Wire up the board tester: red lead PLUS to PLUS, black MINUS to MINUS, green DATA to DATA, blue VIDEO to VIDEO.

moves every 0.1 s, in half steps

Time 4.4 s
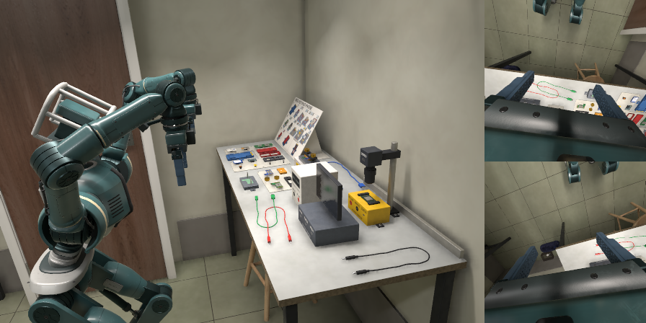C521 R455593467500600500489500599110e396565429 L449597564499600499488501599110e390560607

hold
R500496500 L500496500
R500486500e500486500 L500486500e500486500
R500472500e500470500 L500470500e500468500
R500458500e500458500 L500458500e500458500
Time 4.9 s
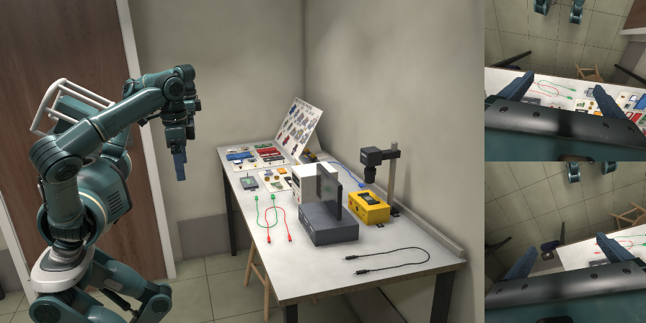C521 R455589467500600500489500599110e396562429 L449593564499600499488501599110e390557607

R500450500e502456504 L500450500e501456497
R500450500e502456504 L500450500e501456497
R500454500e499458503 L500454500e500458500
R500458500e500458500 L500458500e500458500
R500460500e500458500 L500460500e500458500
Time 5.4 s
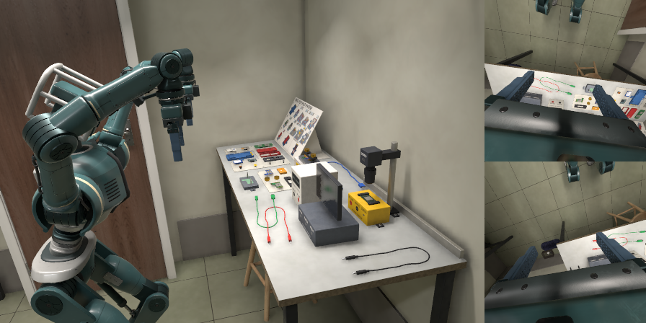C521 R455576468500600500489500599110e396550430 L449580564499600499488500599110e390545607

R500460500e500458500 L500458500e500458500
R500458500e500458500 L500458500e500458500
R500458500e500458500 L500460500e500458500
R500460500e500458500 L500460500e500460500
R500462500e499460498 L500462500e501460502
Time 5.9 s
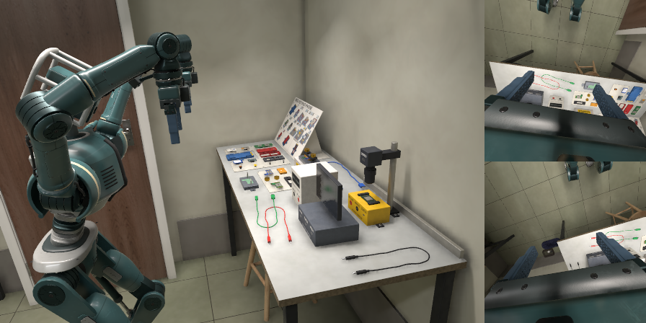C521 R455564467500600500489500599110e396539430 L449568564499600499488500599110e390534607

R500470500e499462494 L500470500e500460504
R500486500e499476494 L500486500e500474504
hold
hold
L500498500
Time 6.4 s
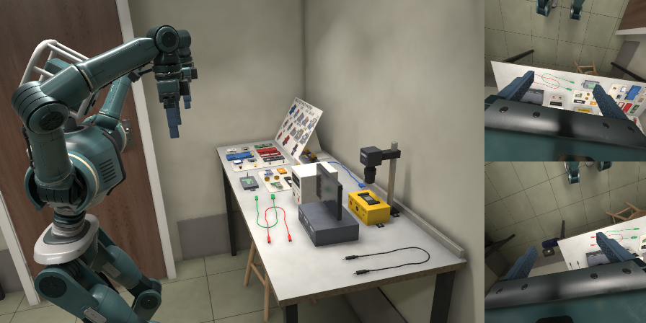C521 R455562467500600500489500599110e396533429 L449566564499600499488500599110e390528608

hold
R500498500
B502499499
B508495497
B517489493
B526483490
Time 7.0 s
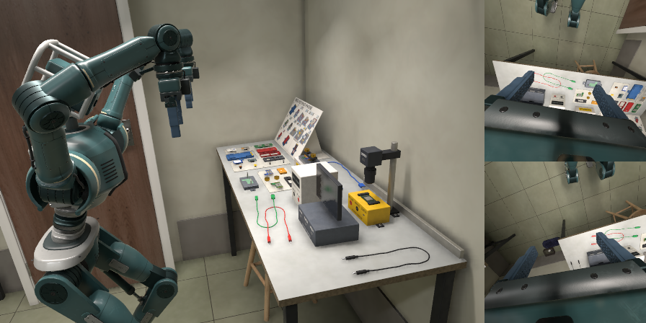C521 R457561465501600500490500600110e399533427 L452565562500600499489501599110e394528605

B534479487
B540475485
B545471482
B550467480
B554465478
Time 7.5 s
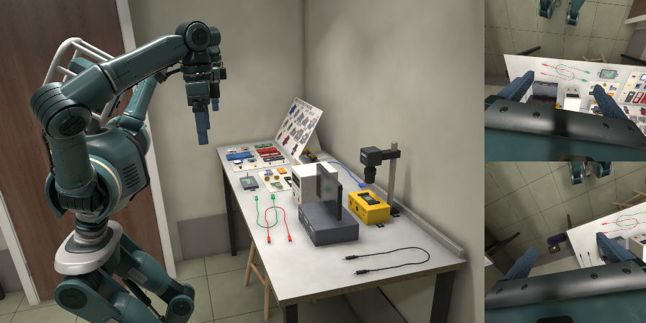C521 R478561446500600500496500600110e416533412 L478566543500600499495501600110e423528590

B556463478
B557463478
B558463477
B556464478
B553466479
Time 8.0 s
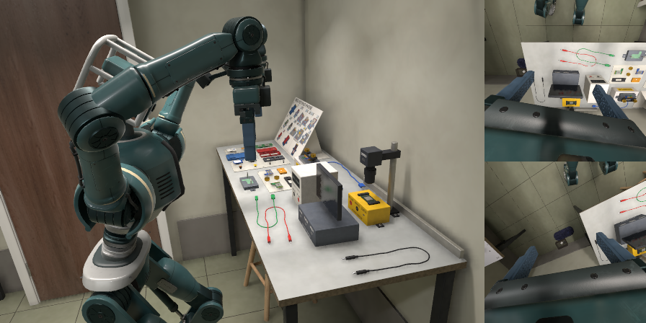C521 R504562418500600500505500600110e439533390 L512566515499600500504500600110e461528567

B549468481
B543472483
B538475485
B531480487
B523485490
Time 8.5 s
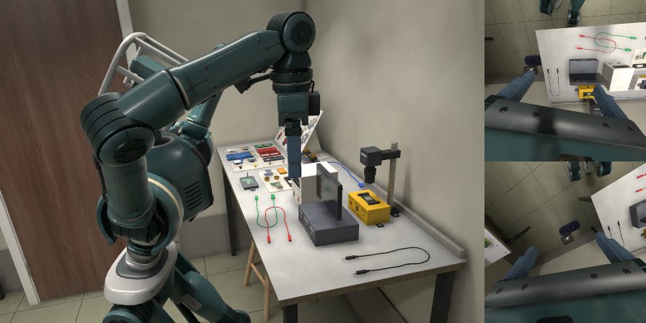C521 R521562396500600500511500599110e455533372 L536566492499600500510500600110e487528547

B516490494
hold
hold
hold
hold
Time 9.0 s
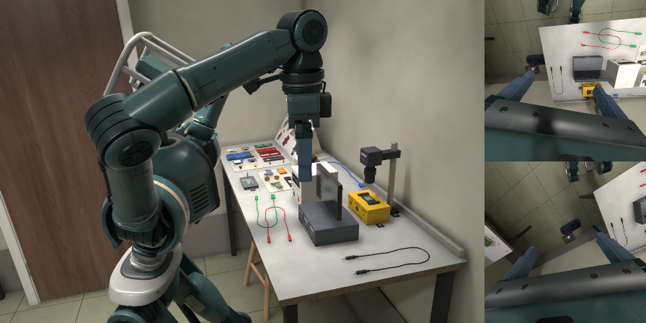C521 R523561393500600500512500599110e457533369 L539566489499600500511501599110e492528544

hold
hold
hold
L497512513500482500460e507508519
L495526525499464503460e507514537
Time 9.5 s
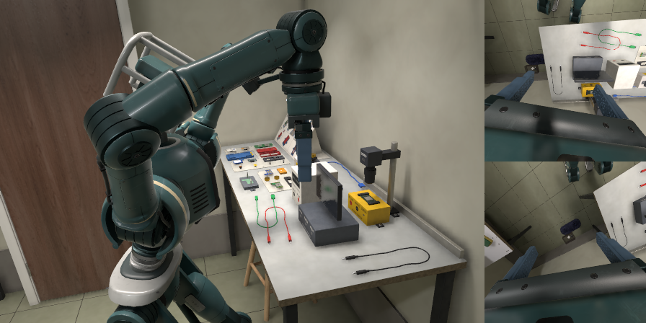C521 R523562393500600500512500599110e457533369 L539566489499600500506500600109e492529546

L493540539498446505460e506522553
L490550547498432505460e507530563
L489554553498424505460e506536571
L489554553497422504460e498536571
L489556553497422504460e495540570
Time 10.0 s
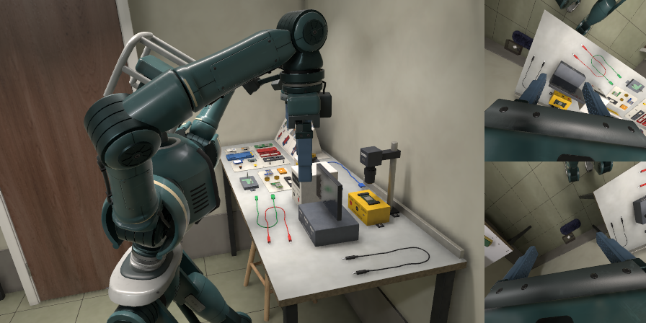C521 R523562393500600500512500599110e457533369 L536580502496600496447501585064e493537562

L491556554496422504466e496548572
L491554554496422504500e496556572
L490556552495422503500e488556569
L492556551495422503500e481558565
L491554554494420501500e479566564
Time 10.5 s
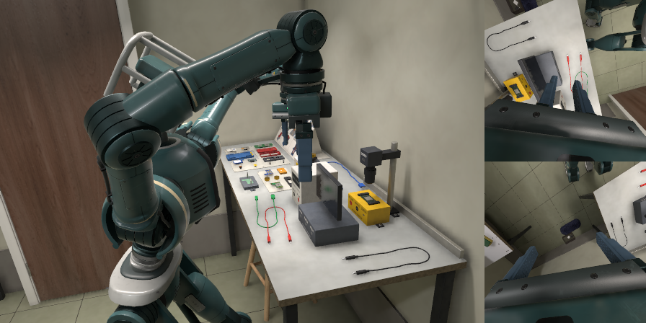C521 R523562393500600500512500599110e457533369 L533595516498599489404501527030e491552581

L491554554494422501500e474568560
L493556553494422501500e470570556
L493556553495422498500e467572550
L494556555495420498500
L494556555495422498500
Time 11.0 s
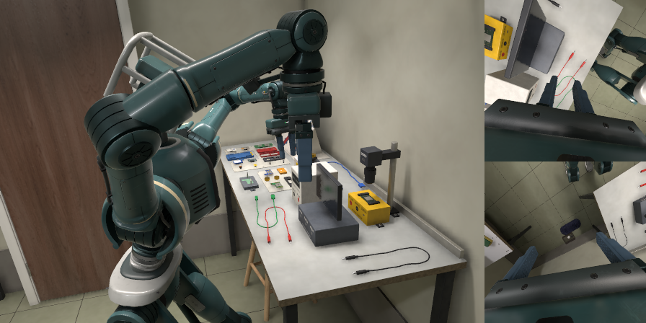C521 R523562393500600500512500599110e457533369 L531609529507599486407501463030e482571596

L493558557495420498500
L493556557496422496500
L493556557497422495500
L493556557497422495500
L493556557497422495500
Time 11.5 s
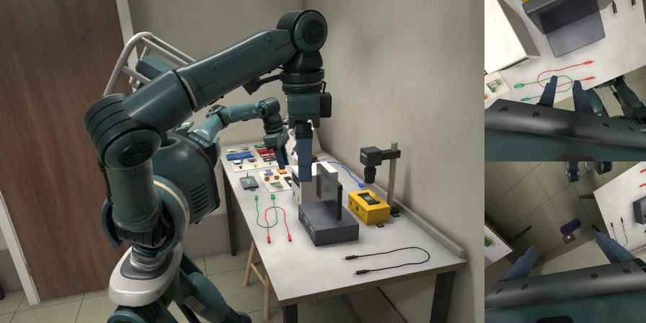C521 R523562393500600500512500599110e457533369 L529626546520598492464500407030e469591604

L493556557498422496500
L492558560500420496500
L489556559502422495500
L489556559502422495500e459520503
L489558559502422495500e466512499
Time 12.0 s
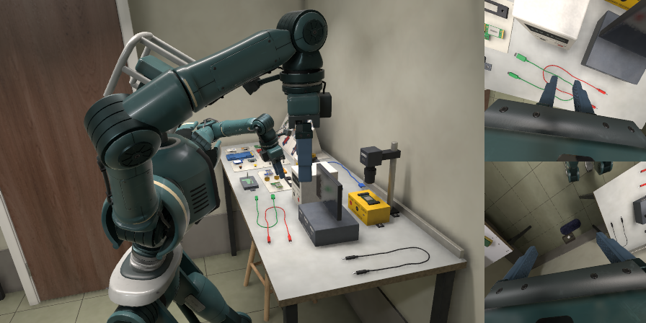C521 R523562393500600500512500599110e457533369 L527642562524597509536500407030e458603605

L488558560502422495500e472506498
L489556559502422495500e480496501
L487558558503422496500
L486554556505424497500
L487552554505426497500
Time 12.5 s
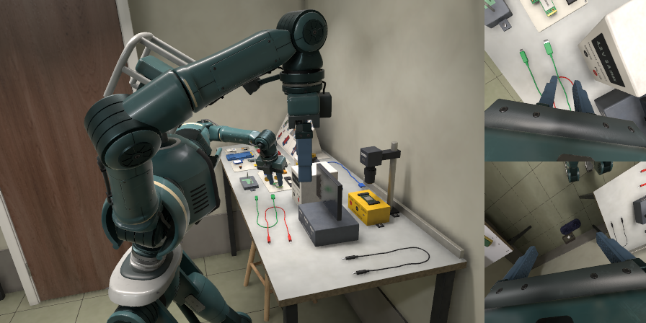C521 R523562393500600500512500599110e457533369 L523657578514595528589500454030e453603605

L488546547504436498500e513478503
L489538537504448498500e510484502
L491530527502460499500e512490501
L496518518502472499500e509496500
L496510509
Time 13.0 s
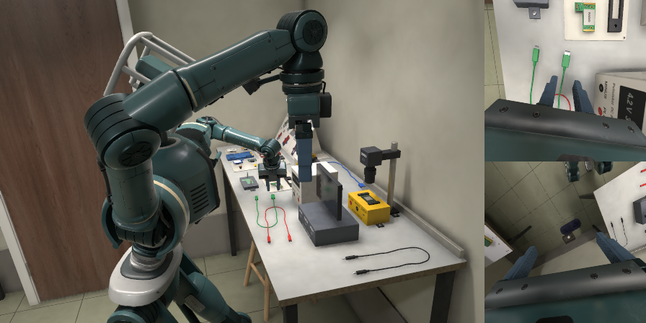C521 R523562393500600500512500599110e457533369 L521667587502594534600500496030e456600605

L499502503
L500500500500500500500
hold
L501502502
L500512513
L498526528
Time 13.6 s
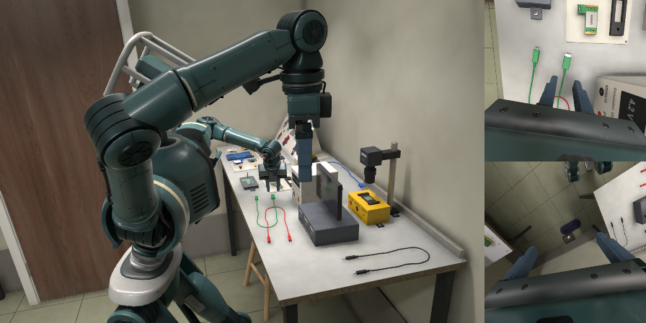C521 R523562393500600500512500599110e457533369 L520668588500594534600500499030e456600605

L499536538
L500538540
L500538527
L500538513e514488502
L501532506e518488500
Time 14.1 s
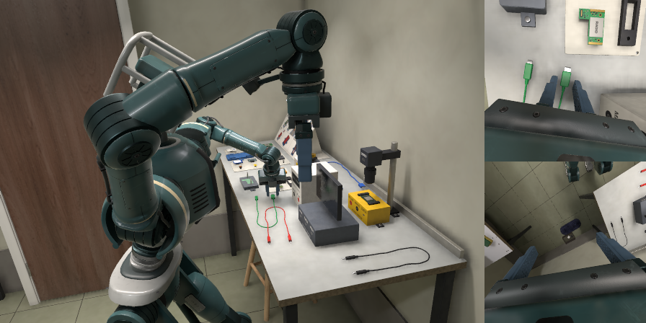C521 R523562393500600500512500599110e457533369 L520678597500594534600500499030e456599605

L501524502e514490502
L500512500
hold
hold
L499504498498500501471
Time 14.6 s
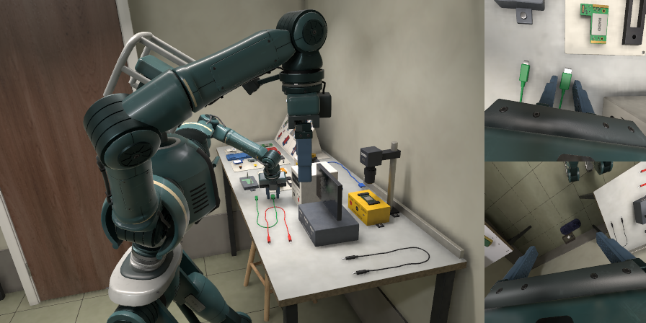C521 R523562393500600500512500599110e457533369 L520681598500594535600500499030e458598605

hold
hold
hold
L504504500
hold
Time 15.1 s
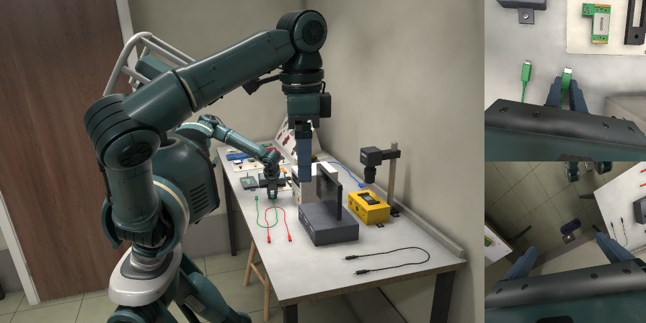C521 R523562393500600500512500599110e457533369 L520681597499594534600501500016e458598605

hold
L504474500
L503440501
L498410501
L498398496500502500500
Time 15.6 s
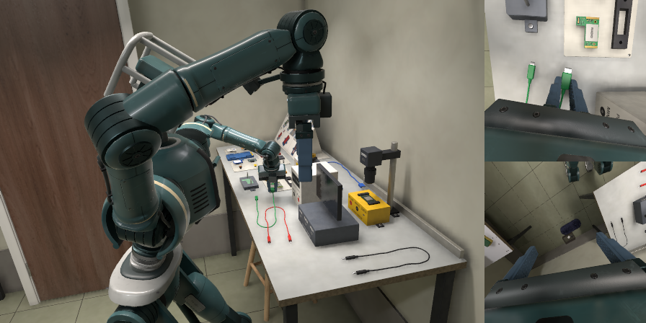C521 R523562393500600500512500599110e457533369 L520670597500594534600500499016e453598605

L501404484500514500500e477510498
L504420469503528501500
L509446446503544501500
L513468428503558501500
L516486416502570499500
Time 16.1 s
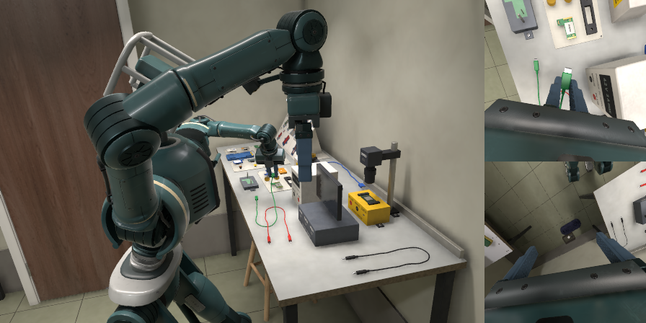C521 R523562393500600500512500599110e457533369 L522651586511594533595500468016e451599605

L518496406500576500500
L518500402500578500500
L516500402500576500500
L516500402500576500500
L515500401500578500500
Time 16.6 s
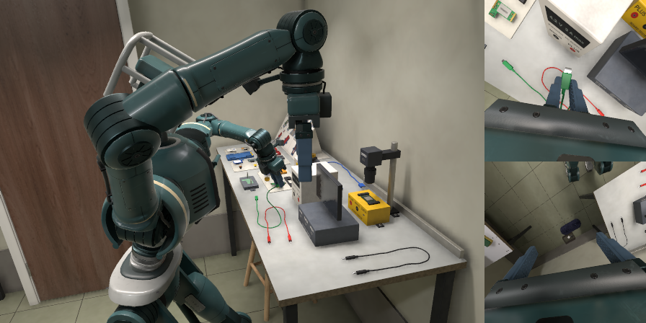C521 R523562393500600500512500599110e457533369 L527651560531593518550501413016e459596605

L515500401500578500500
L515500401500578500500
L515500401500578500500
L509500402499576498500
Re498500501 L506498401499576498500e569484481
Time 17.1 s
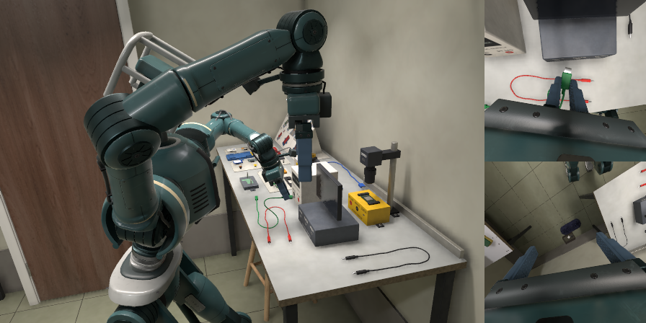C521 R523562393500600500512500599110e457533369 L530651534535593493479501402016e475594603

L506498401500578500500e576480473
L509498402500576500500e579482469
L507502402500576500500e579482462
L505506403499576498500e582484450
L506512405499570498500e580492446
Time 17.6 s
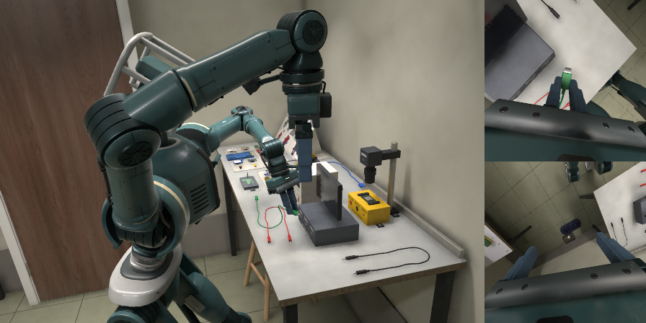C521 R523562393500600500512500599110e457533369 L532651507522593472420501440016e497589593

L507534407500558500500e583502438
L507560411500542500500e582514427
L508582422500524500500
L508592436
L507586452
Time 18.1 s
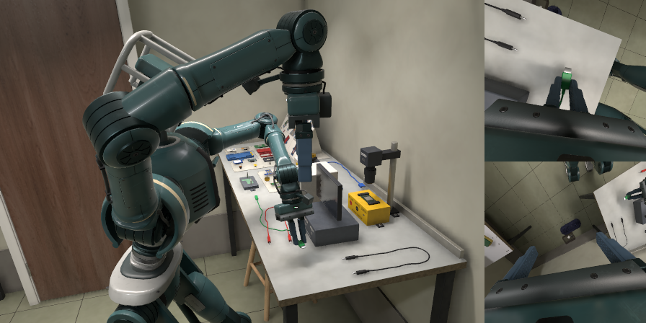C521 R523562393500600500512500599110e457533369 L534668484511593466404501471016e517595574

L505570462
L504550473
L503534483
L503516492
hold
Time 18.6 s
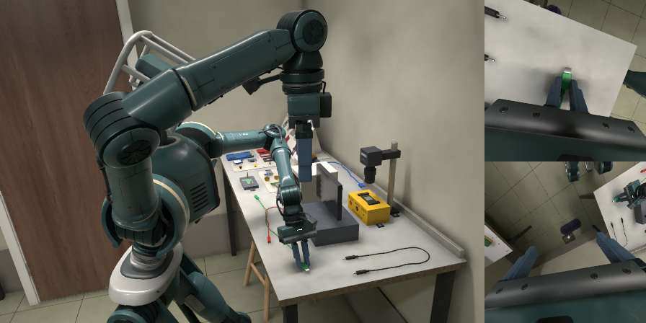C521 R523562393500600500512500599110e457533369 L535680477511593466404501470016e522602566

L500500500
hold
L500500500500500500513
hold
hold
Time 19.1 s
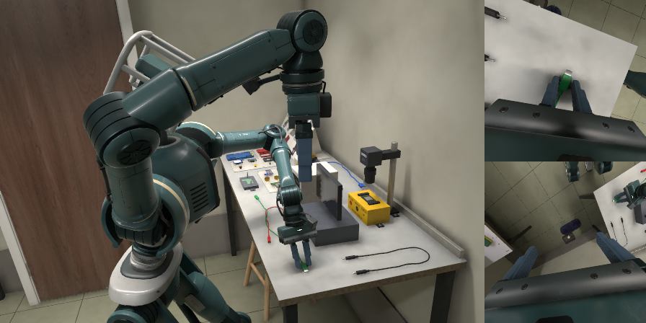C521 R523562393500600500512500599110e457533369 L535680477511593466404501470029e522603566

hold
hold
hold
L496474513e494476519
L488450530500502500500
L476446555500508500500
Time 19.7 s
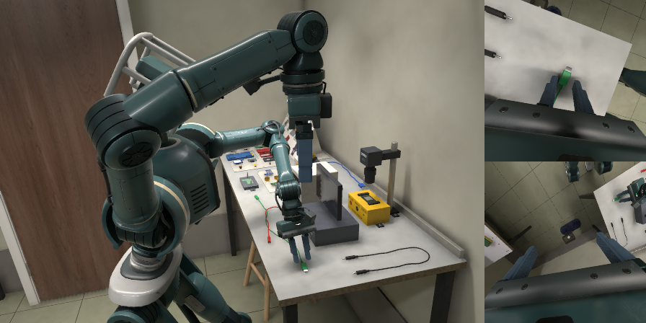C521 R523562393500600500512500599110e457534369 L534675480511593466404501471029e520598569

L464458574498514501500
L454476595498518501500
L447492608500522500500
L444502611500522500500
L445510608498522501500
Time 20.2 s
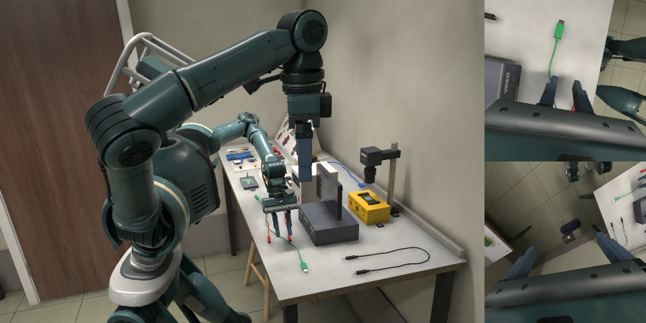C521 R523562393500600500512500599110e457533369 L521669506506593463401501487029e495595594

L450514597501522502500
L458516582501518502500
L468516561501514502500
L477512543501510502500
L489506523
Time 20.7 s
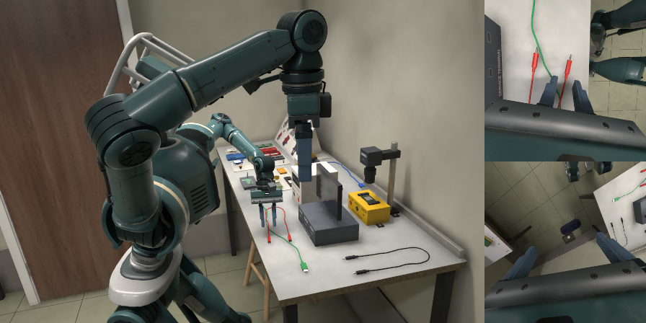C521 R523562393500600500512500599110e457533369 L511672525499592462400500502029e470597604

hold
L500502500
hold
L500502496500500500494
L500506478
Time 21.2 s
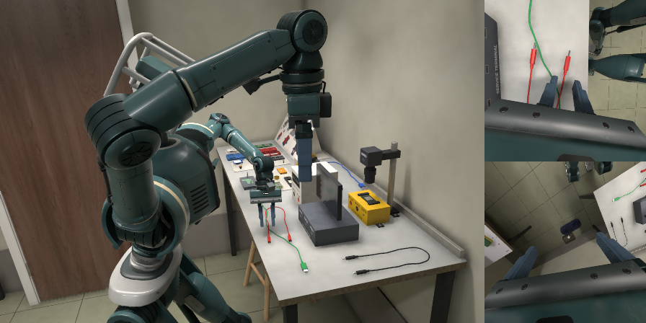C521 R523562393500600500512500599110e457533369 L510672526499593462400500503028e470597604

L501514462
L502524459e562498485
L501532466
L500530482
L500526496
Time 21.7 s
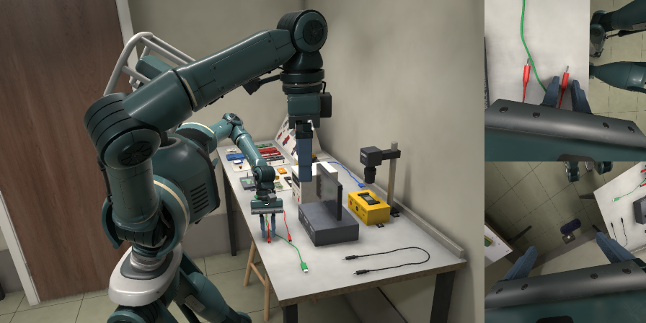C521 R523562393500600500512500599110e457533369 L510679517499593462400500503023e483598600

L500516500
hold
hold
L500502500502500499477
hold
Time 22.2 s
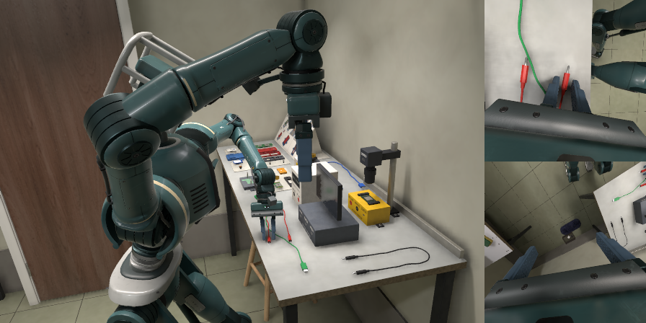C521 R523562393500600500512500599110e457533369 L510681517499593463400500503018e483598600

hold
hold
hold
hold
L505474509499492498500
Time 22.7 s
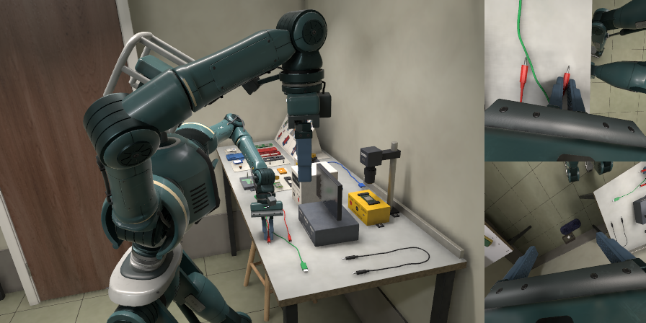C521 R523562393500600500512500599110e457533369 L510680517499593463400500502010e484598600

L508450521499482498500
L513446538498464501500
L519458555498448501500
L525472572497434499500
L528482582497424499500
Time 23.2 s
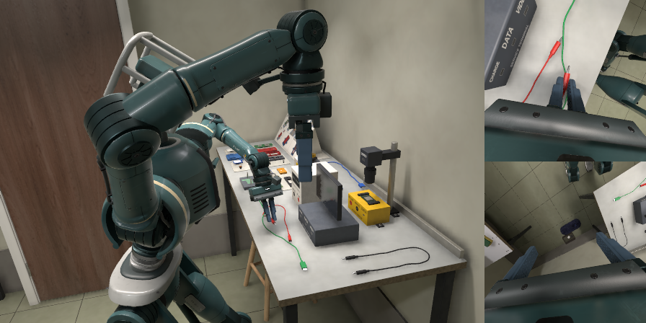C521 R523562393500600500512500599110e457533369 L515669532517592465409500458010e462597605

L531490588497420499500e409508501
L531496588499420498500e425512498
L530500586499422498500e445512494
L532502587499420498500e460510496
L537508582498420496500
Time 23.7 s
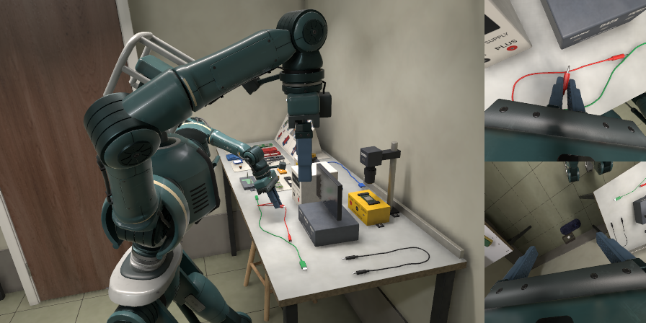C521 R523561393500600500512500599110e457533369 L524668555538591485463500407010e444599604

L540514576498424496500
L539518563499432498500
L534520550499442498500
L528518537499456498500
L518514527499470498500
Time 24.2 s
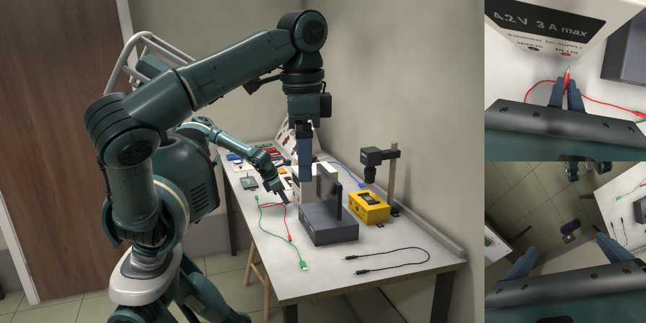C521 R523562393500600500512500599110e457533369 L533674570542590506515500401010e450599605

L509508513501484497500
hold
hold
hold
L503498501498500505500
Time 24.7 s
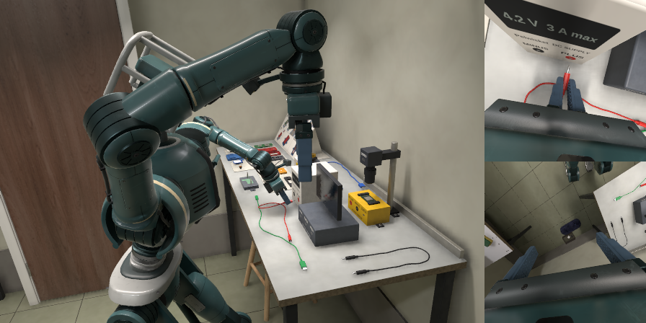C521 R523562393500600500512500599110e457533369 L534674571542590508520500402010e452599605

L507496501499500507500
L512496501498500505500
L510498502499500503500
hold
hold
L500500500
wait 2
L503500501
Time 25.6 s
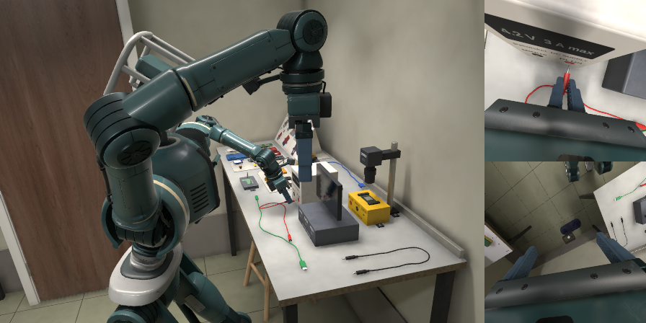C521 R523562393500600500512500599110e457533369 L536674571539592508520500402010e455599605

L505502502500498500500
L508502503
L510500502
L514498502
L517498503
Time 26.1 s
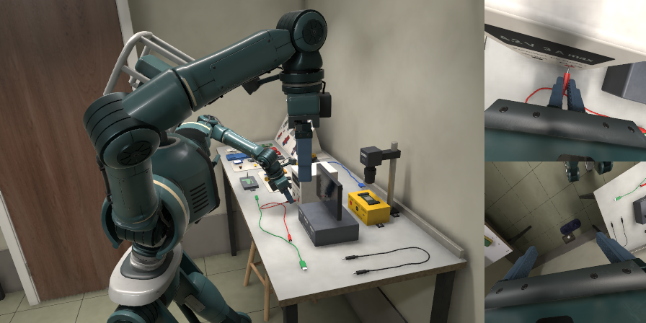C521 R523562393500600500512500599110e457533369 L537674571538592508521500402010e457598605

L523500506501500497500
L525500505502500495500
L525500505
L530500507501500493500
L528500506
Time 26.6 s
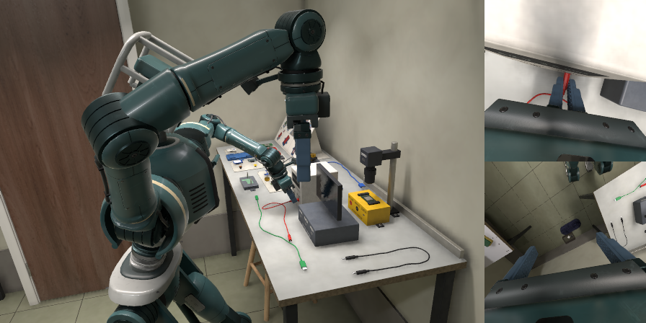C521 R523561393500600500512500599110e457533369 L540674572539592509521500402010e460598605

hold
hold
hold
L515500504
L507500501501502497500
L502500499
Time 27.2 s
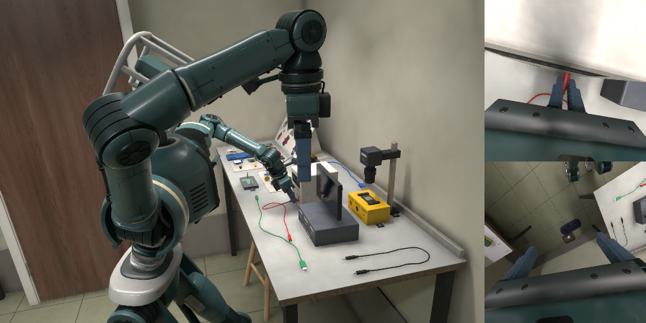C521 R523562393500600500512500599110e457533369 L540674572539592509521500402010e460598605

L497500499500500500500
L497500499
hold
hold
L497500499498500501513
hold
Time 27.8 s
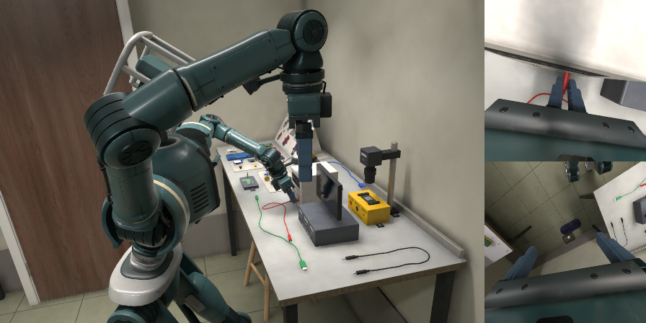C521 R523562393500600500512500599110e457533369 L540674572539592508521500402016e459598605

L497500499500500500500
hold
hold
hold
L494476496500502500500
L488454490501508502500
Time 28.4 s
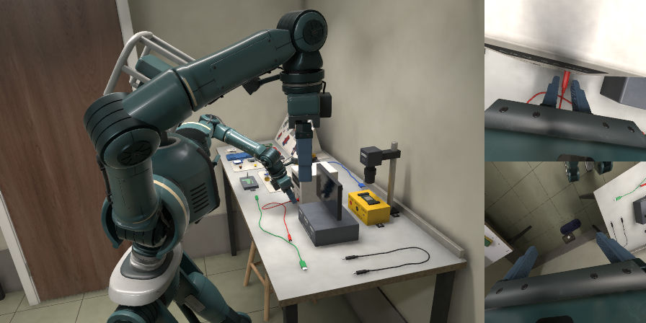C521 R523562393500600500512500599110e457533369 L539672572539592508520500402023e458598605

L485452479500520504500
L486464467498534505500
L486478454499548507500
L484490441503560510500e512502501
L483500435504568512500
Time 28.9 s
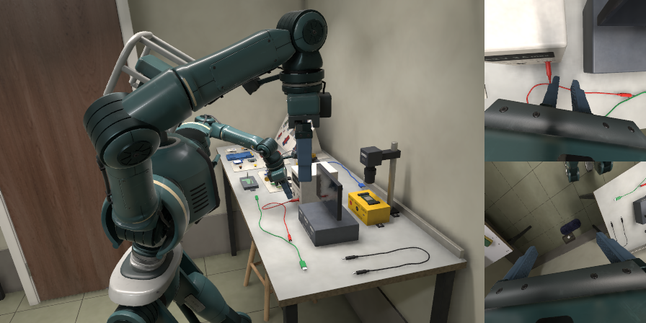C521 R523562393500600500512500599110e457533369 L535663561534594495484500401023e456598605

L483506435504572512500
L485512434505572509500
L485514434505572509500
L485516436507572510500
L487518439508572507500
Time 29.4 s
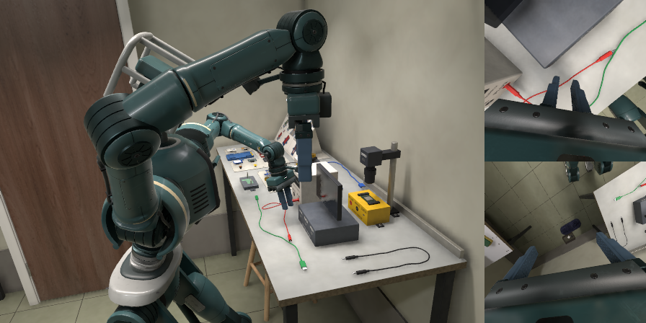C521 R523562393500600500512500599110e457533369 L531666543516597482426500433023e470596604

L490520440510570506500e578488481
Re499498498 L492520444509566504500e579484474
L494518452508558503500
L495516460507550501500
L496514470505536502500
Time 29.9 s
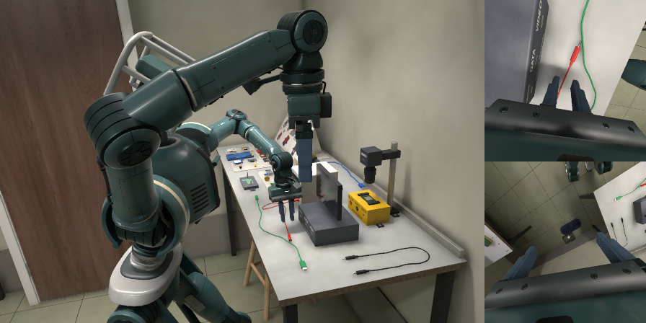C521 R523562393500600500512500599110e457533369 L529671529502599485401500485023e489593597

L496510479504526500500
L497504490
L498500496500504500500
L500500500
hold
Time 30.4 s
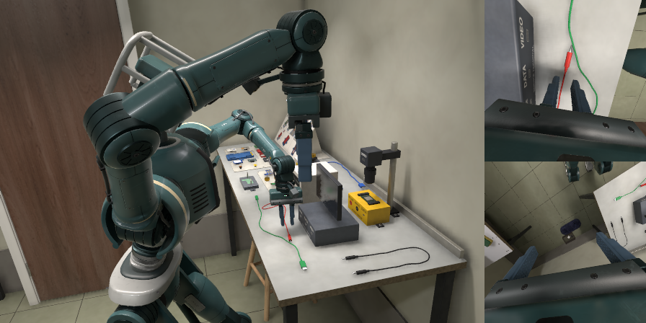C521 R523562393500600500512500599110e457533369 L528673527500599486400500497023e493593595

L501502497
L504508480
L506518463
L505528462
L505534470499498498500
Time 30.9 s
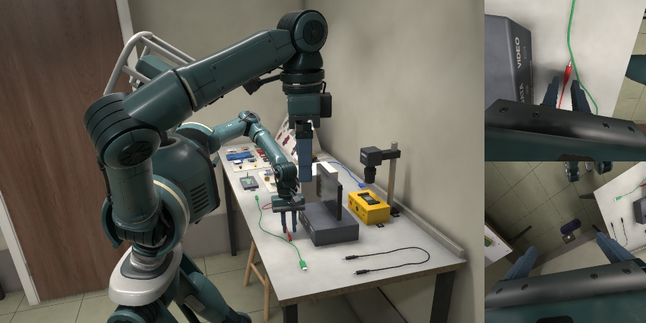C521 R523562393500600500512500599110e457533369 L529677520500599486400500497023e500594591

L504532485e523506484
L500526496
L500514500
hold
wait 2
L501504502500500500477
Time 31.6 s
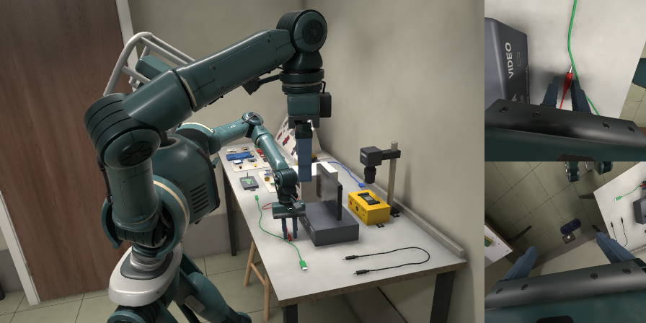C521 R523562393500600500512500599110e457533369 L529681519501599486400500496023e503595589

hold
hold
hold
hold
hold
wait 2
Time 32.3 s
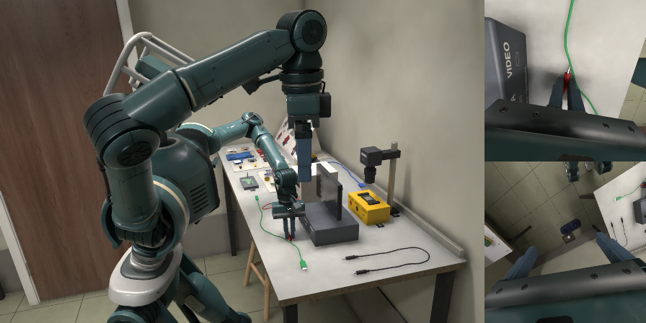C521 R523562393500600500512500599110e457533369 L529681519500599486400500497010e502595589

L499476507502496499500
L495448516503492501500
L484428539504480504500
L473420563508466507500
L474420582512456510500
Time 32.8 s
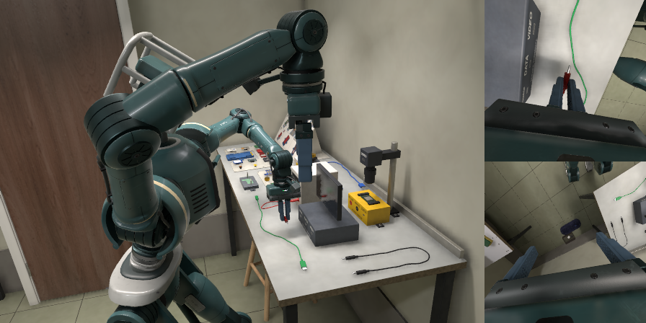C521 R523562393500600500512500599110e457533369 L525665529500599490403497477010e492592596

L480428593513452512500
L490432601510448511500
L505434603510448511500
L529438597509450509500
L551444584507452505500
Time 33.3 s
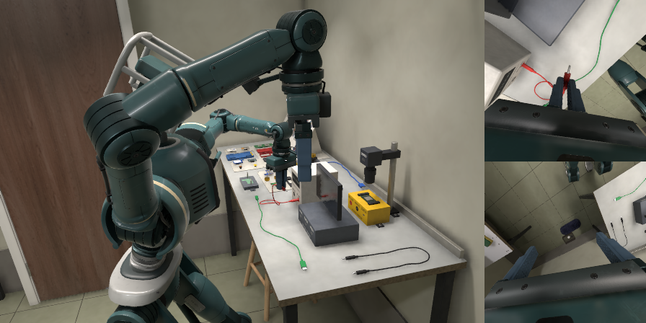C521 R523562393500600500512500599110e457533369 L528648555494600497424493436010e473593603

L574448568504452503500
L592456550502456499500
L602468534501458497500e563470477
L603480518501458497500e569468472
L606494505500456496500e572472466
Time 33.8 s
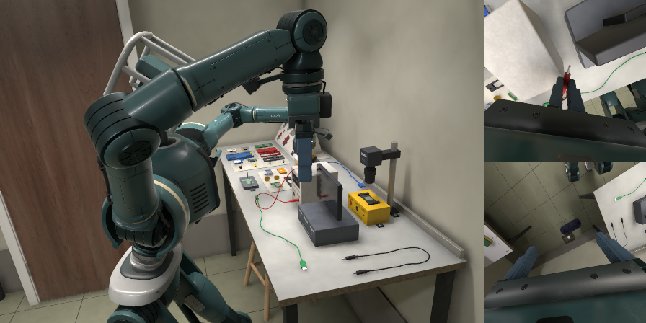C521 R523562393500600500512500599110e457533369 L553639565495600495456494410010e485587599

L606510496499454494500e574480460
L602528484498452492500e569490459
L593544476500452491500e563498457
L580556473502452490500e555504459
L568566475504454489500
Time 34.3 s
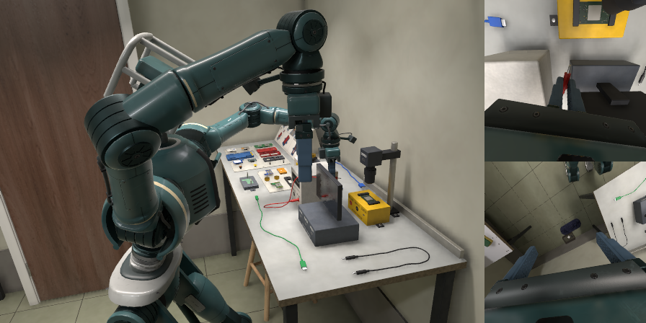C521 R523562393500600500512500599110e457534369 L577649560504600496499496400010e503585587

L555568477505456488500
L546564479505460488500
L535550485506470490500
L521536489505480493500
L511520495502488495500
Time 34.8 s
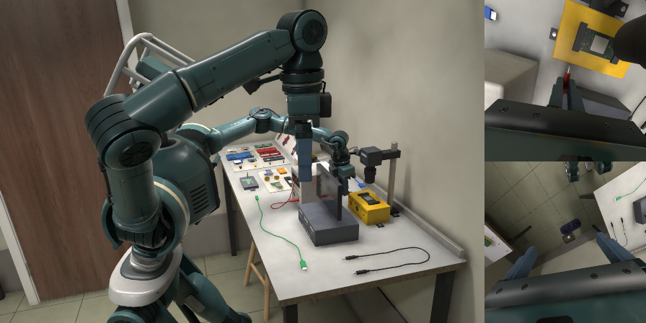C521 R523562393500600500512500599110e457534369 L586662556512599503528500404010e512589580

hold
hold
L502500499
L502502499502500499500
L499516503507504501500
L496532506513506503500
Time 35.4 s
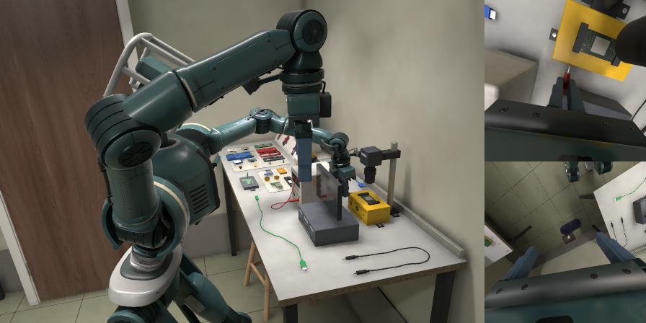C521 R523562393500600500512500599110e457534369 L586664556512599505527502404010e512589579

L496542511517508503500
L496546511517508503500
L495546512517508503500
L496548513514506502500
L495546512
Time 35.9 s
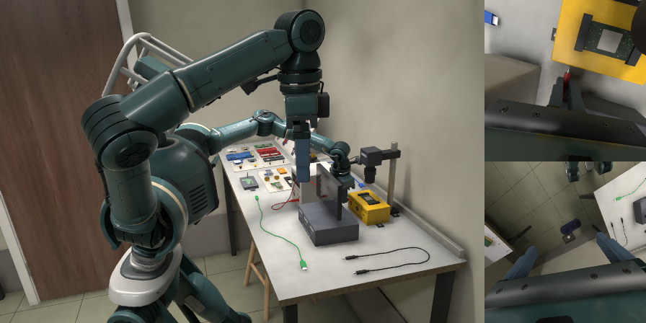C521 R522561392501600500512500599110e457533369 L586670557512598516522513403010e515591577

L492544511
hold
L492540511508504507500
hold
hold
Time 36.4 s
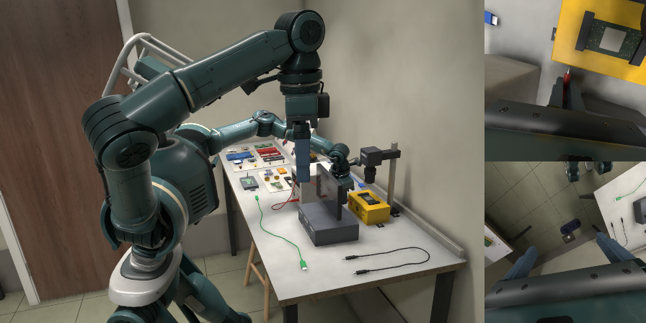C521 R523562393501600500512500599110e457534369 L586671558513598517522514403010e515592577

L495512512505506509500
L497494513503506510500
L497496517502504508500
L496496515503502505500
hold
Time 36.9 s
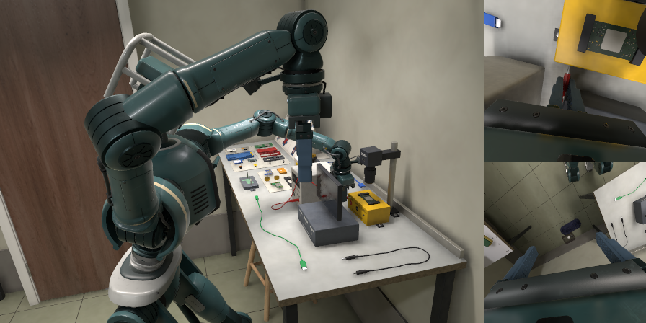C521 R523562393500600500512500599110e457534369 L585669559508598517519515403010e515591577

hold
hold
L501516497502502499500
L501532497504504498500
L499532498504504498500
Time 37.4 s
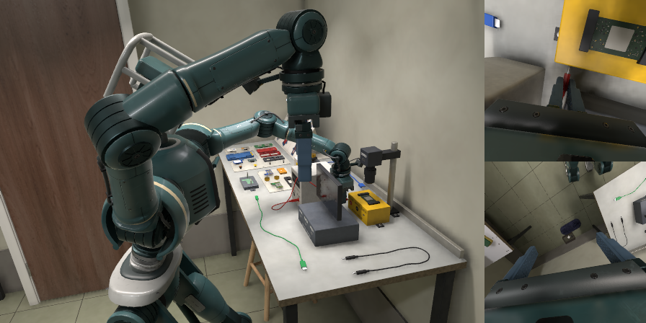C521 R523561393500600500512500599110e457534369 L585672560509598518517517403010e515592576

L501522497503502496500
L501512497
hold
hold
L504502500
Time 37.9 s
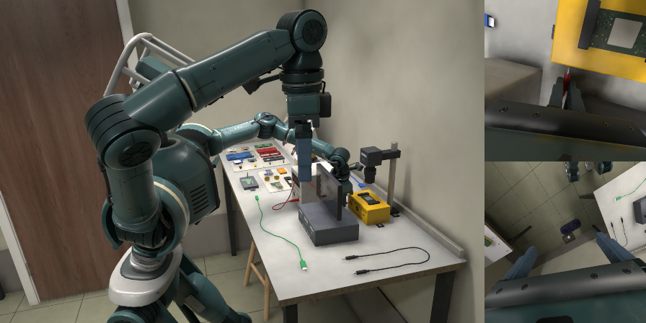C521 R523562393500600500512500599110e457534369 L585675559510598519517518403010e516593576

L507502501
L509502500
L512502501499500498500
L515502504
L520502504
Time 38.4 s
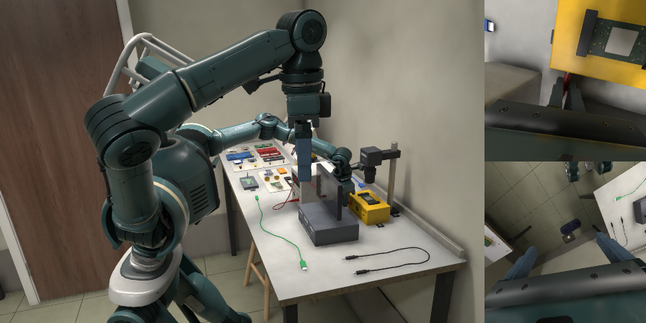C521 R523561393500600500512500599110e457534369 L587675560510598519516517403010e517594575

L522502504
L527502504499502494500
L535502507500502491500
L540502509501502488500
L539500507
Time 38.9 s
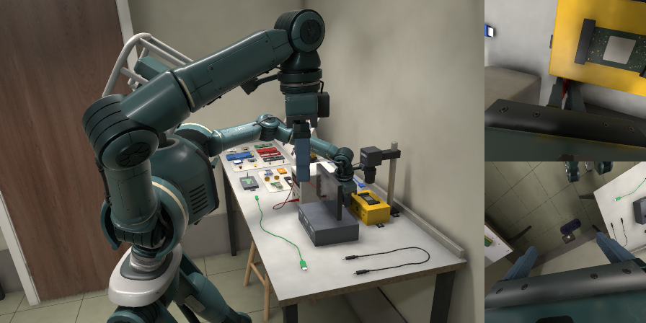C521 R523561393500600500512500599110e457534369 L589676560510598519516517403011e518595573

hold
hold
hold
L517498503499500494500e499492498
L509496500498500496500
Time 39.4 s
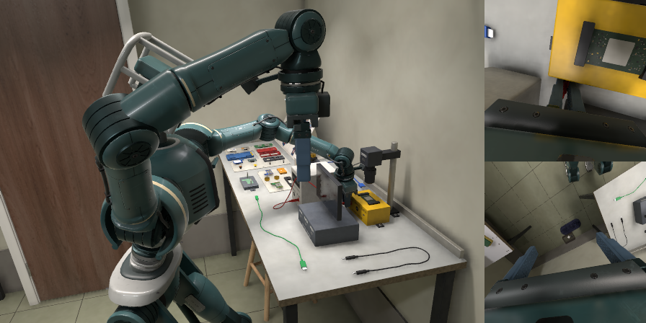C521 R523561393500600500512500599110e457533369 L589676560511598519516517403010e518594573

L502496499499500498500
L499496498500500500500
L498496496
hold
hold
L498496496500500500513
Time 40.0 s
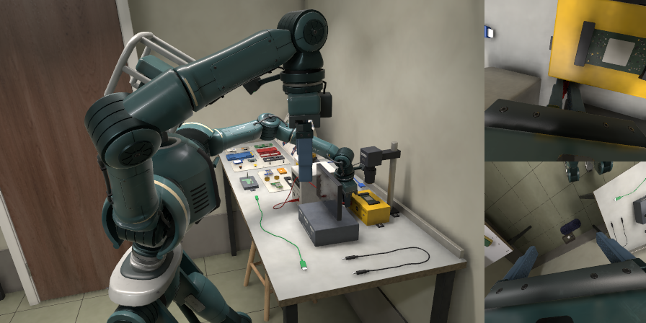C521 R524562393500600500512500599110e457533369 L589676560511598519516517403011e518594573

hold
L498498501
hold
hold
hold
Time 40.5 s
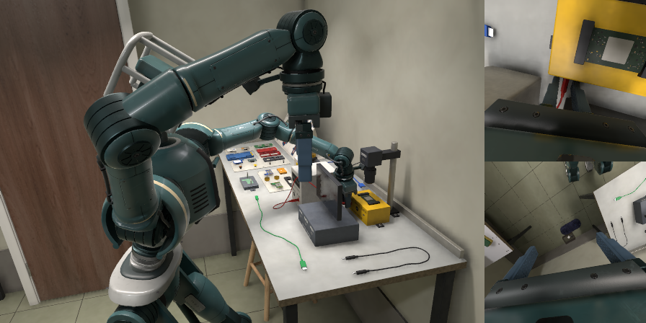C521 R523562393500600500512500599110e457533369 L589675560511598519516517403023e518593573

L493500499
L487500497501498502500
hold
L497500499
hold
hold
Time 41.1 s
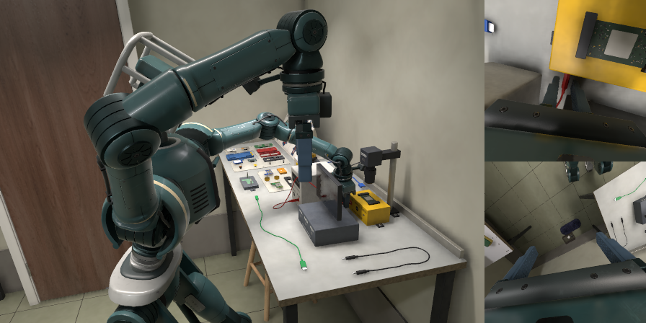C521 R523562393500600500512500599110e457533369 L587675560510598520517518403023e517593574

L500500500500500500477
hold
hold
hold
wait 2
L505500502
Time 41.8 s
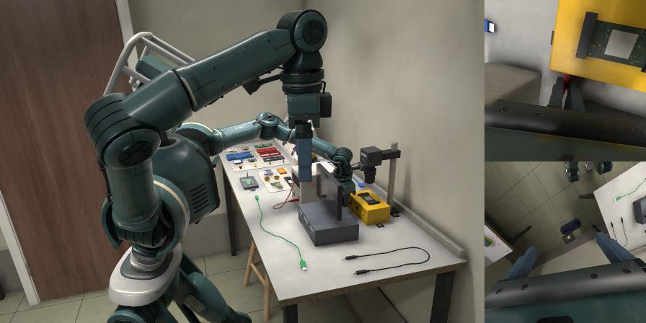C521 R523562393500600500512500599110e457533369 L587675560510598520517518403010e517593574

L513500503
L517502503501500497500
L522502504502500495500
L525502505501502493500
L522500504
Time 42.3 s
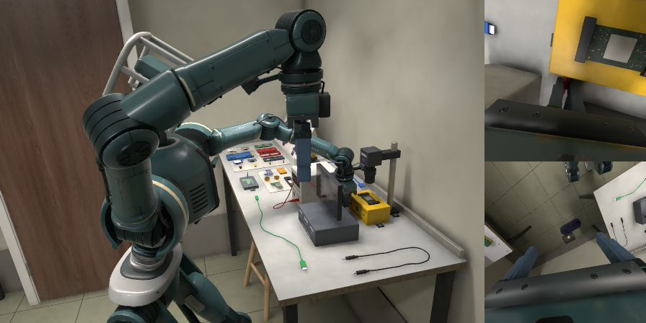C521 R523561393500600500512500599110e457533369 L588675560510598520517518403010e518594573

L522500504
hold
hold
L527500504500500491500
L530500505
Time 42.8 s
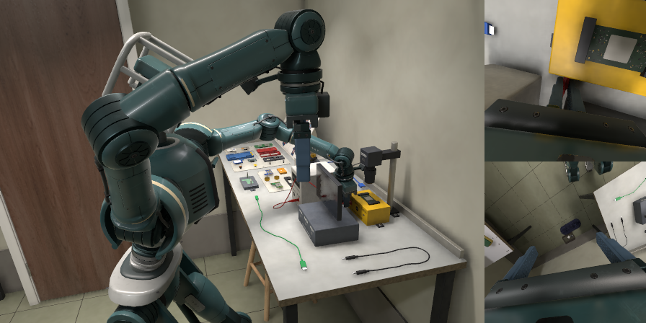C521 R523561393501600500512500599110e457533369 L589675560509598520517518403010e518594572

L528500506502502490500
hold
L525498505
hold
L522498504
L515498504499502494500
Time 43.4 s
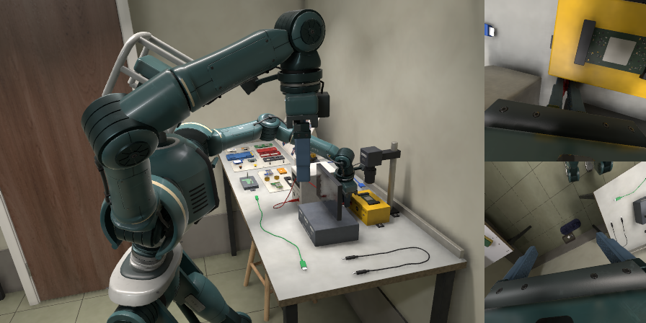C521 R523561393501600500512500599110e457533369 L589676560510597520517518403010e518594572

L507498501499500498500
L500498500
L496498497500500500500
L495498498
hold
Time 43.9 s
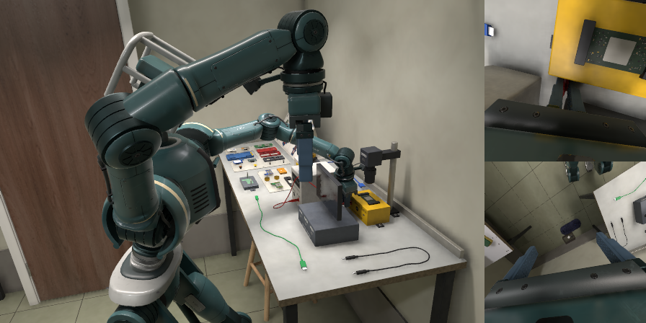C521 R524562393500600500512500599110e457533369 L589676560510598520517518403010e518594573

hold
hold
L497498499500500500513
hold
hold
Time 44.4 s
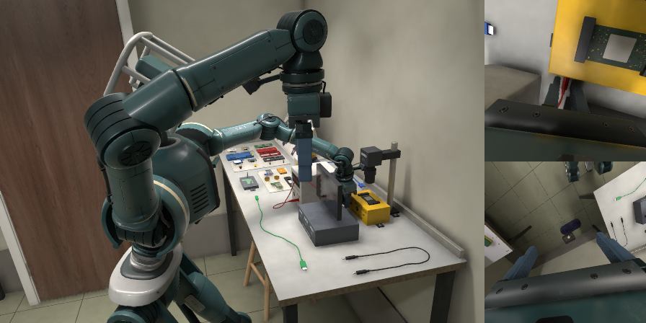C521 R523562393500600500512500599110e457533369 L588675560510598520517518403023e518594573

hold
hold
hold
hold
L479500495498496505496
L463500489498492510500
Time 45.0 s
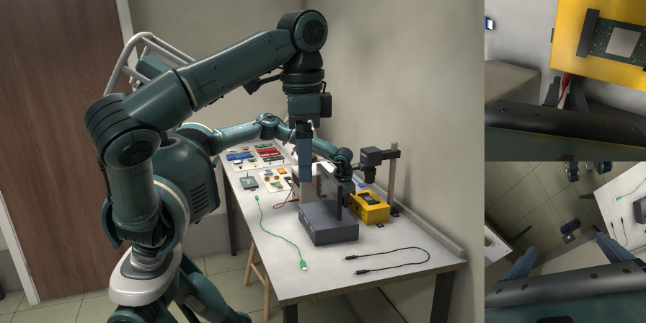C521 R523562393500600500512500599110e457533369 L585675559507598519518517403019e517593574

L472498494499494507500
L490500498
L498502501498500501500
hold
L500500500
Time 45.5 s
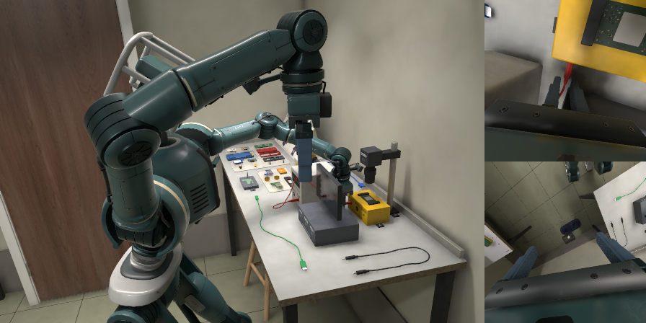C521 R523562393500600500512500599110e457533369 L583675559505598518520517403019e516593575

hold
hold
L500500500500500500481
hold
hold
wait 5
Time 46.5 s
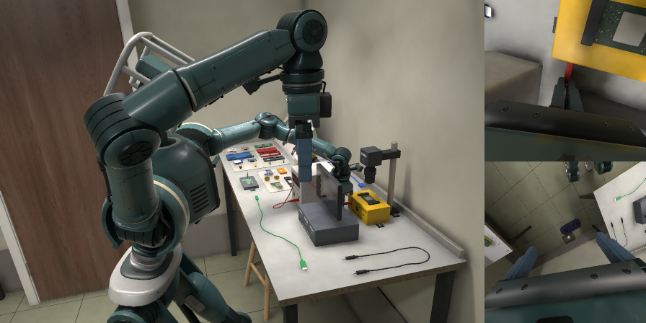C521 R523562393500600500512500599110e457533369 L583675559505598518520517403005e516593575

L507500501502500499500
L513500503501500497500
L520502504500500496500
L522502504501500493500
L524500504
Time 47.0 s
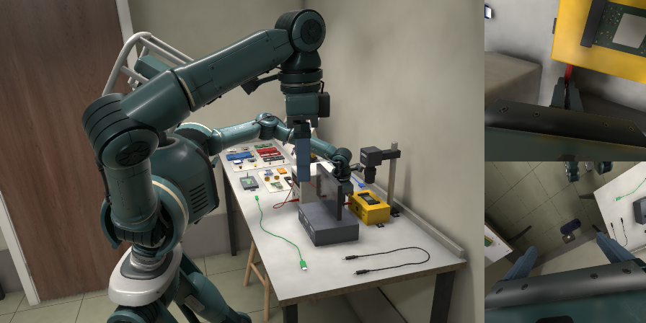C521 R523561393501600500512500599110e457533369 L583676559504598519520518404005e517594574

L527500504500502491500
hold
hold
L530500505502500490500
L532500506
hold
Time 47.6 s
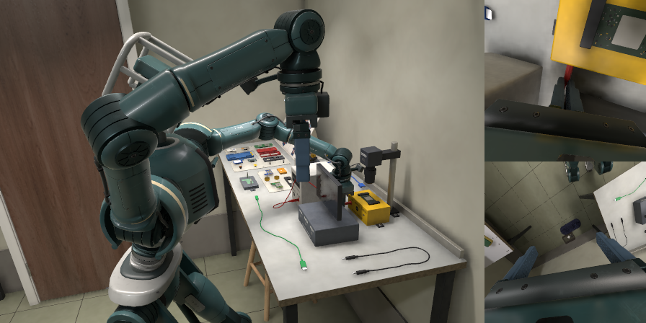C521 R522561393501600500512500599110e457533369 L584676559505598519519518404006e517594574

hold
L520498504499500494500
L509498500498500496500
L502498499499500498500
L494498496
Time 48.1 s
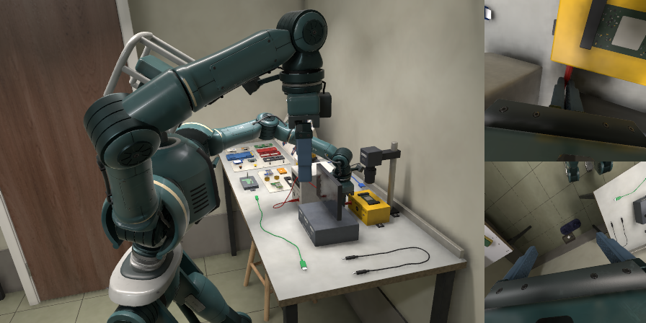C521 R523562393500600500512500599110e457533369 L584676559504598519520518403006e517594574

L494496496500500500500
hold
hold
L494500496498500501517
hold
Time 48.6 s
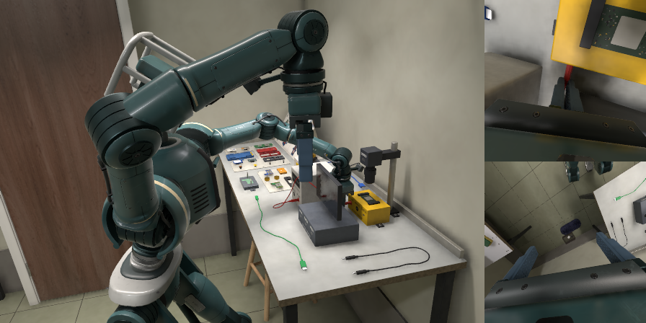C521 R524562393500600500512500599110e457533369 L584675559505598519520517403006e516593575

hold
hold
L501500502
hold
hold
hold
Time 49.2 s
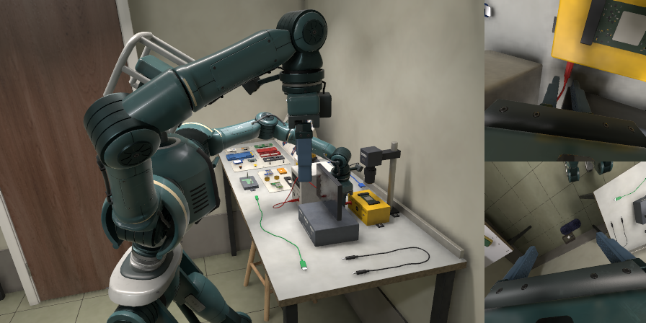C521 R523562393500600500512500599110e457533369 L583675559505598518520517403023e516593575

L500480500
L499460498500496500500
L500454496497488499500
L500458491494480496500
L500466487493472495500e498478501
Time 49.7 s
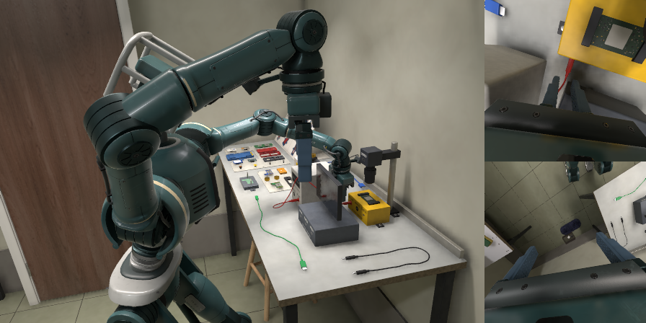C521 R523562393500600500512500599110e457533369 L583666558504599516528514405023e515590577

L503472483493466495500e501484497
L504480478493458495500e504490494
L504486473493452495500
L505490466493450495500
L506494463494448496500
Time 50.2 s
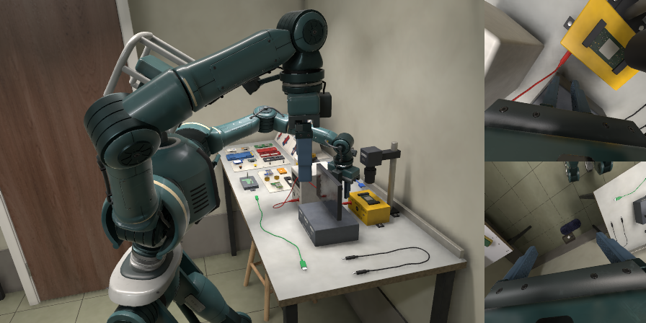C521 R523562393500600500512500599110e457533369 L584661551504599512563506423023e516587575

L509500464494446496500
L509502464496448497500
L508504467497452499500
L510506470496456500500
L510508475495456498500
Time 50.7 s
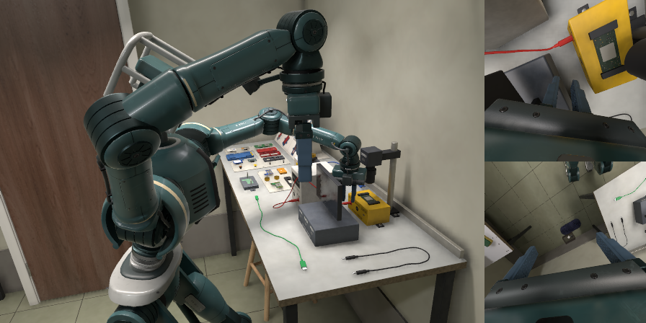C521 R523562393500600500512500599110e457533369 L586662542501600509592503460023e521588568

L509506478495458498500
L509506478494460501500
L509508478494460501500
L509510482493462499500
L508510485492464497500
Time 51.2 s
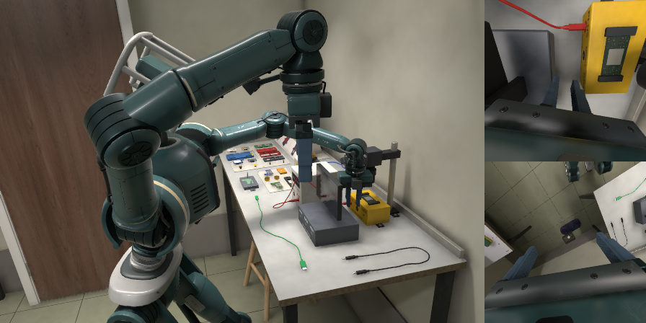C521 R523562393500600500512500599110e457533369 L589664536499600504600501497023e523590564

L507514487495470498500
L506520490497478499500
L504530494497488499500
L501534497
L500522500
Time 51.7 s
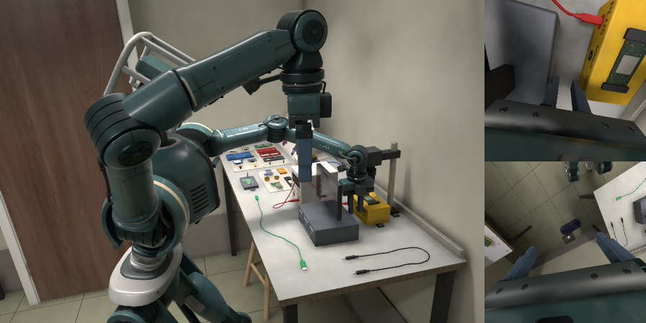C521 R523562393500600500512500599110e457533369 L590670534500600501599500515023e524594562

L500506500500500500500
hold
hold
L493500499
L486500498
L481500498
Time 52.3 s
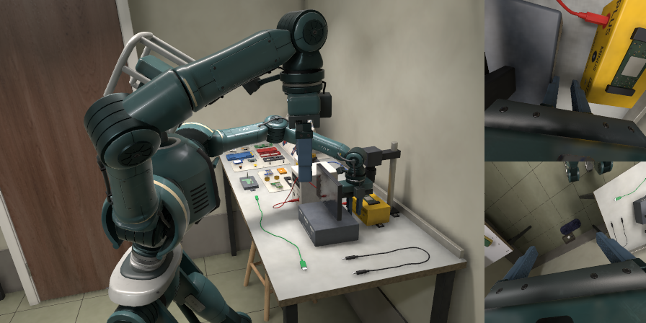C521 R523562393500600500512500599110e457533369 L589671533500600501599500515023e524594563

L479500497
L471500497
L461500493e488488520
L452502493e485488523
L446502491e488488520
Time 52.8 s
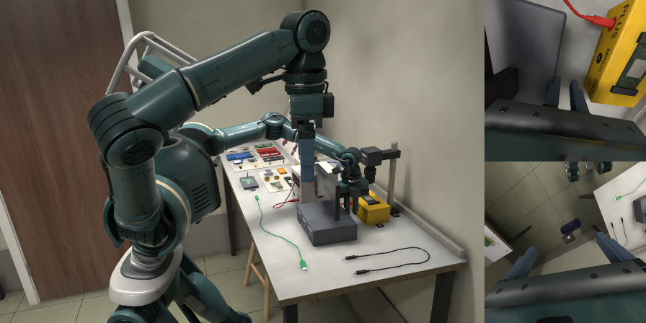C521 R524562393500600500512500599110e457533369 L585671533503600501599497516018e522591568

L461502493e494496510
L479504495
hold
L487502497
hold
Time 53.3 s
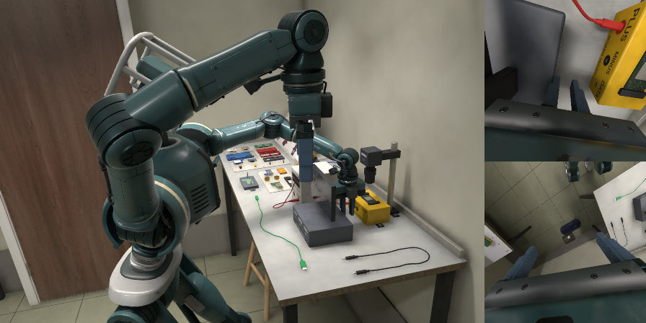C521 R524562393500600500512500599110e457533369 L583671533501600501599499516021e521591568

hold
L480502496
L473502496
L468502494
L468502494
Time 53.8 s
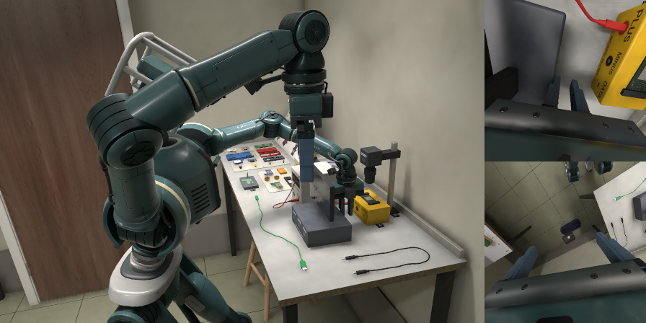C521 R524562393500600500512500599110e457533369 L581671533502600501599498516019e520590569

L489502496
L509502500
L512500501
hold
L503500501
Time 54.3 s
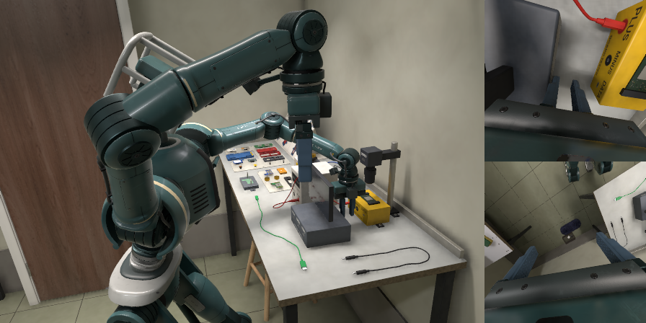C521 R523562393500600500512500599110e457533369 L583671533500600500599500515023e521591567

hold
L500496500
L500472500
L496442502
L487414506
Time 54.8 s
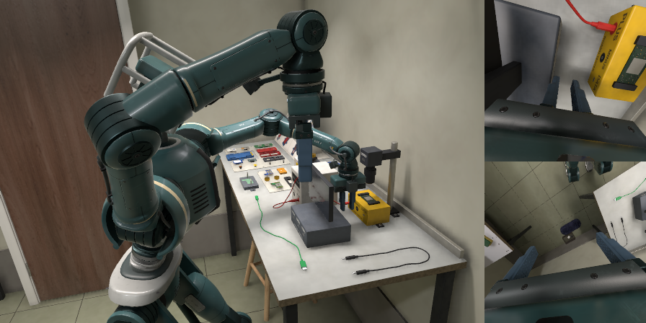C521 R523562393500600500512500599110e457533369 L582663533500600500599500515023e520588569

L478398509
L469394514
L461396515
L450396516
L442396518e454458537
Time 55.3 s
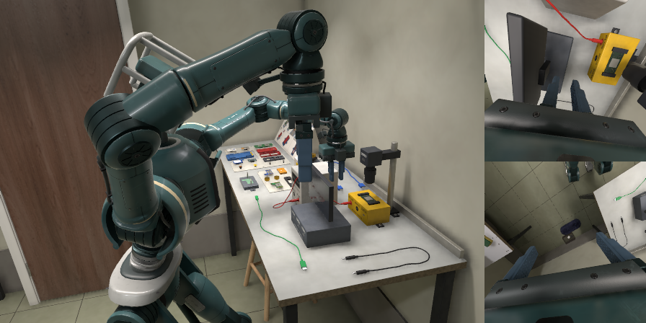C521 R523562393500600500512500599110e457533369 L572634537500600500599500515023e511577578

L433398518500500500500
L426404517
L419410516
L415414514
L411414514
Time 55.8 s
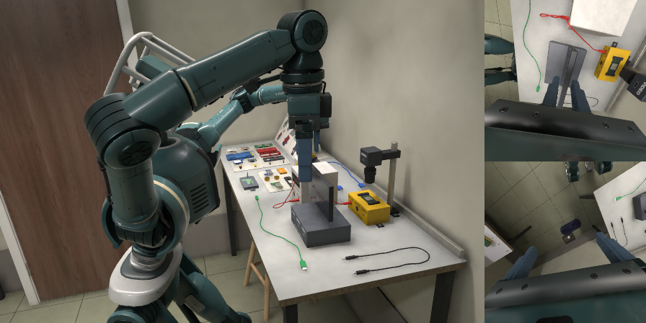C521 R523562393500600500512500599110e457533369 L551608541501600500599499515023e497571588

L409416515
L409418515e453488522
L412422513e452478515
L422432510e458476510
L436442510501498502500e459472507
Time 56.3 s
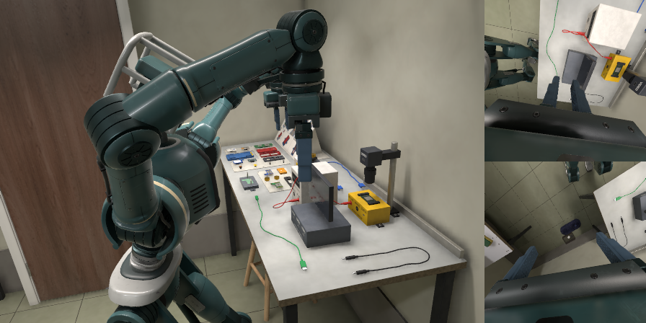C521 R523562393500600500512500599110e457533369 L528588544501600500599499515023e484567594

L454458507e462470504
L466470504e466472499
L483484502e481484498
hold
hold
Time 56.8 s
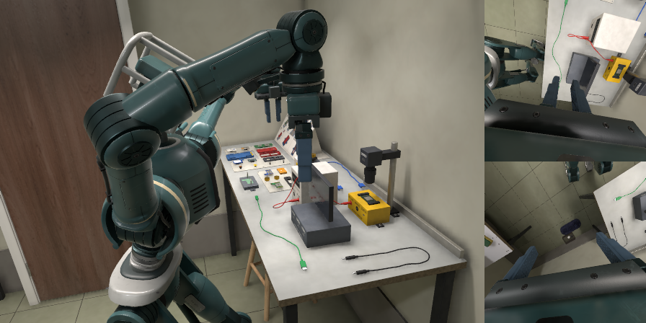C521 R523562393500600500512500599110e457533369 L522582545500600500599500516023e477562594

L500502500
hold
B500502505
B501506514
L501500502 B502510525
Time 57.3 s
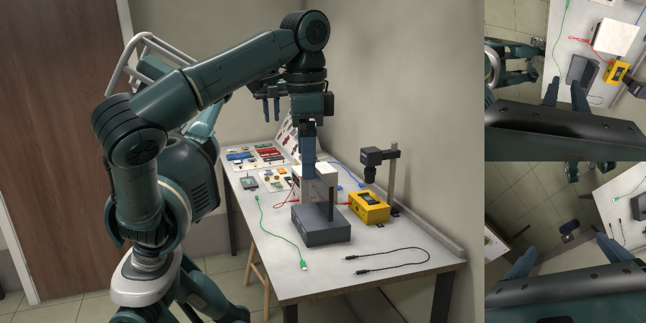C521 R526562397500600500509500600110e459533371 L520582549500600500598500518023e475562596

B503513536
B503517545
B504520553
B504523560
B504526566
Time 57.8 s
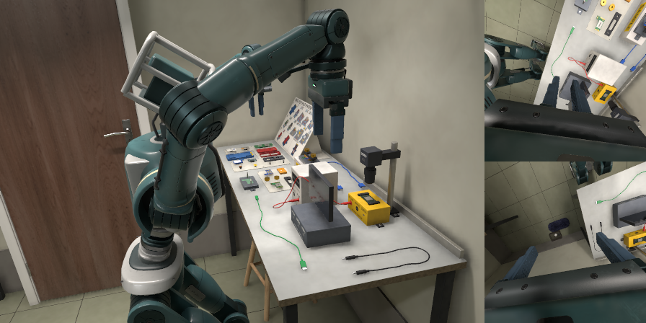C521 R542562426500600500490500599110e480533386 L507582574500600500593500537023e455562611

B504528571
B505529576
B505530578
B505531580
B504530580
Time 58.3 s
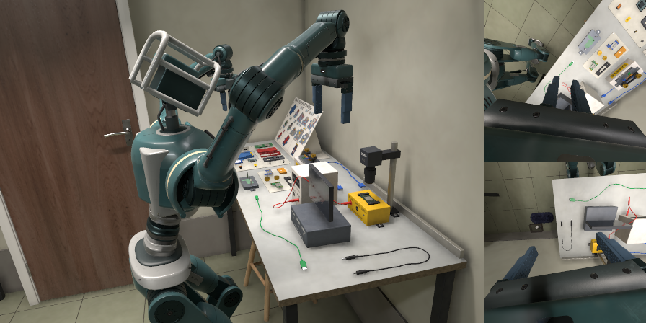C521 R554562475500600500462500592110e505533418 L478582607500600500578500562023e419562626

B504529578
B504529575
B505528571
B505525566
B504522559
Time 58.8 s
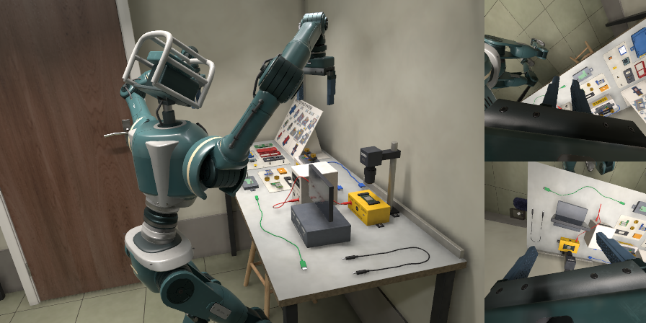C521 R552562521500600500438500579110e521533454 L443583628500600500559500581023e380562631

B503519551
B503516542
B502513533
B502509522
B501504512
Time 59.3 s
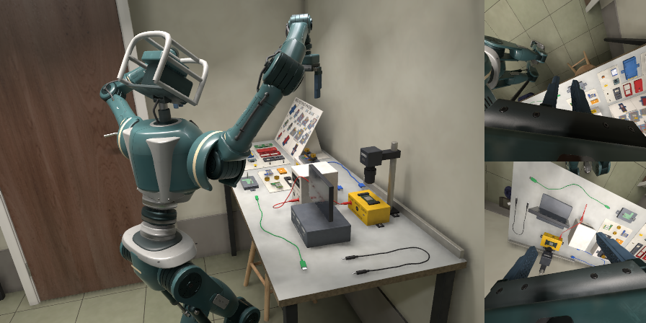C521 R546561542500600500429500570110e525533475 L425582634500600500548500588023e359562629

hold
hold
hold
hold
hold
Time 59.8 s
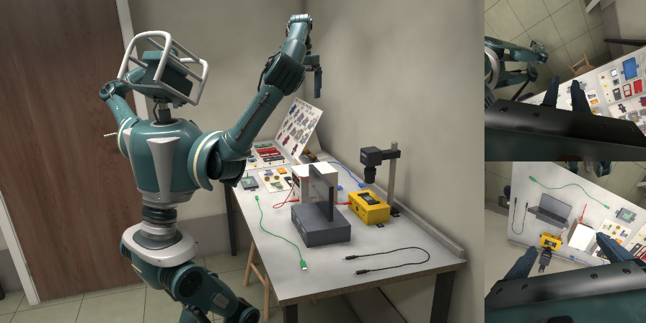C521 R546562542500600500429500570110e525533475 L425582634500600500548500588023e359562629

hold
hold
Re491494500
Re485488501
hold
hold
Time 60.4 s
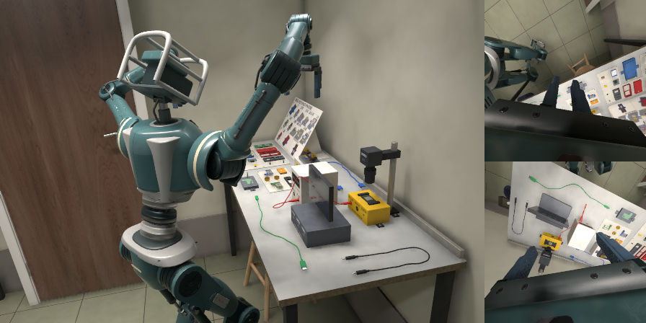C521 R546561542500600500429500570110e523532475 L425582634500600500548500588023e359562629

hold
R511522486498504501460e521520483
R521546467498508501460e532534466
R533570450497512504460
R536582439496516504460
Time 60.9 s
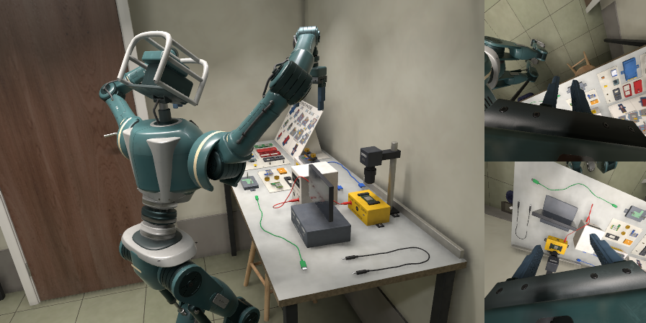C521 R551573534498600498434500575083e528538469 L425582634500600500548500588023e359562629

R538590434496516504460e521546440
R540592433496516504460e518550442
R540594433496518506460
R541592435496516506462
R541592435496516504500
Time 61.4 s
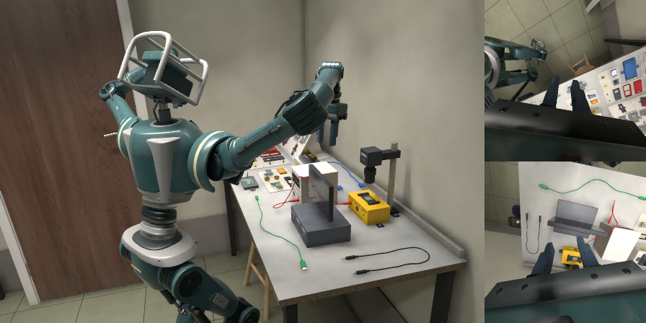C521 R562598516492600496446499584038e534553453 L425582634500600500548500588023e359562629

R542594432496518504500
R542594432496518504500
R540594433496516506500
R536596435496516506500e503574465
R536598433496516506500e494554470
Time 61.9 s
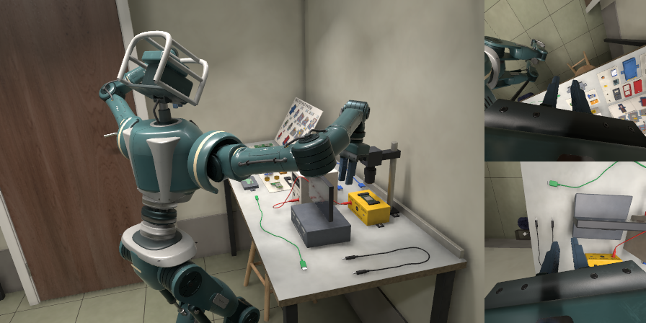C521 R572625498486599494460499592022e537575441 L425582634500600500548500588023e359562629

R534596434496516504500e491534478
R532600435496516506500e490514485
R530600436496516506500
R528600435496516506500
R527596437496514506500
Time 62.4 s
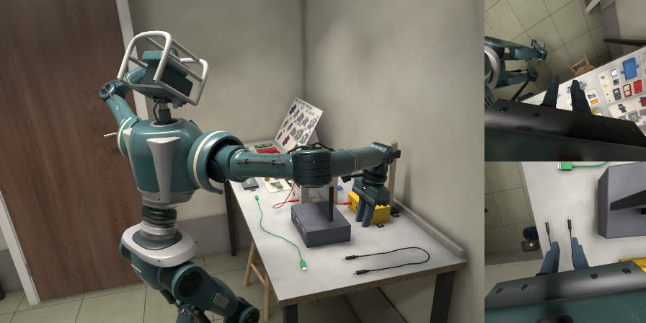C521 R581652481478597494474500597022e535581438 L425582634500600500548500588023e359562629

R526594440496514506500
R523584448498512505500
R519570457500510504500
R514550470499508503500
R510534479499506503500
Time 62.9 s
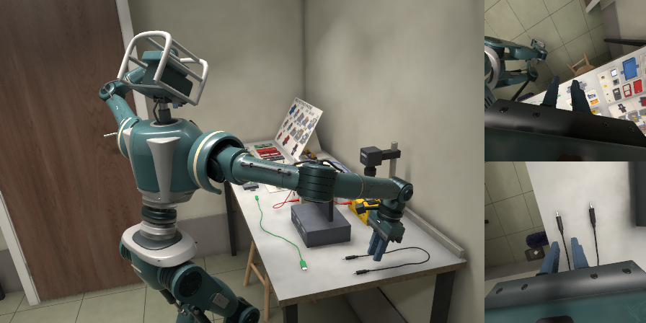C521 R586671469473596496484500599022e538591439 L425582634500600500548500588023e359562629

R505518488
hold
hold
hold
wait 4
Re503488505 Le500500500
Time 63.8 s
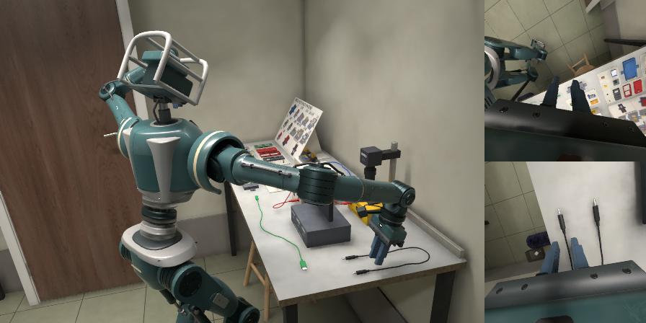C521 R586673468473596496484500599022e538593439 L425582634500600500548500588023e359562629

hold
Re506484508
Re508474512
R501500502e509474513
Re508468516
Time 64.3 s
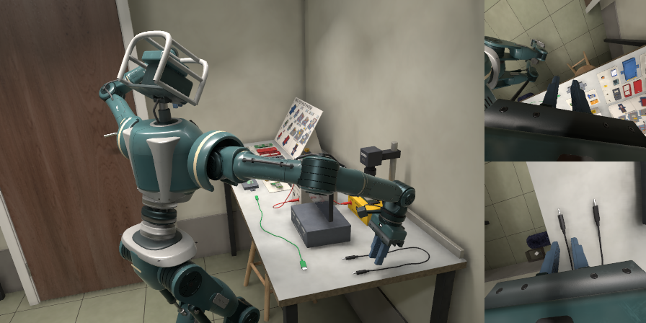C521 R586672468473596496484500599022e540587441 L425582634500600500548500588023e359562629

Re508472516
hold
hold
hold
R478510496500498500500
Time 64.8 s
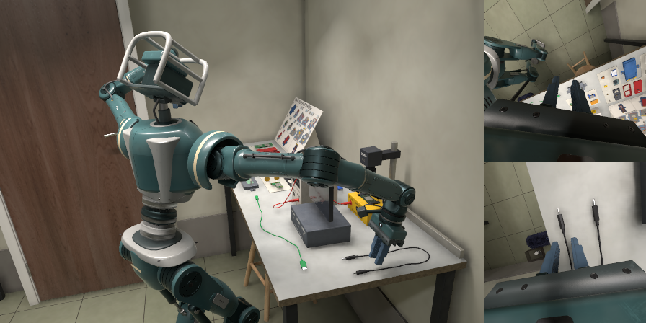C521 R586672468473596496484500599022e541584443 L425582634500600500548500588023e359562629

R457520490
R454528489
R462536492
R480536496
R493530499
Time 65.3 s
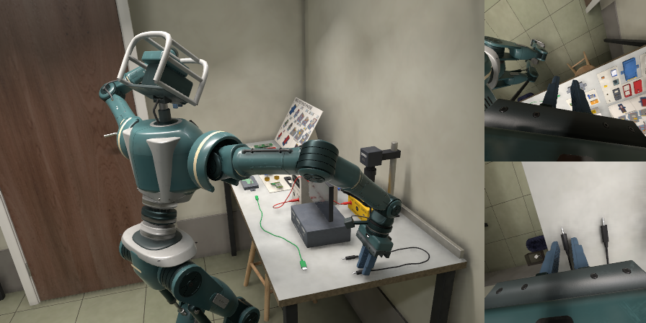C521 R577680466473596496483500599022e539580442 L425582634500600500548500588023e359562629

R499516498
hold
hold
hold
R501510497500498500477
hold
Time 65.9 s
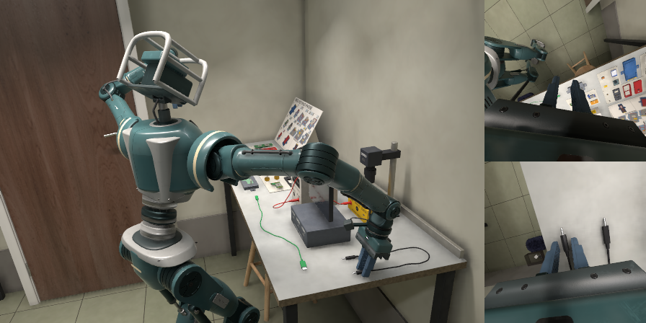C521 R576681466473596495483500599020e539581442 L425583634500600500548500588023e359562629

hold
hold
hold
hold
R501480506498508501500
R504454516498518501500
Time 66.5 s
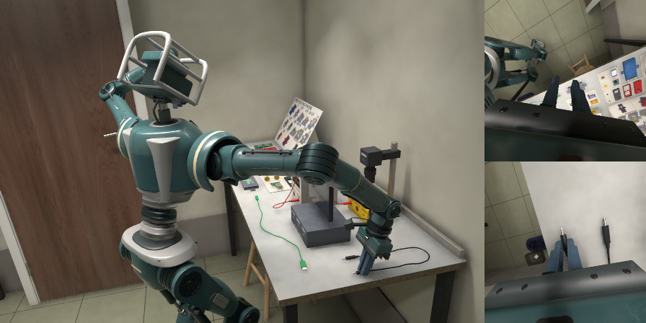C521 R577680466473596495485500599009e539580442 L425582634500600500548500588023e359562629

R510444529497534499500e499462512
R512456541497550499500e502474513
R518470554496564500500e506492513
R522480561496574500500e511502512
R522486565496578502500e513502516
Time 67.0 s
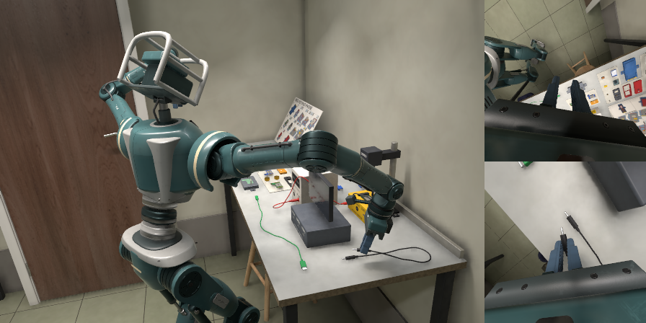C521 R581669478473596505533504594009e540574446 L425582634500600500548500588023e359562629

R523492567496580502500
R522496565495580503500
R520496566495578503500
R517498561497572504500
R515500557498568505500
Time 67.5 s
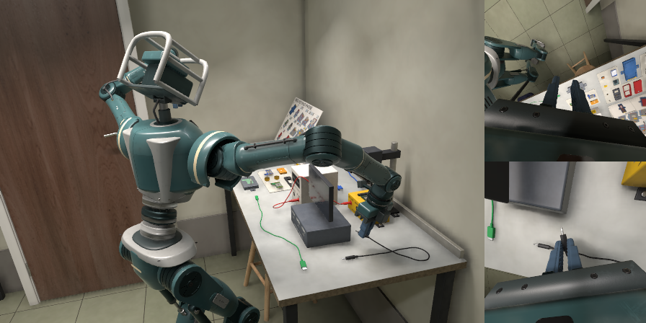C521 R586668496480596518587509548009e544573452 L425582634500600500548500588023e359562629

R513500561498570505500
R511500566498574505500e513474543
R506498569499578507500e512472546
R501500569500578509500e509474545
R498502571503578510500e506472548
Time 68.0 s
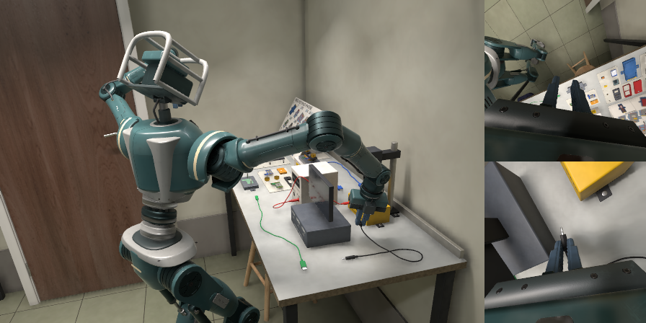C521 R589668513490596528597516481009e547567464 L425582634500600500548500588023e359562629

R495502570505580509500e505468554
R492502569506580508500e503468559
R490502570506576508500
R489506566506574508500
R489508564507572505500
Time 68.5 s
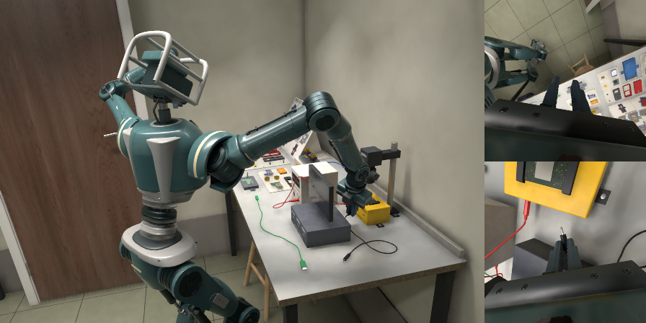C521 R587669532506594534558525423009e548559481 L425582634500600500548500588023e359562629

R491512554509564504500
R492512547508554503500
R493510535505540502500
R495508525504528503500
R496504513503516501500
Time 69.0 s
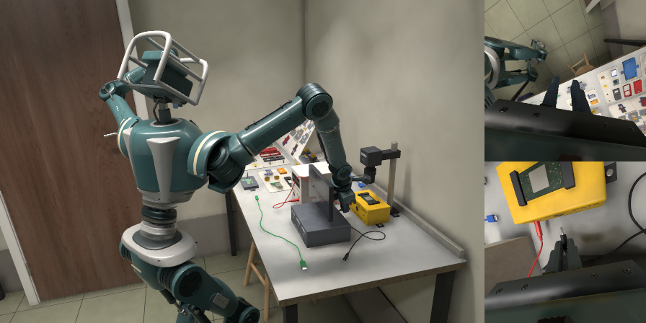C521 R585671544519592534518531407009e547556497 L425582634500600500548500588023e359562629

hold
hold
hold
R508506503503496501500
R515512504504496500500
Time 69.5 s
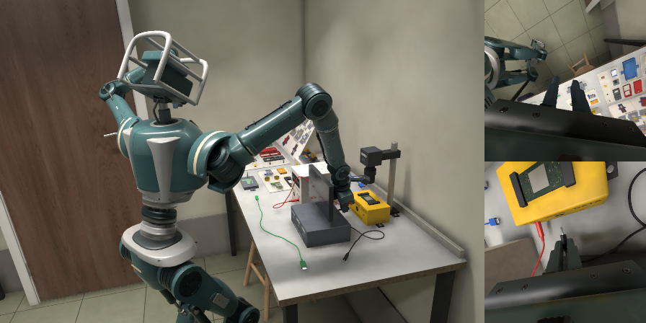C521 R585672544520592535517532407009e547557497 L425582634500600500548500588023e359562629

R520510504504496500500
R519506502504498498500
hold
hold
R500500500
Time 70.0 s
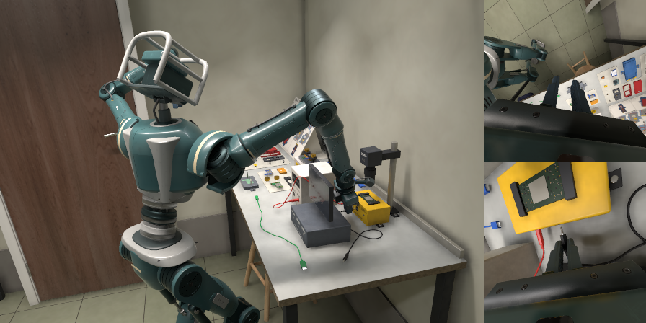C521 R589674545520590538518534408009e549561495 L425582634500600500548500588023e359562629

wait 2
R503500501
R504500503
R506500504
R510500502
R513500503
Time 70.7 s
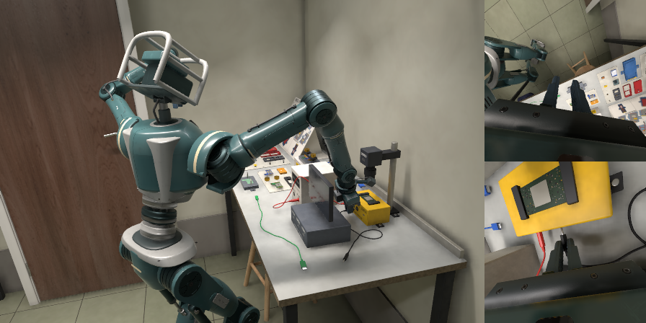C521 R590674545520591537518534408009e550561495 L425582634500600500548500588023e359562629

R518500504
R521500505501500497500
R523500506
R526500507501502493500
R530500507502504490500
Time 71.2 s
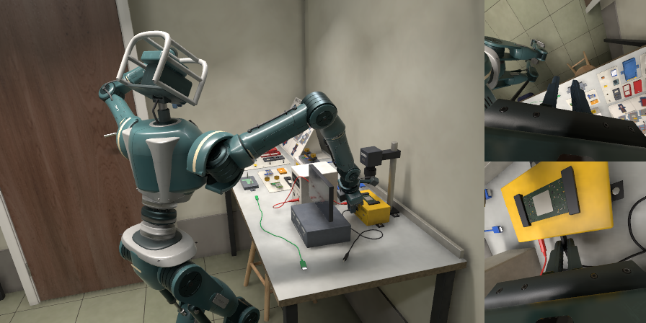C521 R593674546520591537519534408009e550563496 L425582634500600500548500588023e359562629

hold
hold
hold
R515500504503502496500
R508500503502500499500
R501500502
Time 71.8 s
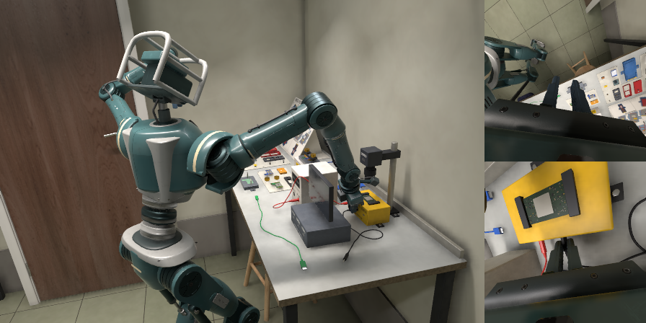C521 R593674546520590538518534408009e550563495 L425582634500600500548500588023e359562629

R496500502500500500500
R496500500
hold
hold
R496500500500498500514
hold
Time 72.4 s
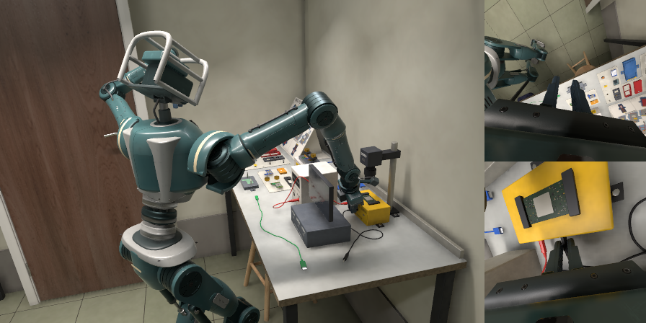C521 R593674546520590538519534408015e550562495 L425582634500600500548500588023e359562629

hold
R500500500
hold
hold
R495474491
R491444482
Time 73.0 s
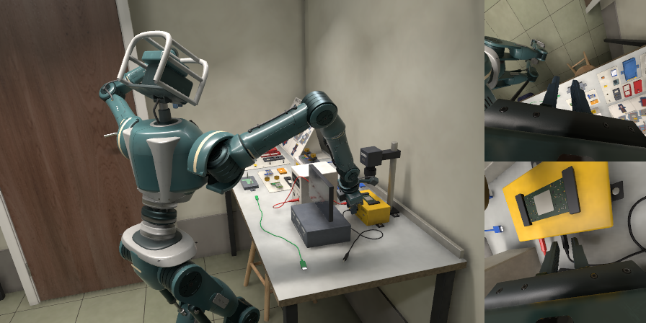C521 R592672545520590538519534408023e549561494 L425582634500600500548500588023e359562629

R491412482
R495392489e453426474
R500382500e451434469
R504382507e457448463
R505390511e465464462
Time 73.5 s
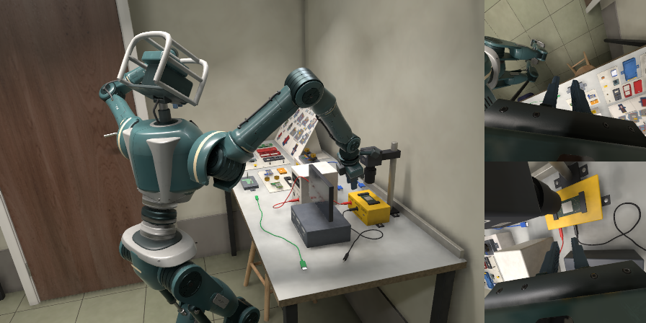C521 R591643544520590538519534408023e538543486 L425582634500600500548500588023e359562629

R508400512e476478461
R507418510e485490465
R506436508e493498472
R503466505e499502485
R502490504e502502495
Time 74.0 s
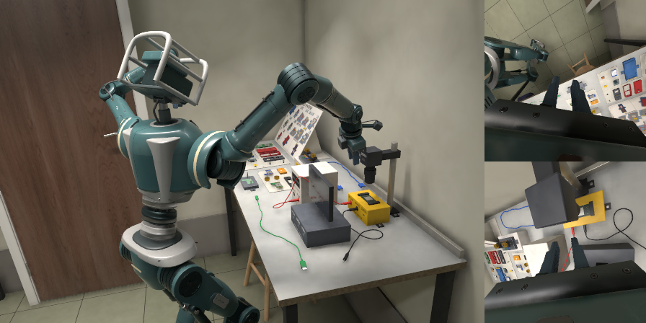C521 R592623546520590538519534408023e534540478 L425582634500600500548500588023e359562629

Re502502499
hold
hold
B500503500
B501509499
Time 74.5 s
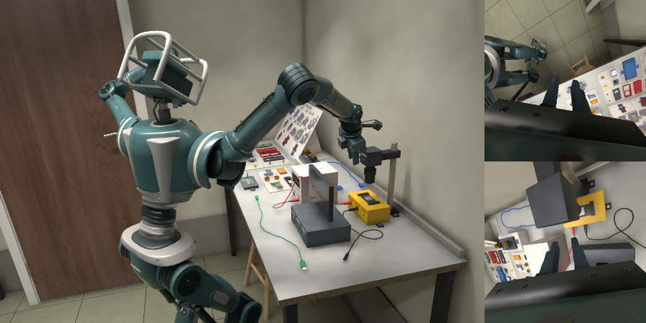C521 R592624546520590538519534408023e534540478 L425582634500600500548500588023e358562629

B502515499
B503521499
B503526499
B503530499
B504533499
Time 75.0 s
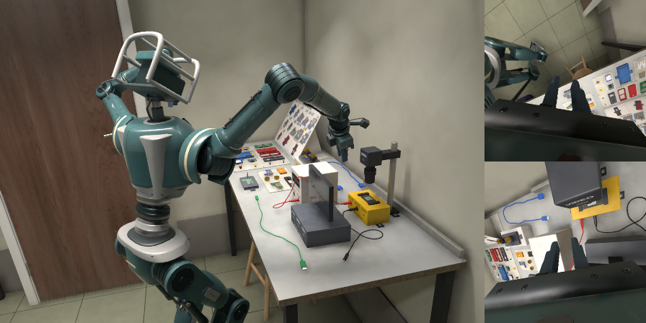C521 R584624556520590538519534408023e526540487 L417582645500600500548500588023e351562638

B504534498
B504535498
B504534499
B504532499
B504529499
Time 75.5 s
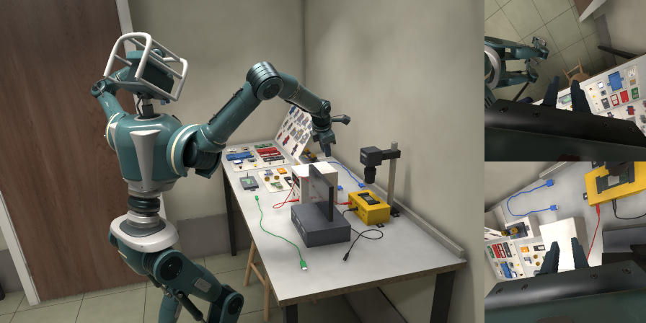C521 R573623569521590538518534408023e514540501 L407582658500600500549500587023e340562653

B504526498
B503521499
B502516499
B501509500
hold
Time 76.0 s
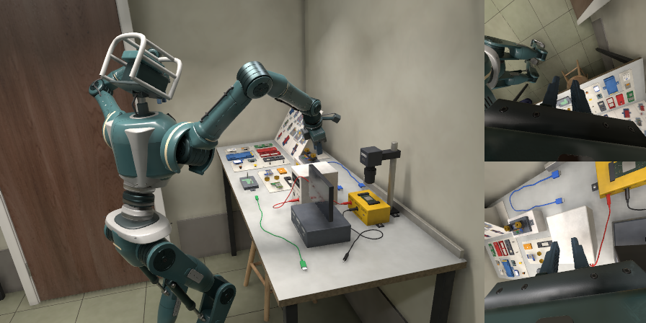C521 R567623577521590538518534408023e508540509 L400583667500600500549500587023e334562662

hold
hold
hold
hold
hold
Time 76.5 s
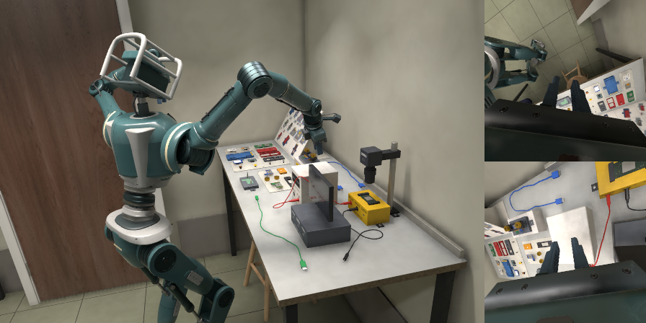C521 R567624576521590538518534408023e508540509 L401582667500600500549500587023e334562662

R502502495500502500500
R505506470495512503500e498502487
R511514441490526507500e499504476
R517522409488540513500e499512462
R520526389485548514500e503520452
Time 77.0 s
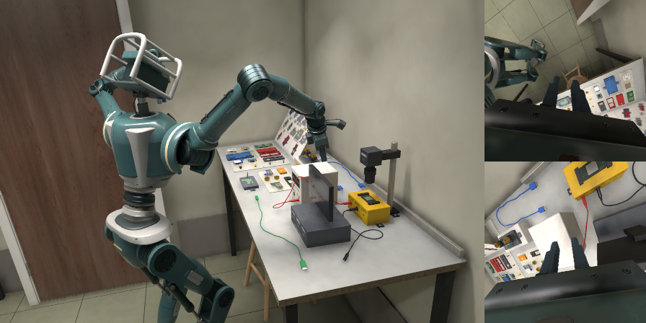C521 R570627561522594526494528404023e507542504 L401583667500600500549500587023e334562662

R519530378484554517500e505528448
R520530376485556519500e504520464
R517532375487554522500
R517532377489554523500
R515534378491554522500
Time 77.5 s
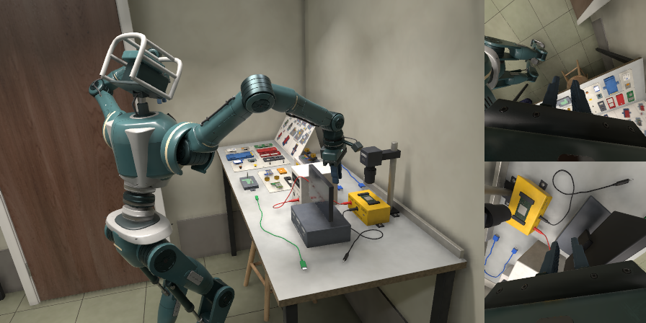C521 R574636528510599506443511418023e509547494 L401582667500600500549500587023e334562662

R515534383493554521500
R510536392494552519500
R508538404496550515500
R504542419496548511500
R500546433496548506500
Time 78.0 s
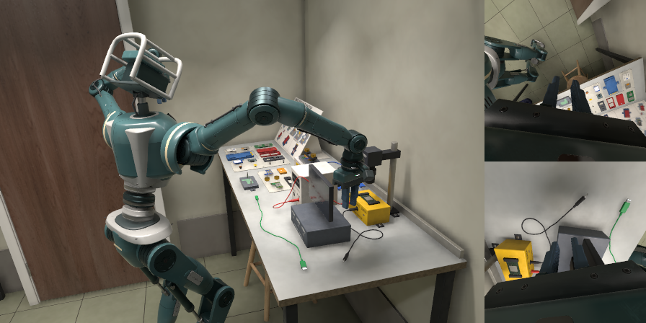C521 R576647501497600501411498454023e512555489 L401582667500600500549500587023e334562662

R493554441494552501500
R487562444490558498500
R482568451485562496500
R479570454482564496500
R478562464483558497500
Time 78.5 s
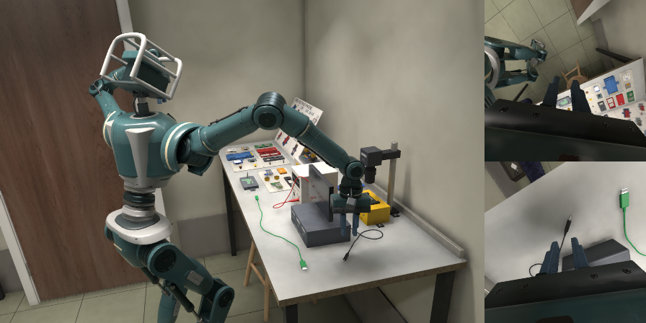C521 R572664487497600491400498509023e516559492 L401582667500600500549500587023e334562662

R479554472486550498500
R484540481487538500500
R487526488491526500500
R493512495496514500500
R497504499
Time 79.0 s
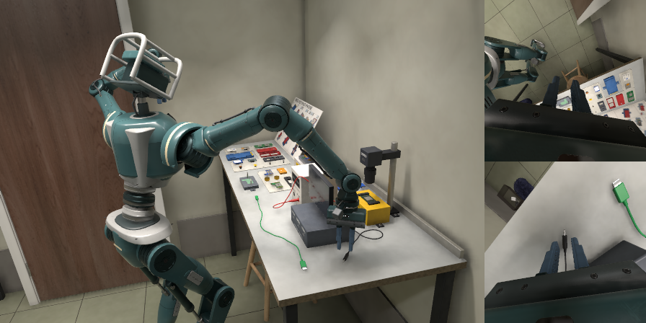C521 R568672483494598484406500535023e520563498 L401582667500600500549500587023e334562662

hold
hold
R507516505
R512530510
R508538507
R504534504
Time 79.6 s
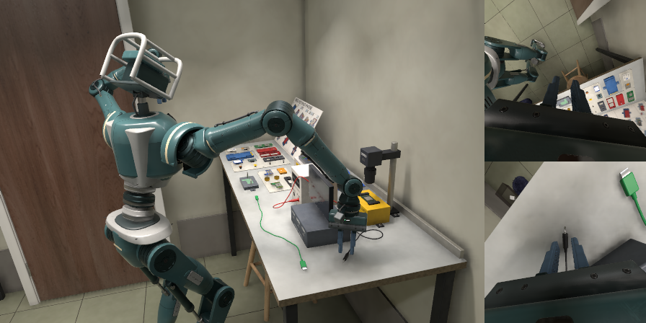C521 R570677485494598484406500535023e523568498 L401582667500600500549500587023e334562662

R501528502
R500522500
hold
hold
hold
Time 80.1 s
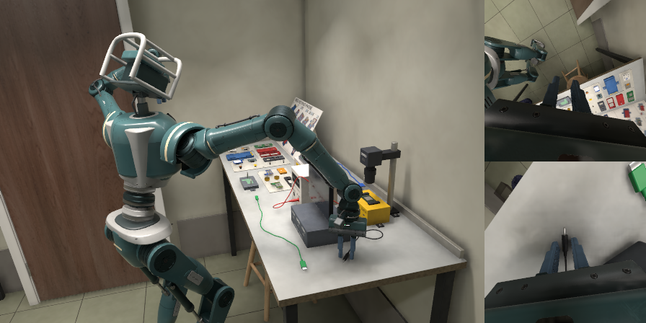C521 R570681485494598484406500535023e524571499 L401582667500600500549500587023e334562662

R502508499500498500477
hold
R500508500500500500500
hold
hold
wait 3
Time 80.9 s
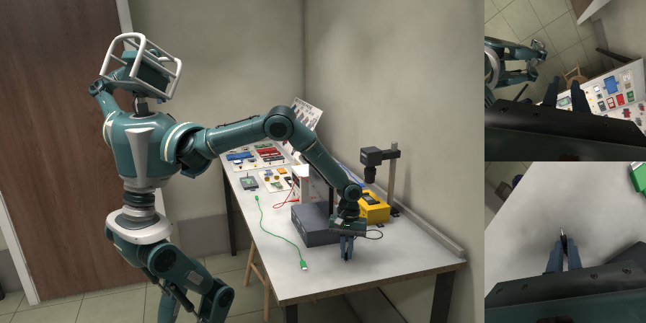C521 R570681485494598484406500534009e524571499 L401582667500600500549500587023e334562662

R502480499503498501500
R504450503505492502500
R509424509513482503500
R510416515519472506500
R514412527524460512500
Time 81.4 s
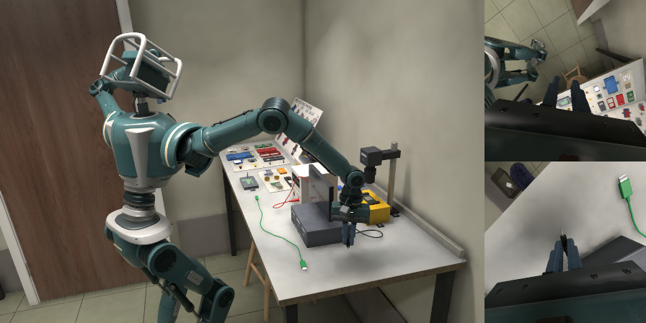C521 R572667487494599492403496522009e519563493 L401582667500600500549500587023e334562662

R516408541526450516500
R514420551522454516500
R508436556513460513500
R504454561507468510500
R500462567503472505500
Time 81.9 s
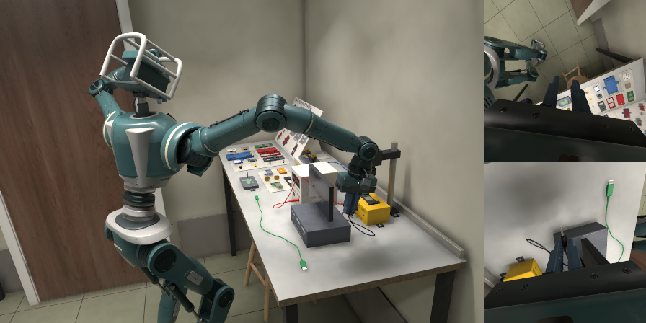C521 R575648501481598503403482481009e517561493 L401582667500600500549500587023e334562662

R494468586498472501500
R490470604496472497500
R487474616495472494500
R483482618495472491500e498472555
R480486620495472491500e500488536
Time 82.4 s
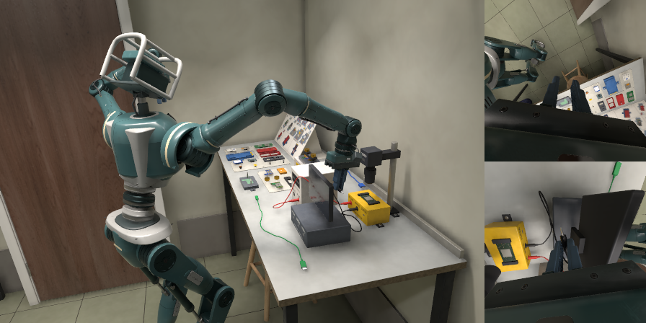C521 R572640529485599495411484457009e518553507 L401582667500600500549500587023e334562662

R478486616495474489500e506502521
R469488616495472489500e509508518
R459490610495472489500e509510518
R437494597494468487500e506508508
R418498577495464489500e502504499
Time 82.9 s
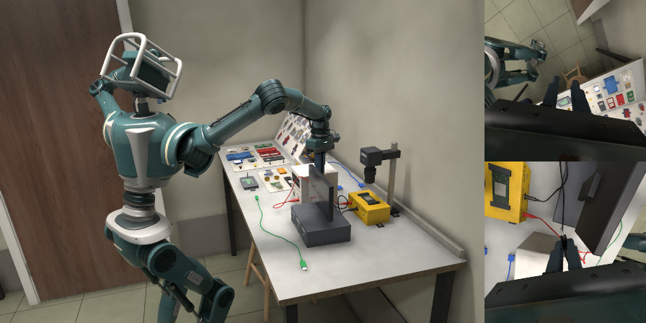C521 R562637559498599486425489435009e519554512 L401582667500600500549500587023e334562662

R405506557495462489500e498498496
R402516541495460491500e501502497
R415526532496460493500e502502504
R432540525497462495500e510514511
R447556524499460494500e516524519
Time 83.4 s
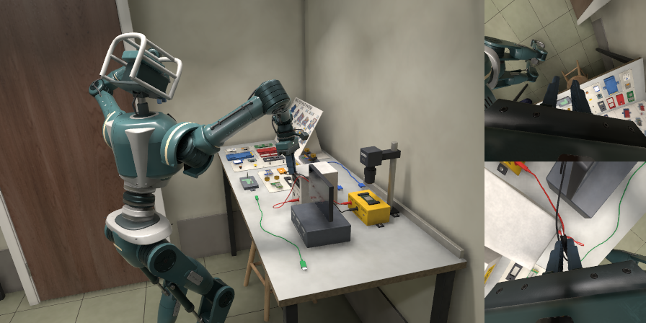C521 R539643570513598483452491413009e520555513 L401582667500600500549500587023e334562662

R456572529503454492500e517526529
R466588535504448491500e517526543
R472598539507442492500
R480594535508446494500
R486578530508454494500
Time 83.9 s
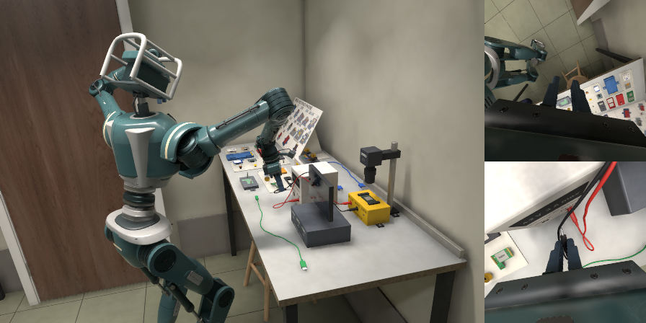C521 R530666579526597497498497400009e525563525 L401582667500600500549500587023e334562662

R491560522506466495500
R495542516504476498500
R497522508502488499500
hold
hold
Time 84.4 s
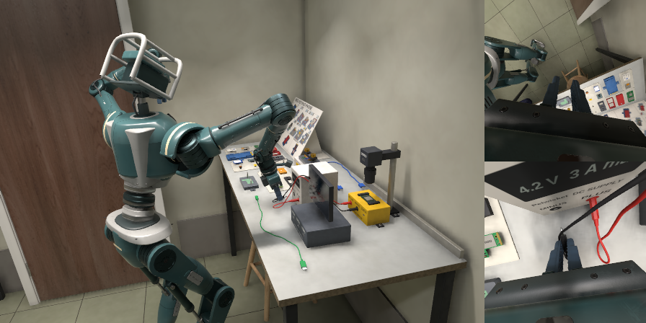C521 R528676583528596505517500402009e526568531 L401582667500600500549500587023e334562662

R500500500500500500500
hold
R503498501499498503500
R513492503498496510500
R524488504496494515500
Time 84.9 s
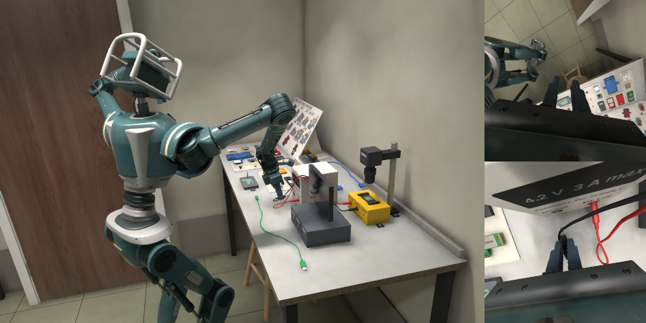C521 R530675583523597504519500402009e526568529 L401582667500600500549500587023e334562662

R528488506496494515500
R526492507498496510500
R517496503500498504500
hold
hold
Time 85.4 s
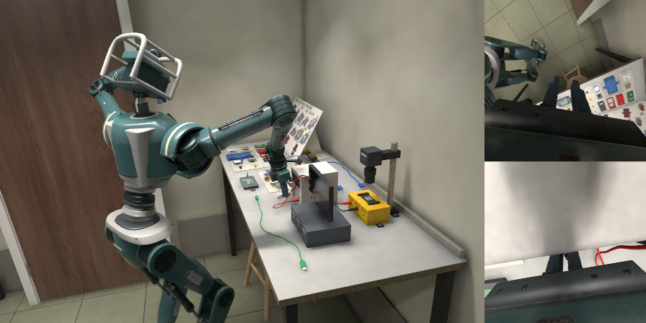C521 R535673584517598504522500402009e527569526 L401582667500600500549500587023e334562662

hold
hold
R503500501
R505500502
R510502502
R513502503
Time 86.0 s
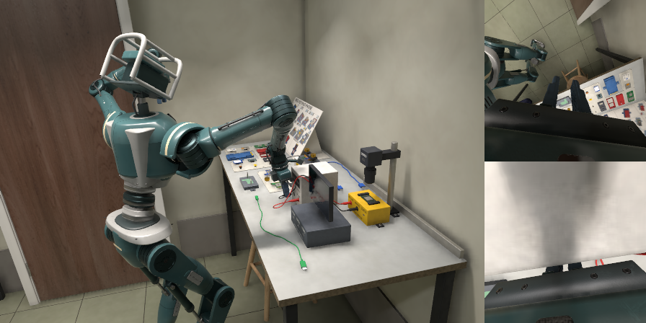C521 R536673584517598504522500402009e527569526 L401582667500600500549500587023e334562662

R515500504
R519500506499500498500
R521500507500500496500
R523500506502498495500
R523500506504498494500
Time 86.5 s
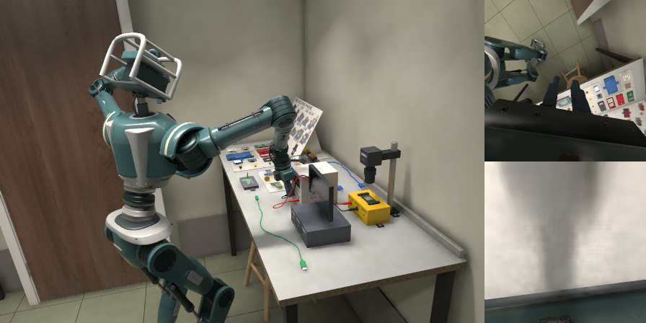C521 R539673585518598503522499402009e527569527 L400582666500600500549500587023e334562662

R521500507
hold
hold
R513500504502500495500
R506500504501500497500
R499500503500500500500
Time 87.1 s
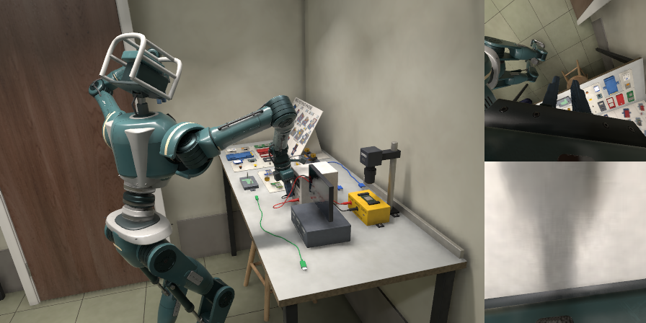C521 R539673585518598503522499402009e527569527 L401582667500600500549500587023e334562662

R496500502501498502500
R496500500
hold
hold
R494500501501500502514
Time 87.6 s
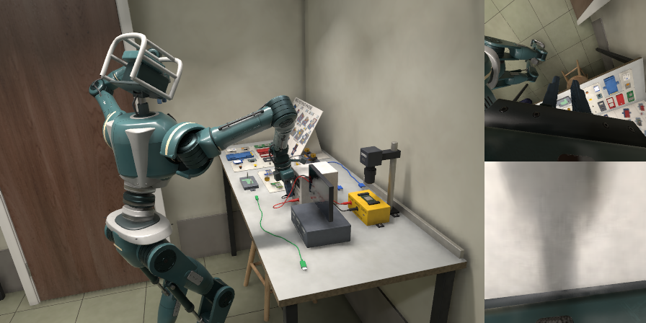C521 R539673585518598504522500402009e527569527 L401582667500600500549500587023e335562662

hold
hold
R500500500
hold
hold
hold
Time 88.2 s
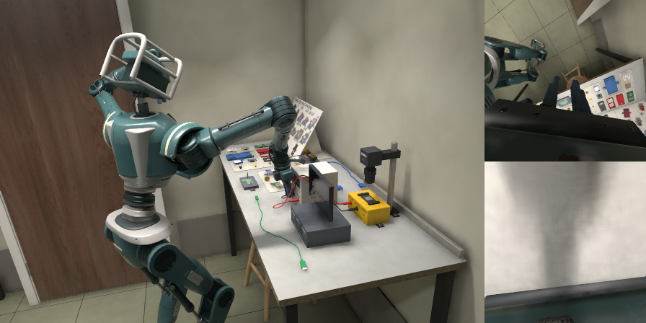C521 R538673585517598504522500402023e527569527 L401582667500600500549500587023e334562662

R487474496499500498506
R470448495
R459424494500500500500
R454416489
R459426480500506500500e482464455
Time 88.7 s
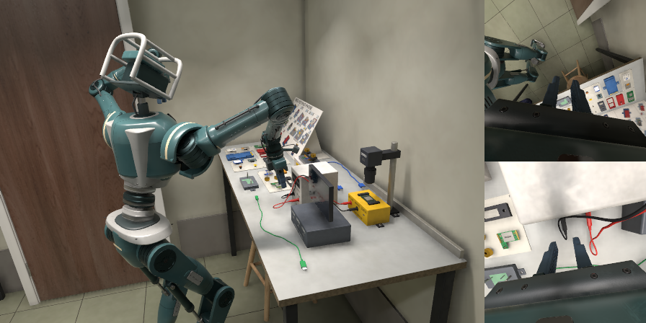C521 R530659583517598504522500402029e523560521 L401582667500600500549500587023e334562662

R466442468499514498500
R477464442499528498500
R488484414500544496500
R498502389499558494500
R505514377496564493500
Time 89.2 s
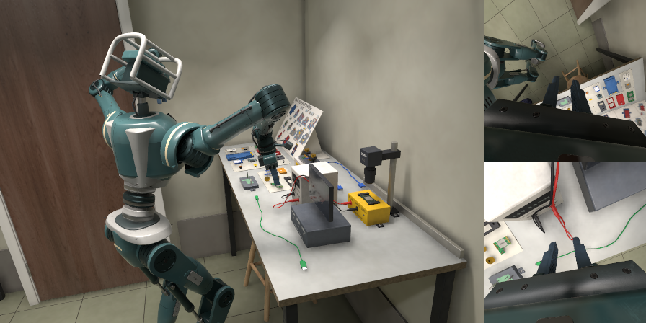C521 R525650565521598498490500401029e519557502 L401582667500600500549500587023e334562662

R509524370495568491500
R510528369495570491500
R511530376495566494500
R511532380493564495500e463506440
R512532377492566493500e459464472
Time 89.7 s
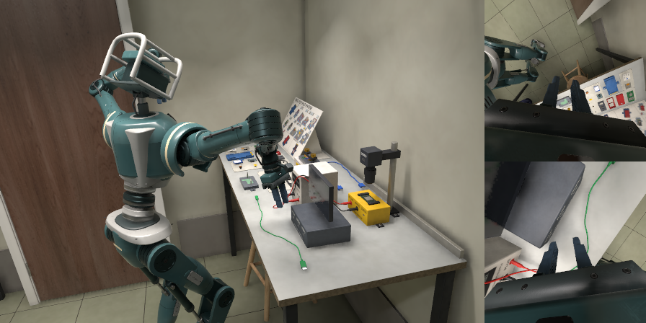C521 R527658531520596481434499425029e511566478 L401582666500600500549500587023e334562662

R512530373492568493500e460452487
R516532371491568496500
R519534378491566496500
R523532394494556496500
R526528413494546496500
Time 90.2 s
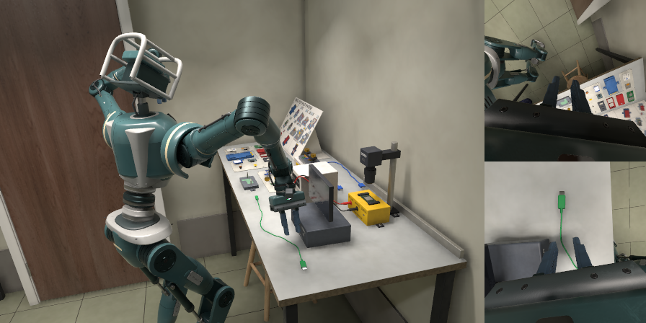C521 R531667499508594466403499476029e503558475 L401582667500600500549500587023e334562662

R524524436495536498500
R517520458496526500500
R511510477497514499500
R504502491
hold
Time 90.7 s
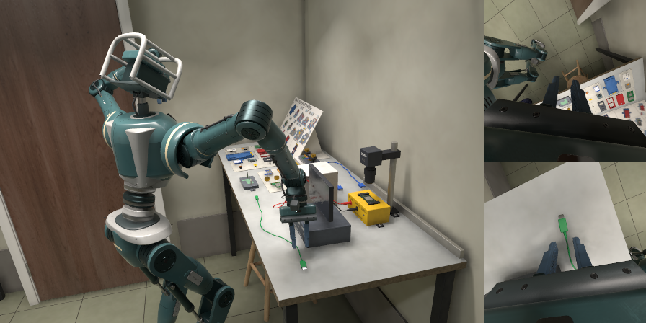C521 R535671489501593462400500496029e504561474 L401582667500600500549500587023e334562662

hold
R501512479
R502524459
R501534457
R500538469
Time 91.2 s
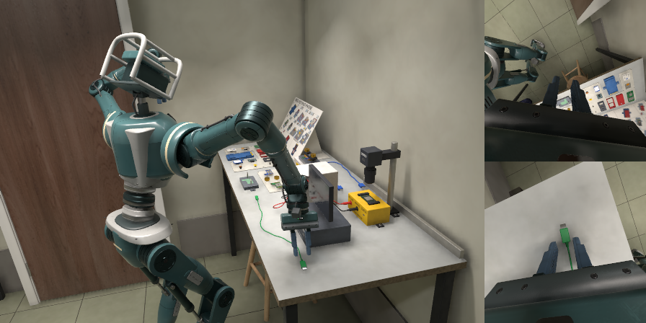C521 R535675482502593462400500496029e505562474 L401582667500600500549500587023e334562662

R500536482
R502528495
R500514500
R500506500
hold
hold
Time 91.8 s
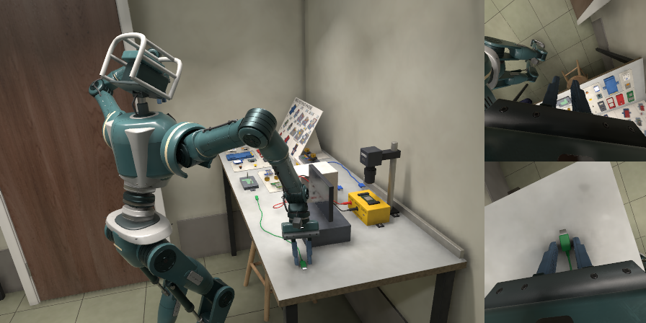C521 R535681480502592462400500496029e506566473 L401582667500600500549500587023e334562662

R500506500502500499471
hold
hold
hold
hold
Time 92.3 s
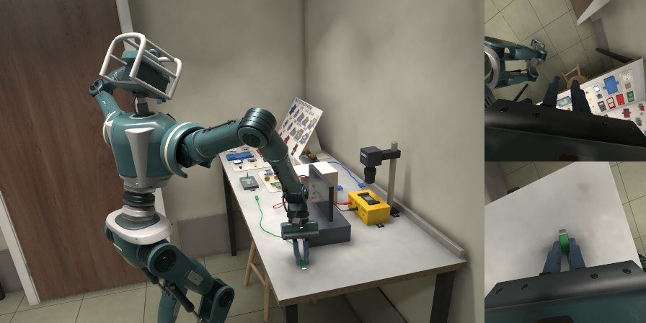C521 R535681480501593462400500496015e506566473 L401583667500600500549500587023e334562662

hold
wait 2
R503478505500492500500
R500452513499484498500
R496444527499468498500
R491454540497452499500
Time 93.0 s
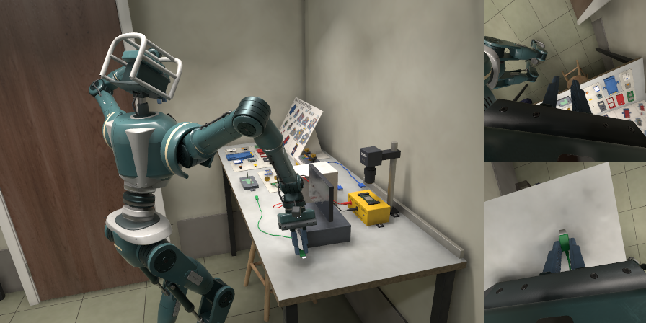C521 R534672484509592463402501478015e503558474 L401582667500600500549500587023e335562662

R490470552496438502500e491468518
R489480562497428499500e495476516
R487488567497422499500e498486510
R488492569497422499500e502496504
R489500568499422498500e505504502
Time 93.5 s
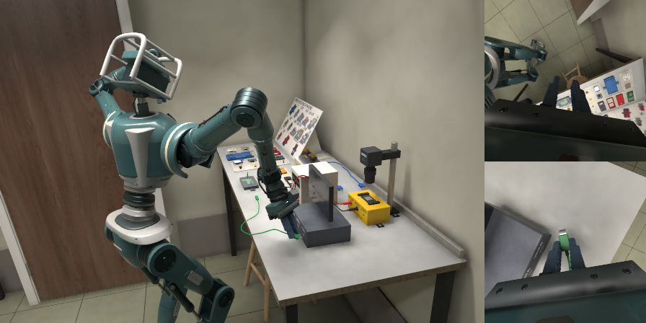C521 R531667501532591475439500421015e502553478 L401582667500600500549500587023e334562662

R489506566499426498500e509510500
R489512564499430498500e513518500
R492516560499434498500e515522499
R495518556501440497500e516526496
R494520550502448499500e516526496
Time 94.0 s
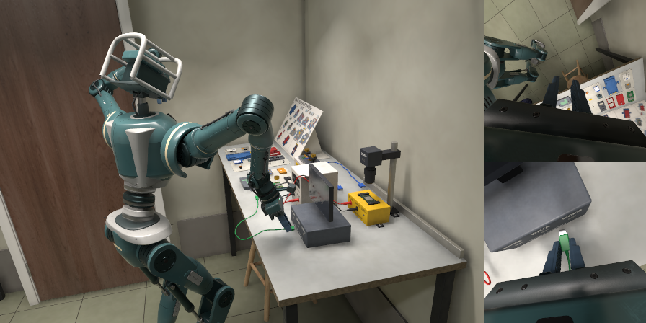C521 R529671516542591496492499400015e506558477 L401582667500600500549500587023e334562662

R495518538500460500500e514522497
R496514527500470500500e510518502
R498508514
R500504504502496499500
hold
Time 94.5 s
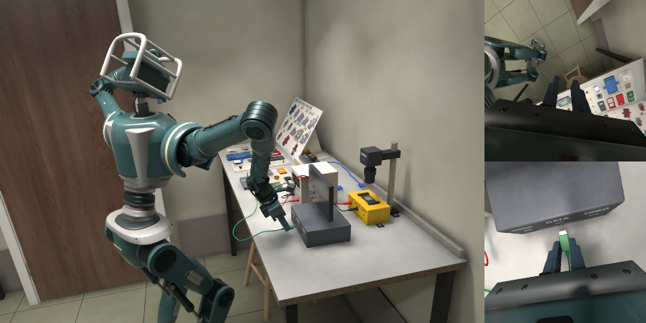C521 R528674523543590507515500401015e508562477 L401582667500600500549500587023e334562662

R499500498500500500500
hold
R500500500
hold
R503498501499500503500
R506496504497500508500
R509496504498498510500
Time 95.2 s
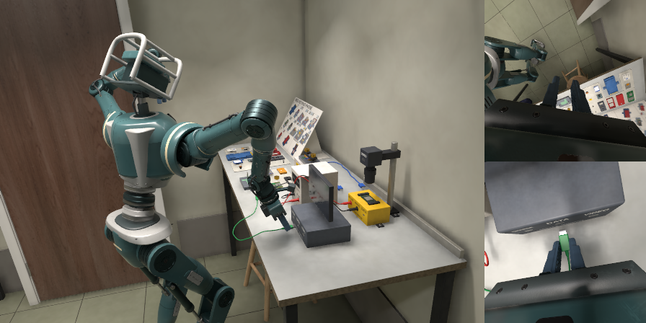C521 R529673523540591506515500401015e508560478 L401582667500600500549500587023e334562662

R512498505
R509498504
R504500503501500502500
R500500500
hold
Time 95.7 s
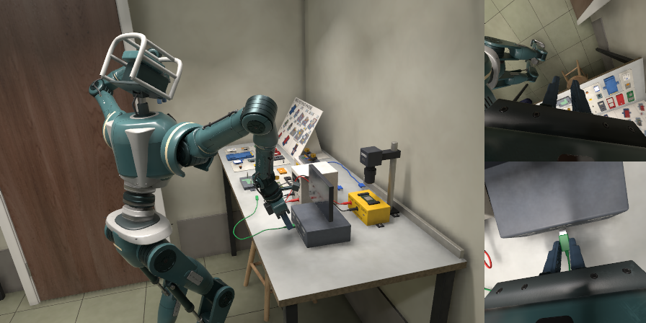C521 R530673524537593506516500401015e508559480 L401582667500600500549500587023e334562662

hold
R502500499
R504500498497500499500
R506500499
R507500501
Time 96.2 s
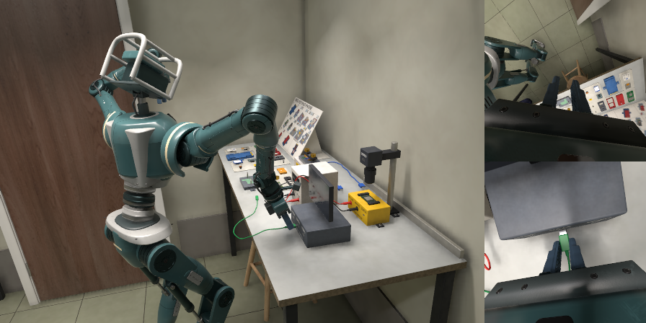C521 R531673524537593505516499401016e508559480 L401582667500600500549500587023e334562662

R510500502
R513500503
R517500503501500497500
R521500503502500495500
R526500503501500493500
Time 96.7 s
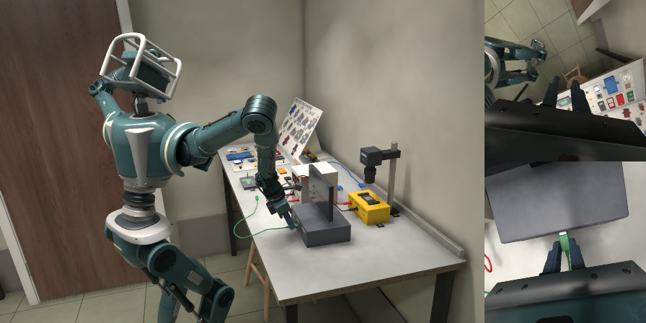C521 R532673524537593506516500401015e509559481 L400582667500600500549500587023e334562662

R529500503500500491500
R529500503
hold
hold
hold
R514498502e501498502
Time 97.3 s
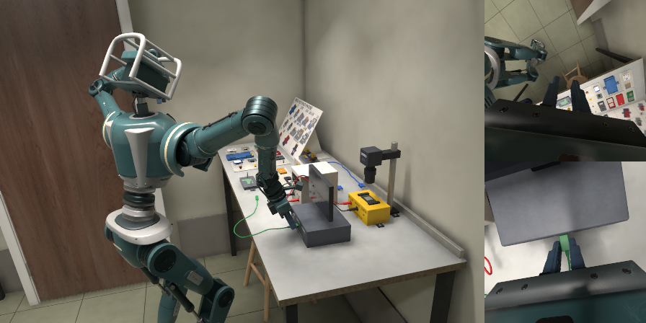C521 R534673524538592505516499401015e509560480 L400582666500600500549500587023e334562662

R506498499501500497500e500496504
R502498499500498500500
R497498499
R496498500500500500500
hold
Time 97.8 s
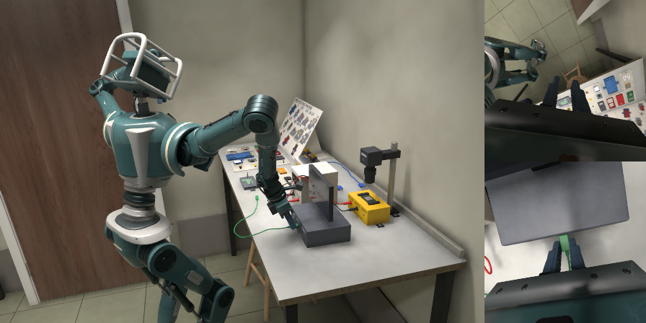C521 R534673524538592506516500401015e509559481 L401582667500600500549500587023e334562662

hold
R496498500500500500513
hold
R497498499
hold
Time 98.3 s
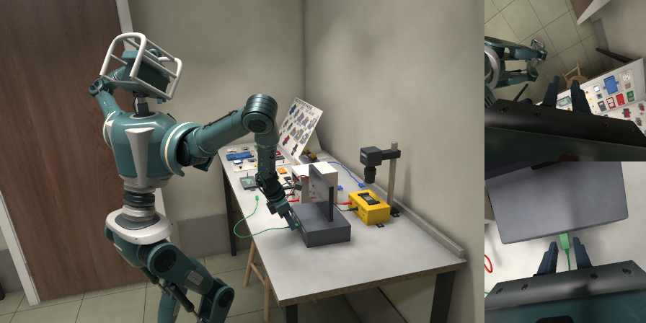C521 R533673524538592506516500401028e509558481 L401582667500600500549500587023e334562662

hold
hold
R487476502500498500500
R476452505500494500500
R474446520498488501500
R482450536499482503500e472452521
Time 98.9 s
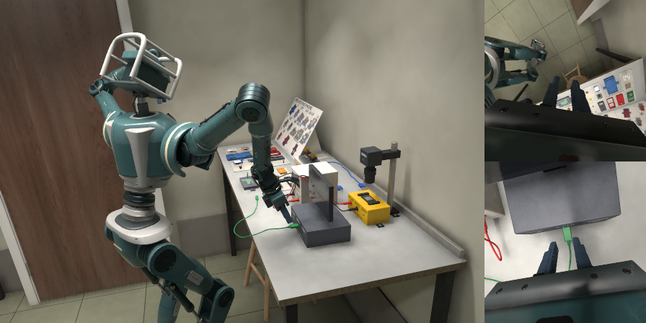C521 R529665526537592507521499402028e504550484 L401582667500600500549500587023e334562662

R502442553499478503500e471454522
R522430565499476503500e468450530
R534420581499470503500e472456530
R535420592501466502500e487488502
R530424599502462504500e516534470
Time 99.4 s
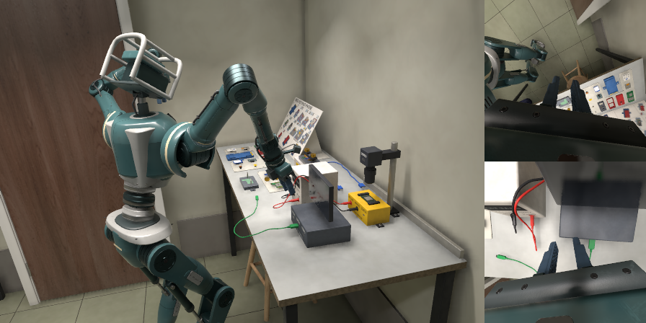C521 R535646545533593515545499411028e497540489 L401582667500600500549500587023e334562662

R521432599500460504500e537548477
R507448599498454505500e543534510
R490472595498452505500
R468502583499450503500
R447530569501450502500
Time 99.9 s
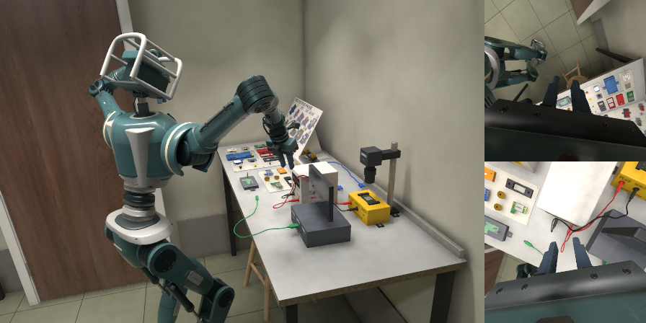C521 R535635570520595525577500436028e508548492 L401582667500600500549500587023e334562662

R429562554499450503500
R417584540498452501500
R415594527500456500500e544534561
R417596517500462500500e554564545
R427590510501468502500e547566544
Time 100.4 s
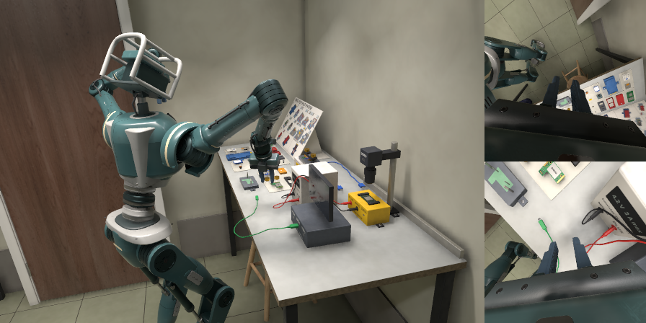C521 R514656581508595529596500473028e519555508 L401582667500600500549500587023e334562662

R439576508501474502500
R454558514500476500500
R470544520500478500500
R485530528502478499500
R496518531502478499500e504508538
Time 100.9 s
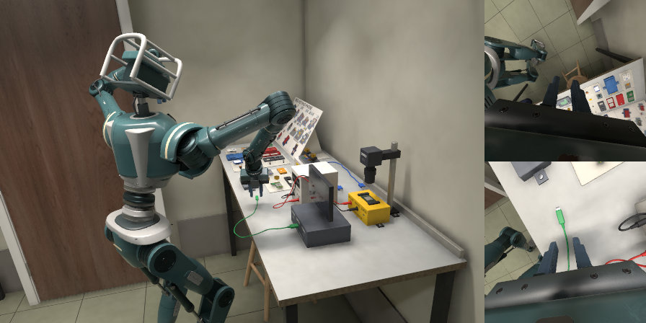C521 R504671586501595531600500496028e525565522 L401582667500600500549500587023e334562662

R500508522500486500500e502504521
hold
hold
hold
hold
hold
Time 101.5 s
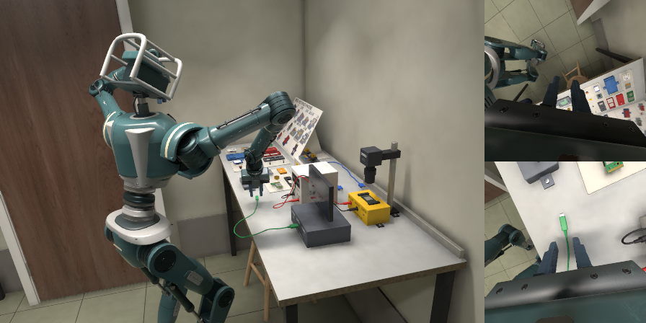C521 R504672589500595531600500502028e526566525 L401582667500600500549500587023e334562662

R501500497
hold
hold
hold
R503506523500500500496
R502516544e506520539
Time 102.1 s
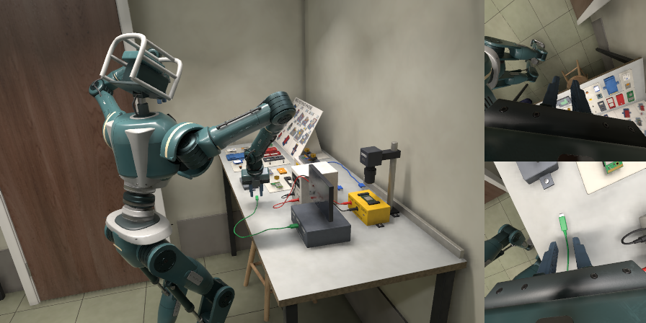C521 R504673590500595531600500501027e526566526 L401582666500600500549500587023e335562662

R498526546501502502500e513540534
R499532534
R503532519e502522530
R501526506e497506529
R500516500e497500517
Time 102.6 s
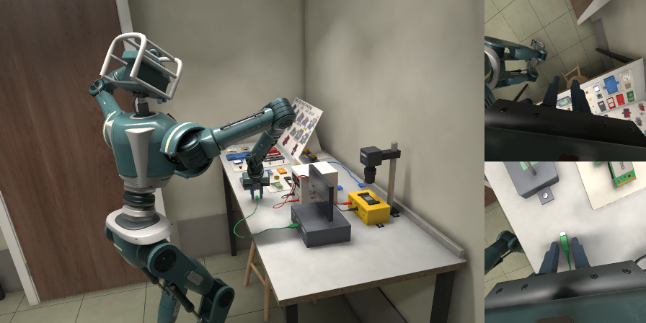C521 R504680598499595531600501501024e527573535 L401582667500600500549500587023e334562662

hold
hold
hold
R500502500500500500475
hold
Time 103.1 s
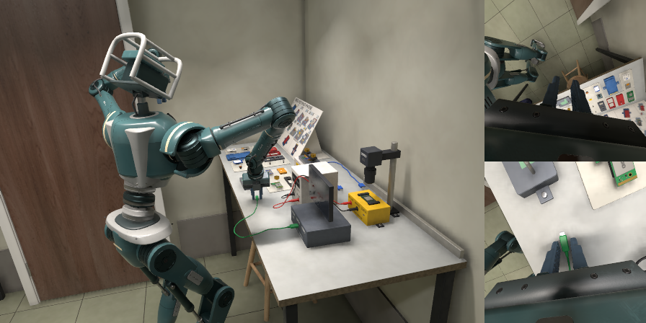C521 R505681598500595531600500501016e527572536 L401582667500600500549500587023e334562662

hold
hold
hold
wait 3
R500474491498502501500e502492472
R504446480498506501500e500476446
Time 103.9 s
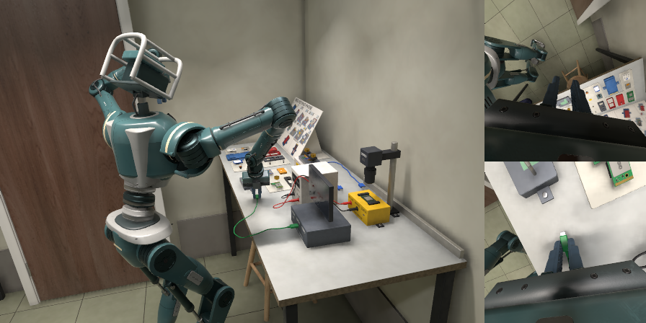C521 R505677596500595531600500499011e527572534 L401583667500600500549500587023e334562662

R510428462498512501500
R516424443497520504500
R522428433496524504500
R528430430495524503500
R535432431495524503500
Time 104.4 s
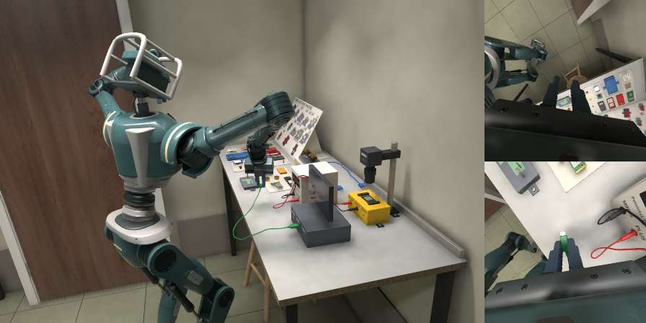C521 R510657581503596528598503480011e523562508 L401582667500600500549500587023e334562662

R543434434496526504500
R553436437497526504500
R562440442497526504500
R571448451496526504500
R581456461496526504500
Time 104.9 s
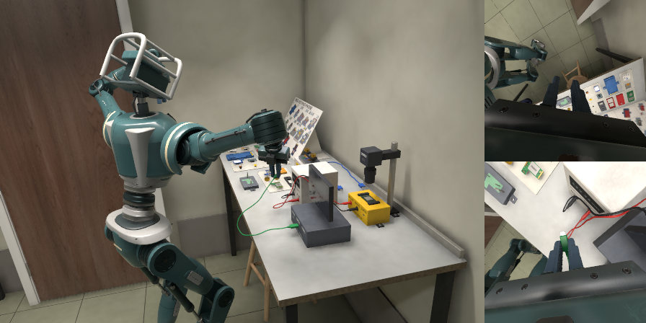C521 R526641566505597525590506458011e514568481 L401582666500600500549500587023e334562662

R592468478497524504500
R599478493497522504500
R603490504496520502500
R601496510498520501500
R598502500499522503500
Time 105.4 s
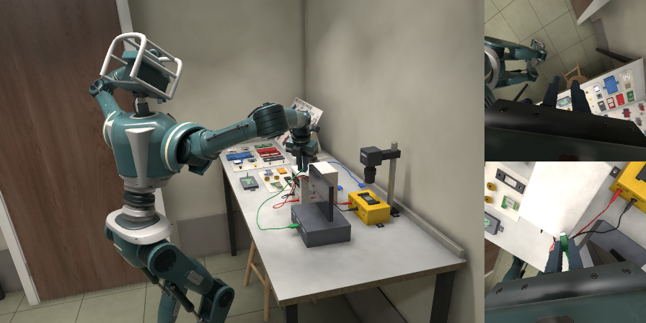C521 R552638565507597522580508441011e516565486 L401582667500600500549500587023e334562662

R595508484499524503500
R588518465498530501500
R579528451499534498500
R570538447501536497500e508526494
R561546447500534496500
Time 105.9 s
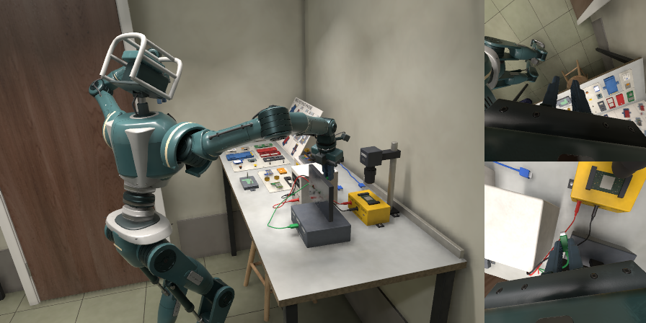C521 R574645554512597519559508420011e519568490 L401582667500600500549500587023e334562662

R549552446498534492500
R538558447499534489500
R528560450500532491500
R525560452498530492500
R523560453496528493500
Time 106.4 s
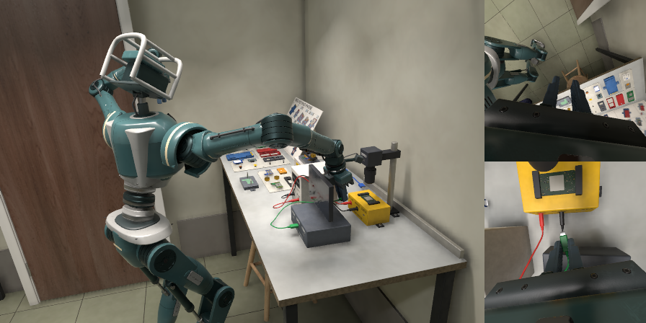C521 R583661540524596512533504406011e520573488 L401582667500600500549500587023e334562662

R520558456496526496500
R514548466496520497500
R508534476497514499500
R509524482
R509520487497502499500
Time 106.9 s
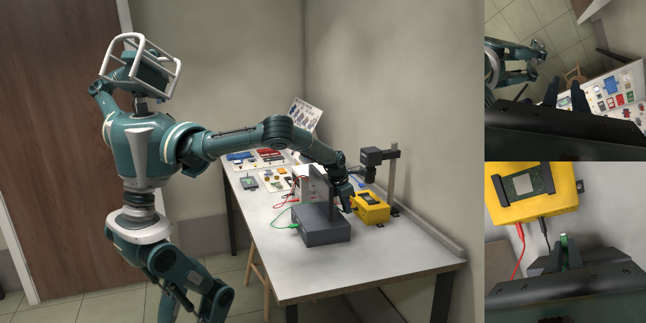C521 R585668534526596507519502402012e522575490 L400583667500600500549500587023e334562662

hold
hold
R526532485496498493500
R542544481494496487500
R540534491497496490500
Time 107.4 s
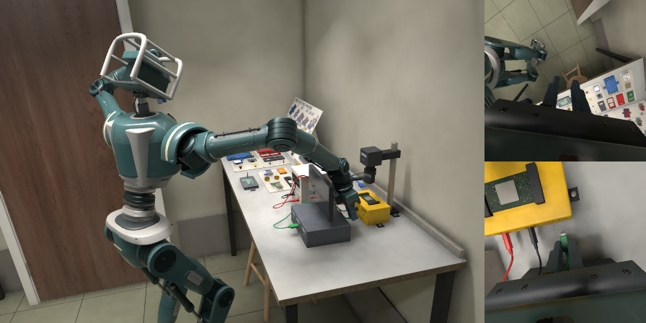C521 R590674531530595505520499402011e523577493 L401582666500600500549500587023e334562662

R534512501499498494500
R519504502
R507502501
R503500501
hold
hold
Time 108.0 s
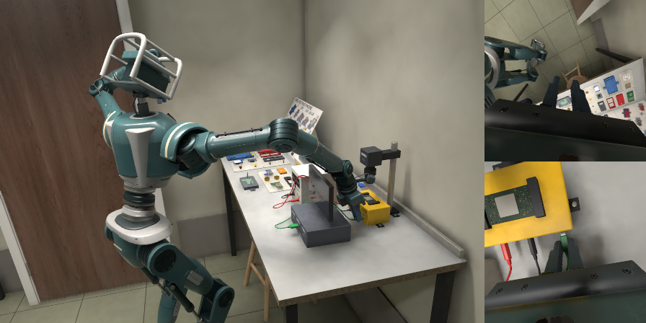C521 R594675531532595505521498402011e525579496 L401582667500600500549500587023e334562662

R497494504
R496488509503500501500
R496488509
R496494504
R496496502
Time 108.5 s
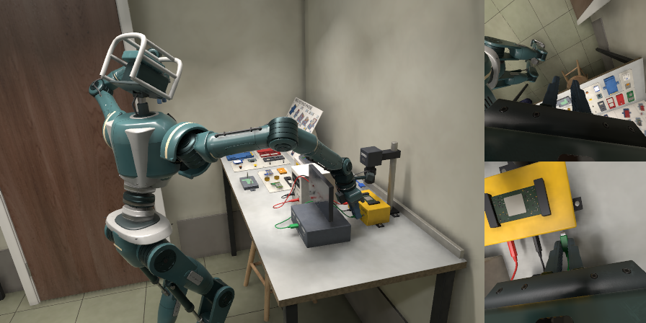C521 R593673533532595506521500402011e525578495 L401582667500600500549500587023e334562662

hold
R500500500
hold
hold
R502502499
R503502501501500502500
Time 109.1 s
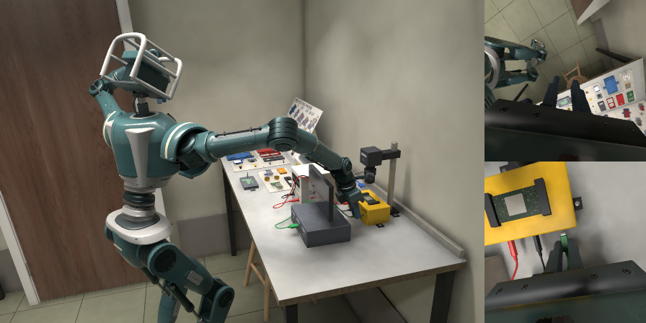C521 R593673533531595506521500402011e525578495 L401582667500600500549500587023e334562662

R505502502
R510502502
R514500502501500497500
R520500504
R527500504503500492500
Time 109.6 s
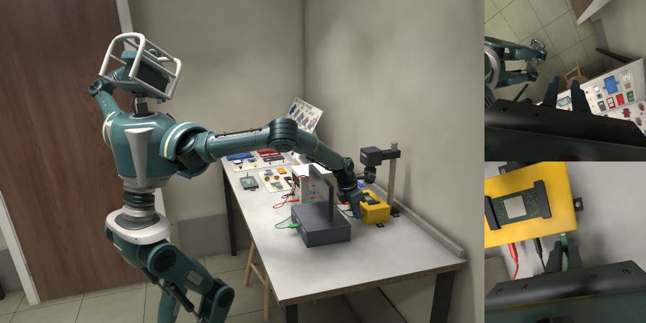C521 R594674533530595506520500402011e525579497 L400582667500600500549500587023e334562662

R532500506
R535500507502500490500
hold
hold
R517500503503498492500
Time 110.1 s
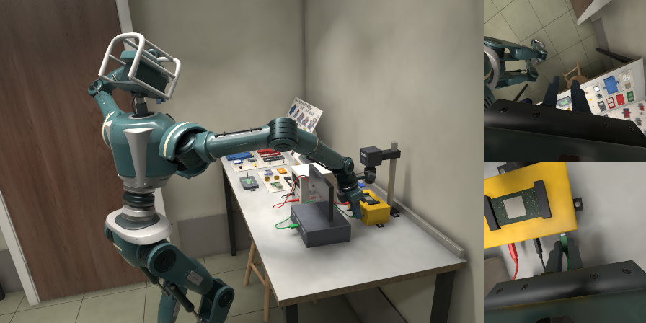C521 R594674533530595506520500402011e526579497 L400582666500600500549500587023e334562662

R503500501503498496500
R493500499
R483500497
R478500496
R480498496
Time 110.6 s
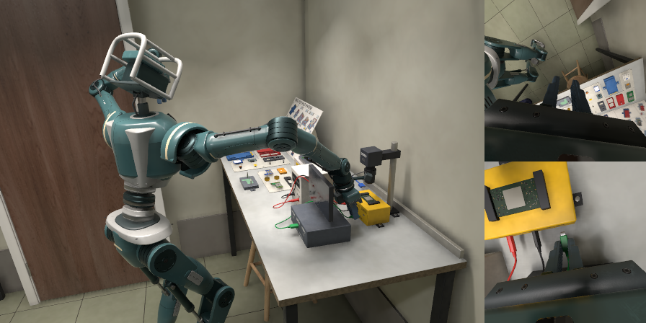C521 R591673533531595507521500402011e524578494 L401582667500600500549500587023e335562662

R487500497
hold
hold
hold
R507498501500502496500
R514498502502504490500
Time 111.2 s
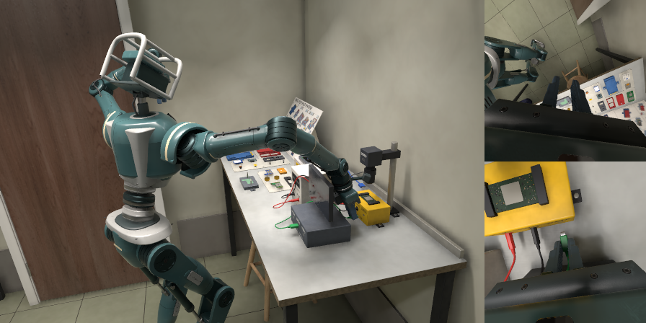C521 R590674532531595507521500402011e523577493 L401582667500600500549500587023e334562662

R515500504502504490500
R515500504501502493500
hold
hold
hold
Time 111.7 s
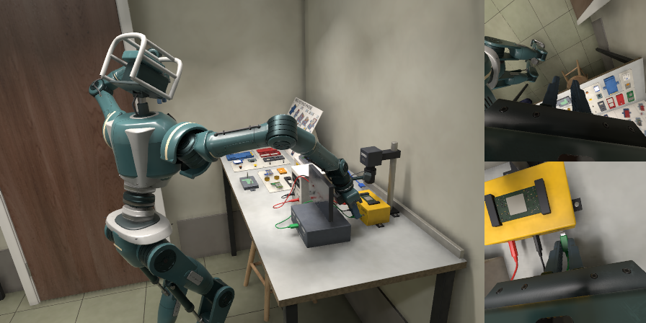C521 R593673533537592507519500402011e524576495 L401582667500600500549500587023e334562662

R502500499499500498500
R504502500
R508502503
R511500504
R510500502
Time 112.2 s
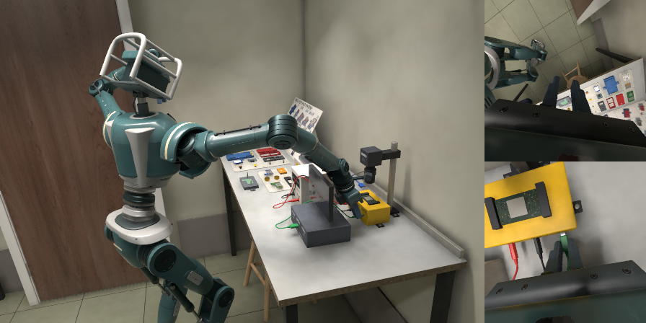C521 R594673533537592507519499402011e525577496 L401582667500600500549500587023e334562662

hold
hold
R497500499
R487500497
R487500497
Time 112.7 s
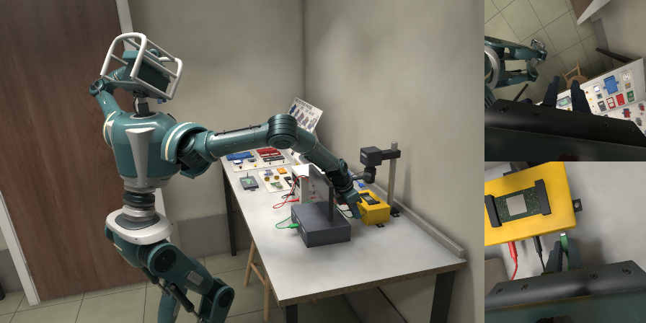C521 R593674533538592507519499402011e524576495 L401582667500600500549500587023e334562662

R493500499
hold
hold
R504500500
R507500501501500502500
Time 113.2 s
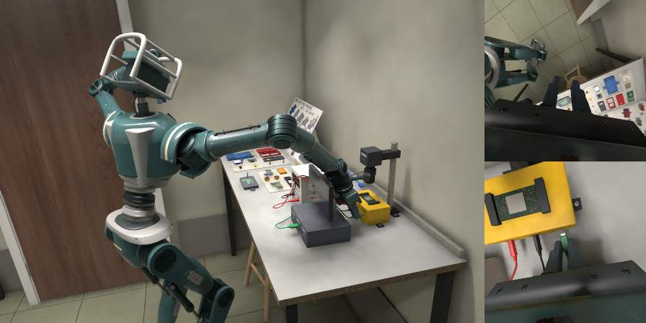C521 R593674533538592507519499402011e524576495 L401582667500600500549500587023e334562662

R507500501
R507500501
hold
R504502500
hold
hold
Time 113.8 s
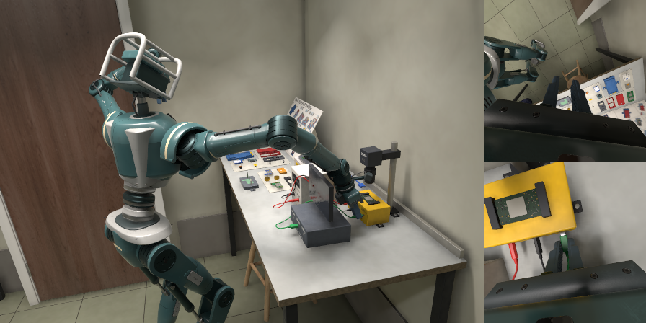C521 R594673533537593507519500402011e524577495 L401582667500600500549500587023e334562662

R507500501
R513500503501500497500
R515500504
R520500504502500495500
R525502505503500492500
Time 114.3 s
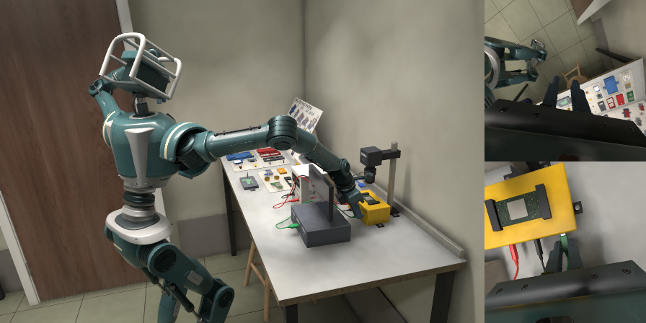C521 R595673533537592507519500402011e525577496 L400582667500600500549500587023e334562662

R527500504
R522500504501500493500
hold
hold
R513500503501500497500
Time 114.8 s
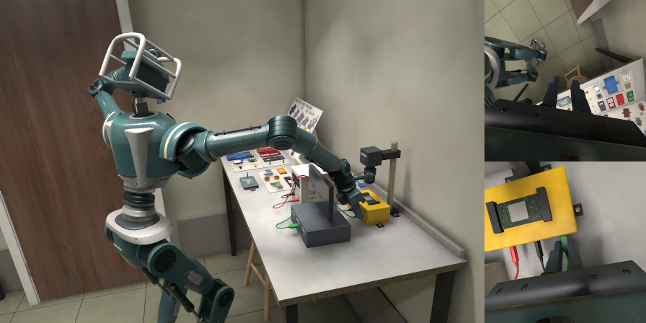C521 R595673533538592507519500402011e525578497 L400582667500600500549500587023e334562662

R505500502
R500500500500500500500
R497500499
R496500500
hold
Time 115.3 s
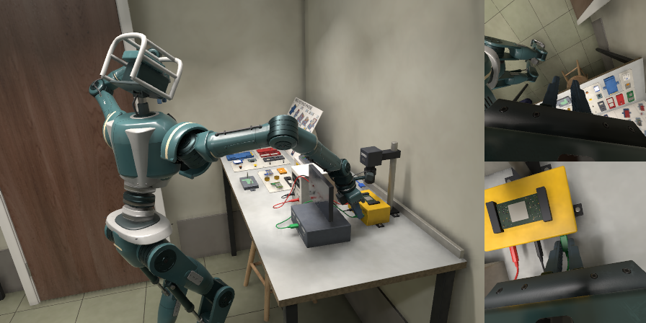C521 R595673533538592507519500402011e525577496 L401582667500600500549500587023e334562662

hold
R496500500501500502513
hold
hold
hold
hold
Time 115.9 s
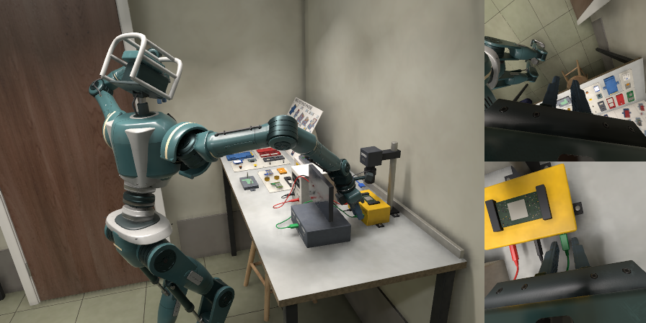C521 R595673533538592508519500402024e525577496 L401582667500600500549500587023e334562662

hold
R495474498
R486444498498500501500
R472416503498500505500
R462402508498500510500
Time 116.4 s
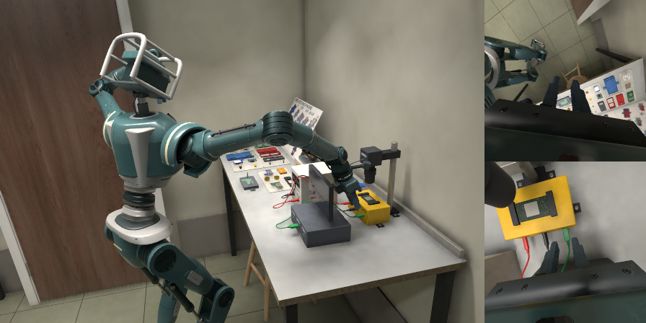C521 R590660534535593507519500402024e521572491 L401582667500600500549500587023e334562662

R452400511497500513500
R444404513497500513500
R437406516497500513500
R431408519497500513500
R427410519496500513500
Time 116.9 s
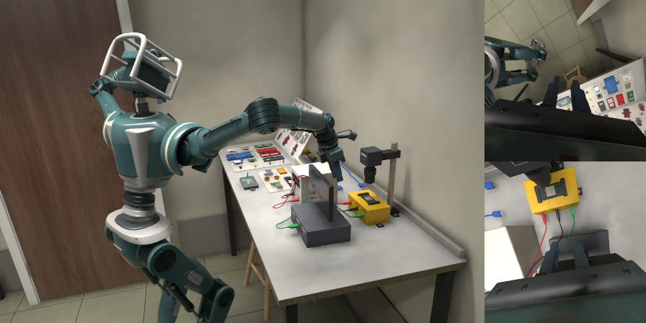C521 R574634538525597506519501402024e512560483 L401582667500600500549500587023e334562662

R422410519496500513500
R416412520497500513500
R412414520497500513500
R409416519497500513500
R407418520497500513500
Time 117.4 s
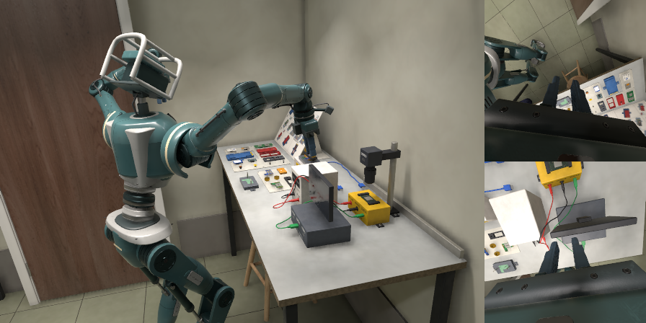C521 R551611543515599503519500402024e501549481 L401582667500600500549500587023e334562662

R405418521497500513500
R406420518496500513500
R408424517496500513500
R412426520497500513500e479482502
R421434517499500512500e494494501
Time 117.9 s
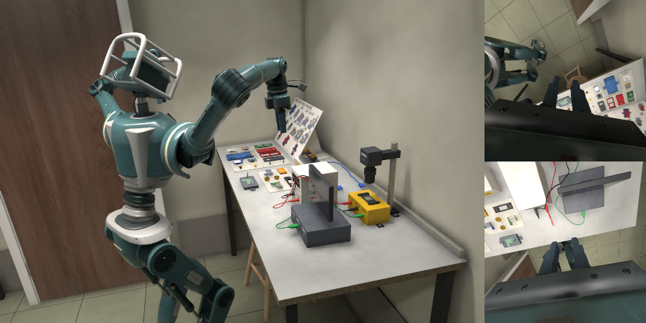C521 R527590548505600501519500402024e492541481 L401582667500600500549500587023e334562662

R435446513498500510500e491490505
R452460511497500508500
R464472509499500507500
R480486505
hold
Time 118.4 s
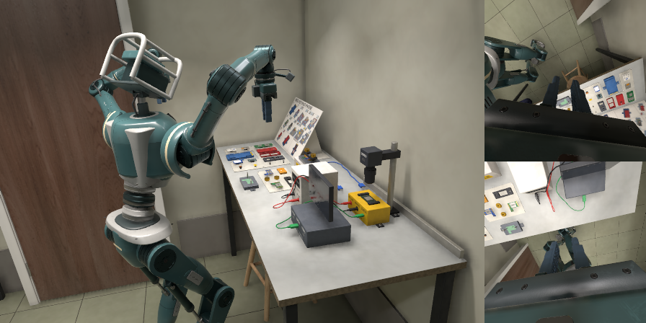C521 R517582550500600500519500402024e489538482 L401582667500600500549500587023e334562662

hold
R501500502
hold
B500500496
B501501490
B502501483
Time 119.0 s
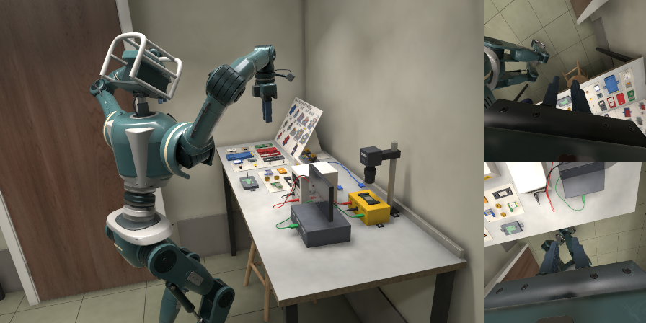C521 R518582549500600500517500402024e488538481 L402582667500600500550500587023e336562663

B502502475
B502502468
B503503462
B504504456
B505504449
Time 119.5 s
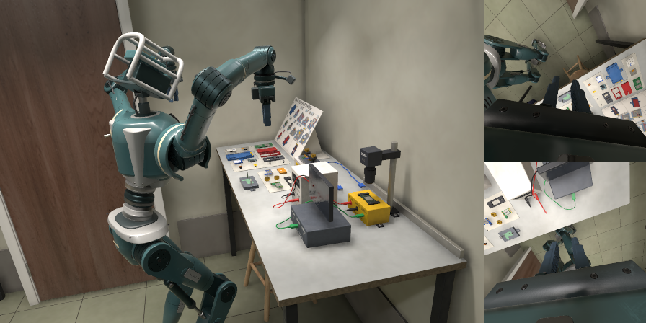C521 R516582537500600500505500400024e478538473 L417582668500600500561500579023e350562673

B505504443
B505504438
B505505433
B506506429
B507506425
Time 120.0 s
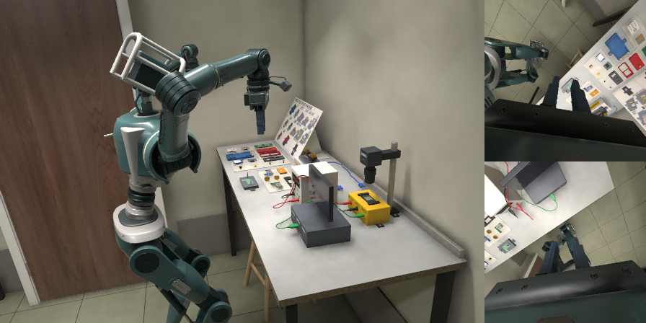C521 R509582514500600500481500402024e457538462 L444582666500600500578500563023e381562686

B507506423
B507506419
B507506418
B507506416
B507506416
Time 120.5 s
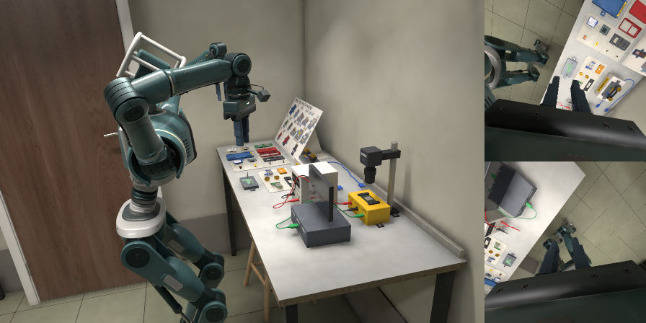C521 R494582490500600500452500412024e428538455 L477582654500600500593500536023e423562692

B507506415
B507506417
B507506418
B507506420
B507506422
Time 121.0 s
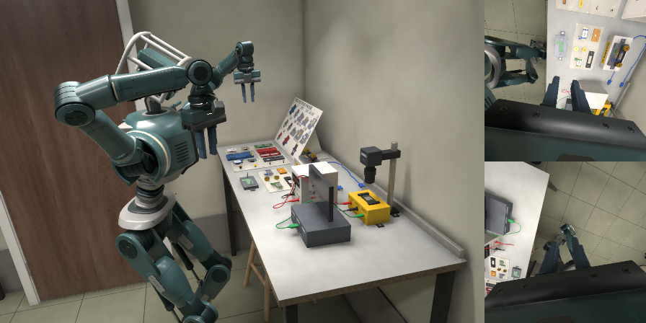C521 R470582470500600500427500431024e397538457 L505582631500600500600500505023e466562684

B507505426
B506505429
B506505433
B505505439
B505504444
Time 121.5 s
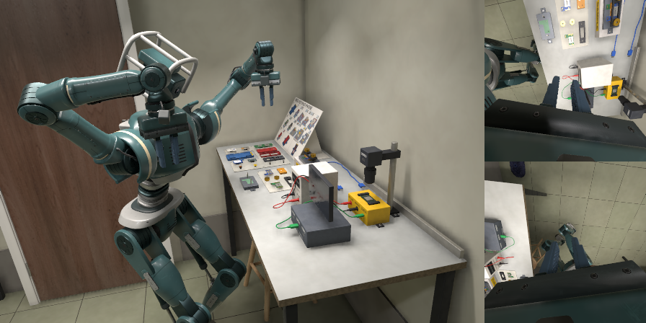C521 R447582460500600500412500453024e373538467 L523582606500600500598500479023e498562668

B504504450
B504504454
B503503462
B503502469
B502502475
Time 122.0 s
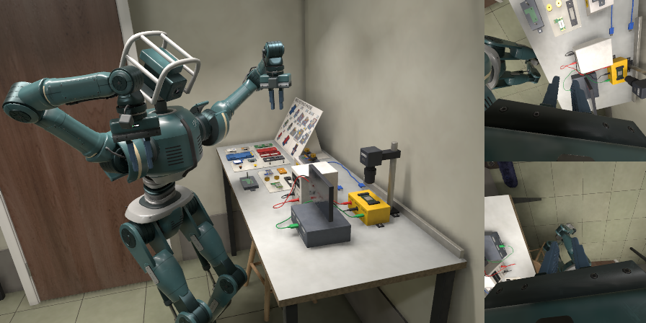C521 R432582457500600500405500467024e360538476 L530582589500600500593500464023e516562654

B501501482
B501501489
hold
hold
hold
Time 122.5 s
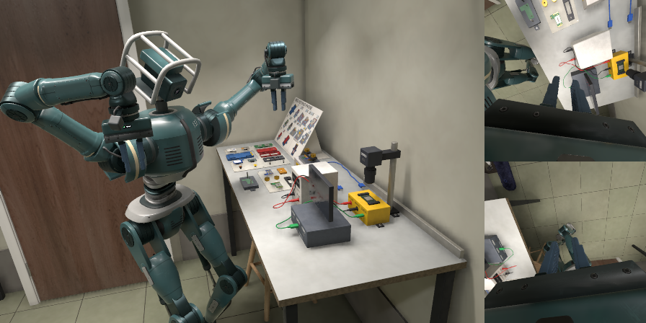C521 R428582457500600500404500471024e357538478 L531582585500600500592500461023e519562651

hold
hold
hold
L519518506502516499510
L539538514505536497500
L558558522509552495500
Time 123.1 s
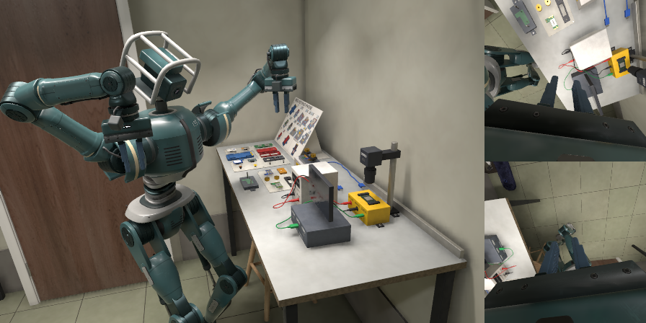C521 R428582457500600500404500471024e357538478 L535586587501600502586500449032e521565651

L571570525507564492500
L578578526506572490500
L581580527508574489500
L582582526507576487500e496546522
L584580525504574487500
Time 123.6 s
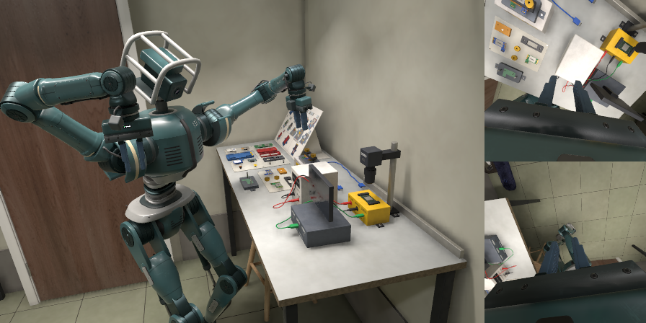C521 R428582457500600500404500471024e357538478 L556607594511599504538499407033e522578656

L584580525503576487500
L581582524500576487500
L582582521498576487500
L579580519497574486500
L574582519495574487500
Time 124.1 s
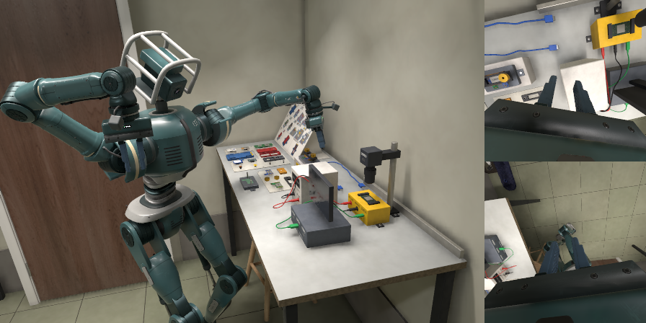C521 R428582457500600500404500471024e357538478 L577629600521597492469499405033e519590661

L573588519494576487500
L564588515493574490500
L553590511493574490500
Re502500499 L540594509492572493500e520504481
L530596507492570493500
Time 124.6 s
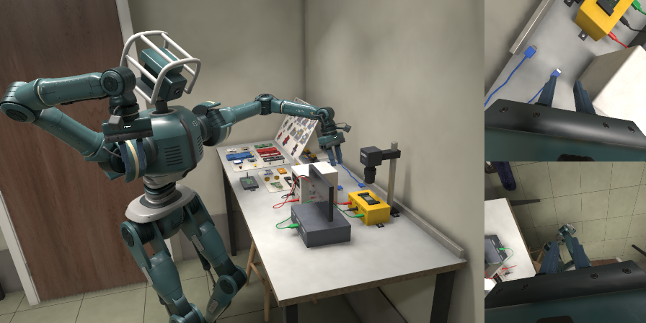C521 R428582457500600500404500471024e357538478 L592653604516595472416498446033e521592660

L522594504493566495500
L517576503493554495500
L509554500496538496500
L504540500498526496500
L502522499499514498500
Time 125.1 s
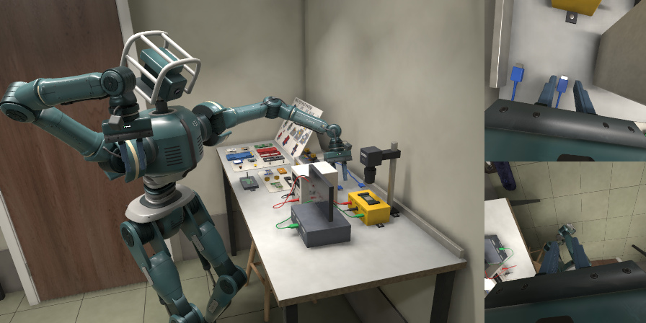C521 R428582457500600500404500471024e357538478 L596672605504593463401500488033e528594651

hold
hold
L500498500500500500500
L500500500
L501502502
L499512512500502500500
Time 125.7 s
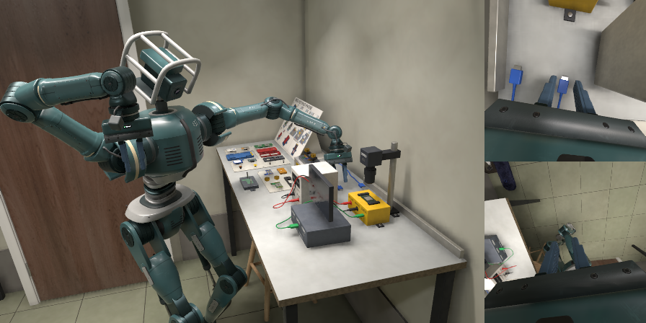C521 R428582457500600500404500471024e357538478 L596673605504593463401500490033e529594650

L497522521
L496530520
L499532512
L500526504
L500520500
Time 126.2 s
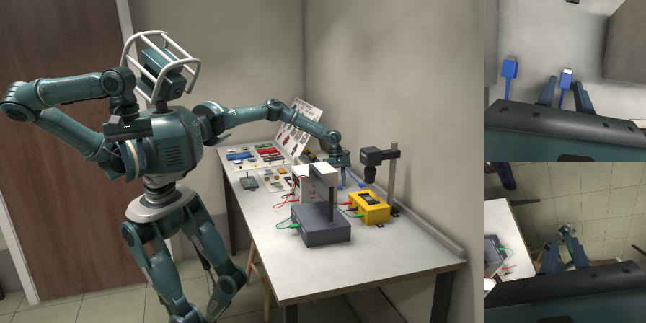C521 R428582457500600500404500471024e357538478 L595680609503593463400500491033e529597650

L500512500
hold
hold
L500504500502500499467
hold
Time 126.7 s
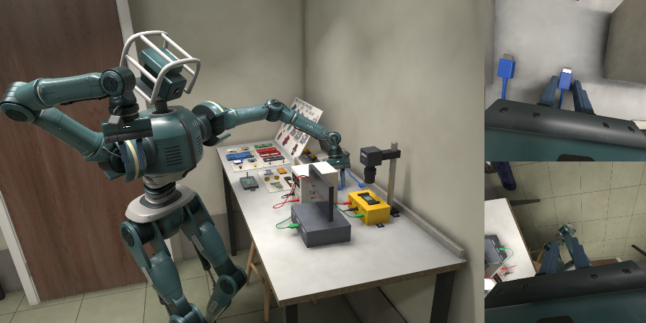C521 R428582457500600500404500471024e357538478 L595681609503593463400500491025e529597649

L502504499500500500500
L504504500
hold
hold
hold
L502476499
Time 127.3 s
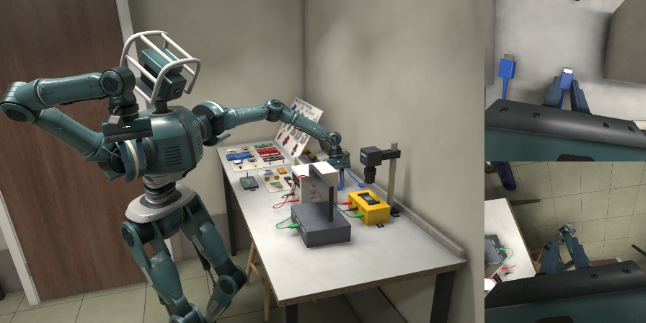C521 R428582457500600500404500471024e357538478 L595681609503593463400500491020e530597649

L502446495
L504428478499494498500
L509424460499486498500
L511426445498478501500
L509428437498472501500
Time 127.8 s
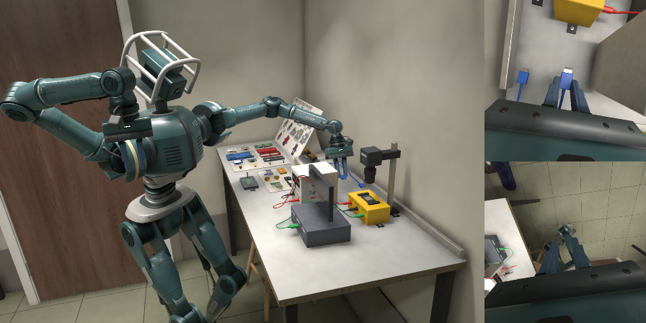C521 R428582457500600500404500471024e357538478 L597664601507592463402500481020e528593652

L502430432499464498500
L492434430500458500500
L485440429498454501500
L478446426498452501500
L468454427498452501500
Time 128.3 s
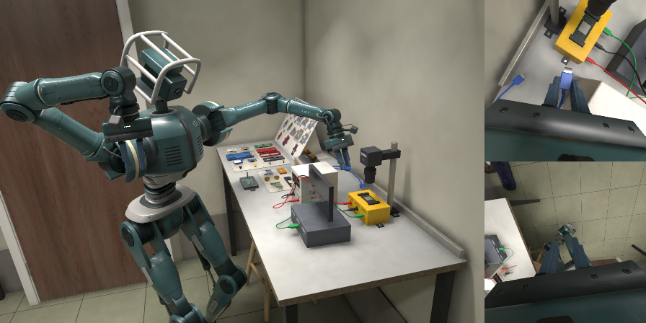C521 R428582457500600500404500471024e357538478 L595647582522592468416501446020e528588650

L458460429498454501500
L449466438498454501500e510474479
L441472449498454501500
L428478460499452503500
L415482469499450503500
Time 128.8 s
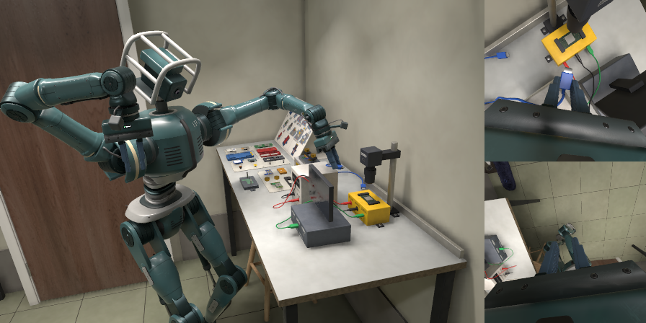C521 R428582457500600500404500471024e357538478 L580638567533592479446500416020e530583646

L408488477500454500500
L405494485500460500500
L403498490499468503500
L405502494499472503500e505482484
L405506494499476503500e507476474
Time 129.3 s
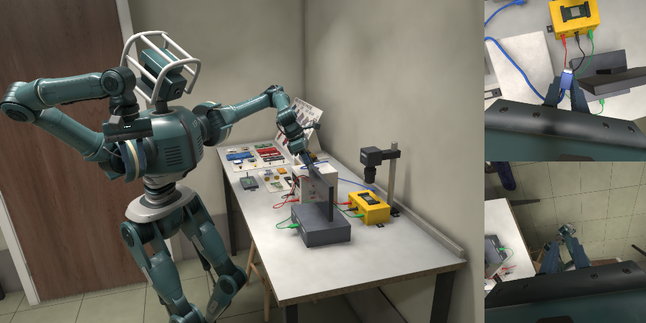C521 R428582457500600500404500471024e357538478 L555636563539592491478500403020e532579642

L405510490499480503500
L410522478501482502500
L418532465501484502500
L428540451498486501500
L439544441498486501500
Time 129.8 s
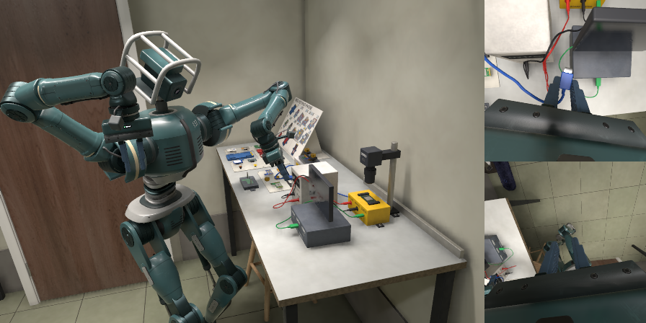C521 R428582457500600500404500471024e357538478 L532642555539592498494501400020e537573624

L451544430498488501500e514492377
L464538420498488501500
L475536414499490503500
L487536412498492501500
L498540411498492501500
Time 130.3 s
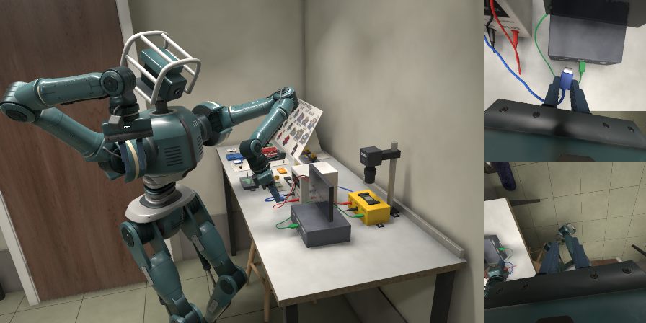C521 R428582457500600500404500471024e357538478 L523652537539592502503501400020e539575592

L504546415498490501500
L511550420498490501500
L516554425499490498500
L519558436500492496500
L520556452499494494500e480534452
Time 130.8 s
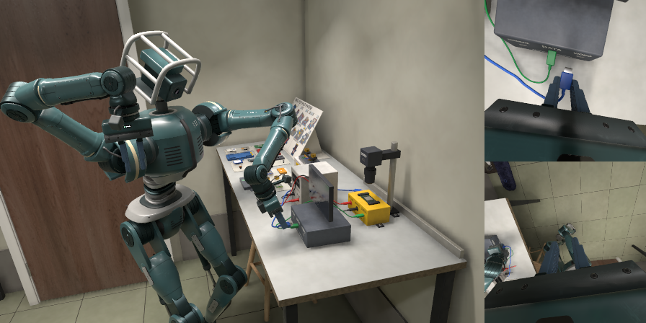C521 R428582457500600500404500471024e357538478 L526668514539592506513501401020e534586572

L518548469499496494500
L515534481499496494500
L508518494
L504504498499500498500
hold
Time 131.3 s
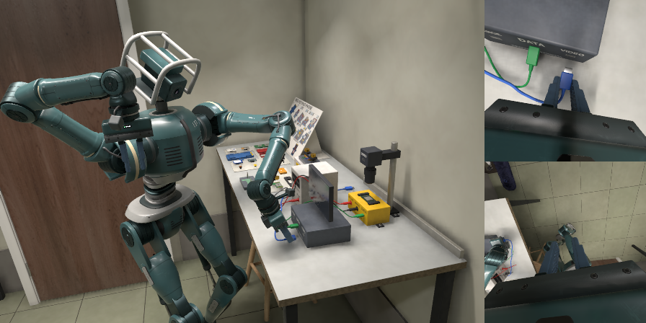C521 R428582457500600500404500471024e357538478 L529676509543590507516500401020e531591566

hold
L505496502500498504500
L513492504497498508500
L518492504497498508500
L516494505500498504500
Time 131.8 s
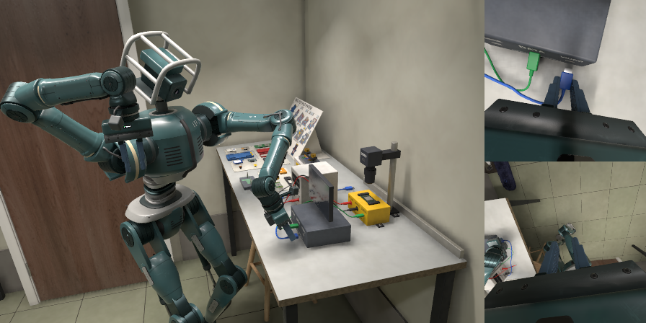C521 R428582457500600500404500471024e357538478 L532674510539592506516500401020e533591569

L510498502501498502500
hold
L500500500
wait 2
L503500501
L505500502501502502500
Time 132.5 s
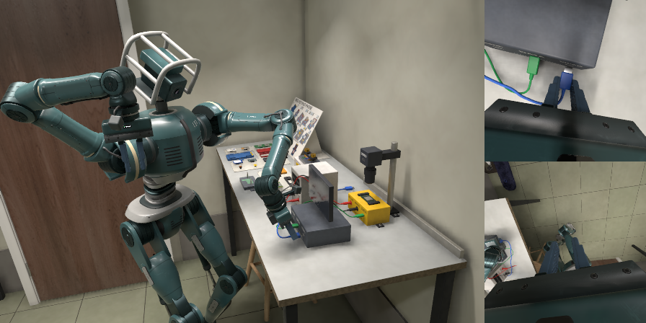C521 R428582457500600500404500471024e357538478 L533674510538592507517500401020e533590570

L507500501
L509500500
L512500501
L515500504
L520500504500500496500
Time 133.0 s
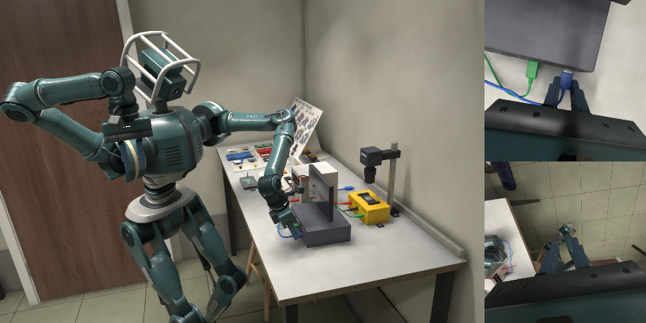C521 R428582457500600500404500471024e357538478 L535674510537593507516501401020e534591571

L522500504501498493500
L529500503500498491500
L531500504500498491500
L530500505
hold
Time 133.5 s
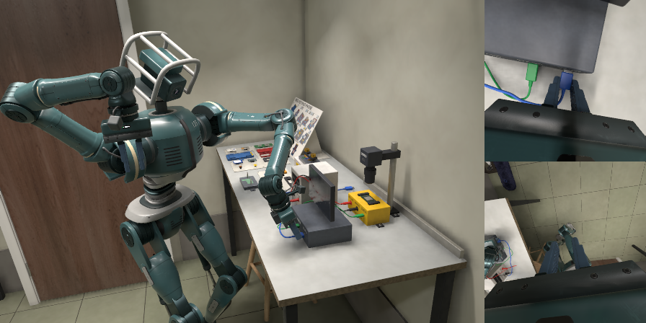C521 R428582457500600500404500471024e357538478 L536674510539592506515500401020e534591571

hold
hold
L521500507504498494500
L524500508503498492500
hold
L522498509
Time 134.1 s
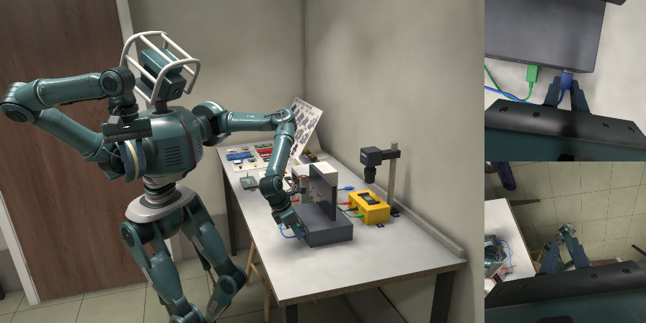C521 R428582456500600500404500471024e357538478 L537674510540591506515500401020e534591571

hold
hold
L522498509
L525498510503496492500
hold
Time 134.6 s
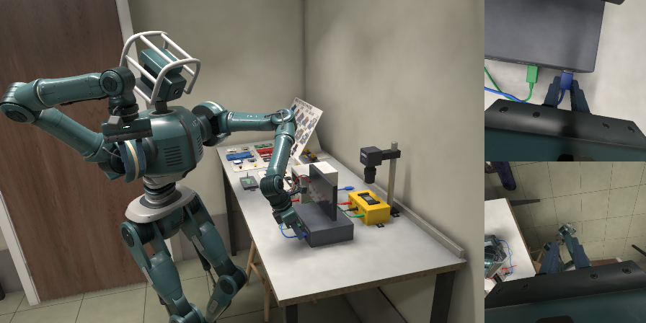C521 R428582456500600500404500471024e357538478 L538674510540591506514500401020e534591572

hold
hold
L511498508501496497500
L505498506502496499500
L499498507502496499500
L494498505503496501500
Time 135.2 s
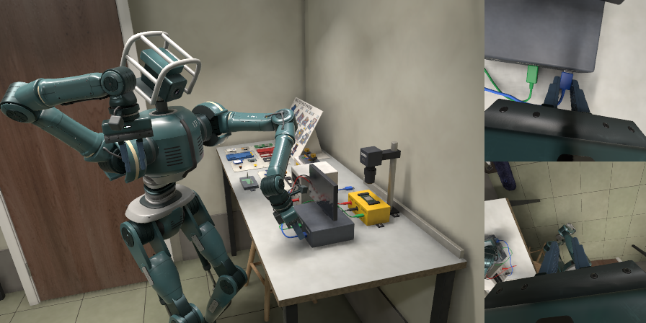C521 R428582456500600500404500471024e357538478 L539674510540591506515500401020e534591572

hold
hold
L494498505500498500513
hold
L496498504
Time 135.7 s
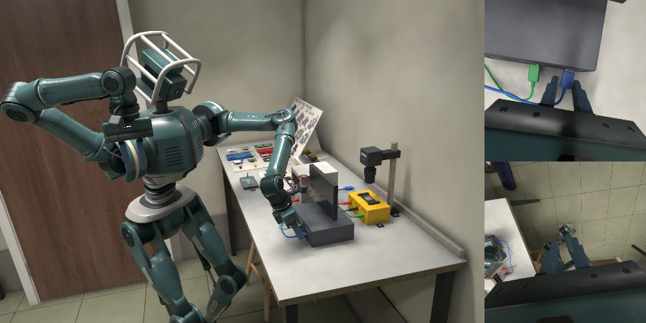C521 R428582457500600500404500471024e357538478 L538674511540591506516500401031e534591572

hold
hold
hold
L496484500
L490466498
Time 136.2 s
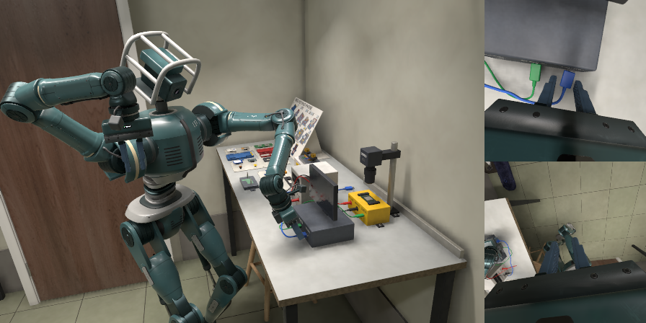C521 R428582457500600500404500471024e357538478 L538674511540591507516500401033e534590572

L487454497
L487452497
L489454496e496468502
L490464498
L493480499
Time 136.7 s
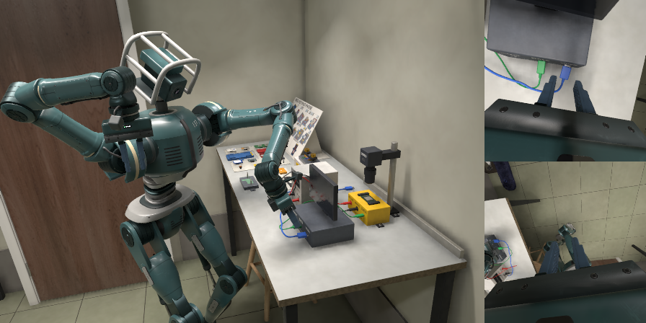C521 R428582457500600500404500471024e357538478 L534661510540591506516500401033e534583572

hold
hold
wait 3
B500499501
L501500497 B500499502
L500500496502502499500 B500499503
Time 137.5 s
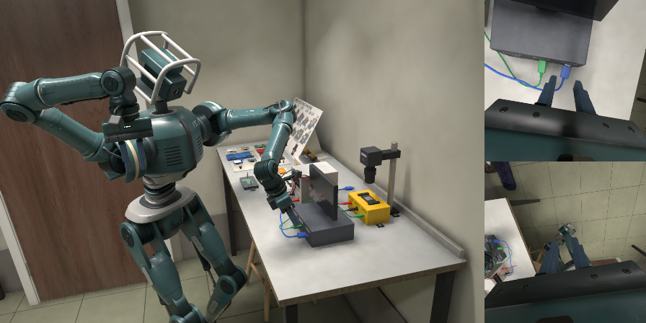C521 R428582456500600500404500471024e357538477 L534660510540591507517500401033e533582572

L498500496 B500499504
L499500498500502500500 B500498504
L498500496 B500498505
L497500495500502500500 B500498505
L497500495500502500500 B500497506
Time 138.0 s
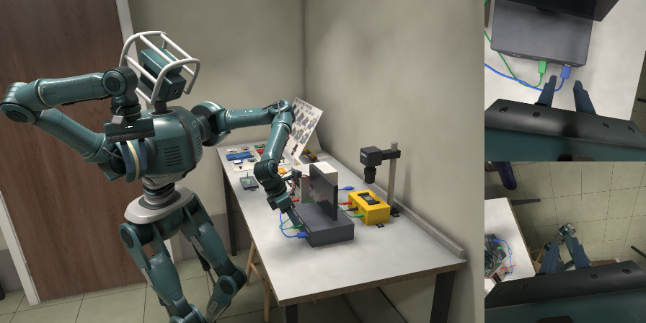C521 R430582456500600500405500469024e358538476 L534660510540591507516500401033e532582573

L499500494500502500500 B500497506
L498500492500504500500 B500497507
L496500493 B501497508
L496500493500504500500 B501496509
L498500492500504500500 B500496509
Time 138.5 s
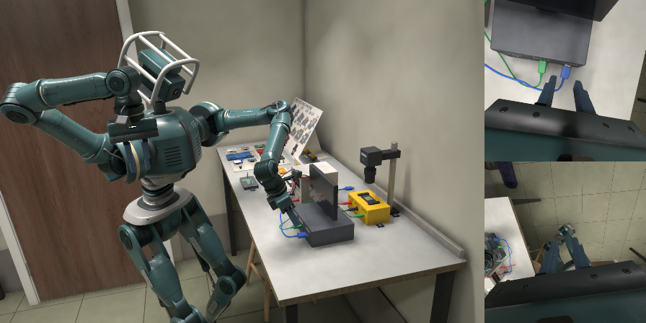C521 R432582455500600500406500466024e360538472 L534660510540591507516500401033e531583573

L498500492500504500500 B500495509
L496500493500504500500 B500495510
L497500490500504500500 B500495511
L497500490500504500500 B500495512
L495500491500504500500 B501495512
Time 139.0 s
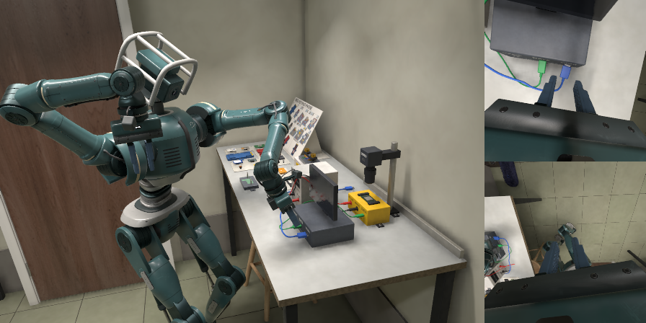C521 R435582453500600500407500463024e362538468 L534660510540591507517500401033e528583574

L495500489500506500500 B501495513
L495500487500506500500 B500494513
L496500488500506500500 B500494514
L496500488500506500500 B500494514
L495500487500506500500 B501493515
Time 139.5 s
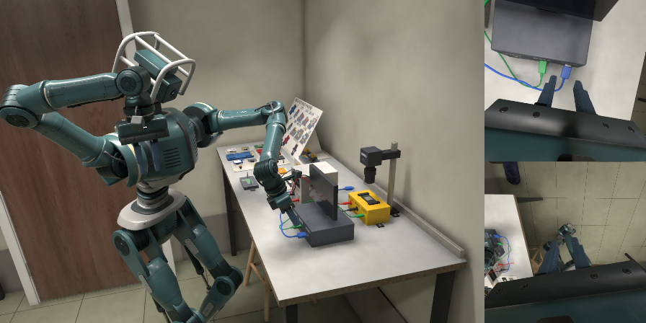C521 R439582452500600500409500458024e366538463 L534660510540591507516501401033e525583575

L495500487500506500500 B501493516
L495500485500506500500 B501493516
L495500485500506500500 B500492516
L493500486500506500500 B500492517
L493500486500508500500 B500492518
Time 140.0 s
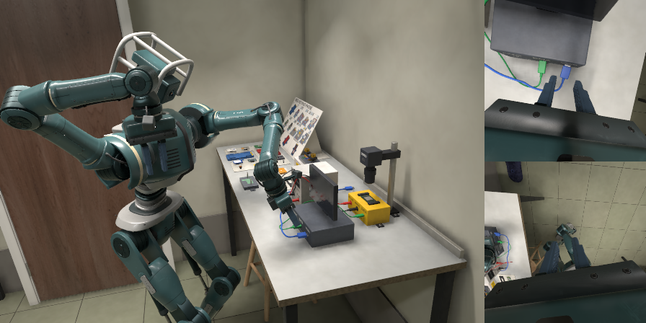C521 R444582450500600500412500452024e370538456 L534660510540591507517501401033e522584575

L495500485500508500500 B501492518
L496500484500506500500 B501492518
L494500483500508500500 B501492519
L492500484500508500500 B500491520
L494500483500508500500 B500491520
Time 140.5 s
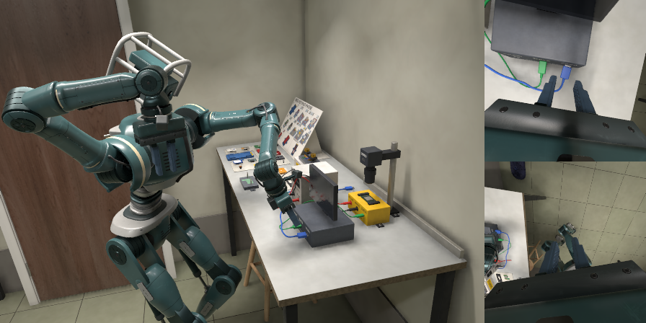C521 R450582448500600500416500446024e376538449 L534660510540591507516501401033e518584576

L494500483500508500500 B501491520
L494500483500508500500 B501491520
L493500481500508500500 B501491521
L493500481500508500500 B501491521
L493500481500508500500 B501490522
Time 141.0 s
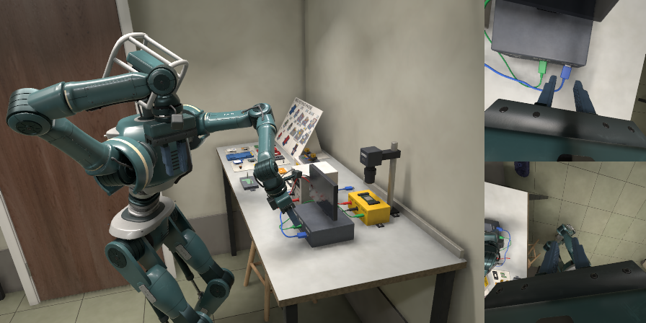C521 R457582447500600500420500440024e383538442 L534660510540591508517501401033e513585576

L495500480500508500500 B500490522
L493500481500510500500 B500490523
L493500481500510500500 B501490523
L493500481500510500500 B501490523
L494500479500510500500 B501490523
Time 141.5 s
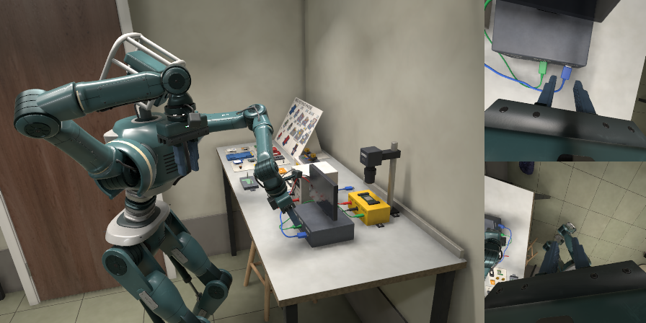C521 R464582446500600500426500433024e391538435 L534660510540591508516501401033e508585577

L492500479498508501500 B501489523
L492500479498508501500 B501489524
L492500479500510500500 B501489524
L492500479500510500500 B501489525
L492500479500510500500 B500490524
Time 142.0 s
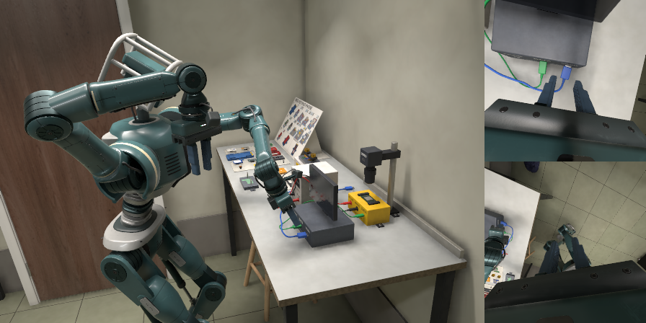C521 R472582445500600500432500427024e400538428 L534660510539592507517500401033e504586577

L492500479500510500500 B500490525
L492500479500510500500 B501489525
L494500479500510500500 B501488525
L493502477500510500500 B501489525
L491500478499510498500 B501489525
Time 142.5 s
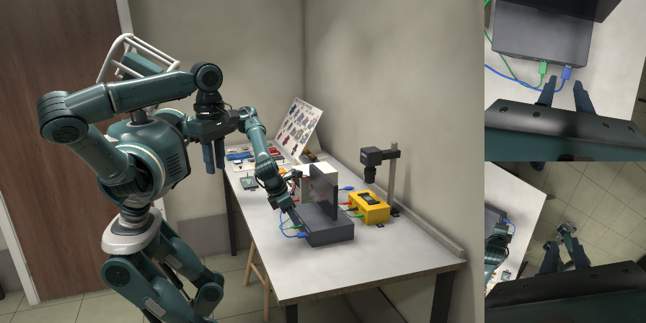C521 R480582446500600500439500421024e410538422 L534660510539592507517501401033e499586576

L492500479500510500500 B501489525
L492500479500510500500 B501489525
L491500478500510500500 B501489525
L491500478500510500500 B501488526
L493500477500510500500 B501488526
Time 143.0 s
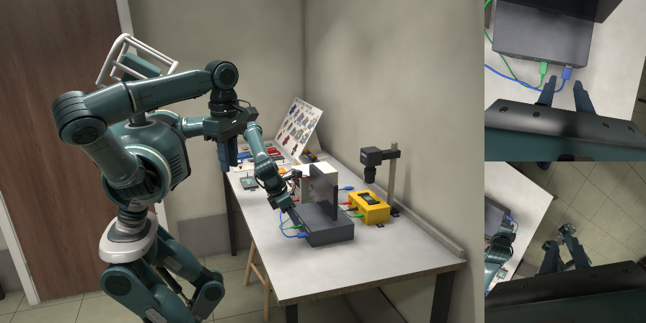C521 R488582447500600500447500415024e421538416 L534660511540591507517500401033e494587576

L493500477500510500500 B501488526
L491500478500510500500e498496487 B500489525
L492500479500510500500e498494487 B500489525
L492500479500510500500 B501489526
L492500479500510500500 B501489525
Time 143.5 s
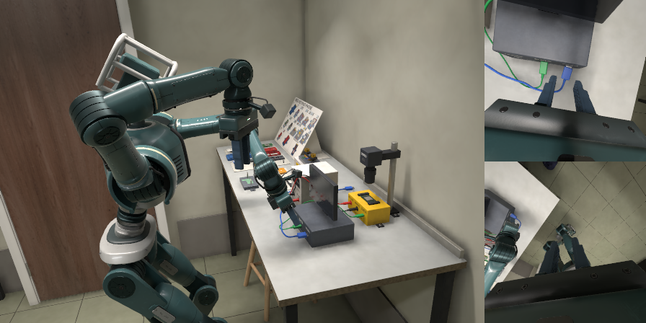C521 R496582449500600500456500410024e433538412 L534660511540591507517501401033e490586574

L494500479500510500500 B501489525
L491500478500510500500 B501489526
L491500478500510500500 B501489525
L491500478500510500500 B501489525
L491500478500510500500 B501488525
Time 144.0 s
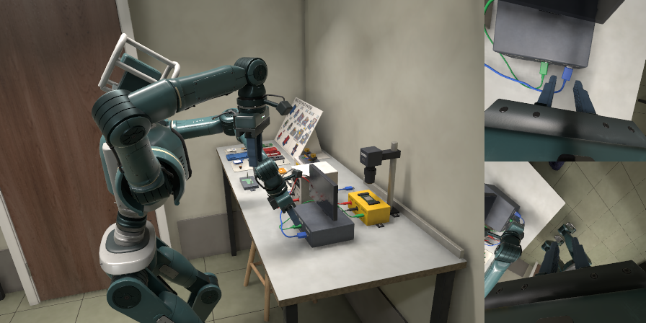C521 R504582452500600500465500407024e444538409 L534660511540591507517501401033e486587573

L494500479500510500500 B501488525
L494500479500510500500 B501489524
L492500479500510500500 B501490525
L492500479500510500500 B500490524
L492500479500508500500 B500489524
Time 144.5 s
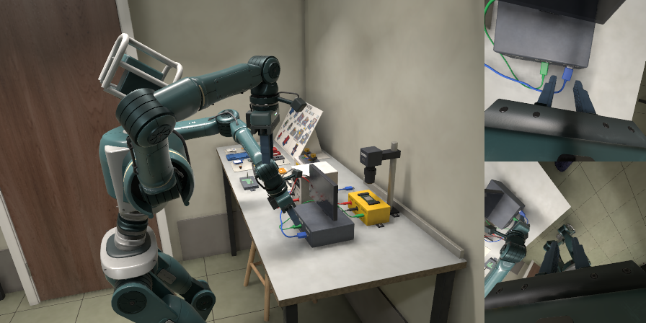C521 R512582456500600500473500404024e456538407 L534660511540591507517501401033e482587572

L492500479500508500500 B501489524
L495500480500510500500 B501490523
L495502480500510500500 B501490523
L493500481500508500500 B501490523
L493500481500508500500 B501490523
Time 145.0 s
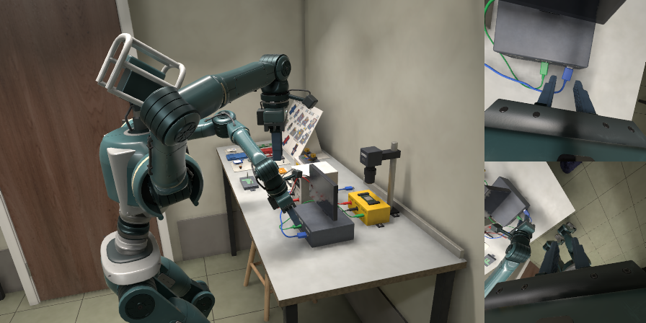C521 R518582460500600500482500402024e467538406 L534660511540591508518501402033e479587570

L493500481500510500500 B500490522
L493500481500510500500 B500490521
L493500481500508500500 B501490521
L493500481500508500500 B501490522
L494500483500508500500 B501491521
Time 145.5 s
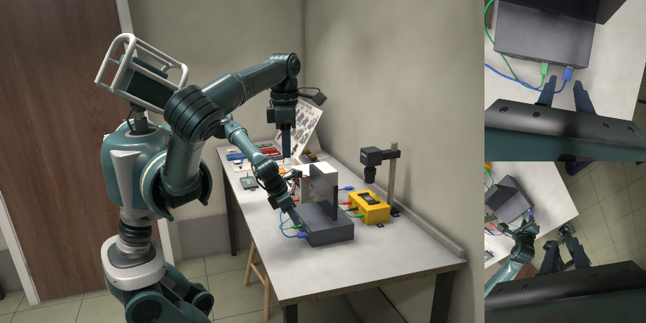C521 R524582463500600500490500401024e478538406 L534660511540591508518501402033e476587569

L494500483500508500500 B501491520
L494500483500508500500 B501491520
L495500482500508500500 B500491520
L495500482500508500500 B500492519
L494500483500508500500 B500492519
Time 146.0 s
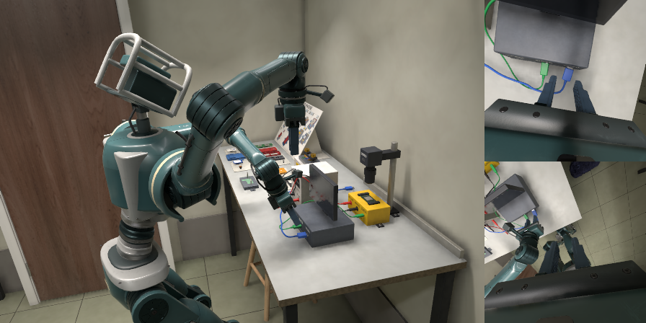C521 R529582468500600500498500400024e487538407 L534660511540591508518501402033e474588567

L495500485500506500500 B501492518
L495500485500506500500 B501492518
L495500485500508500500 B501492517
L494500487500506500500 B500493517
L494500487500506500500 B500493516
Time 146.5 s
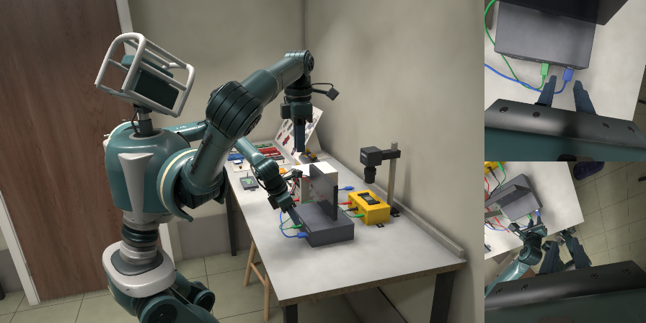C521 R534582472500600500505500400024e496538409 L534660512540591508518501402033e472588566

L495500487500506500500 B500493516
L497500486500506500500 B501493515
L495500487500506500500 B501493515
L495500487500506500500 B501494514
L496500488500506500500 B500494513
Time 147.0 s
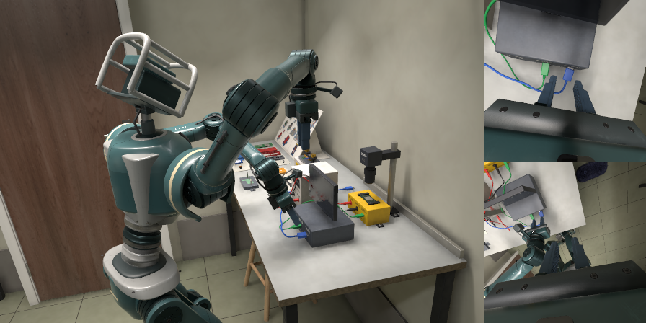C521 R537582476500600500510500401024e503538410 L534660512540591508518501402033e470588565

L496500488 B500494513
L495500489500504500500 B500494513
L495500491500506500500 B500495512
L496500493 B500495511
L497500490500504500500 B501495511
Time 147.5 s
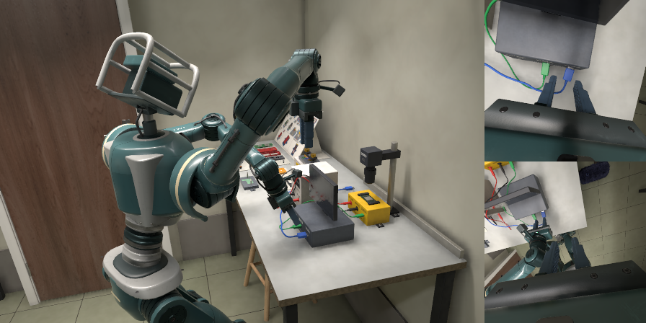C521 R539582479500600500515500401024e508538412 L534660512540591508518501402033e469588564

L497500490500504500500 B501496510
L498500492498504501500 B500496509
L496500493500504500500 B500496509
L496500493500504500500 B500496508
L499502494 B500497508
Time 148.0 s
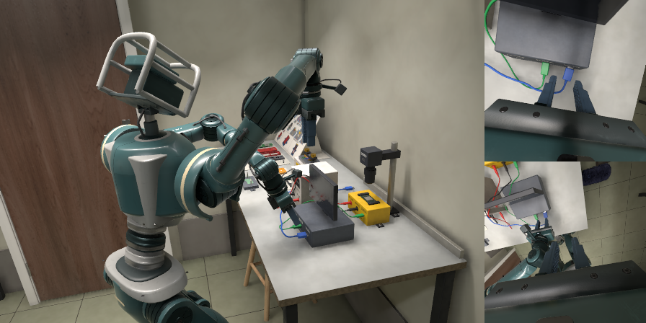C521 R541582481500600500518500402024e513538413 L534660512540591508518500402033e468588564

L500500496500502500500 B500497507
L497500495 B500497506
L497500495500502500500 B500497505
L498500496500502500500 B501498505
L498500496500502500500 B501498505
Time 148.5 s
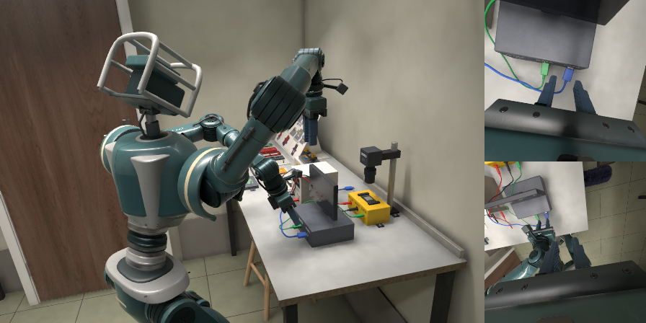C521 R543582483500600500521500402024e515538414 L534660512540591508518500402033e468588563

L499500498500502500500 B500499504
L500500496 B500499503
B500499502
hold
L500500500 B500499501
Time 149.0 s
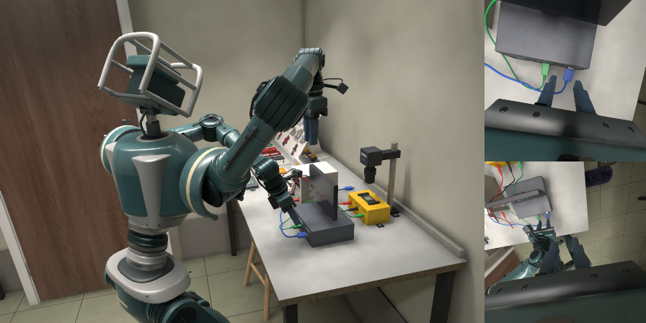C521 R543582484500600500522500402024e516538415 L535660512540591508519500402033e467588563

hold
hold
hold
R501504502
R514520511
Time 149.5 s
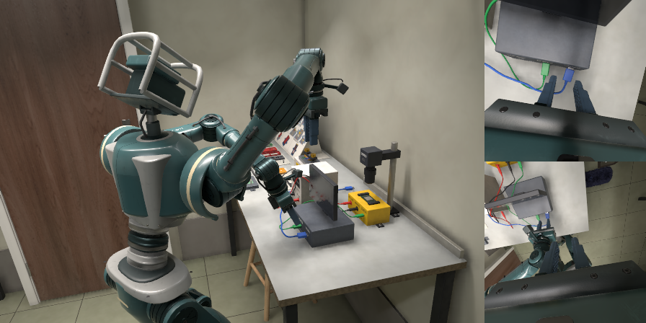C521 R543583484500600500522500402024e517538415 L534660512540591508519500402033e467588563

R531542522
R548564534500502500500e551522526
R559580542502504499500e562528534
R564588546e554520545
R565590548502502499500
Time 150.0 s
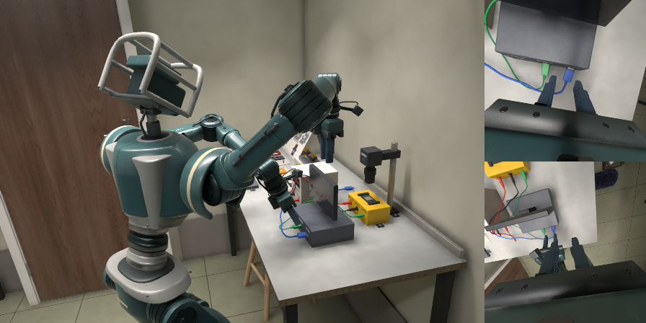C521 R558603494499600500520500402024e529542423 L535660512540591508519500402033e467588563

R563590549501502497500
R565592548
R562594547
R559596546502502499500e550542560
R554598545e552556554
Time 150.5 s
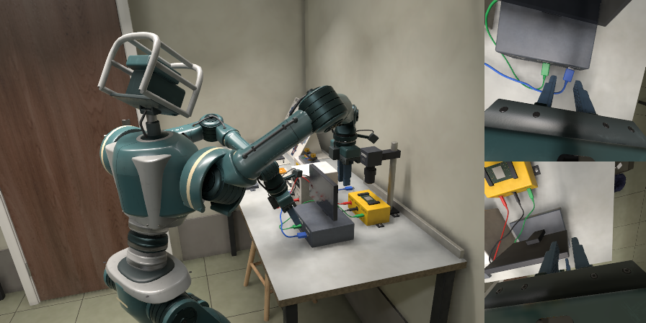C521 R574628507500600500518500402024e542549441 L535660512540591508519500402033e467588563

R547602544502500499500 L502504499
R542604544502498499500 L507514496499500503500
R539602543500496500500 L511526495499498503500
R534594537 L512532492499498503500
R527588531 L512534492499498503500
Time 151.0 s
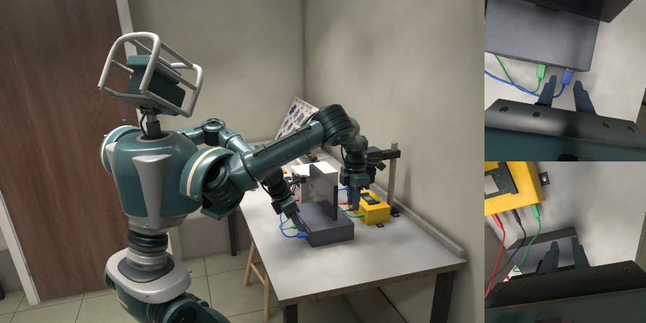C521 R585655517500600499520499402024e551563459 L537666511538592508520500402033e469591560

R515580521 L510532493499498503500
R507576510e504524521 L507534496e502544495
R502558504e509534513 L504532498498500501500e498544501
R501542502e503522514 L500528500
R500524500e499508512 L500516500
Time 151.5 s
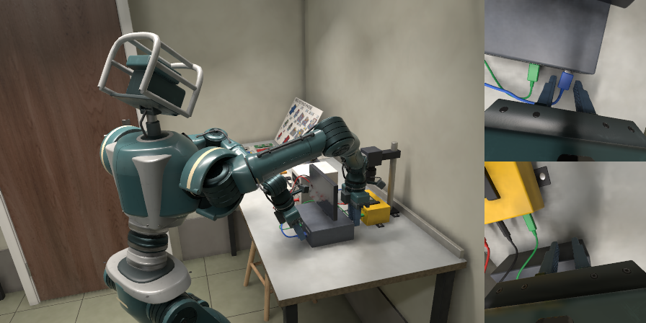C521 R586671519500600500520500402024e554573467 L538674510536593507520500402033e469600558

Re498498505
hold
hold
R496498497 L500500500500500500467
R494498496500498500500 L500500500
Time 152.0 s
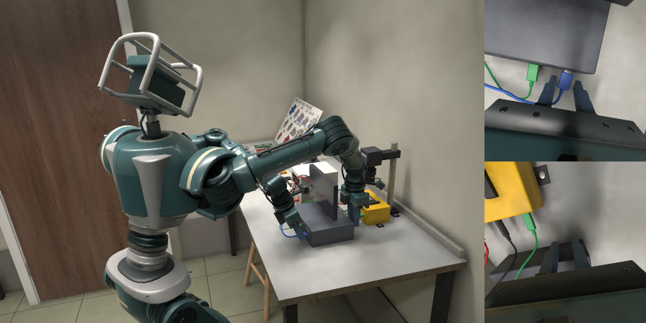C521 R586671519500600500520500402024e553573467 L538674510537593507520500402028e469600558

R494500496
R492500497
R493500499
R494500501 L501500502e500512500
R493500499 Le500514500
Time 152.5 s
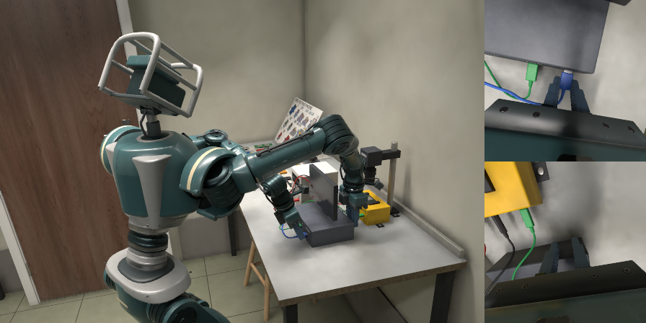C521 R585671518501600500521500402025e553572466 L538674509536593507520500402020e469601558

R491500500
hold
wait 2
R490500498 L506500504502498499500
L513500503
R488500499 L519500506502498495500
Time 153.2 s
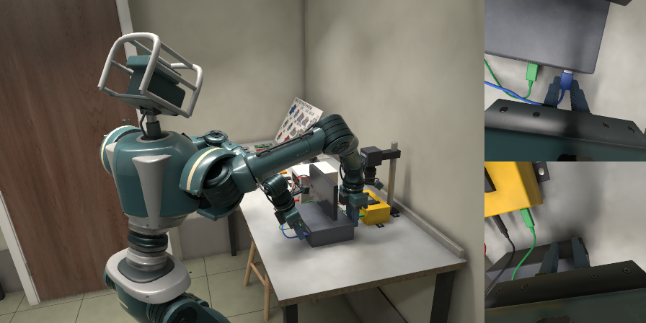C521 R585671518501600501521500402024e553572466 L538674509535593508521501402020e469602558

R486500498 L526500507e500514496
L531500509502500490500e498524496
L531500509502500490500e498520496
Le497514499
R483500497
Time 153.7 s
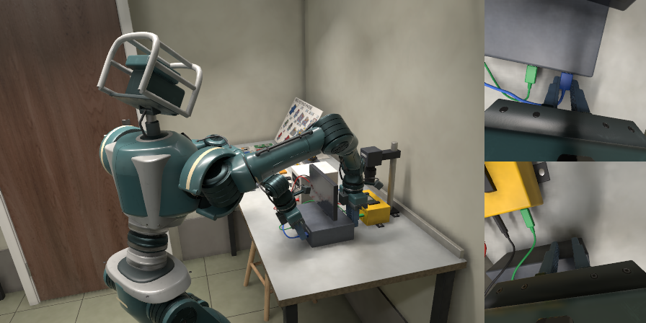C521 R585671518502600501522500402024e553572466 L539674509536593508521501402020e469606557

L530500510
R483500497
L528500511
R491500500 L518500509501500493500
R498500501 L507498505500500496500
R505500502 L502498504
R508500503 L496500502501500497500
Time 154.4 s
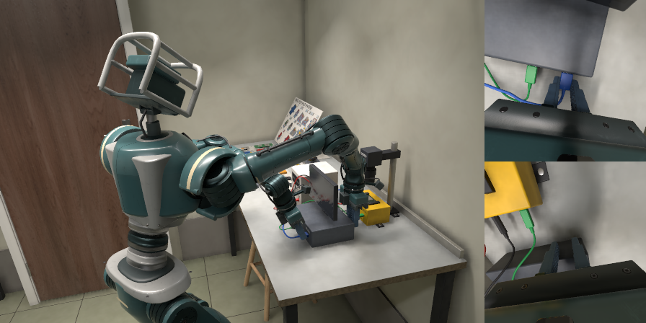C521 R585671518500600500521500402024e553572467 L539674510536593508521500402020e469606558

R505500502
hold
L496498502
L496498502501500502500
hold
hold
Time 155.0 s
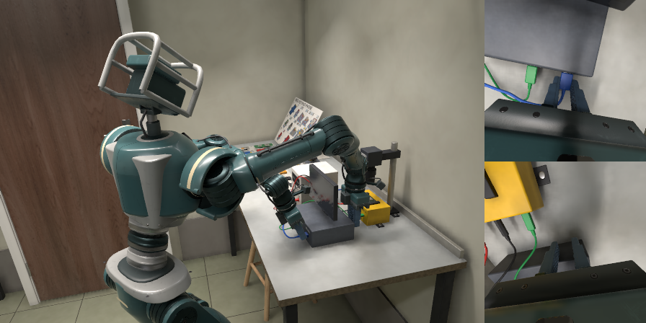C521 R586672519500600500521500402024e553573467 L539674510537593508521500402020e469606558

hold
hold
R498498501
hold
hold
R499500503
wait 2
L495498503500500500513
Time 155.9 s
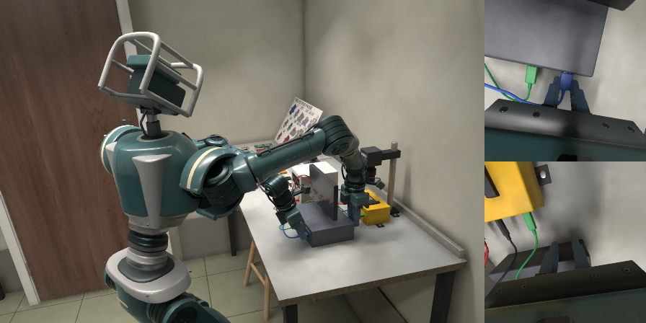C521 R586672519500600500521500402024e553573467 L539674510537593508521500402020e469606558

hold
hold
hold
hold
hold
R499472498 L496478497
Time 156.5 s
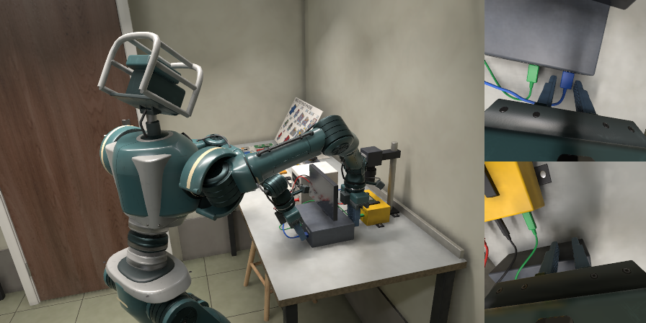C521 R586671519500600500521500402024e553573467 L538674510537593508521500402033e469606559

R498442496 L494452496
R493414490 L495434498
R484400481500502500500e485446452 L498428501
R475396472e486456433 L504436500
R469396466e483460426 L506448499
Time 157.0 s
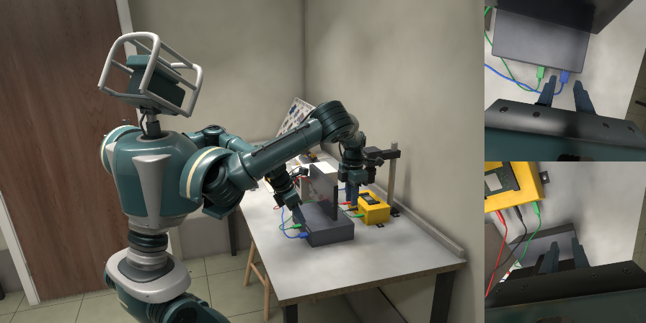C521 R581646514500600501520500402024e550561456 L538657510537593508521500402033e469597561

R465396462500502500500 L504470498
R461398459 L500490500
R456400457
R448402455
R443406453
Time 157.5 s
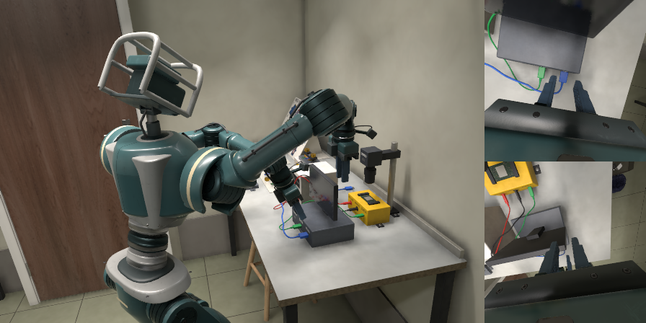C521 R569619503501600501519501402024e541550437 L538654510537593508521500402033e469595561

R441408454
R440408452e462486438
R437410451e464492442
R438414453498498501500e460488451
R440418456496498502500e455480460
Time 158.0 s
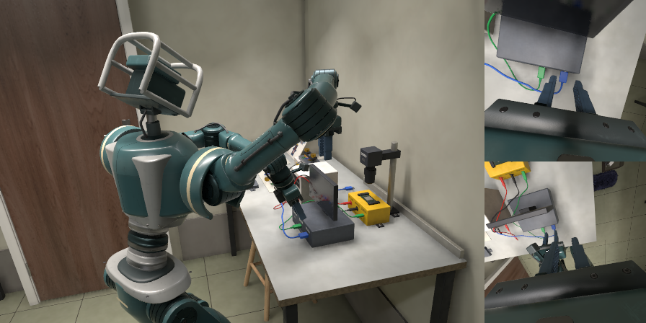C521 R553595490501600501520501402024e530546420 L538654510537593508521500402033e469595561

R447428462e461484471
R455440469
R468454476499498503500
R476466483
R487484493
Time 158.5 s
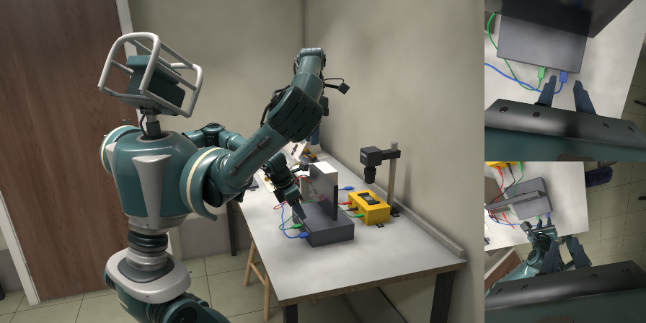C521 R543582484500600500521500402024e523543414 L538654510537593508521500402033e469595561

R497496499
hold
hold
hold
B501502495
B502506486
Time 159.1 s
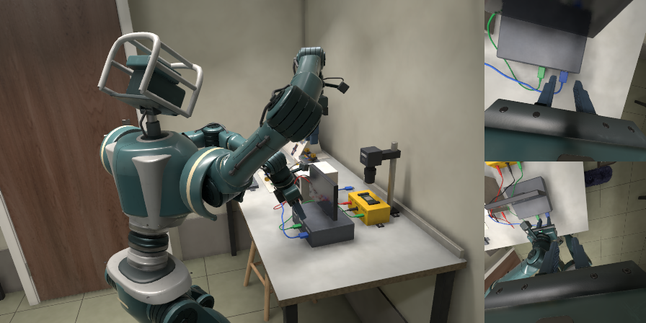C521 R543582483499600500521500402024e522543413 L539654509537593508520500402033e469595561

B504510475
B505514465
B507517456
B509520447
B510523439
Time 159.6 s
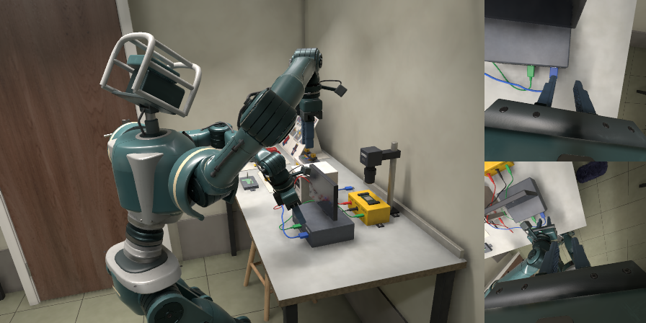C521 R539582475500600500506500400024e508543409 L538654502538593502506500400033e476595562

R500500500 B511526433
L500500500 B512528428
B513529425
B513530422
B513531421
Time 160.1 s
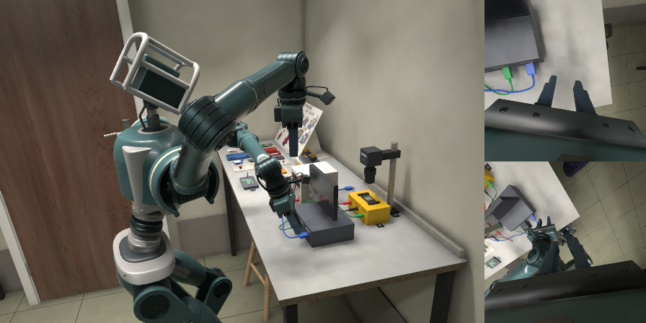C521 R527582461500600500479500402024e479543406 L533654487537593492479500402033e490595562

B513531421
B514530422
B513529424
B512527429
B511524436
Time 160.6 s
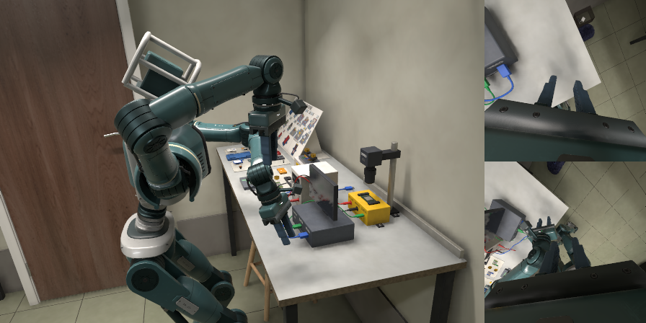C521 R511582451500600500452500412024e449543412 L524654474533593482452500412033e505596558

B510522442
B508520450
B506517458
B505513467
B504508477
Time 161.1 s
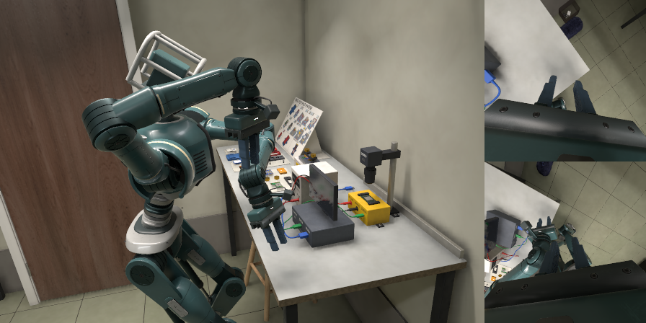C521 R500582447500600500437500422024e432543420 L517654467529593476437500422033e513595554

B502504487
hold
hold
hold
hold
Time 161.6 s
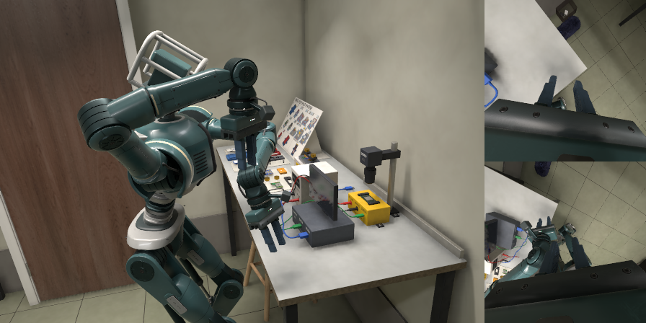C521 R498582447500600500435500424024e430543421 L516654466529593476435500424033e514595553

hold
L515486521498496496500
L532472546495494494500
L551456570494490492500
L560446584493488490500
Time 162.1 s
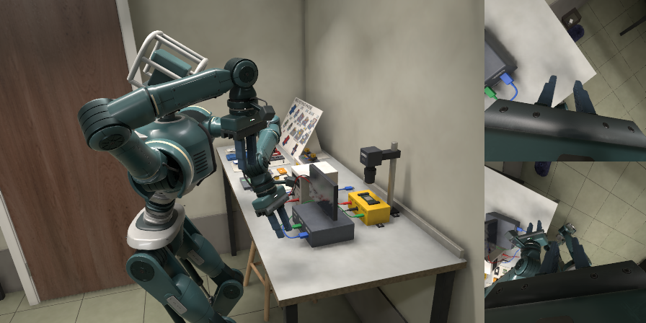C521 R498582447500600500435500424024e430543421 L524647478535590474440500420033e519592562

L564442591493486490500
L566440596493486490500
L568442595495486489500
L568442595495484489500
L568444595495484491500
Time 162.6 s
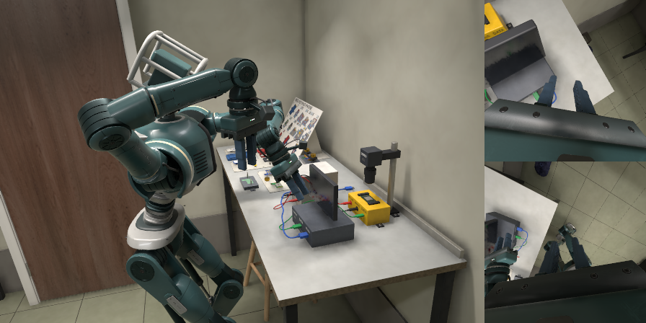C521 R498582447500600500435500424024e430543421 L542631503547584474451500413033e524584590

L569446597496484493500
L575452599497484495500
L575464599500484496500e483486582
L577480600501482497500e481492574
L581494603500482500500
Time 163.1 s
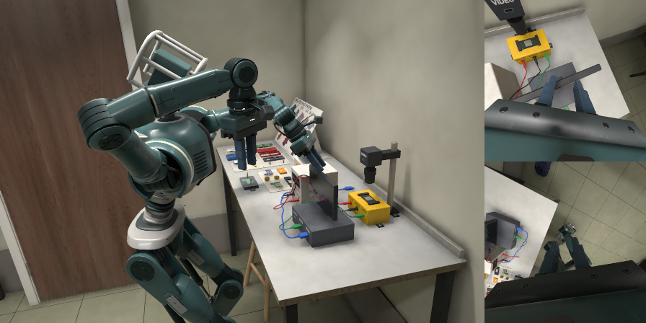C521 R498582447500600500435500424024e430543421 L562622531554582480465500406033e521580613

L580516601499484503500
L578534602501482506500
L573546595502482508500
L571552596503482510500
L567556594504484512500
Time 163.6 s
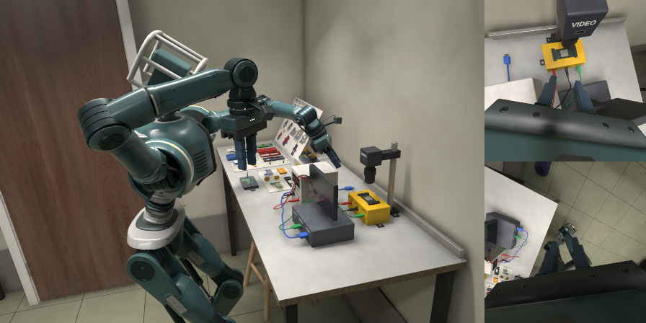C521 R498582447500600500435500424024e430543421 L583632558550586490481499402033e516587626

L566560596503484514500
L562564592501482515500e498520505
L558566592501482515500
L554570594501482515500
L549574594501482515500
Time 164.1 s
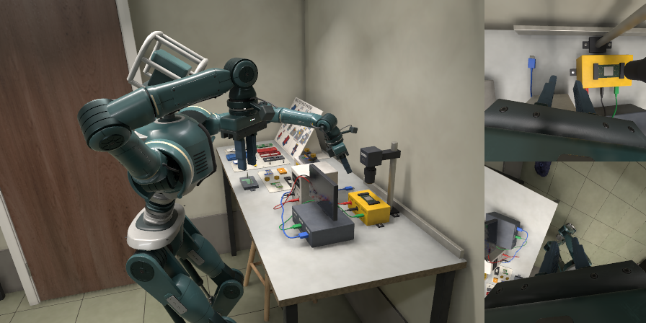C521 R498582447500600500435500424024e430543421 L598651584537593498497499400033e516594628

L541572582502482513500
L532570573501482511500
L522566565501484506500
L515560557501486502500
L509548545500490500500
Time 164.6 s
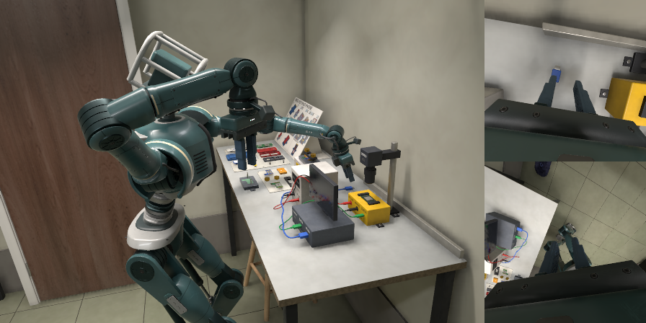C521 R498582447500600500435500424024e430543421 L605669602530595503512500401033e518603623

L505532529500492500500
L501518515502496499500
L502506504
hold
hold
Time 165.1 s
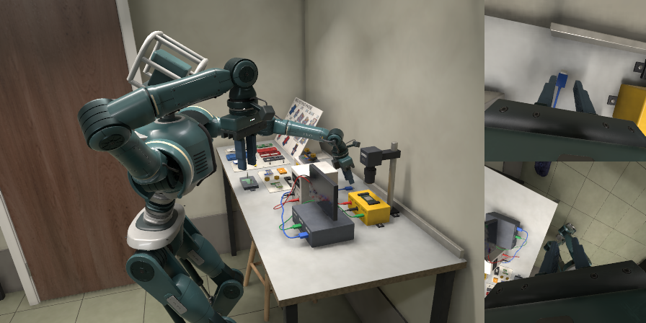C521 R498582447500600500435500424024e430543421 L606672605531595504514500401033e518605622

L495514503500504500500
L489530505500510500500
L490538507
L496534502500504500500
L498528501
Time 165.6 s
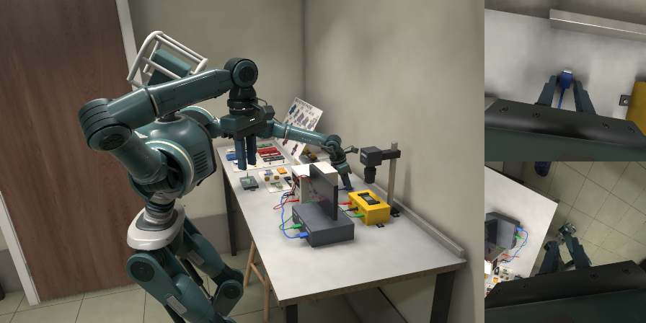C521 R498582447500600500435500424024e430543421 L604680606531595503509500400033e517609623

L500520500
L500510500
hold
hold
L499502498500502500467
hold
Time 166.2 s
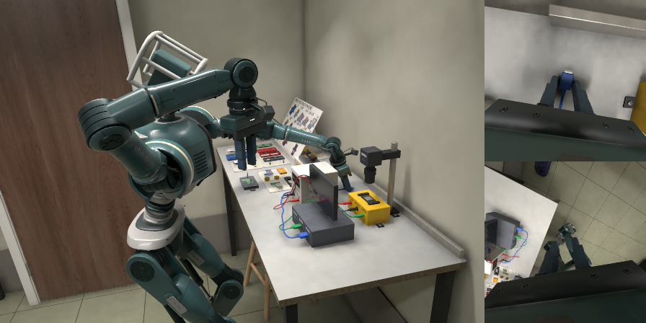C521 R498582447500600500435500424024e430543421 L604682606531595503508501400024e517610623

L501502497498500501500
hold
hold
hold
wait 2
L500472500
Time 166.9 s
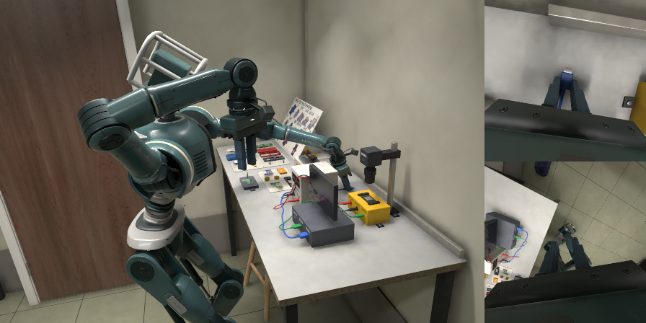C521 R498582447500600500435500424024e430543421 L604681606531595503509500400020e517610623

L500442500
L498418505500496500500
L495410507500492500500
L492406506500490500500
L488404504500490500500
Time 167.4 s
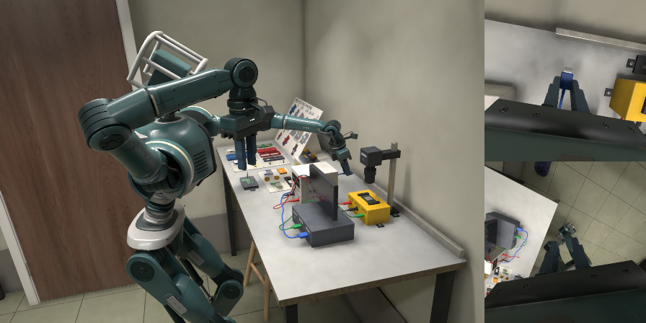C521 R498582447500600500435500424024e430543421 L603661607531595504513500401020e516600628

L478404500500492500500
L463410498500494500500
L452418497500496500500
L443422493500496500500e471458539
L435428490
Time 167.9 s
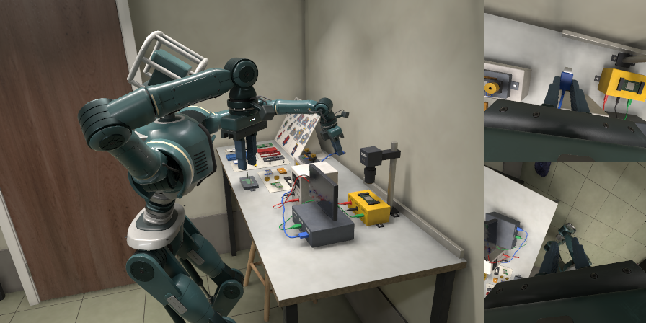C521 R498582447500600500435500424024e430543421 L592637606531595506519500402020e510589638

L428436489
L423442481
L421448473
L423456463
L427462452
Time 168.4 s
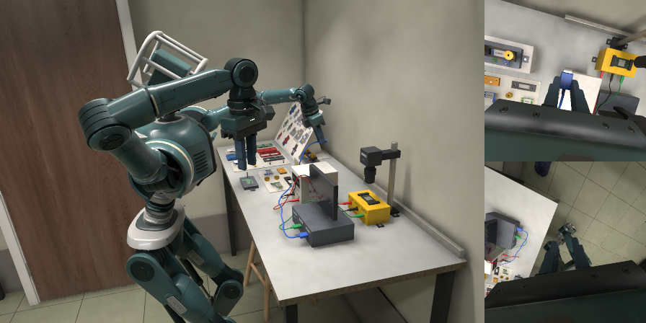C521 R498582447500600500435500424024e430543421 L572622600531595506519500402020e501583647

L443472444
L460482435
L482492420
L498498407
L509500402
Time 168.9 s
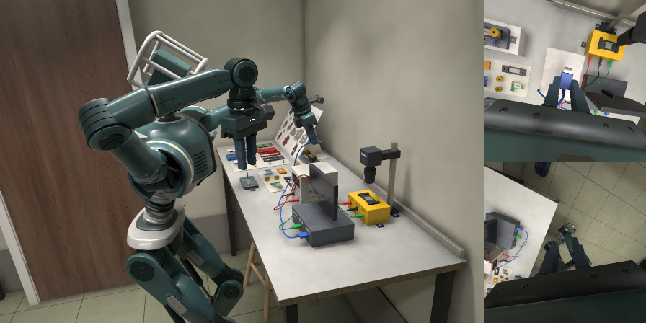C521 R498582447500600500435500424024e430543421 L564617580530595506519500402020e507580639

L516502402e545482426
L532508412
L550512421
L562518428
L569522432
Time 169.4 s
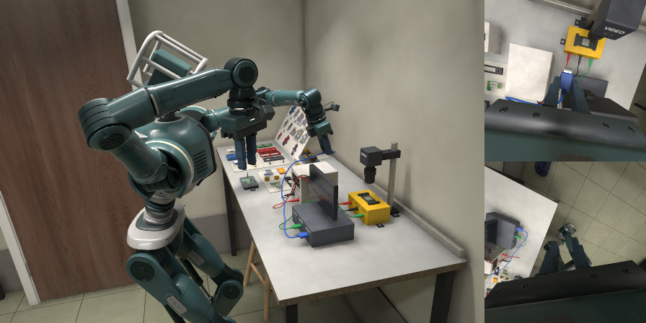C521 R498582447500600500435500424024e430543421 L574620558530595506519500402020e519578617

L568524443501500493500
L564524454503498487500
L551520468503498487500
L537516479502500490500
L520508490
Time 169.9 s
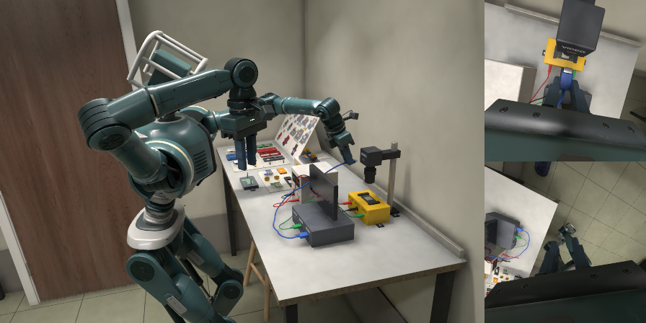C521 R498582447500600500435500424024e430543421 L589626546537593508520500402020e523581601

L506502499
hold
hold
L507498505499500507500
L515496508497500513500
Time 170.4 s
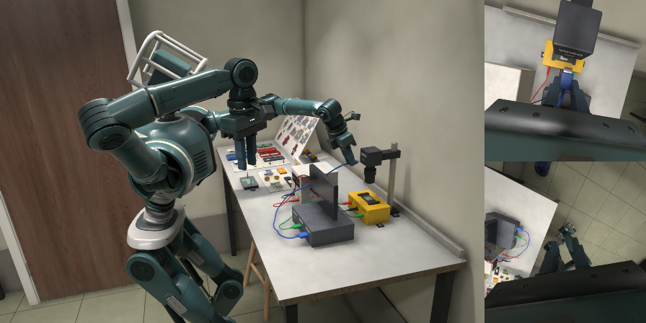C521 R498582447500600500435500424024e430543421 L590626546536593508520500402020e523581600

L518498509496500511500
L515498508498502505500
L509498504499502503500
hold
hold
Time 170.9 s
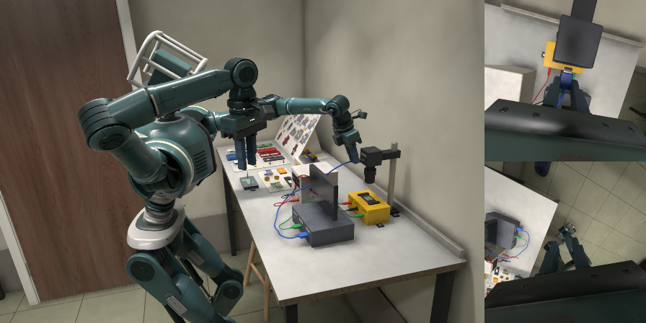C521 R498582447500600500435500424024e430543421 L593625548531595506519500402020e524581597

hold
L503500501
L506500499
L509500500
L510500502
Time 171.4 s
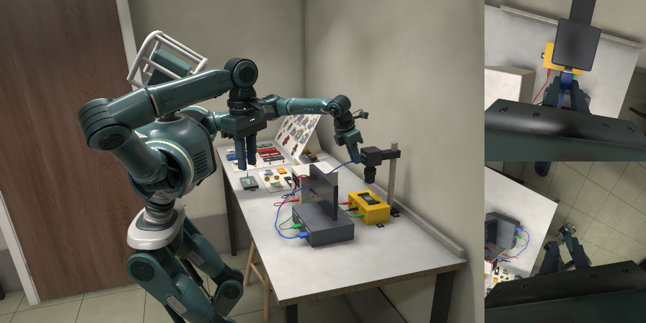C521 R498582447500600500435500424024e430543421 L595625548531595506519500402020e524582596

L511500504502498499500
L516500505
L521500505501500497500
L526500507501500493500
L530502507502500490500
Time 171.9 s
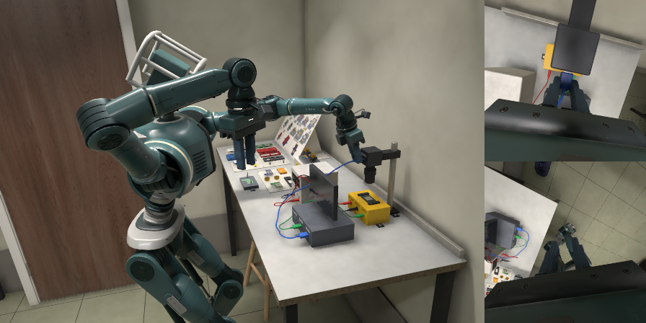C521 R498581447500600500435500424024e430543421 L596625548530595507519501402020e524582593

L533502508
L528500506500500491500
hold
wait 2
L518500504499500494500
L508500503498500496500
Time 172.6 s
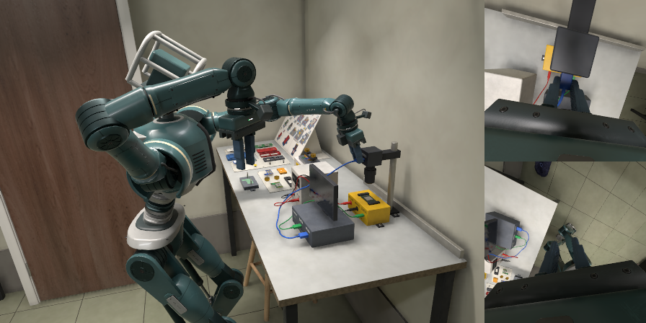C521 R498581447500600500435500424024e430543421 L597625548530595507519501402020e524582592

L501500502499500498500
L497500499
L497500499500500500500
hold
hold
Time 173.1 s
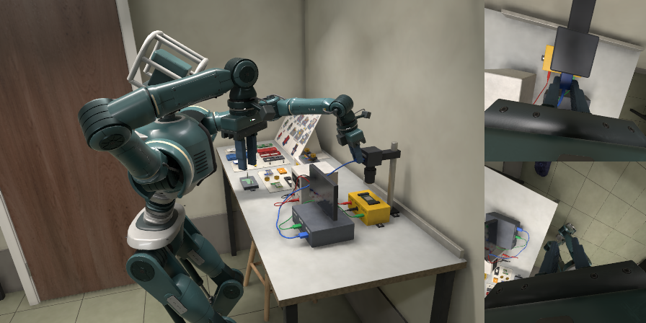C521 R498582447500600500435500424024e430543421 L597625548531595507519500402020e524582594

L496500500498500501513
hold
hold
hold
hold
hold
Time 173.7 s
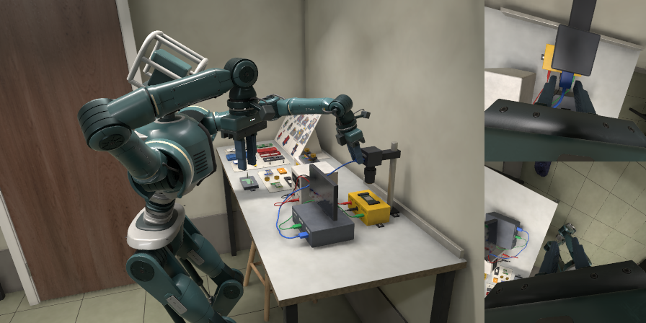C521 R498582447500600500435500424024e430543421 L596625548531595506519500402033e524582595

L490474498
L478446496
L457424490
L440416488
L437424487
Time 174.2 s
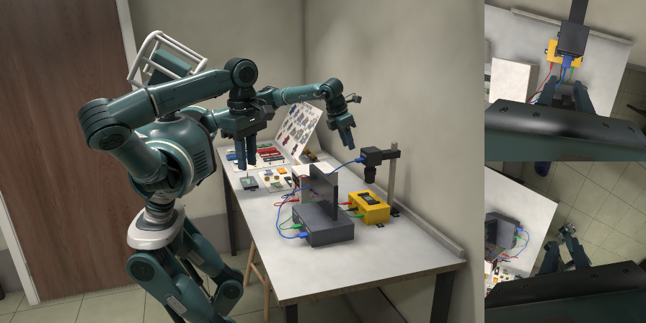C521 R498582447500600500435500424024e430543421 L586608546531595506519500402033e522574598

L443440489
L453456492
L468468494
L482484496
hold
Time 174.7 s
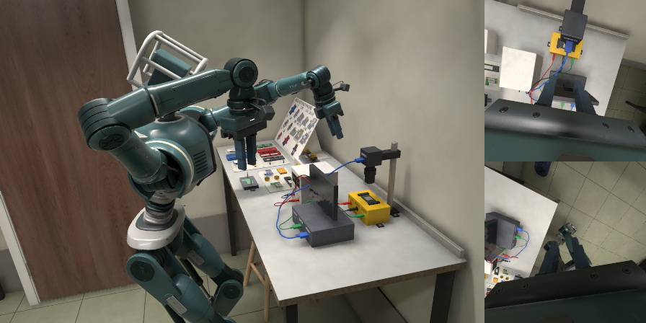C521 R498582447500600500435500424024e430543421 L577599544531595506519500402033e520568600

hold
hold
hold
hold
hold
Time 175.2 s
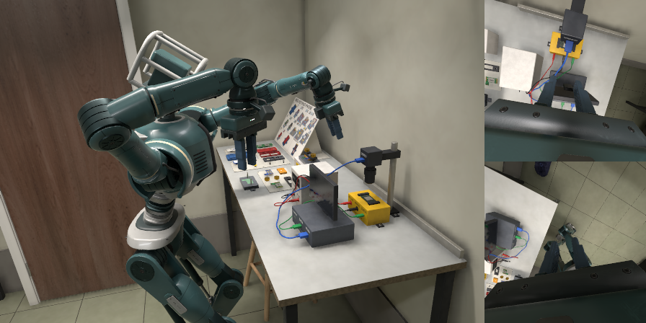C521 R498582447500600500435500424024e430543421 L577600544531595506519500402033e520568600

hold
hold
hold
hold
hold
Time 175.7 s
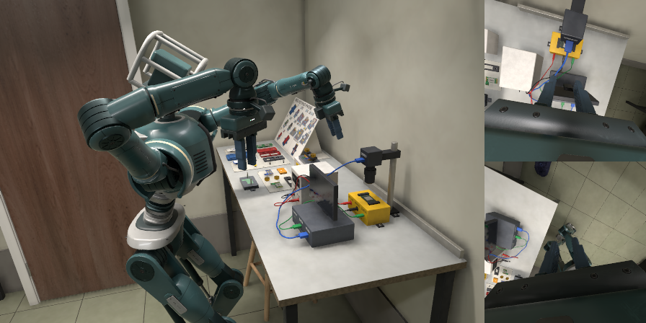C521 R498582447500600500435500424024e430543421 L577600544531595506519500402033e520568600

done
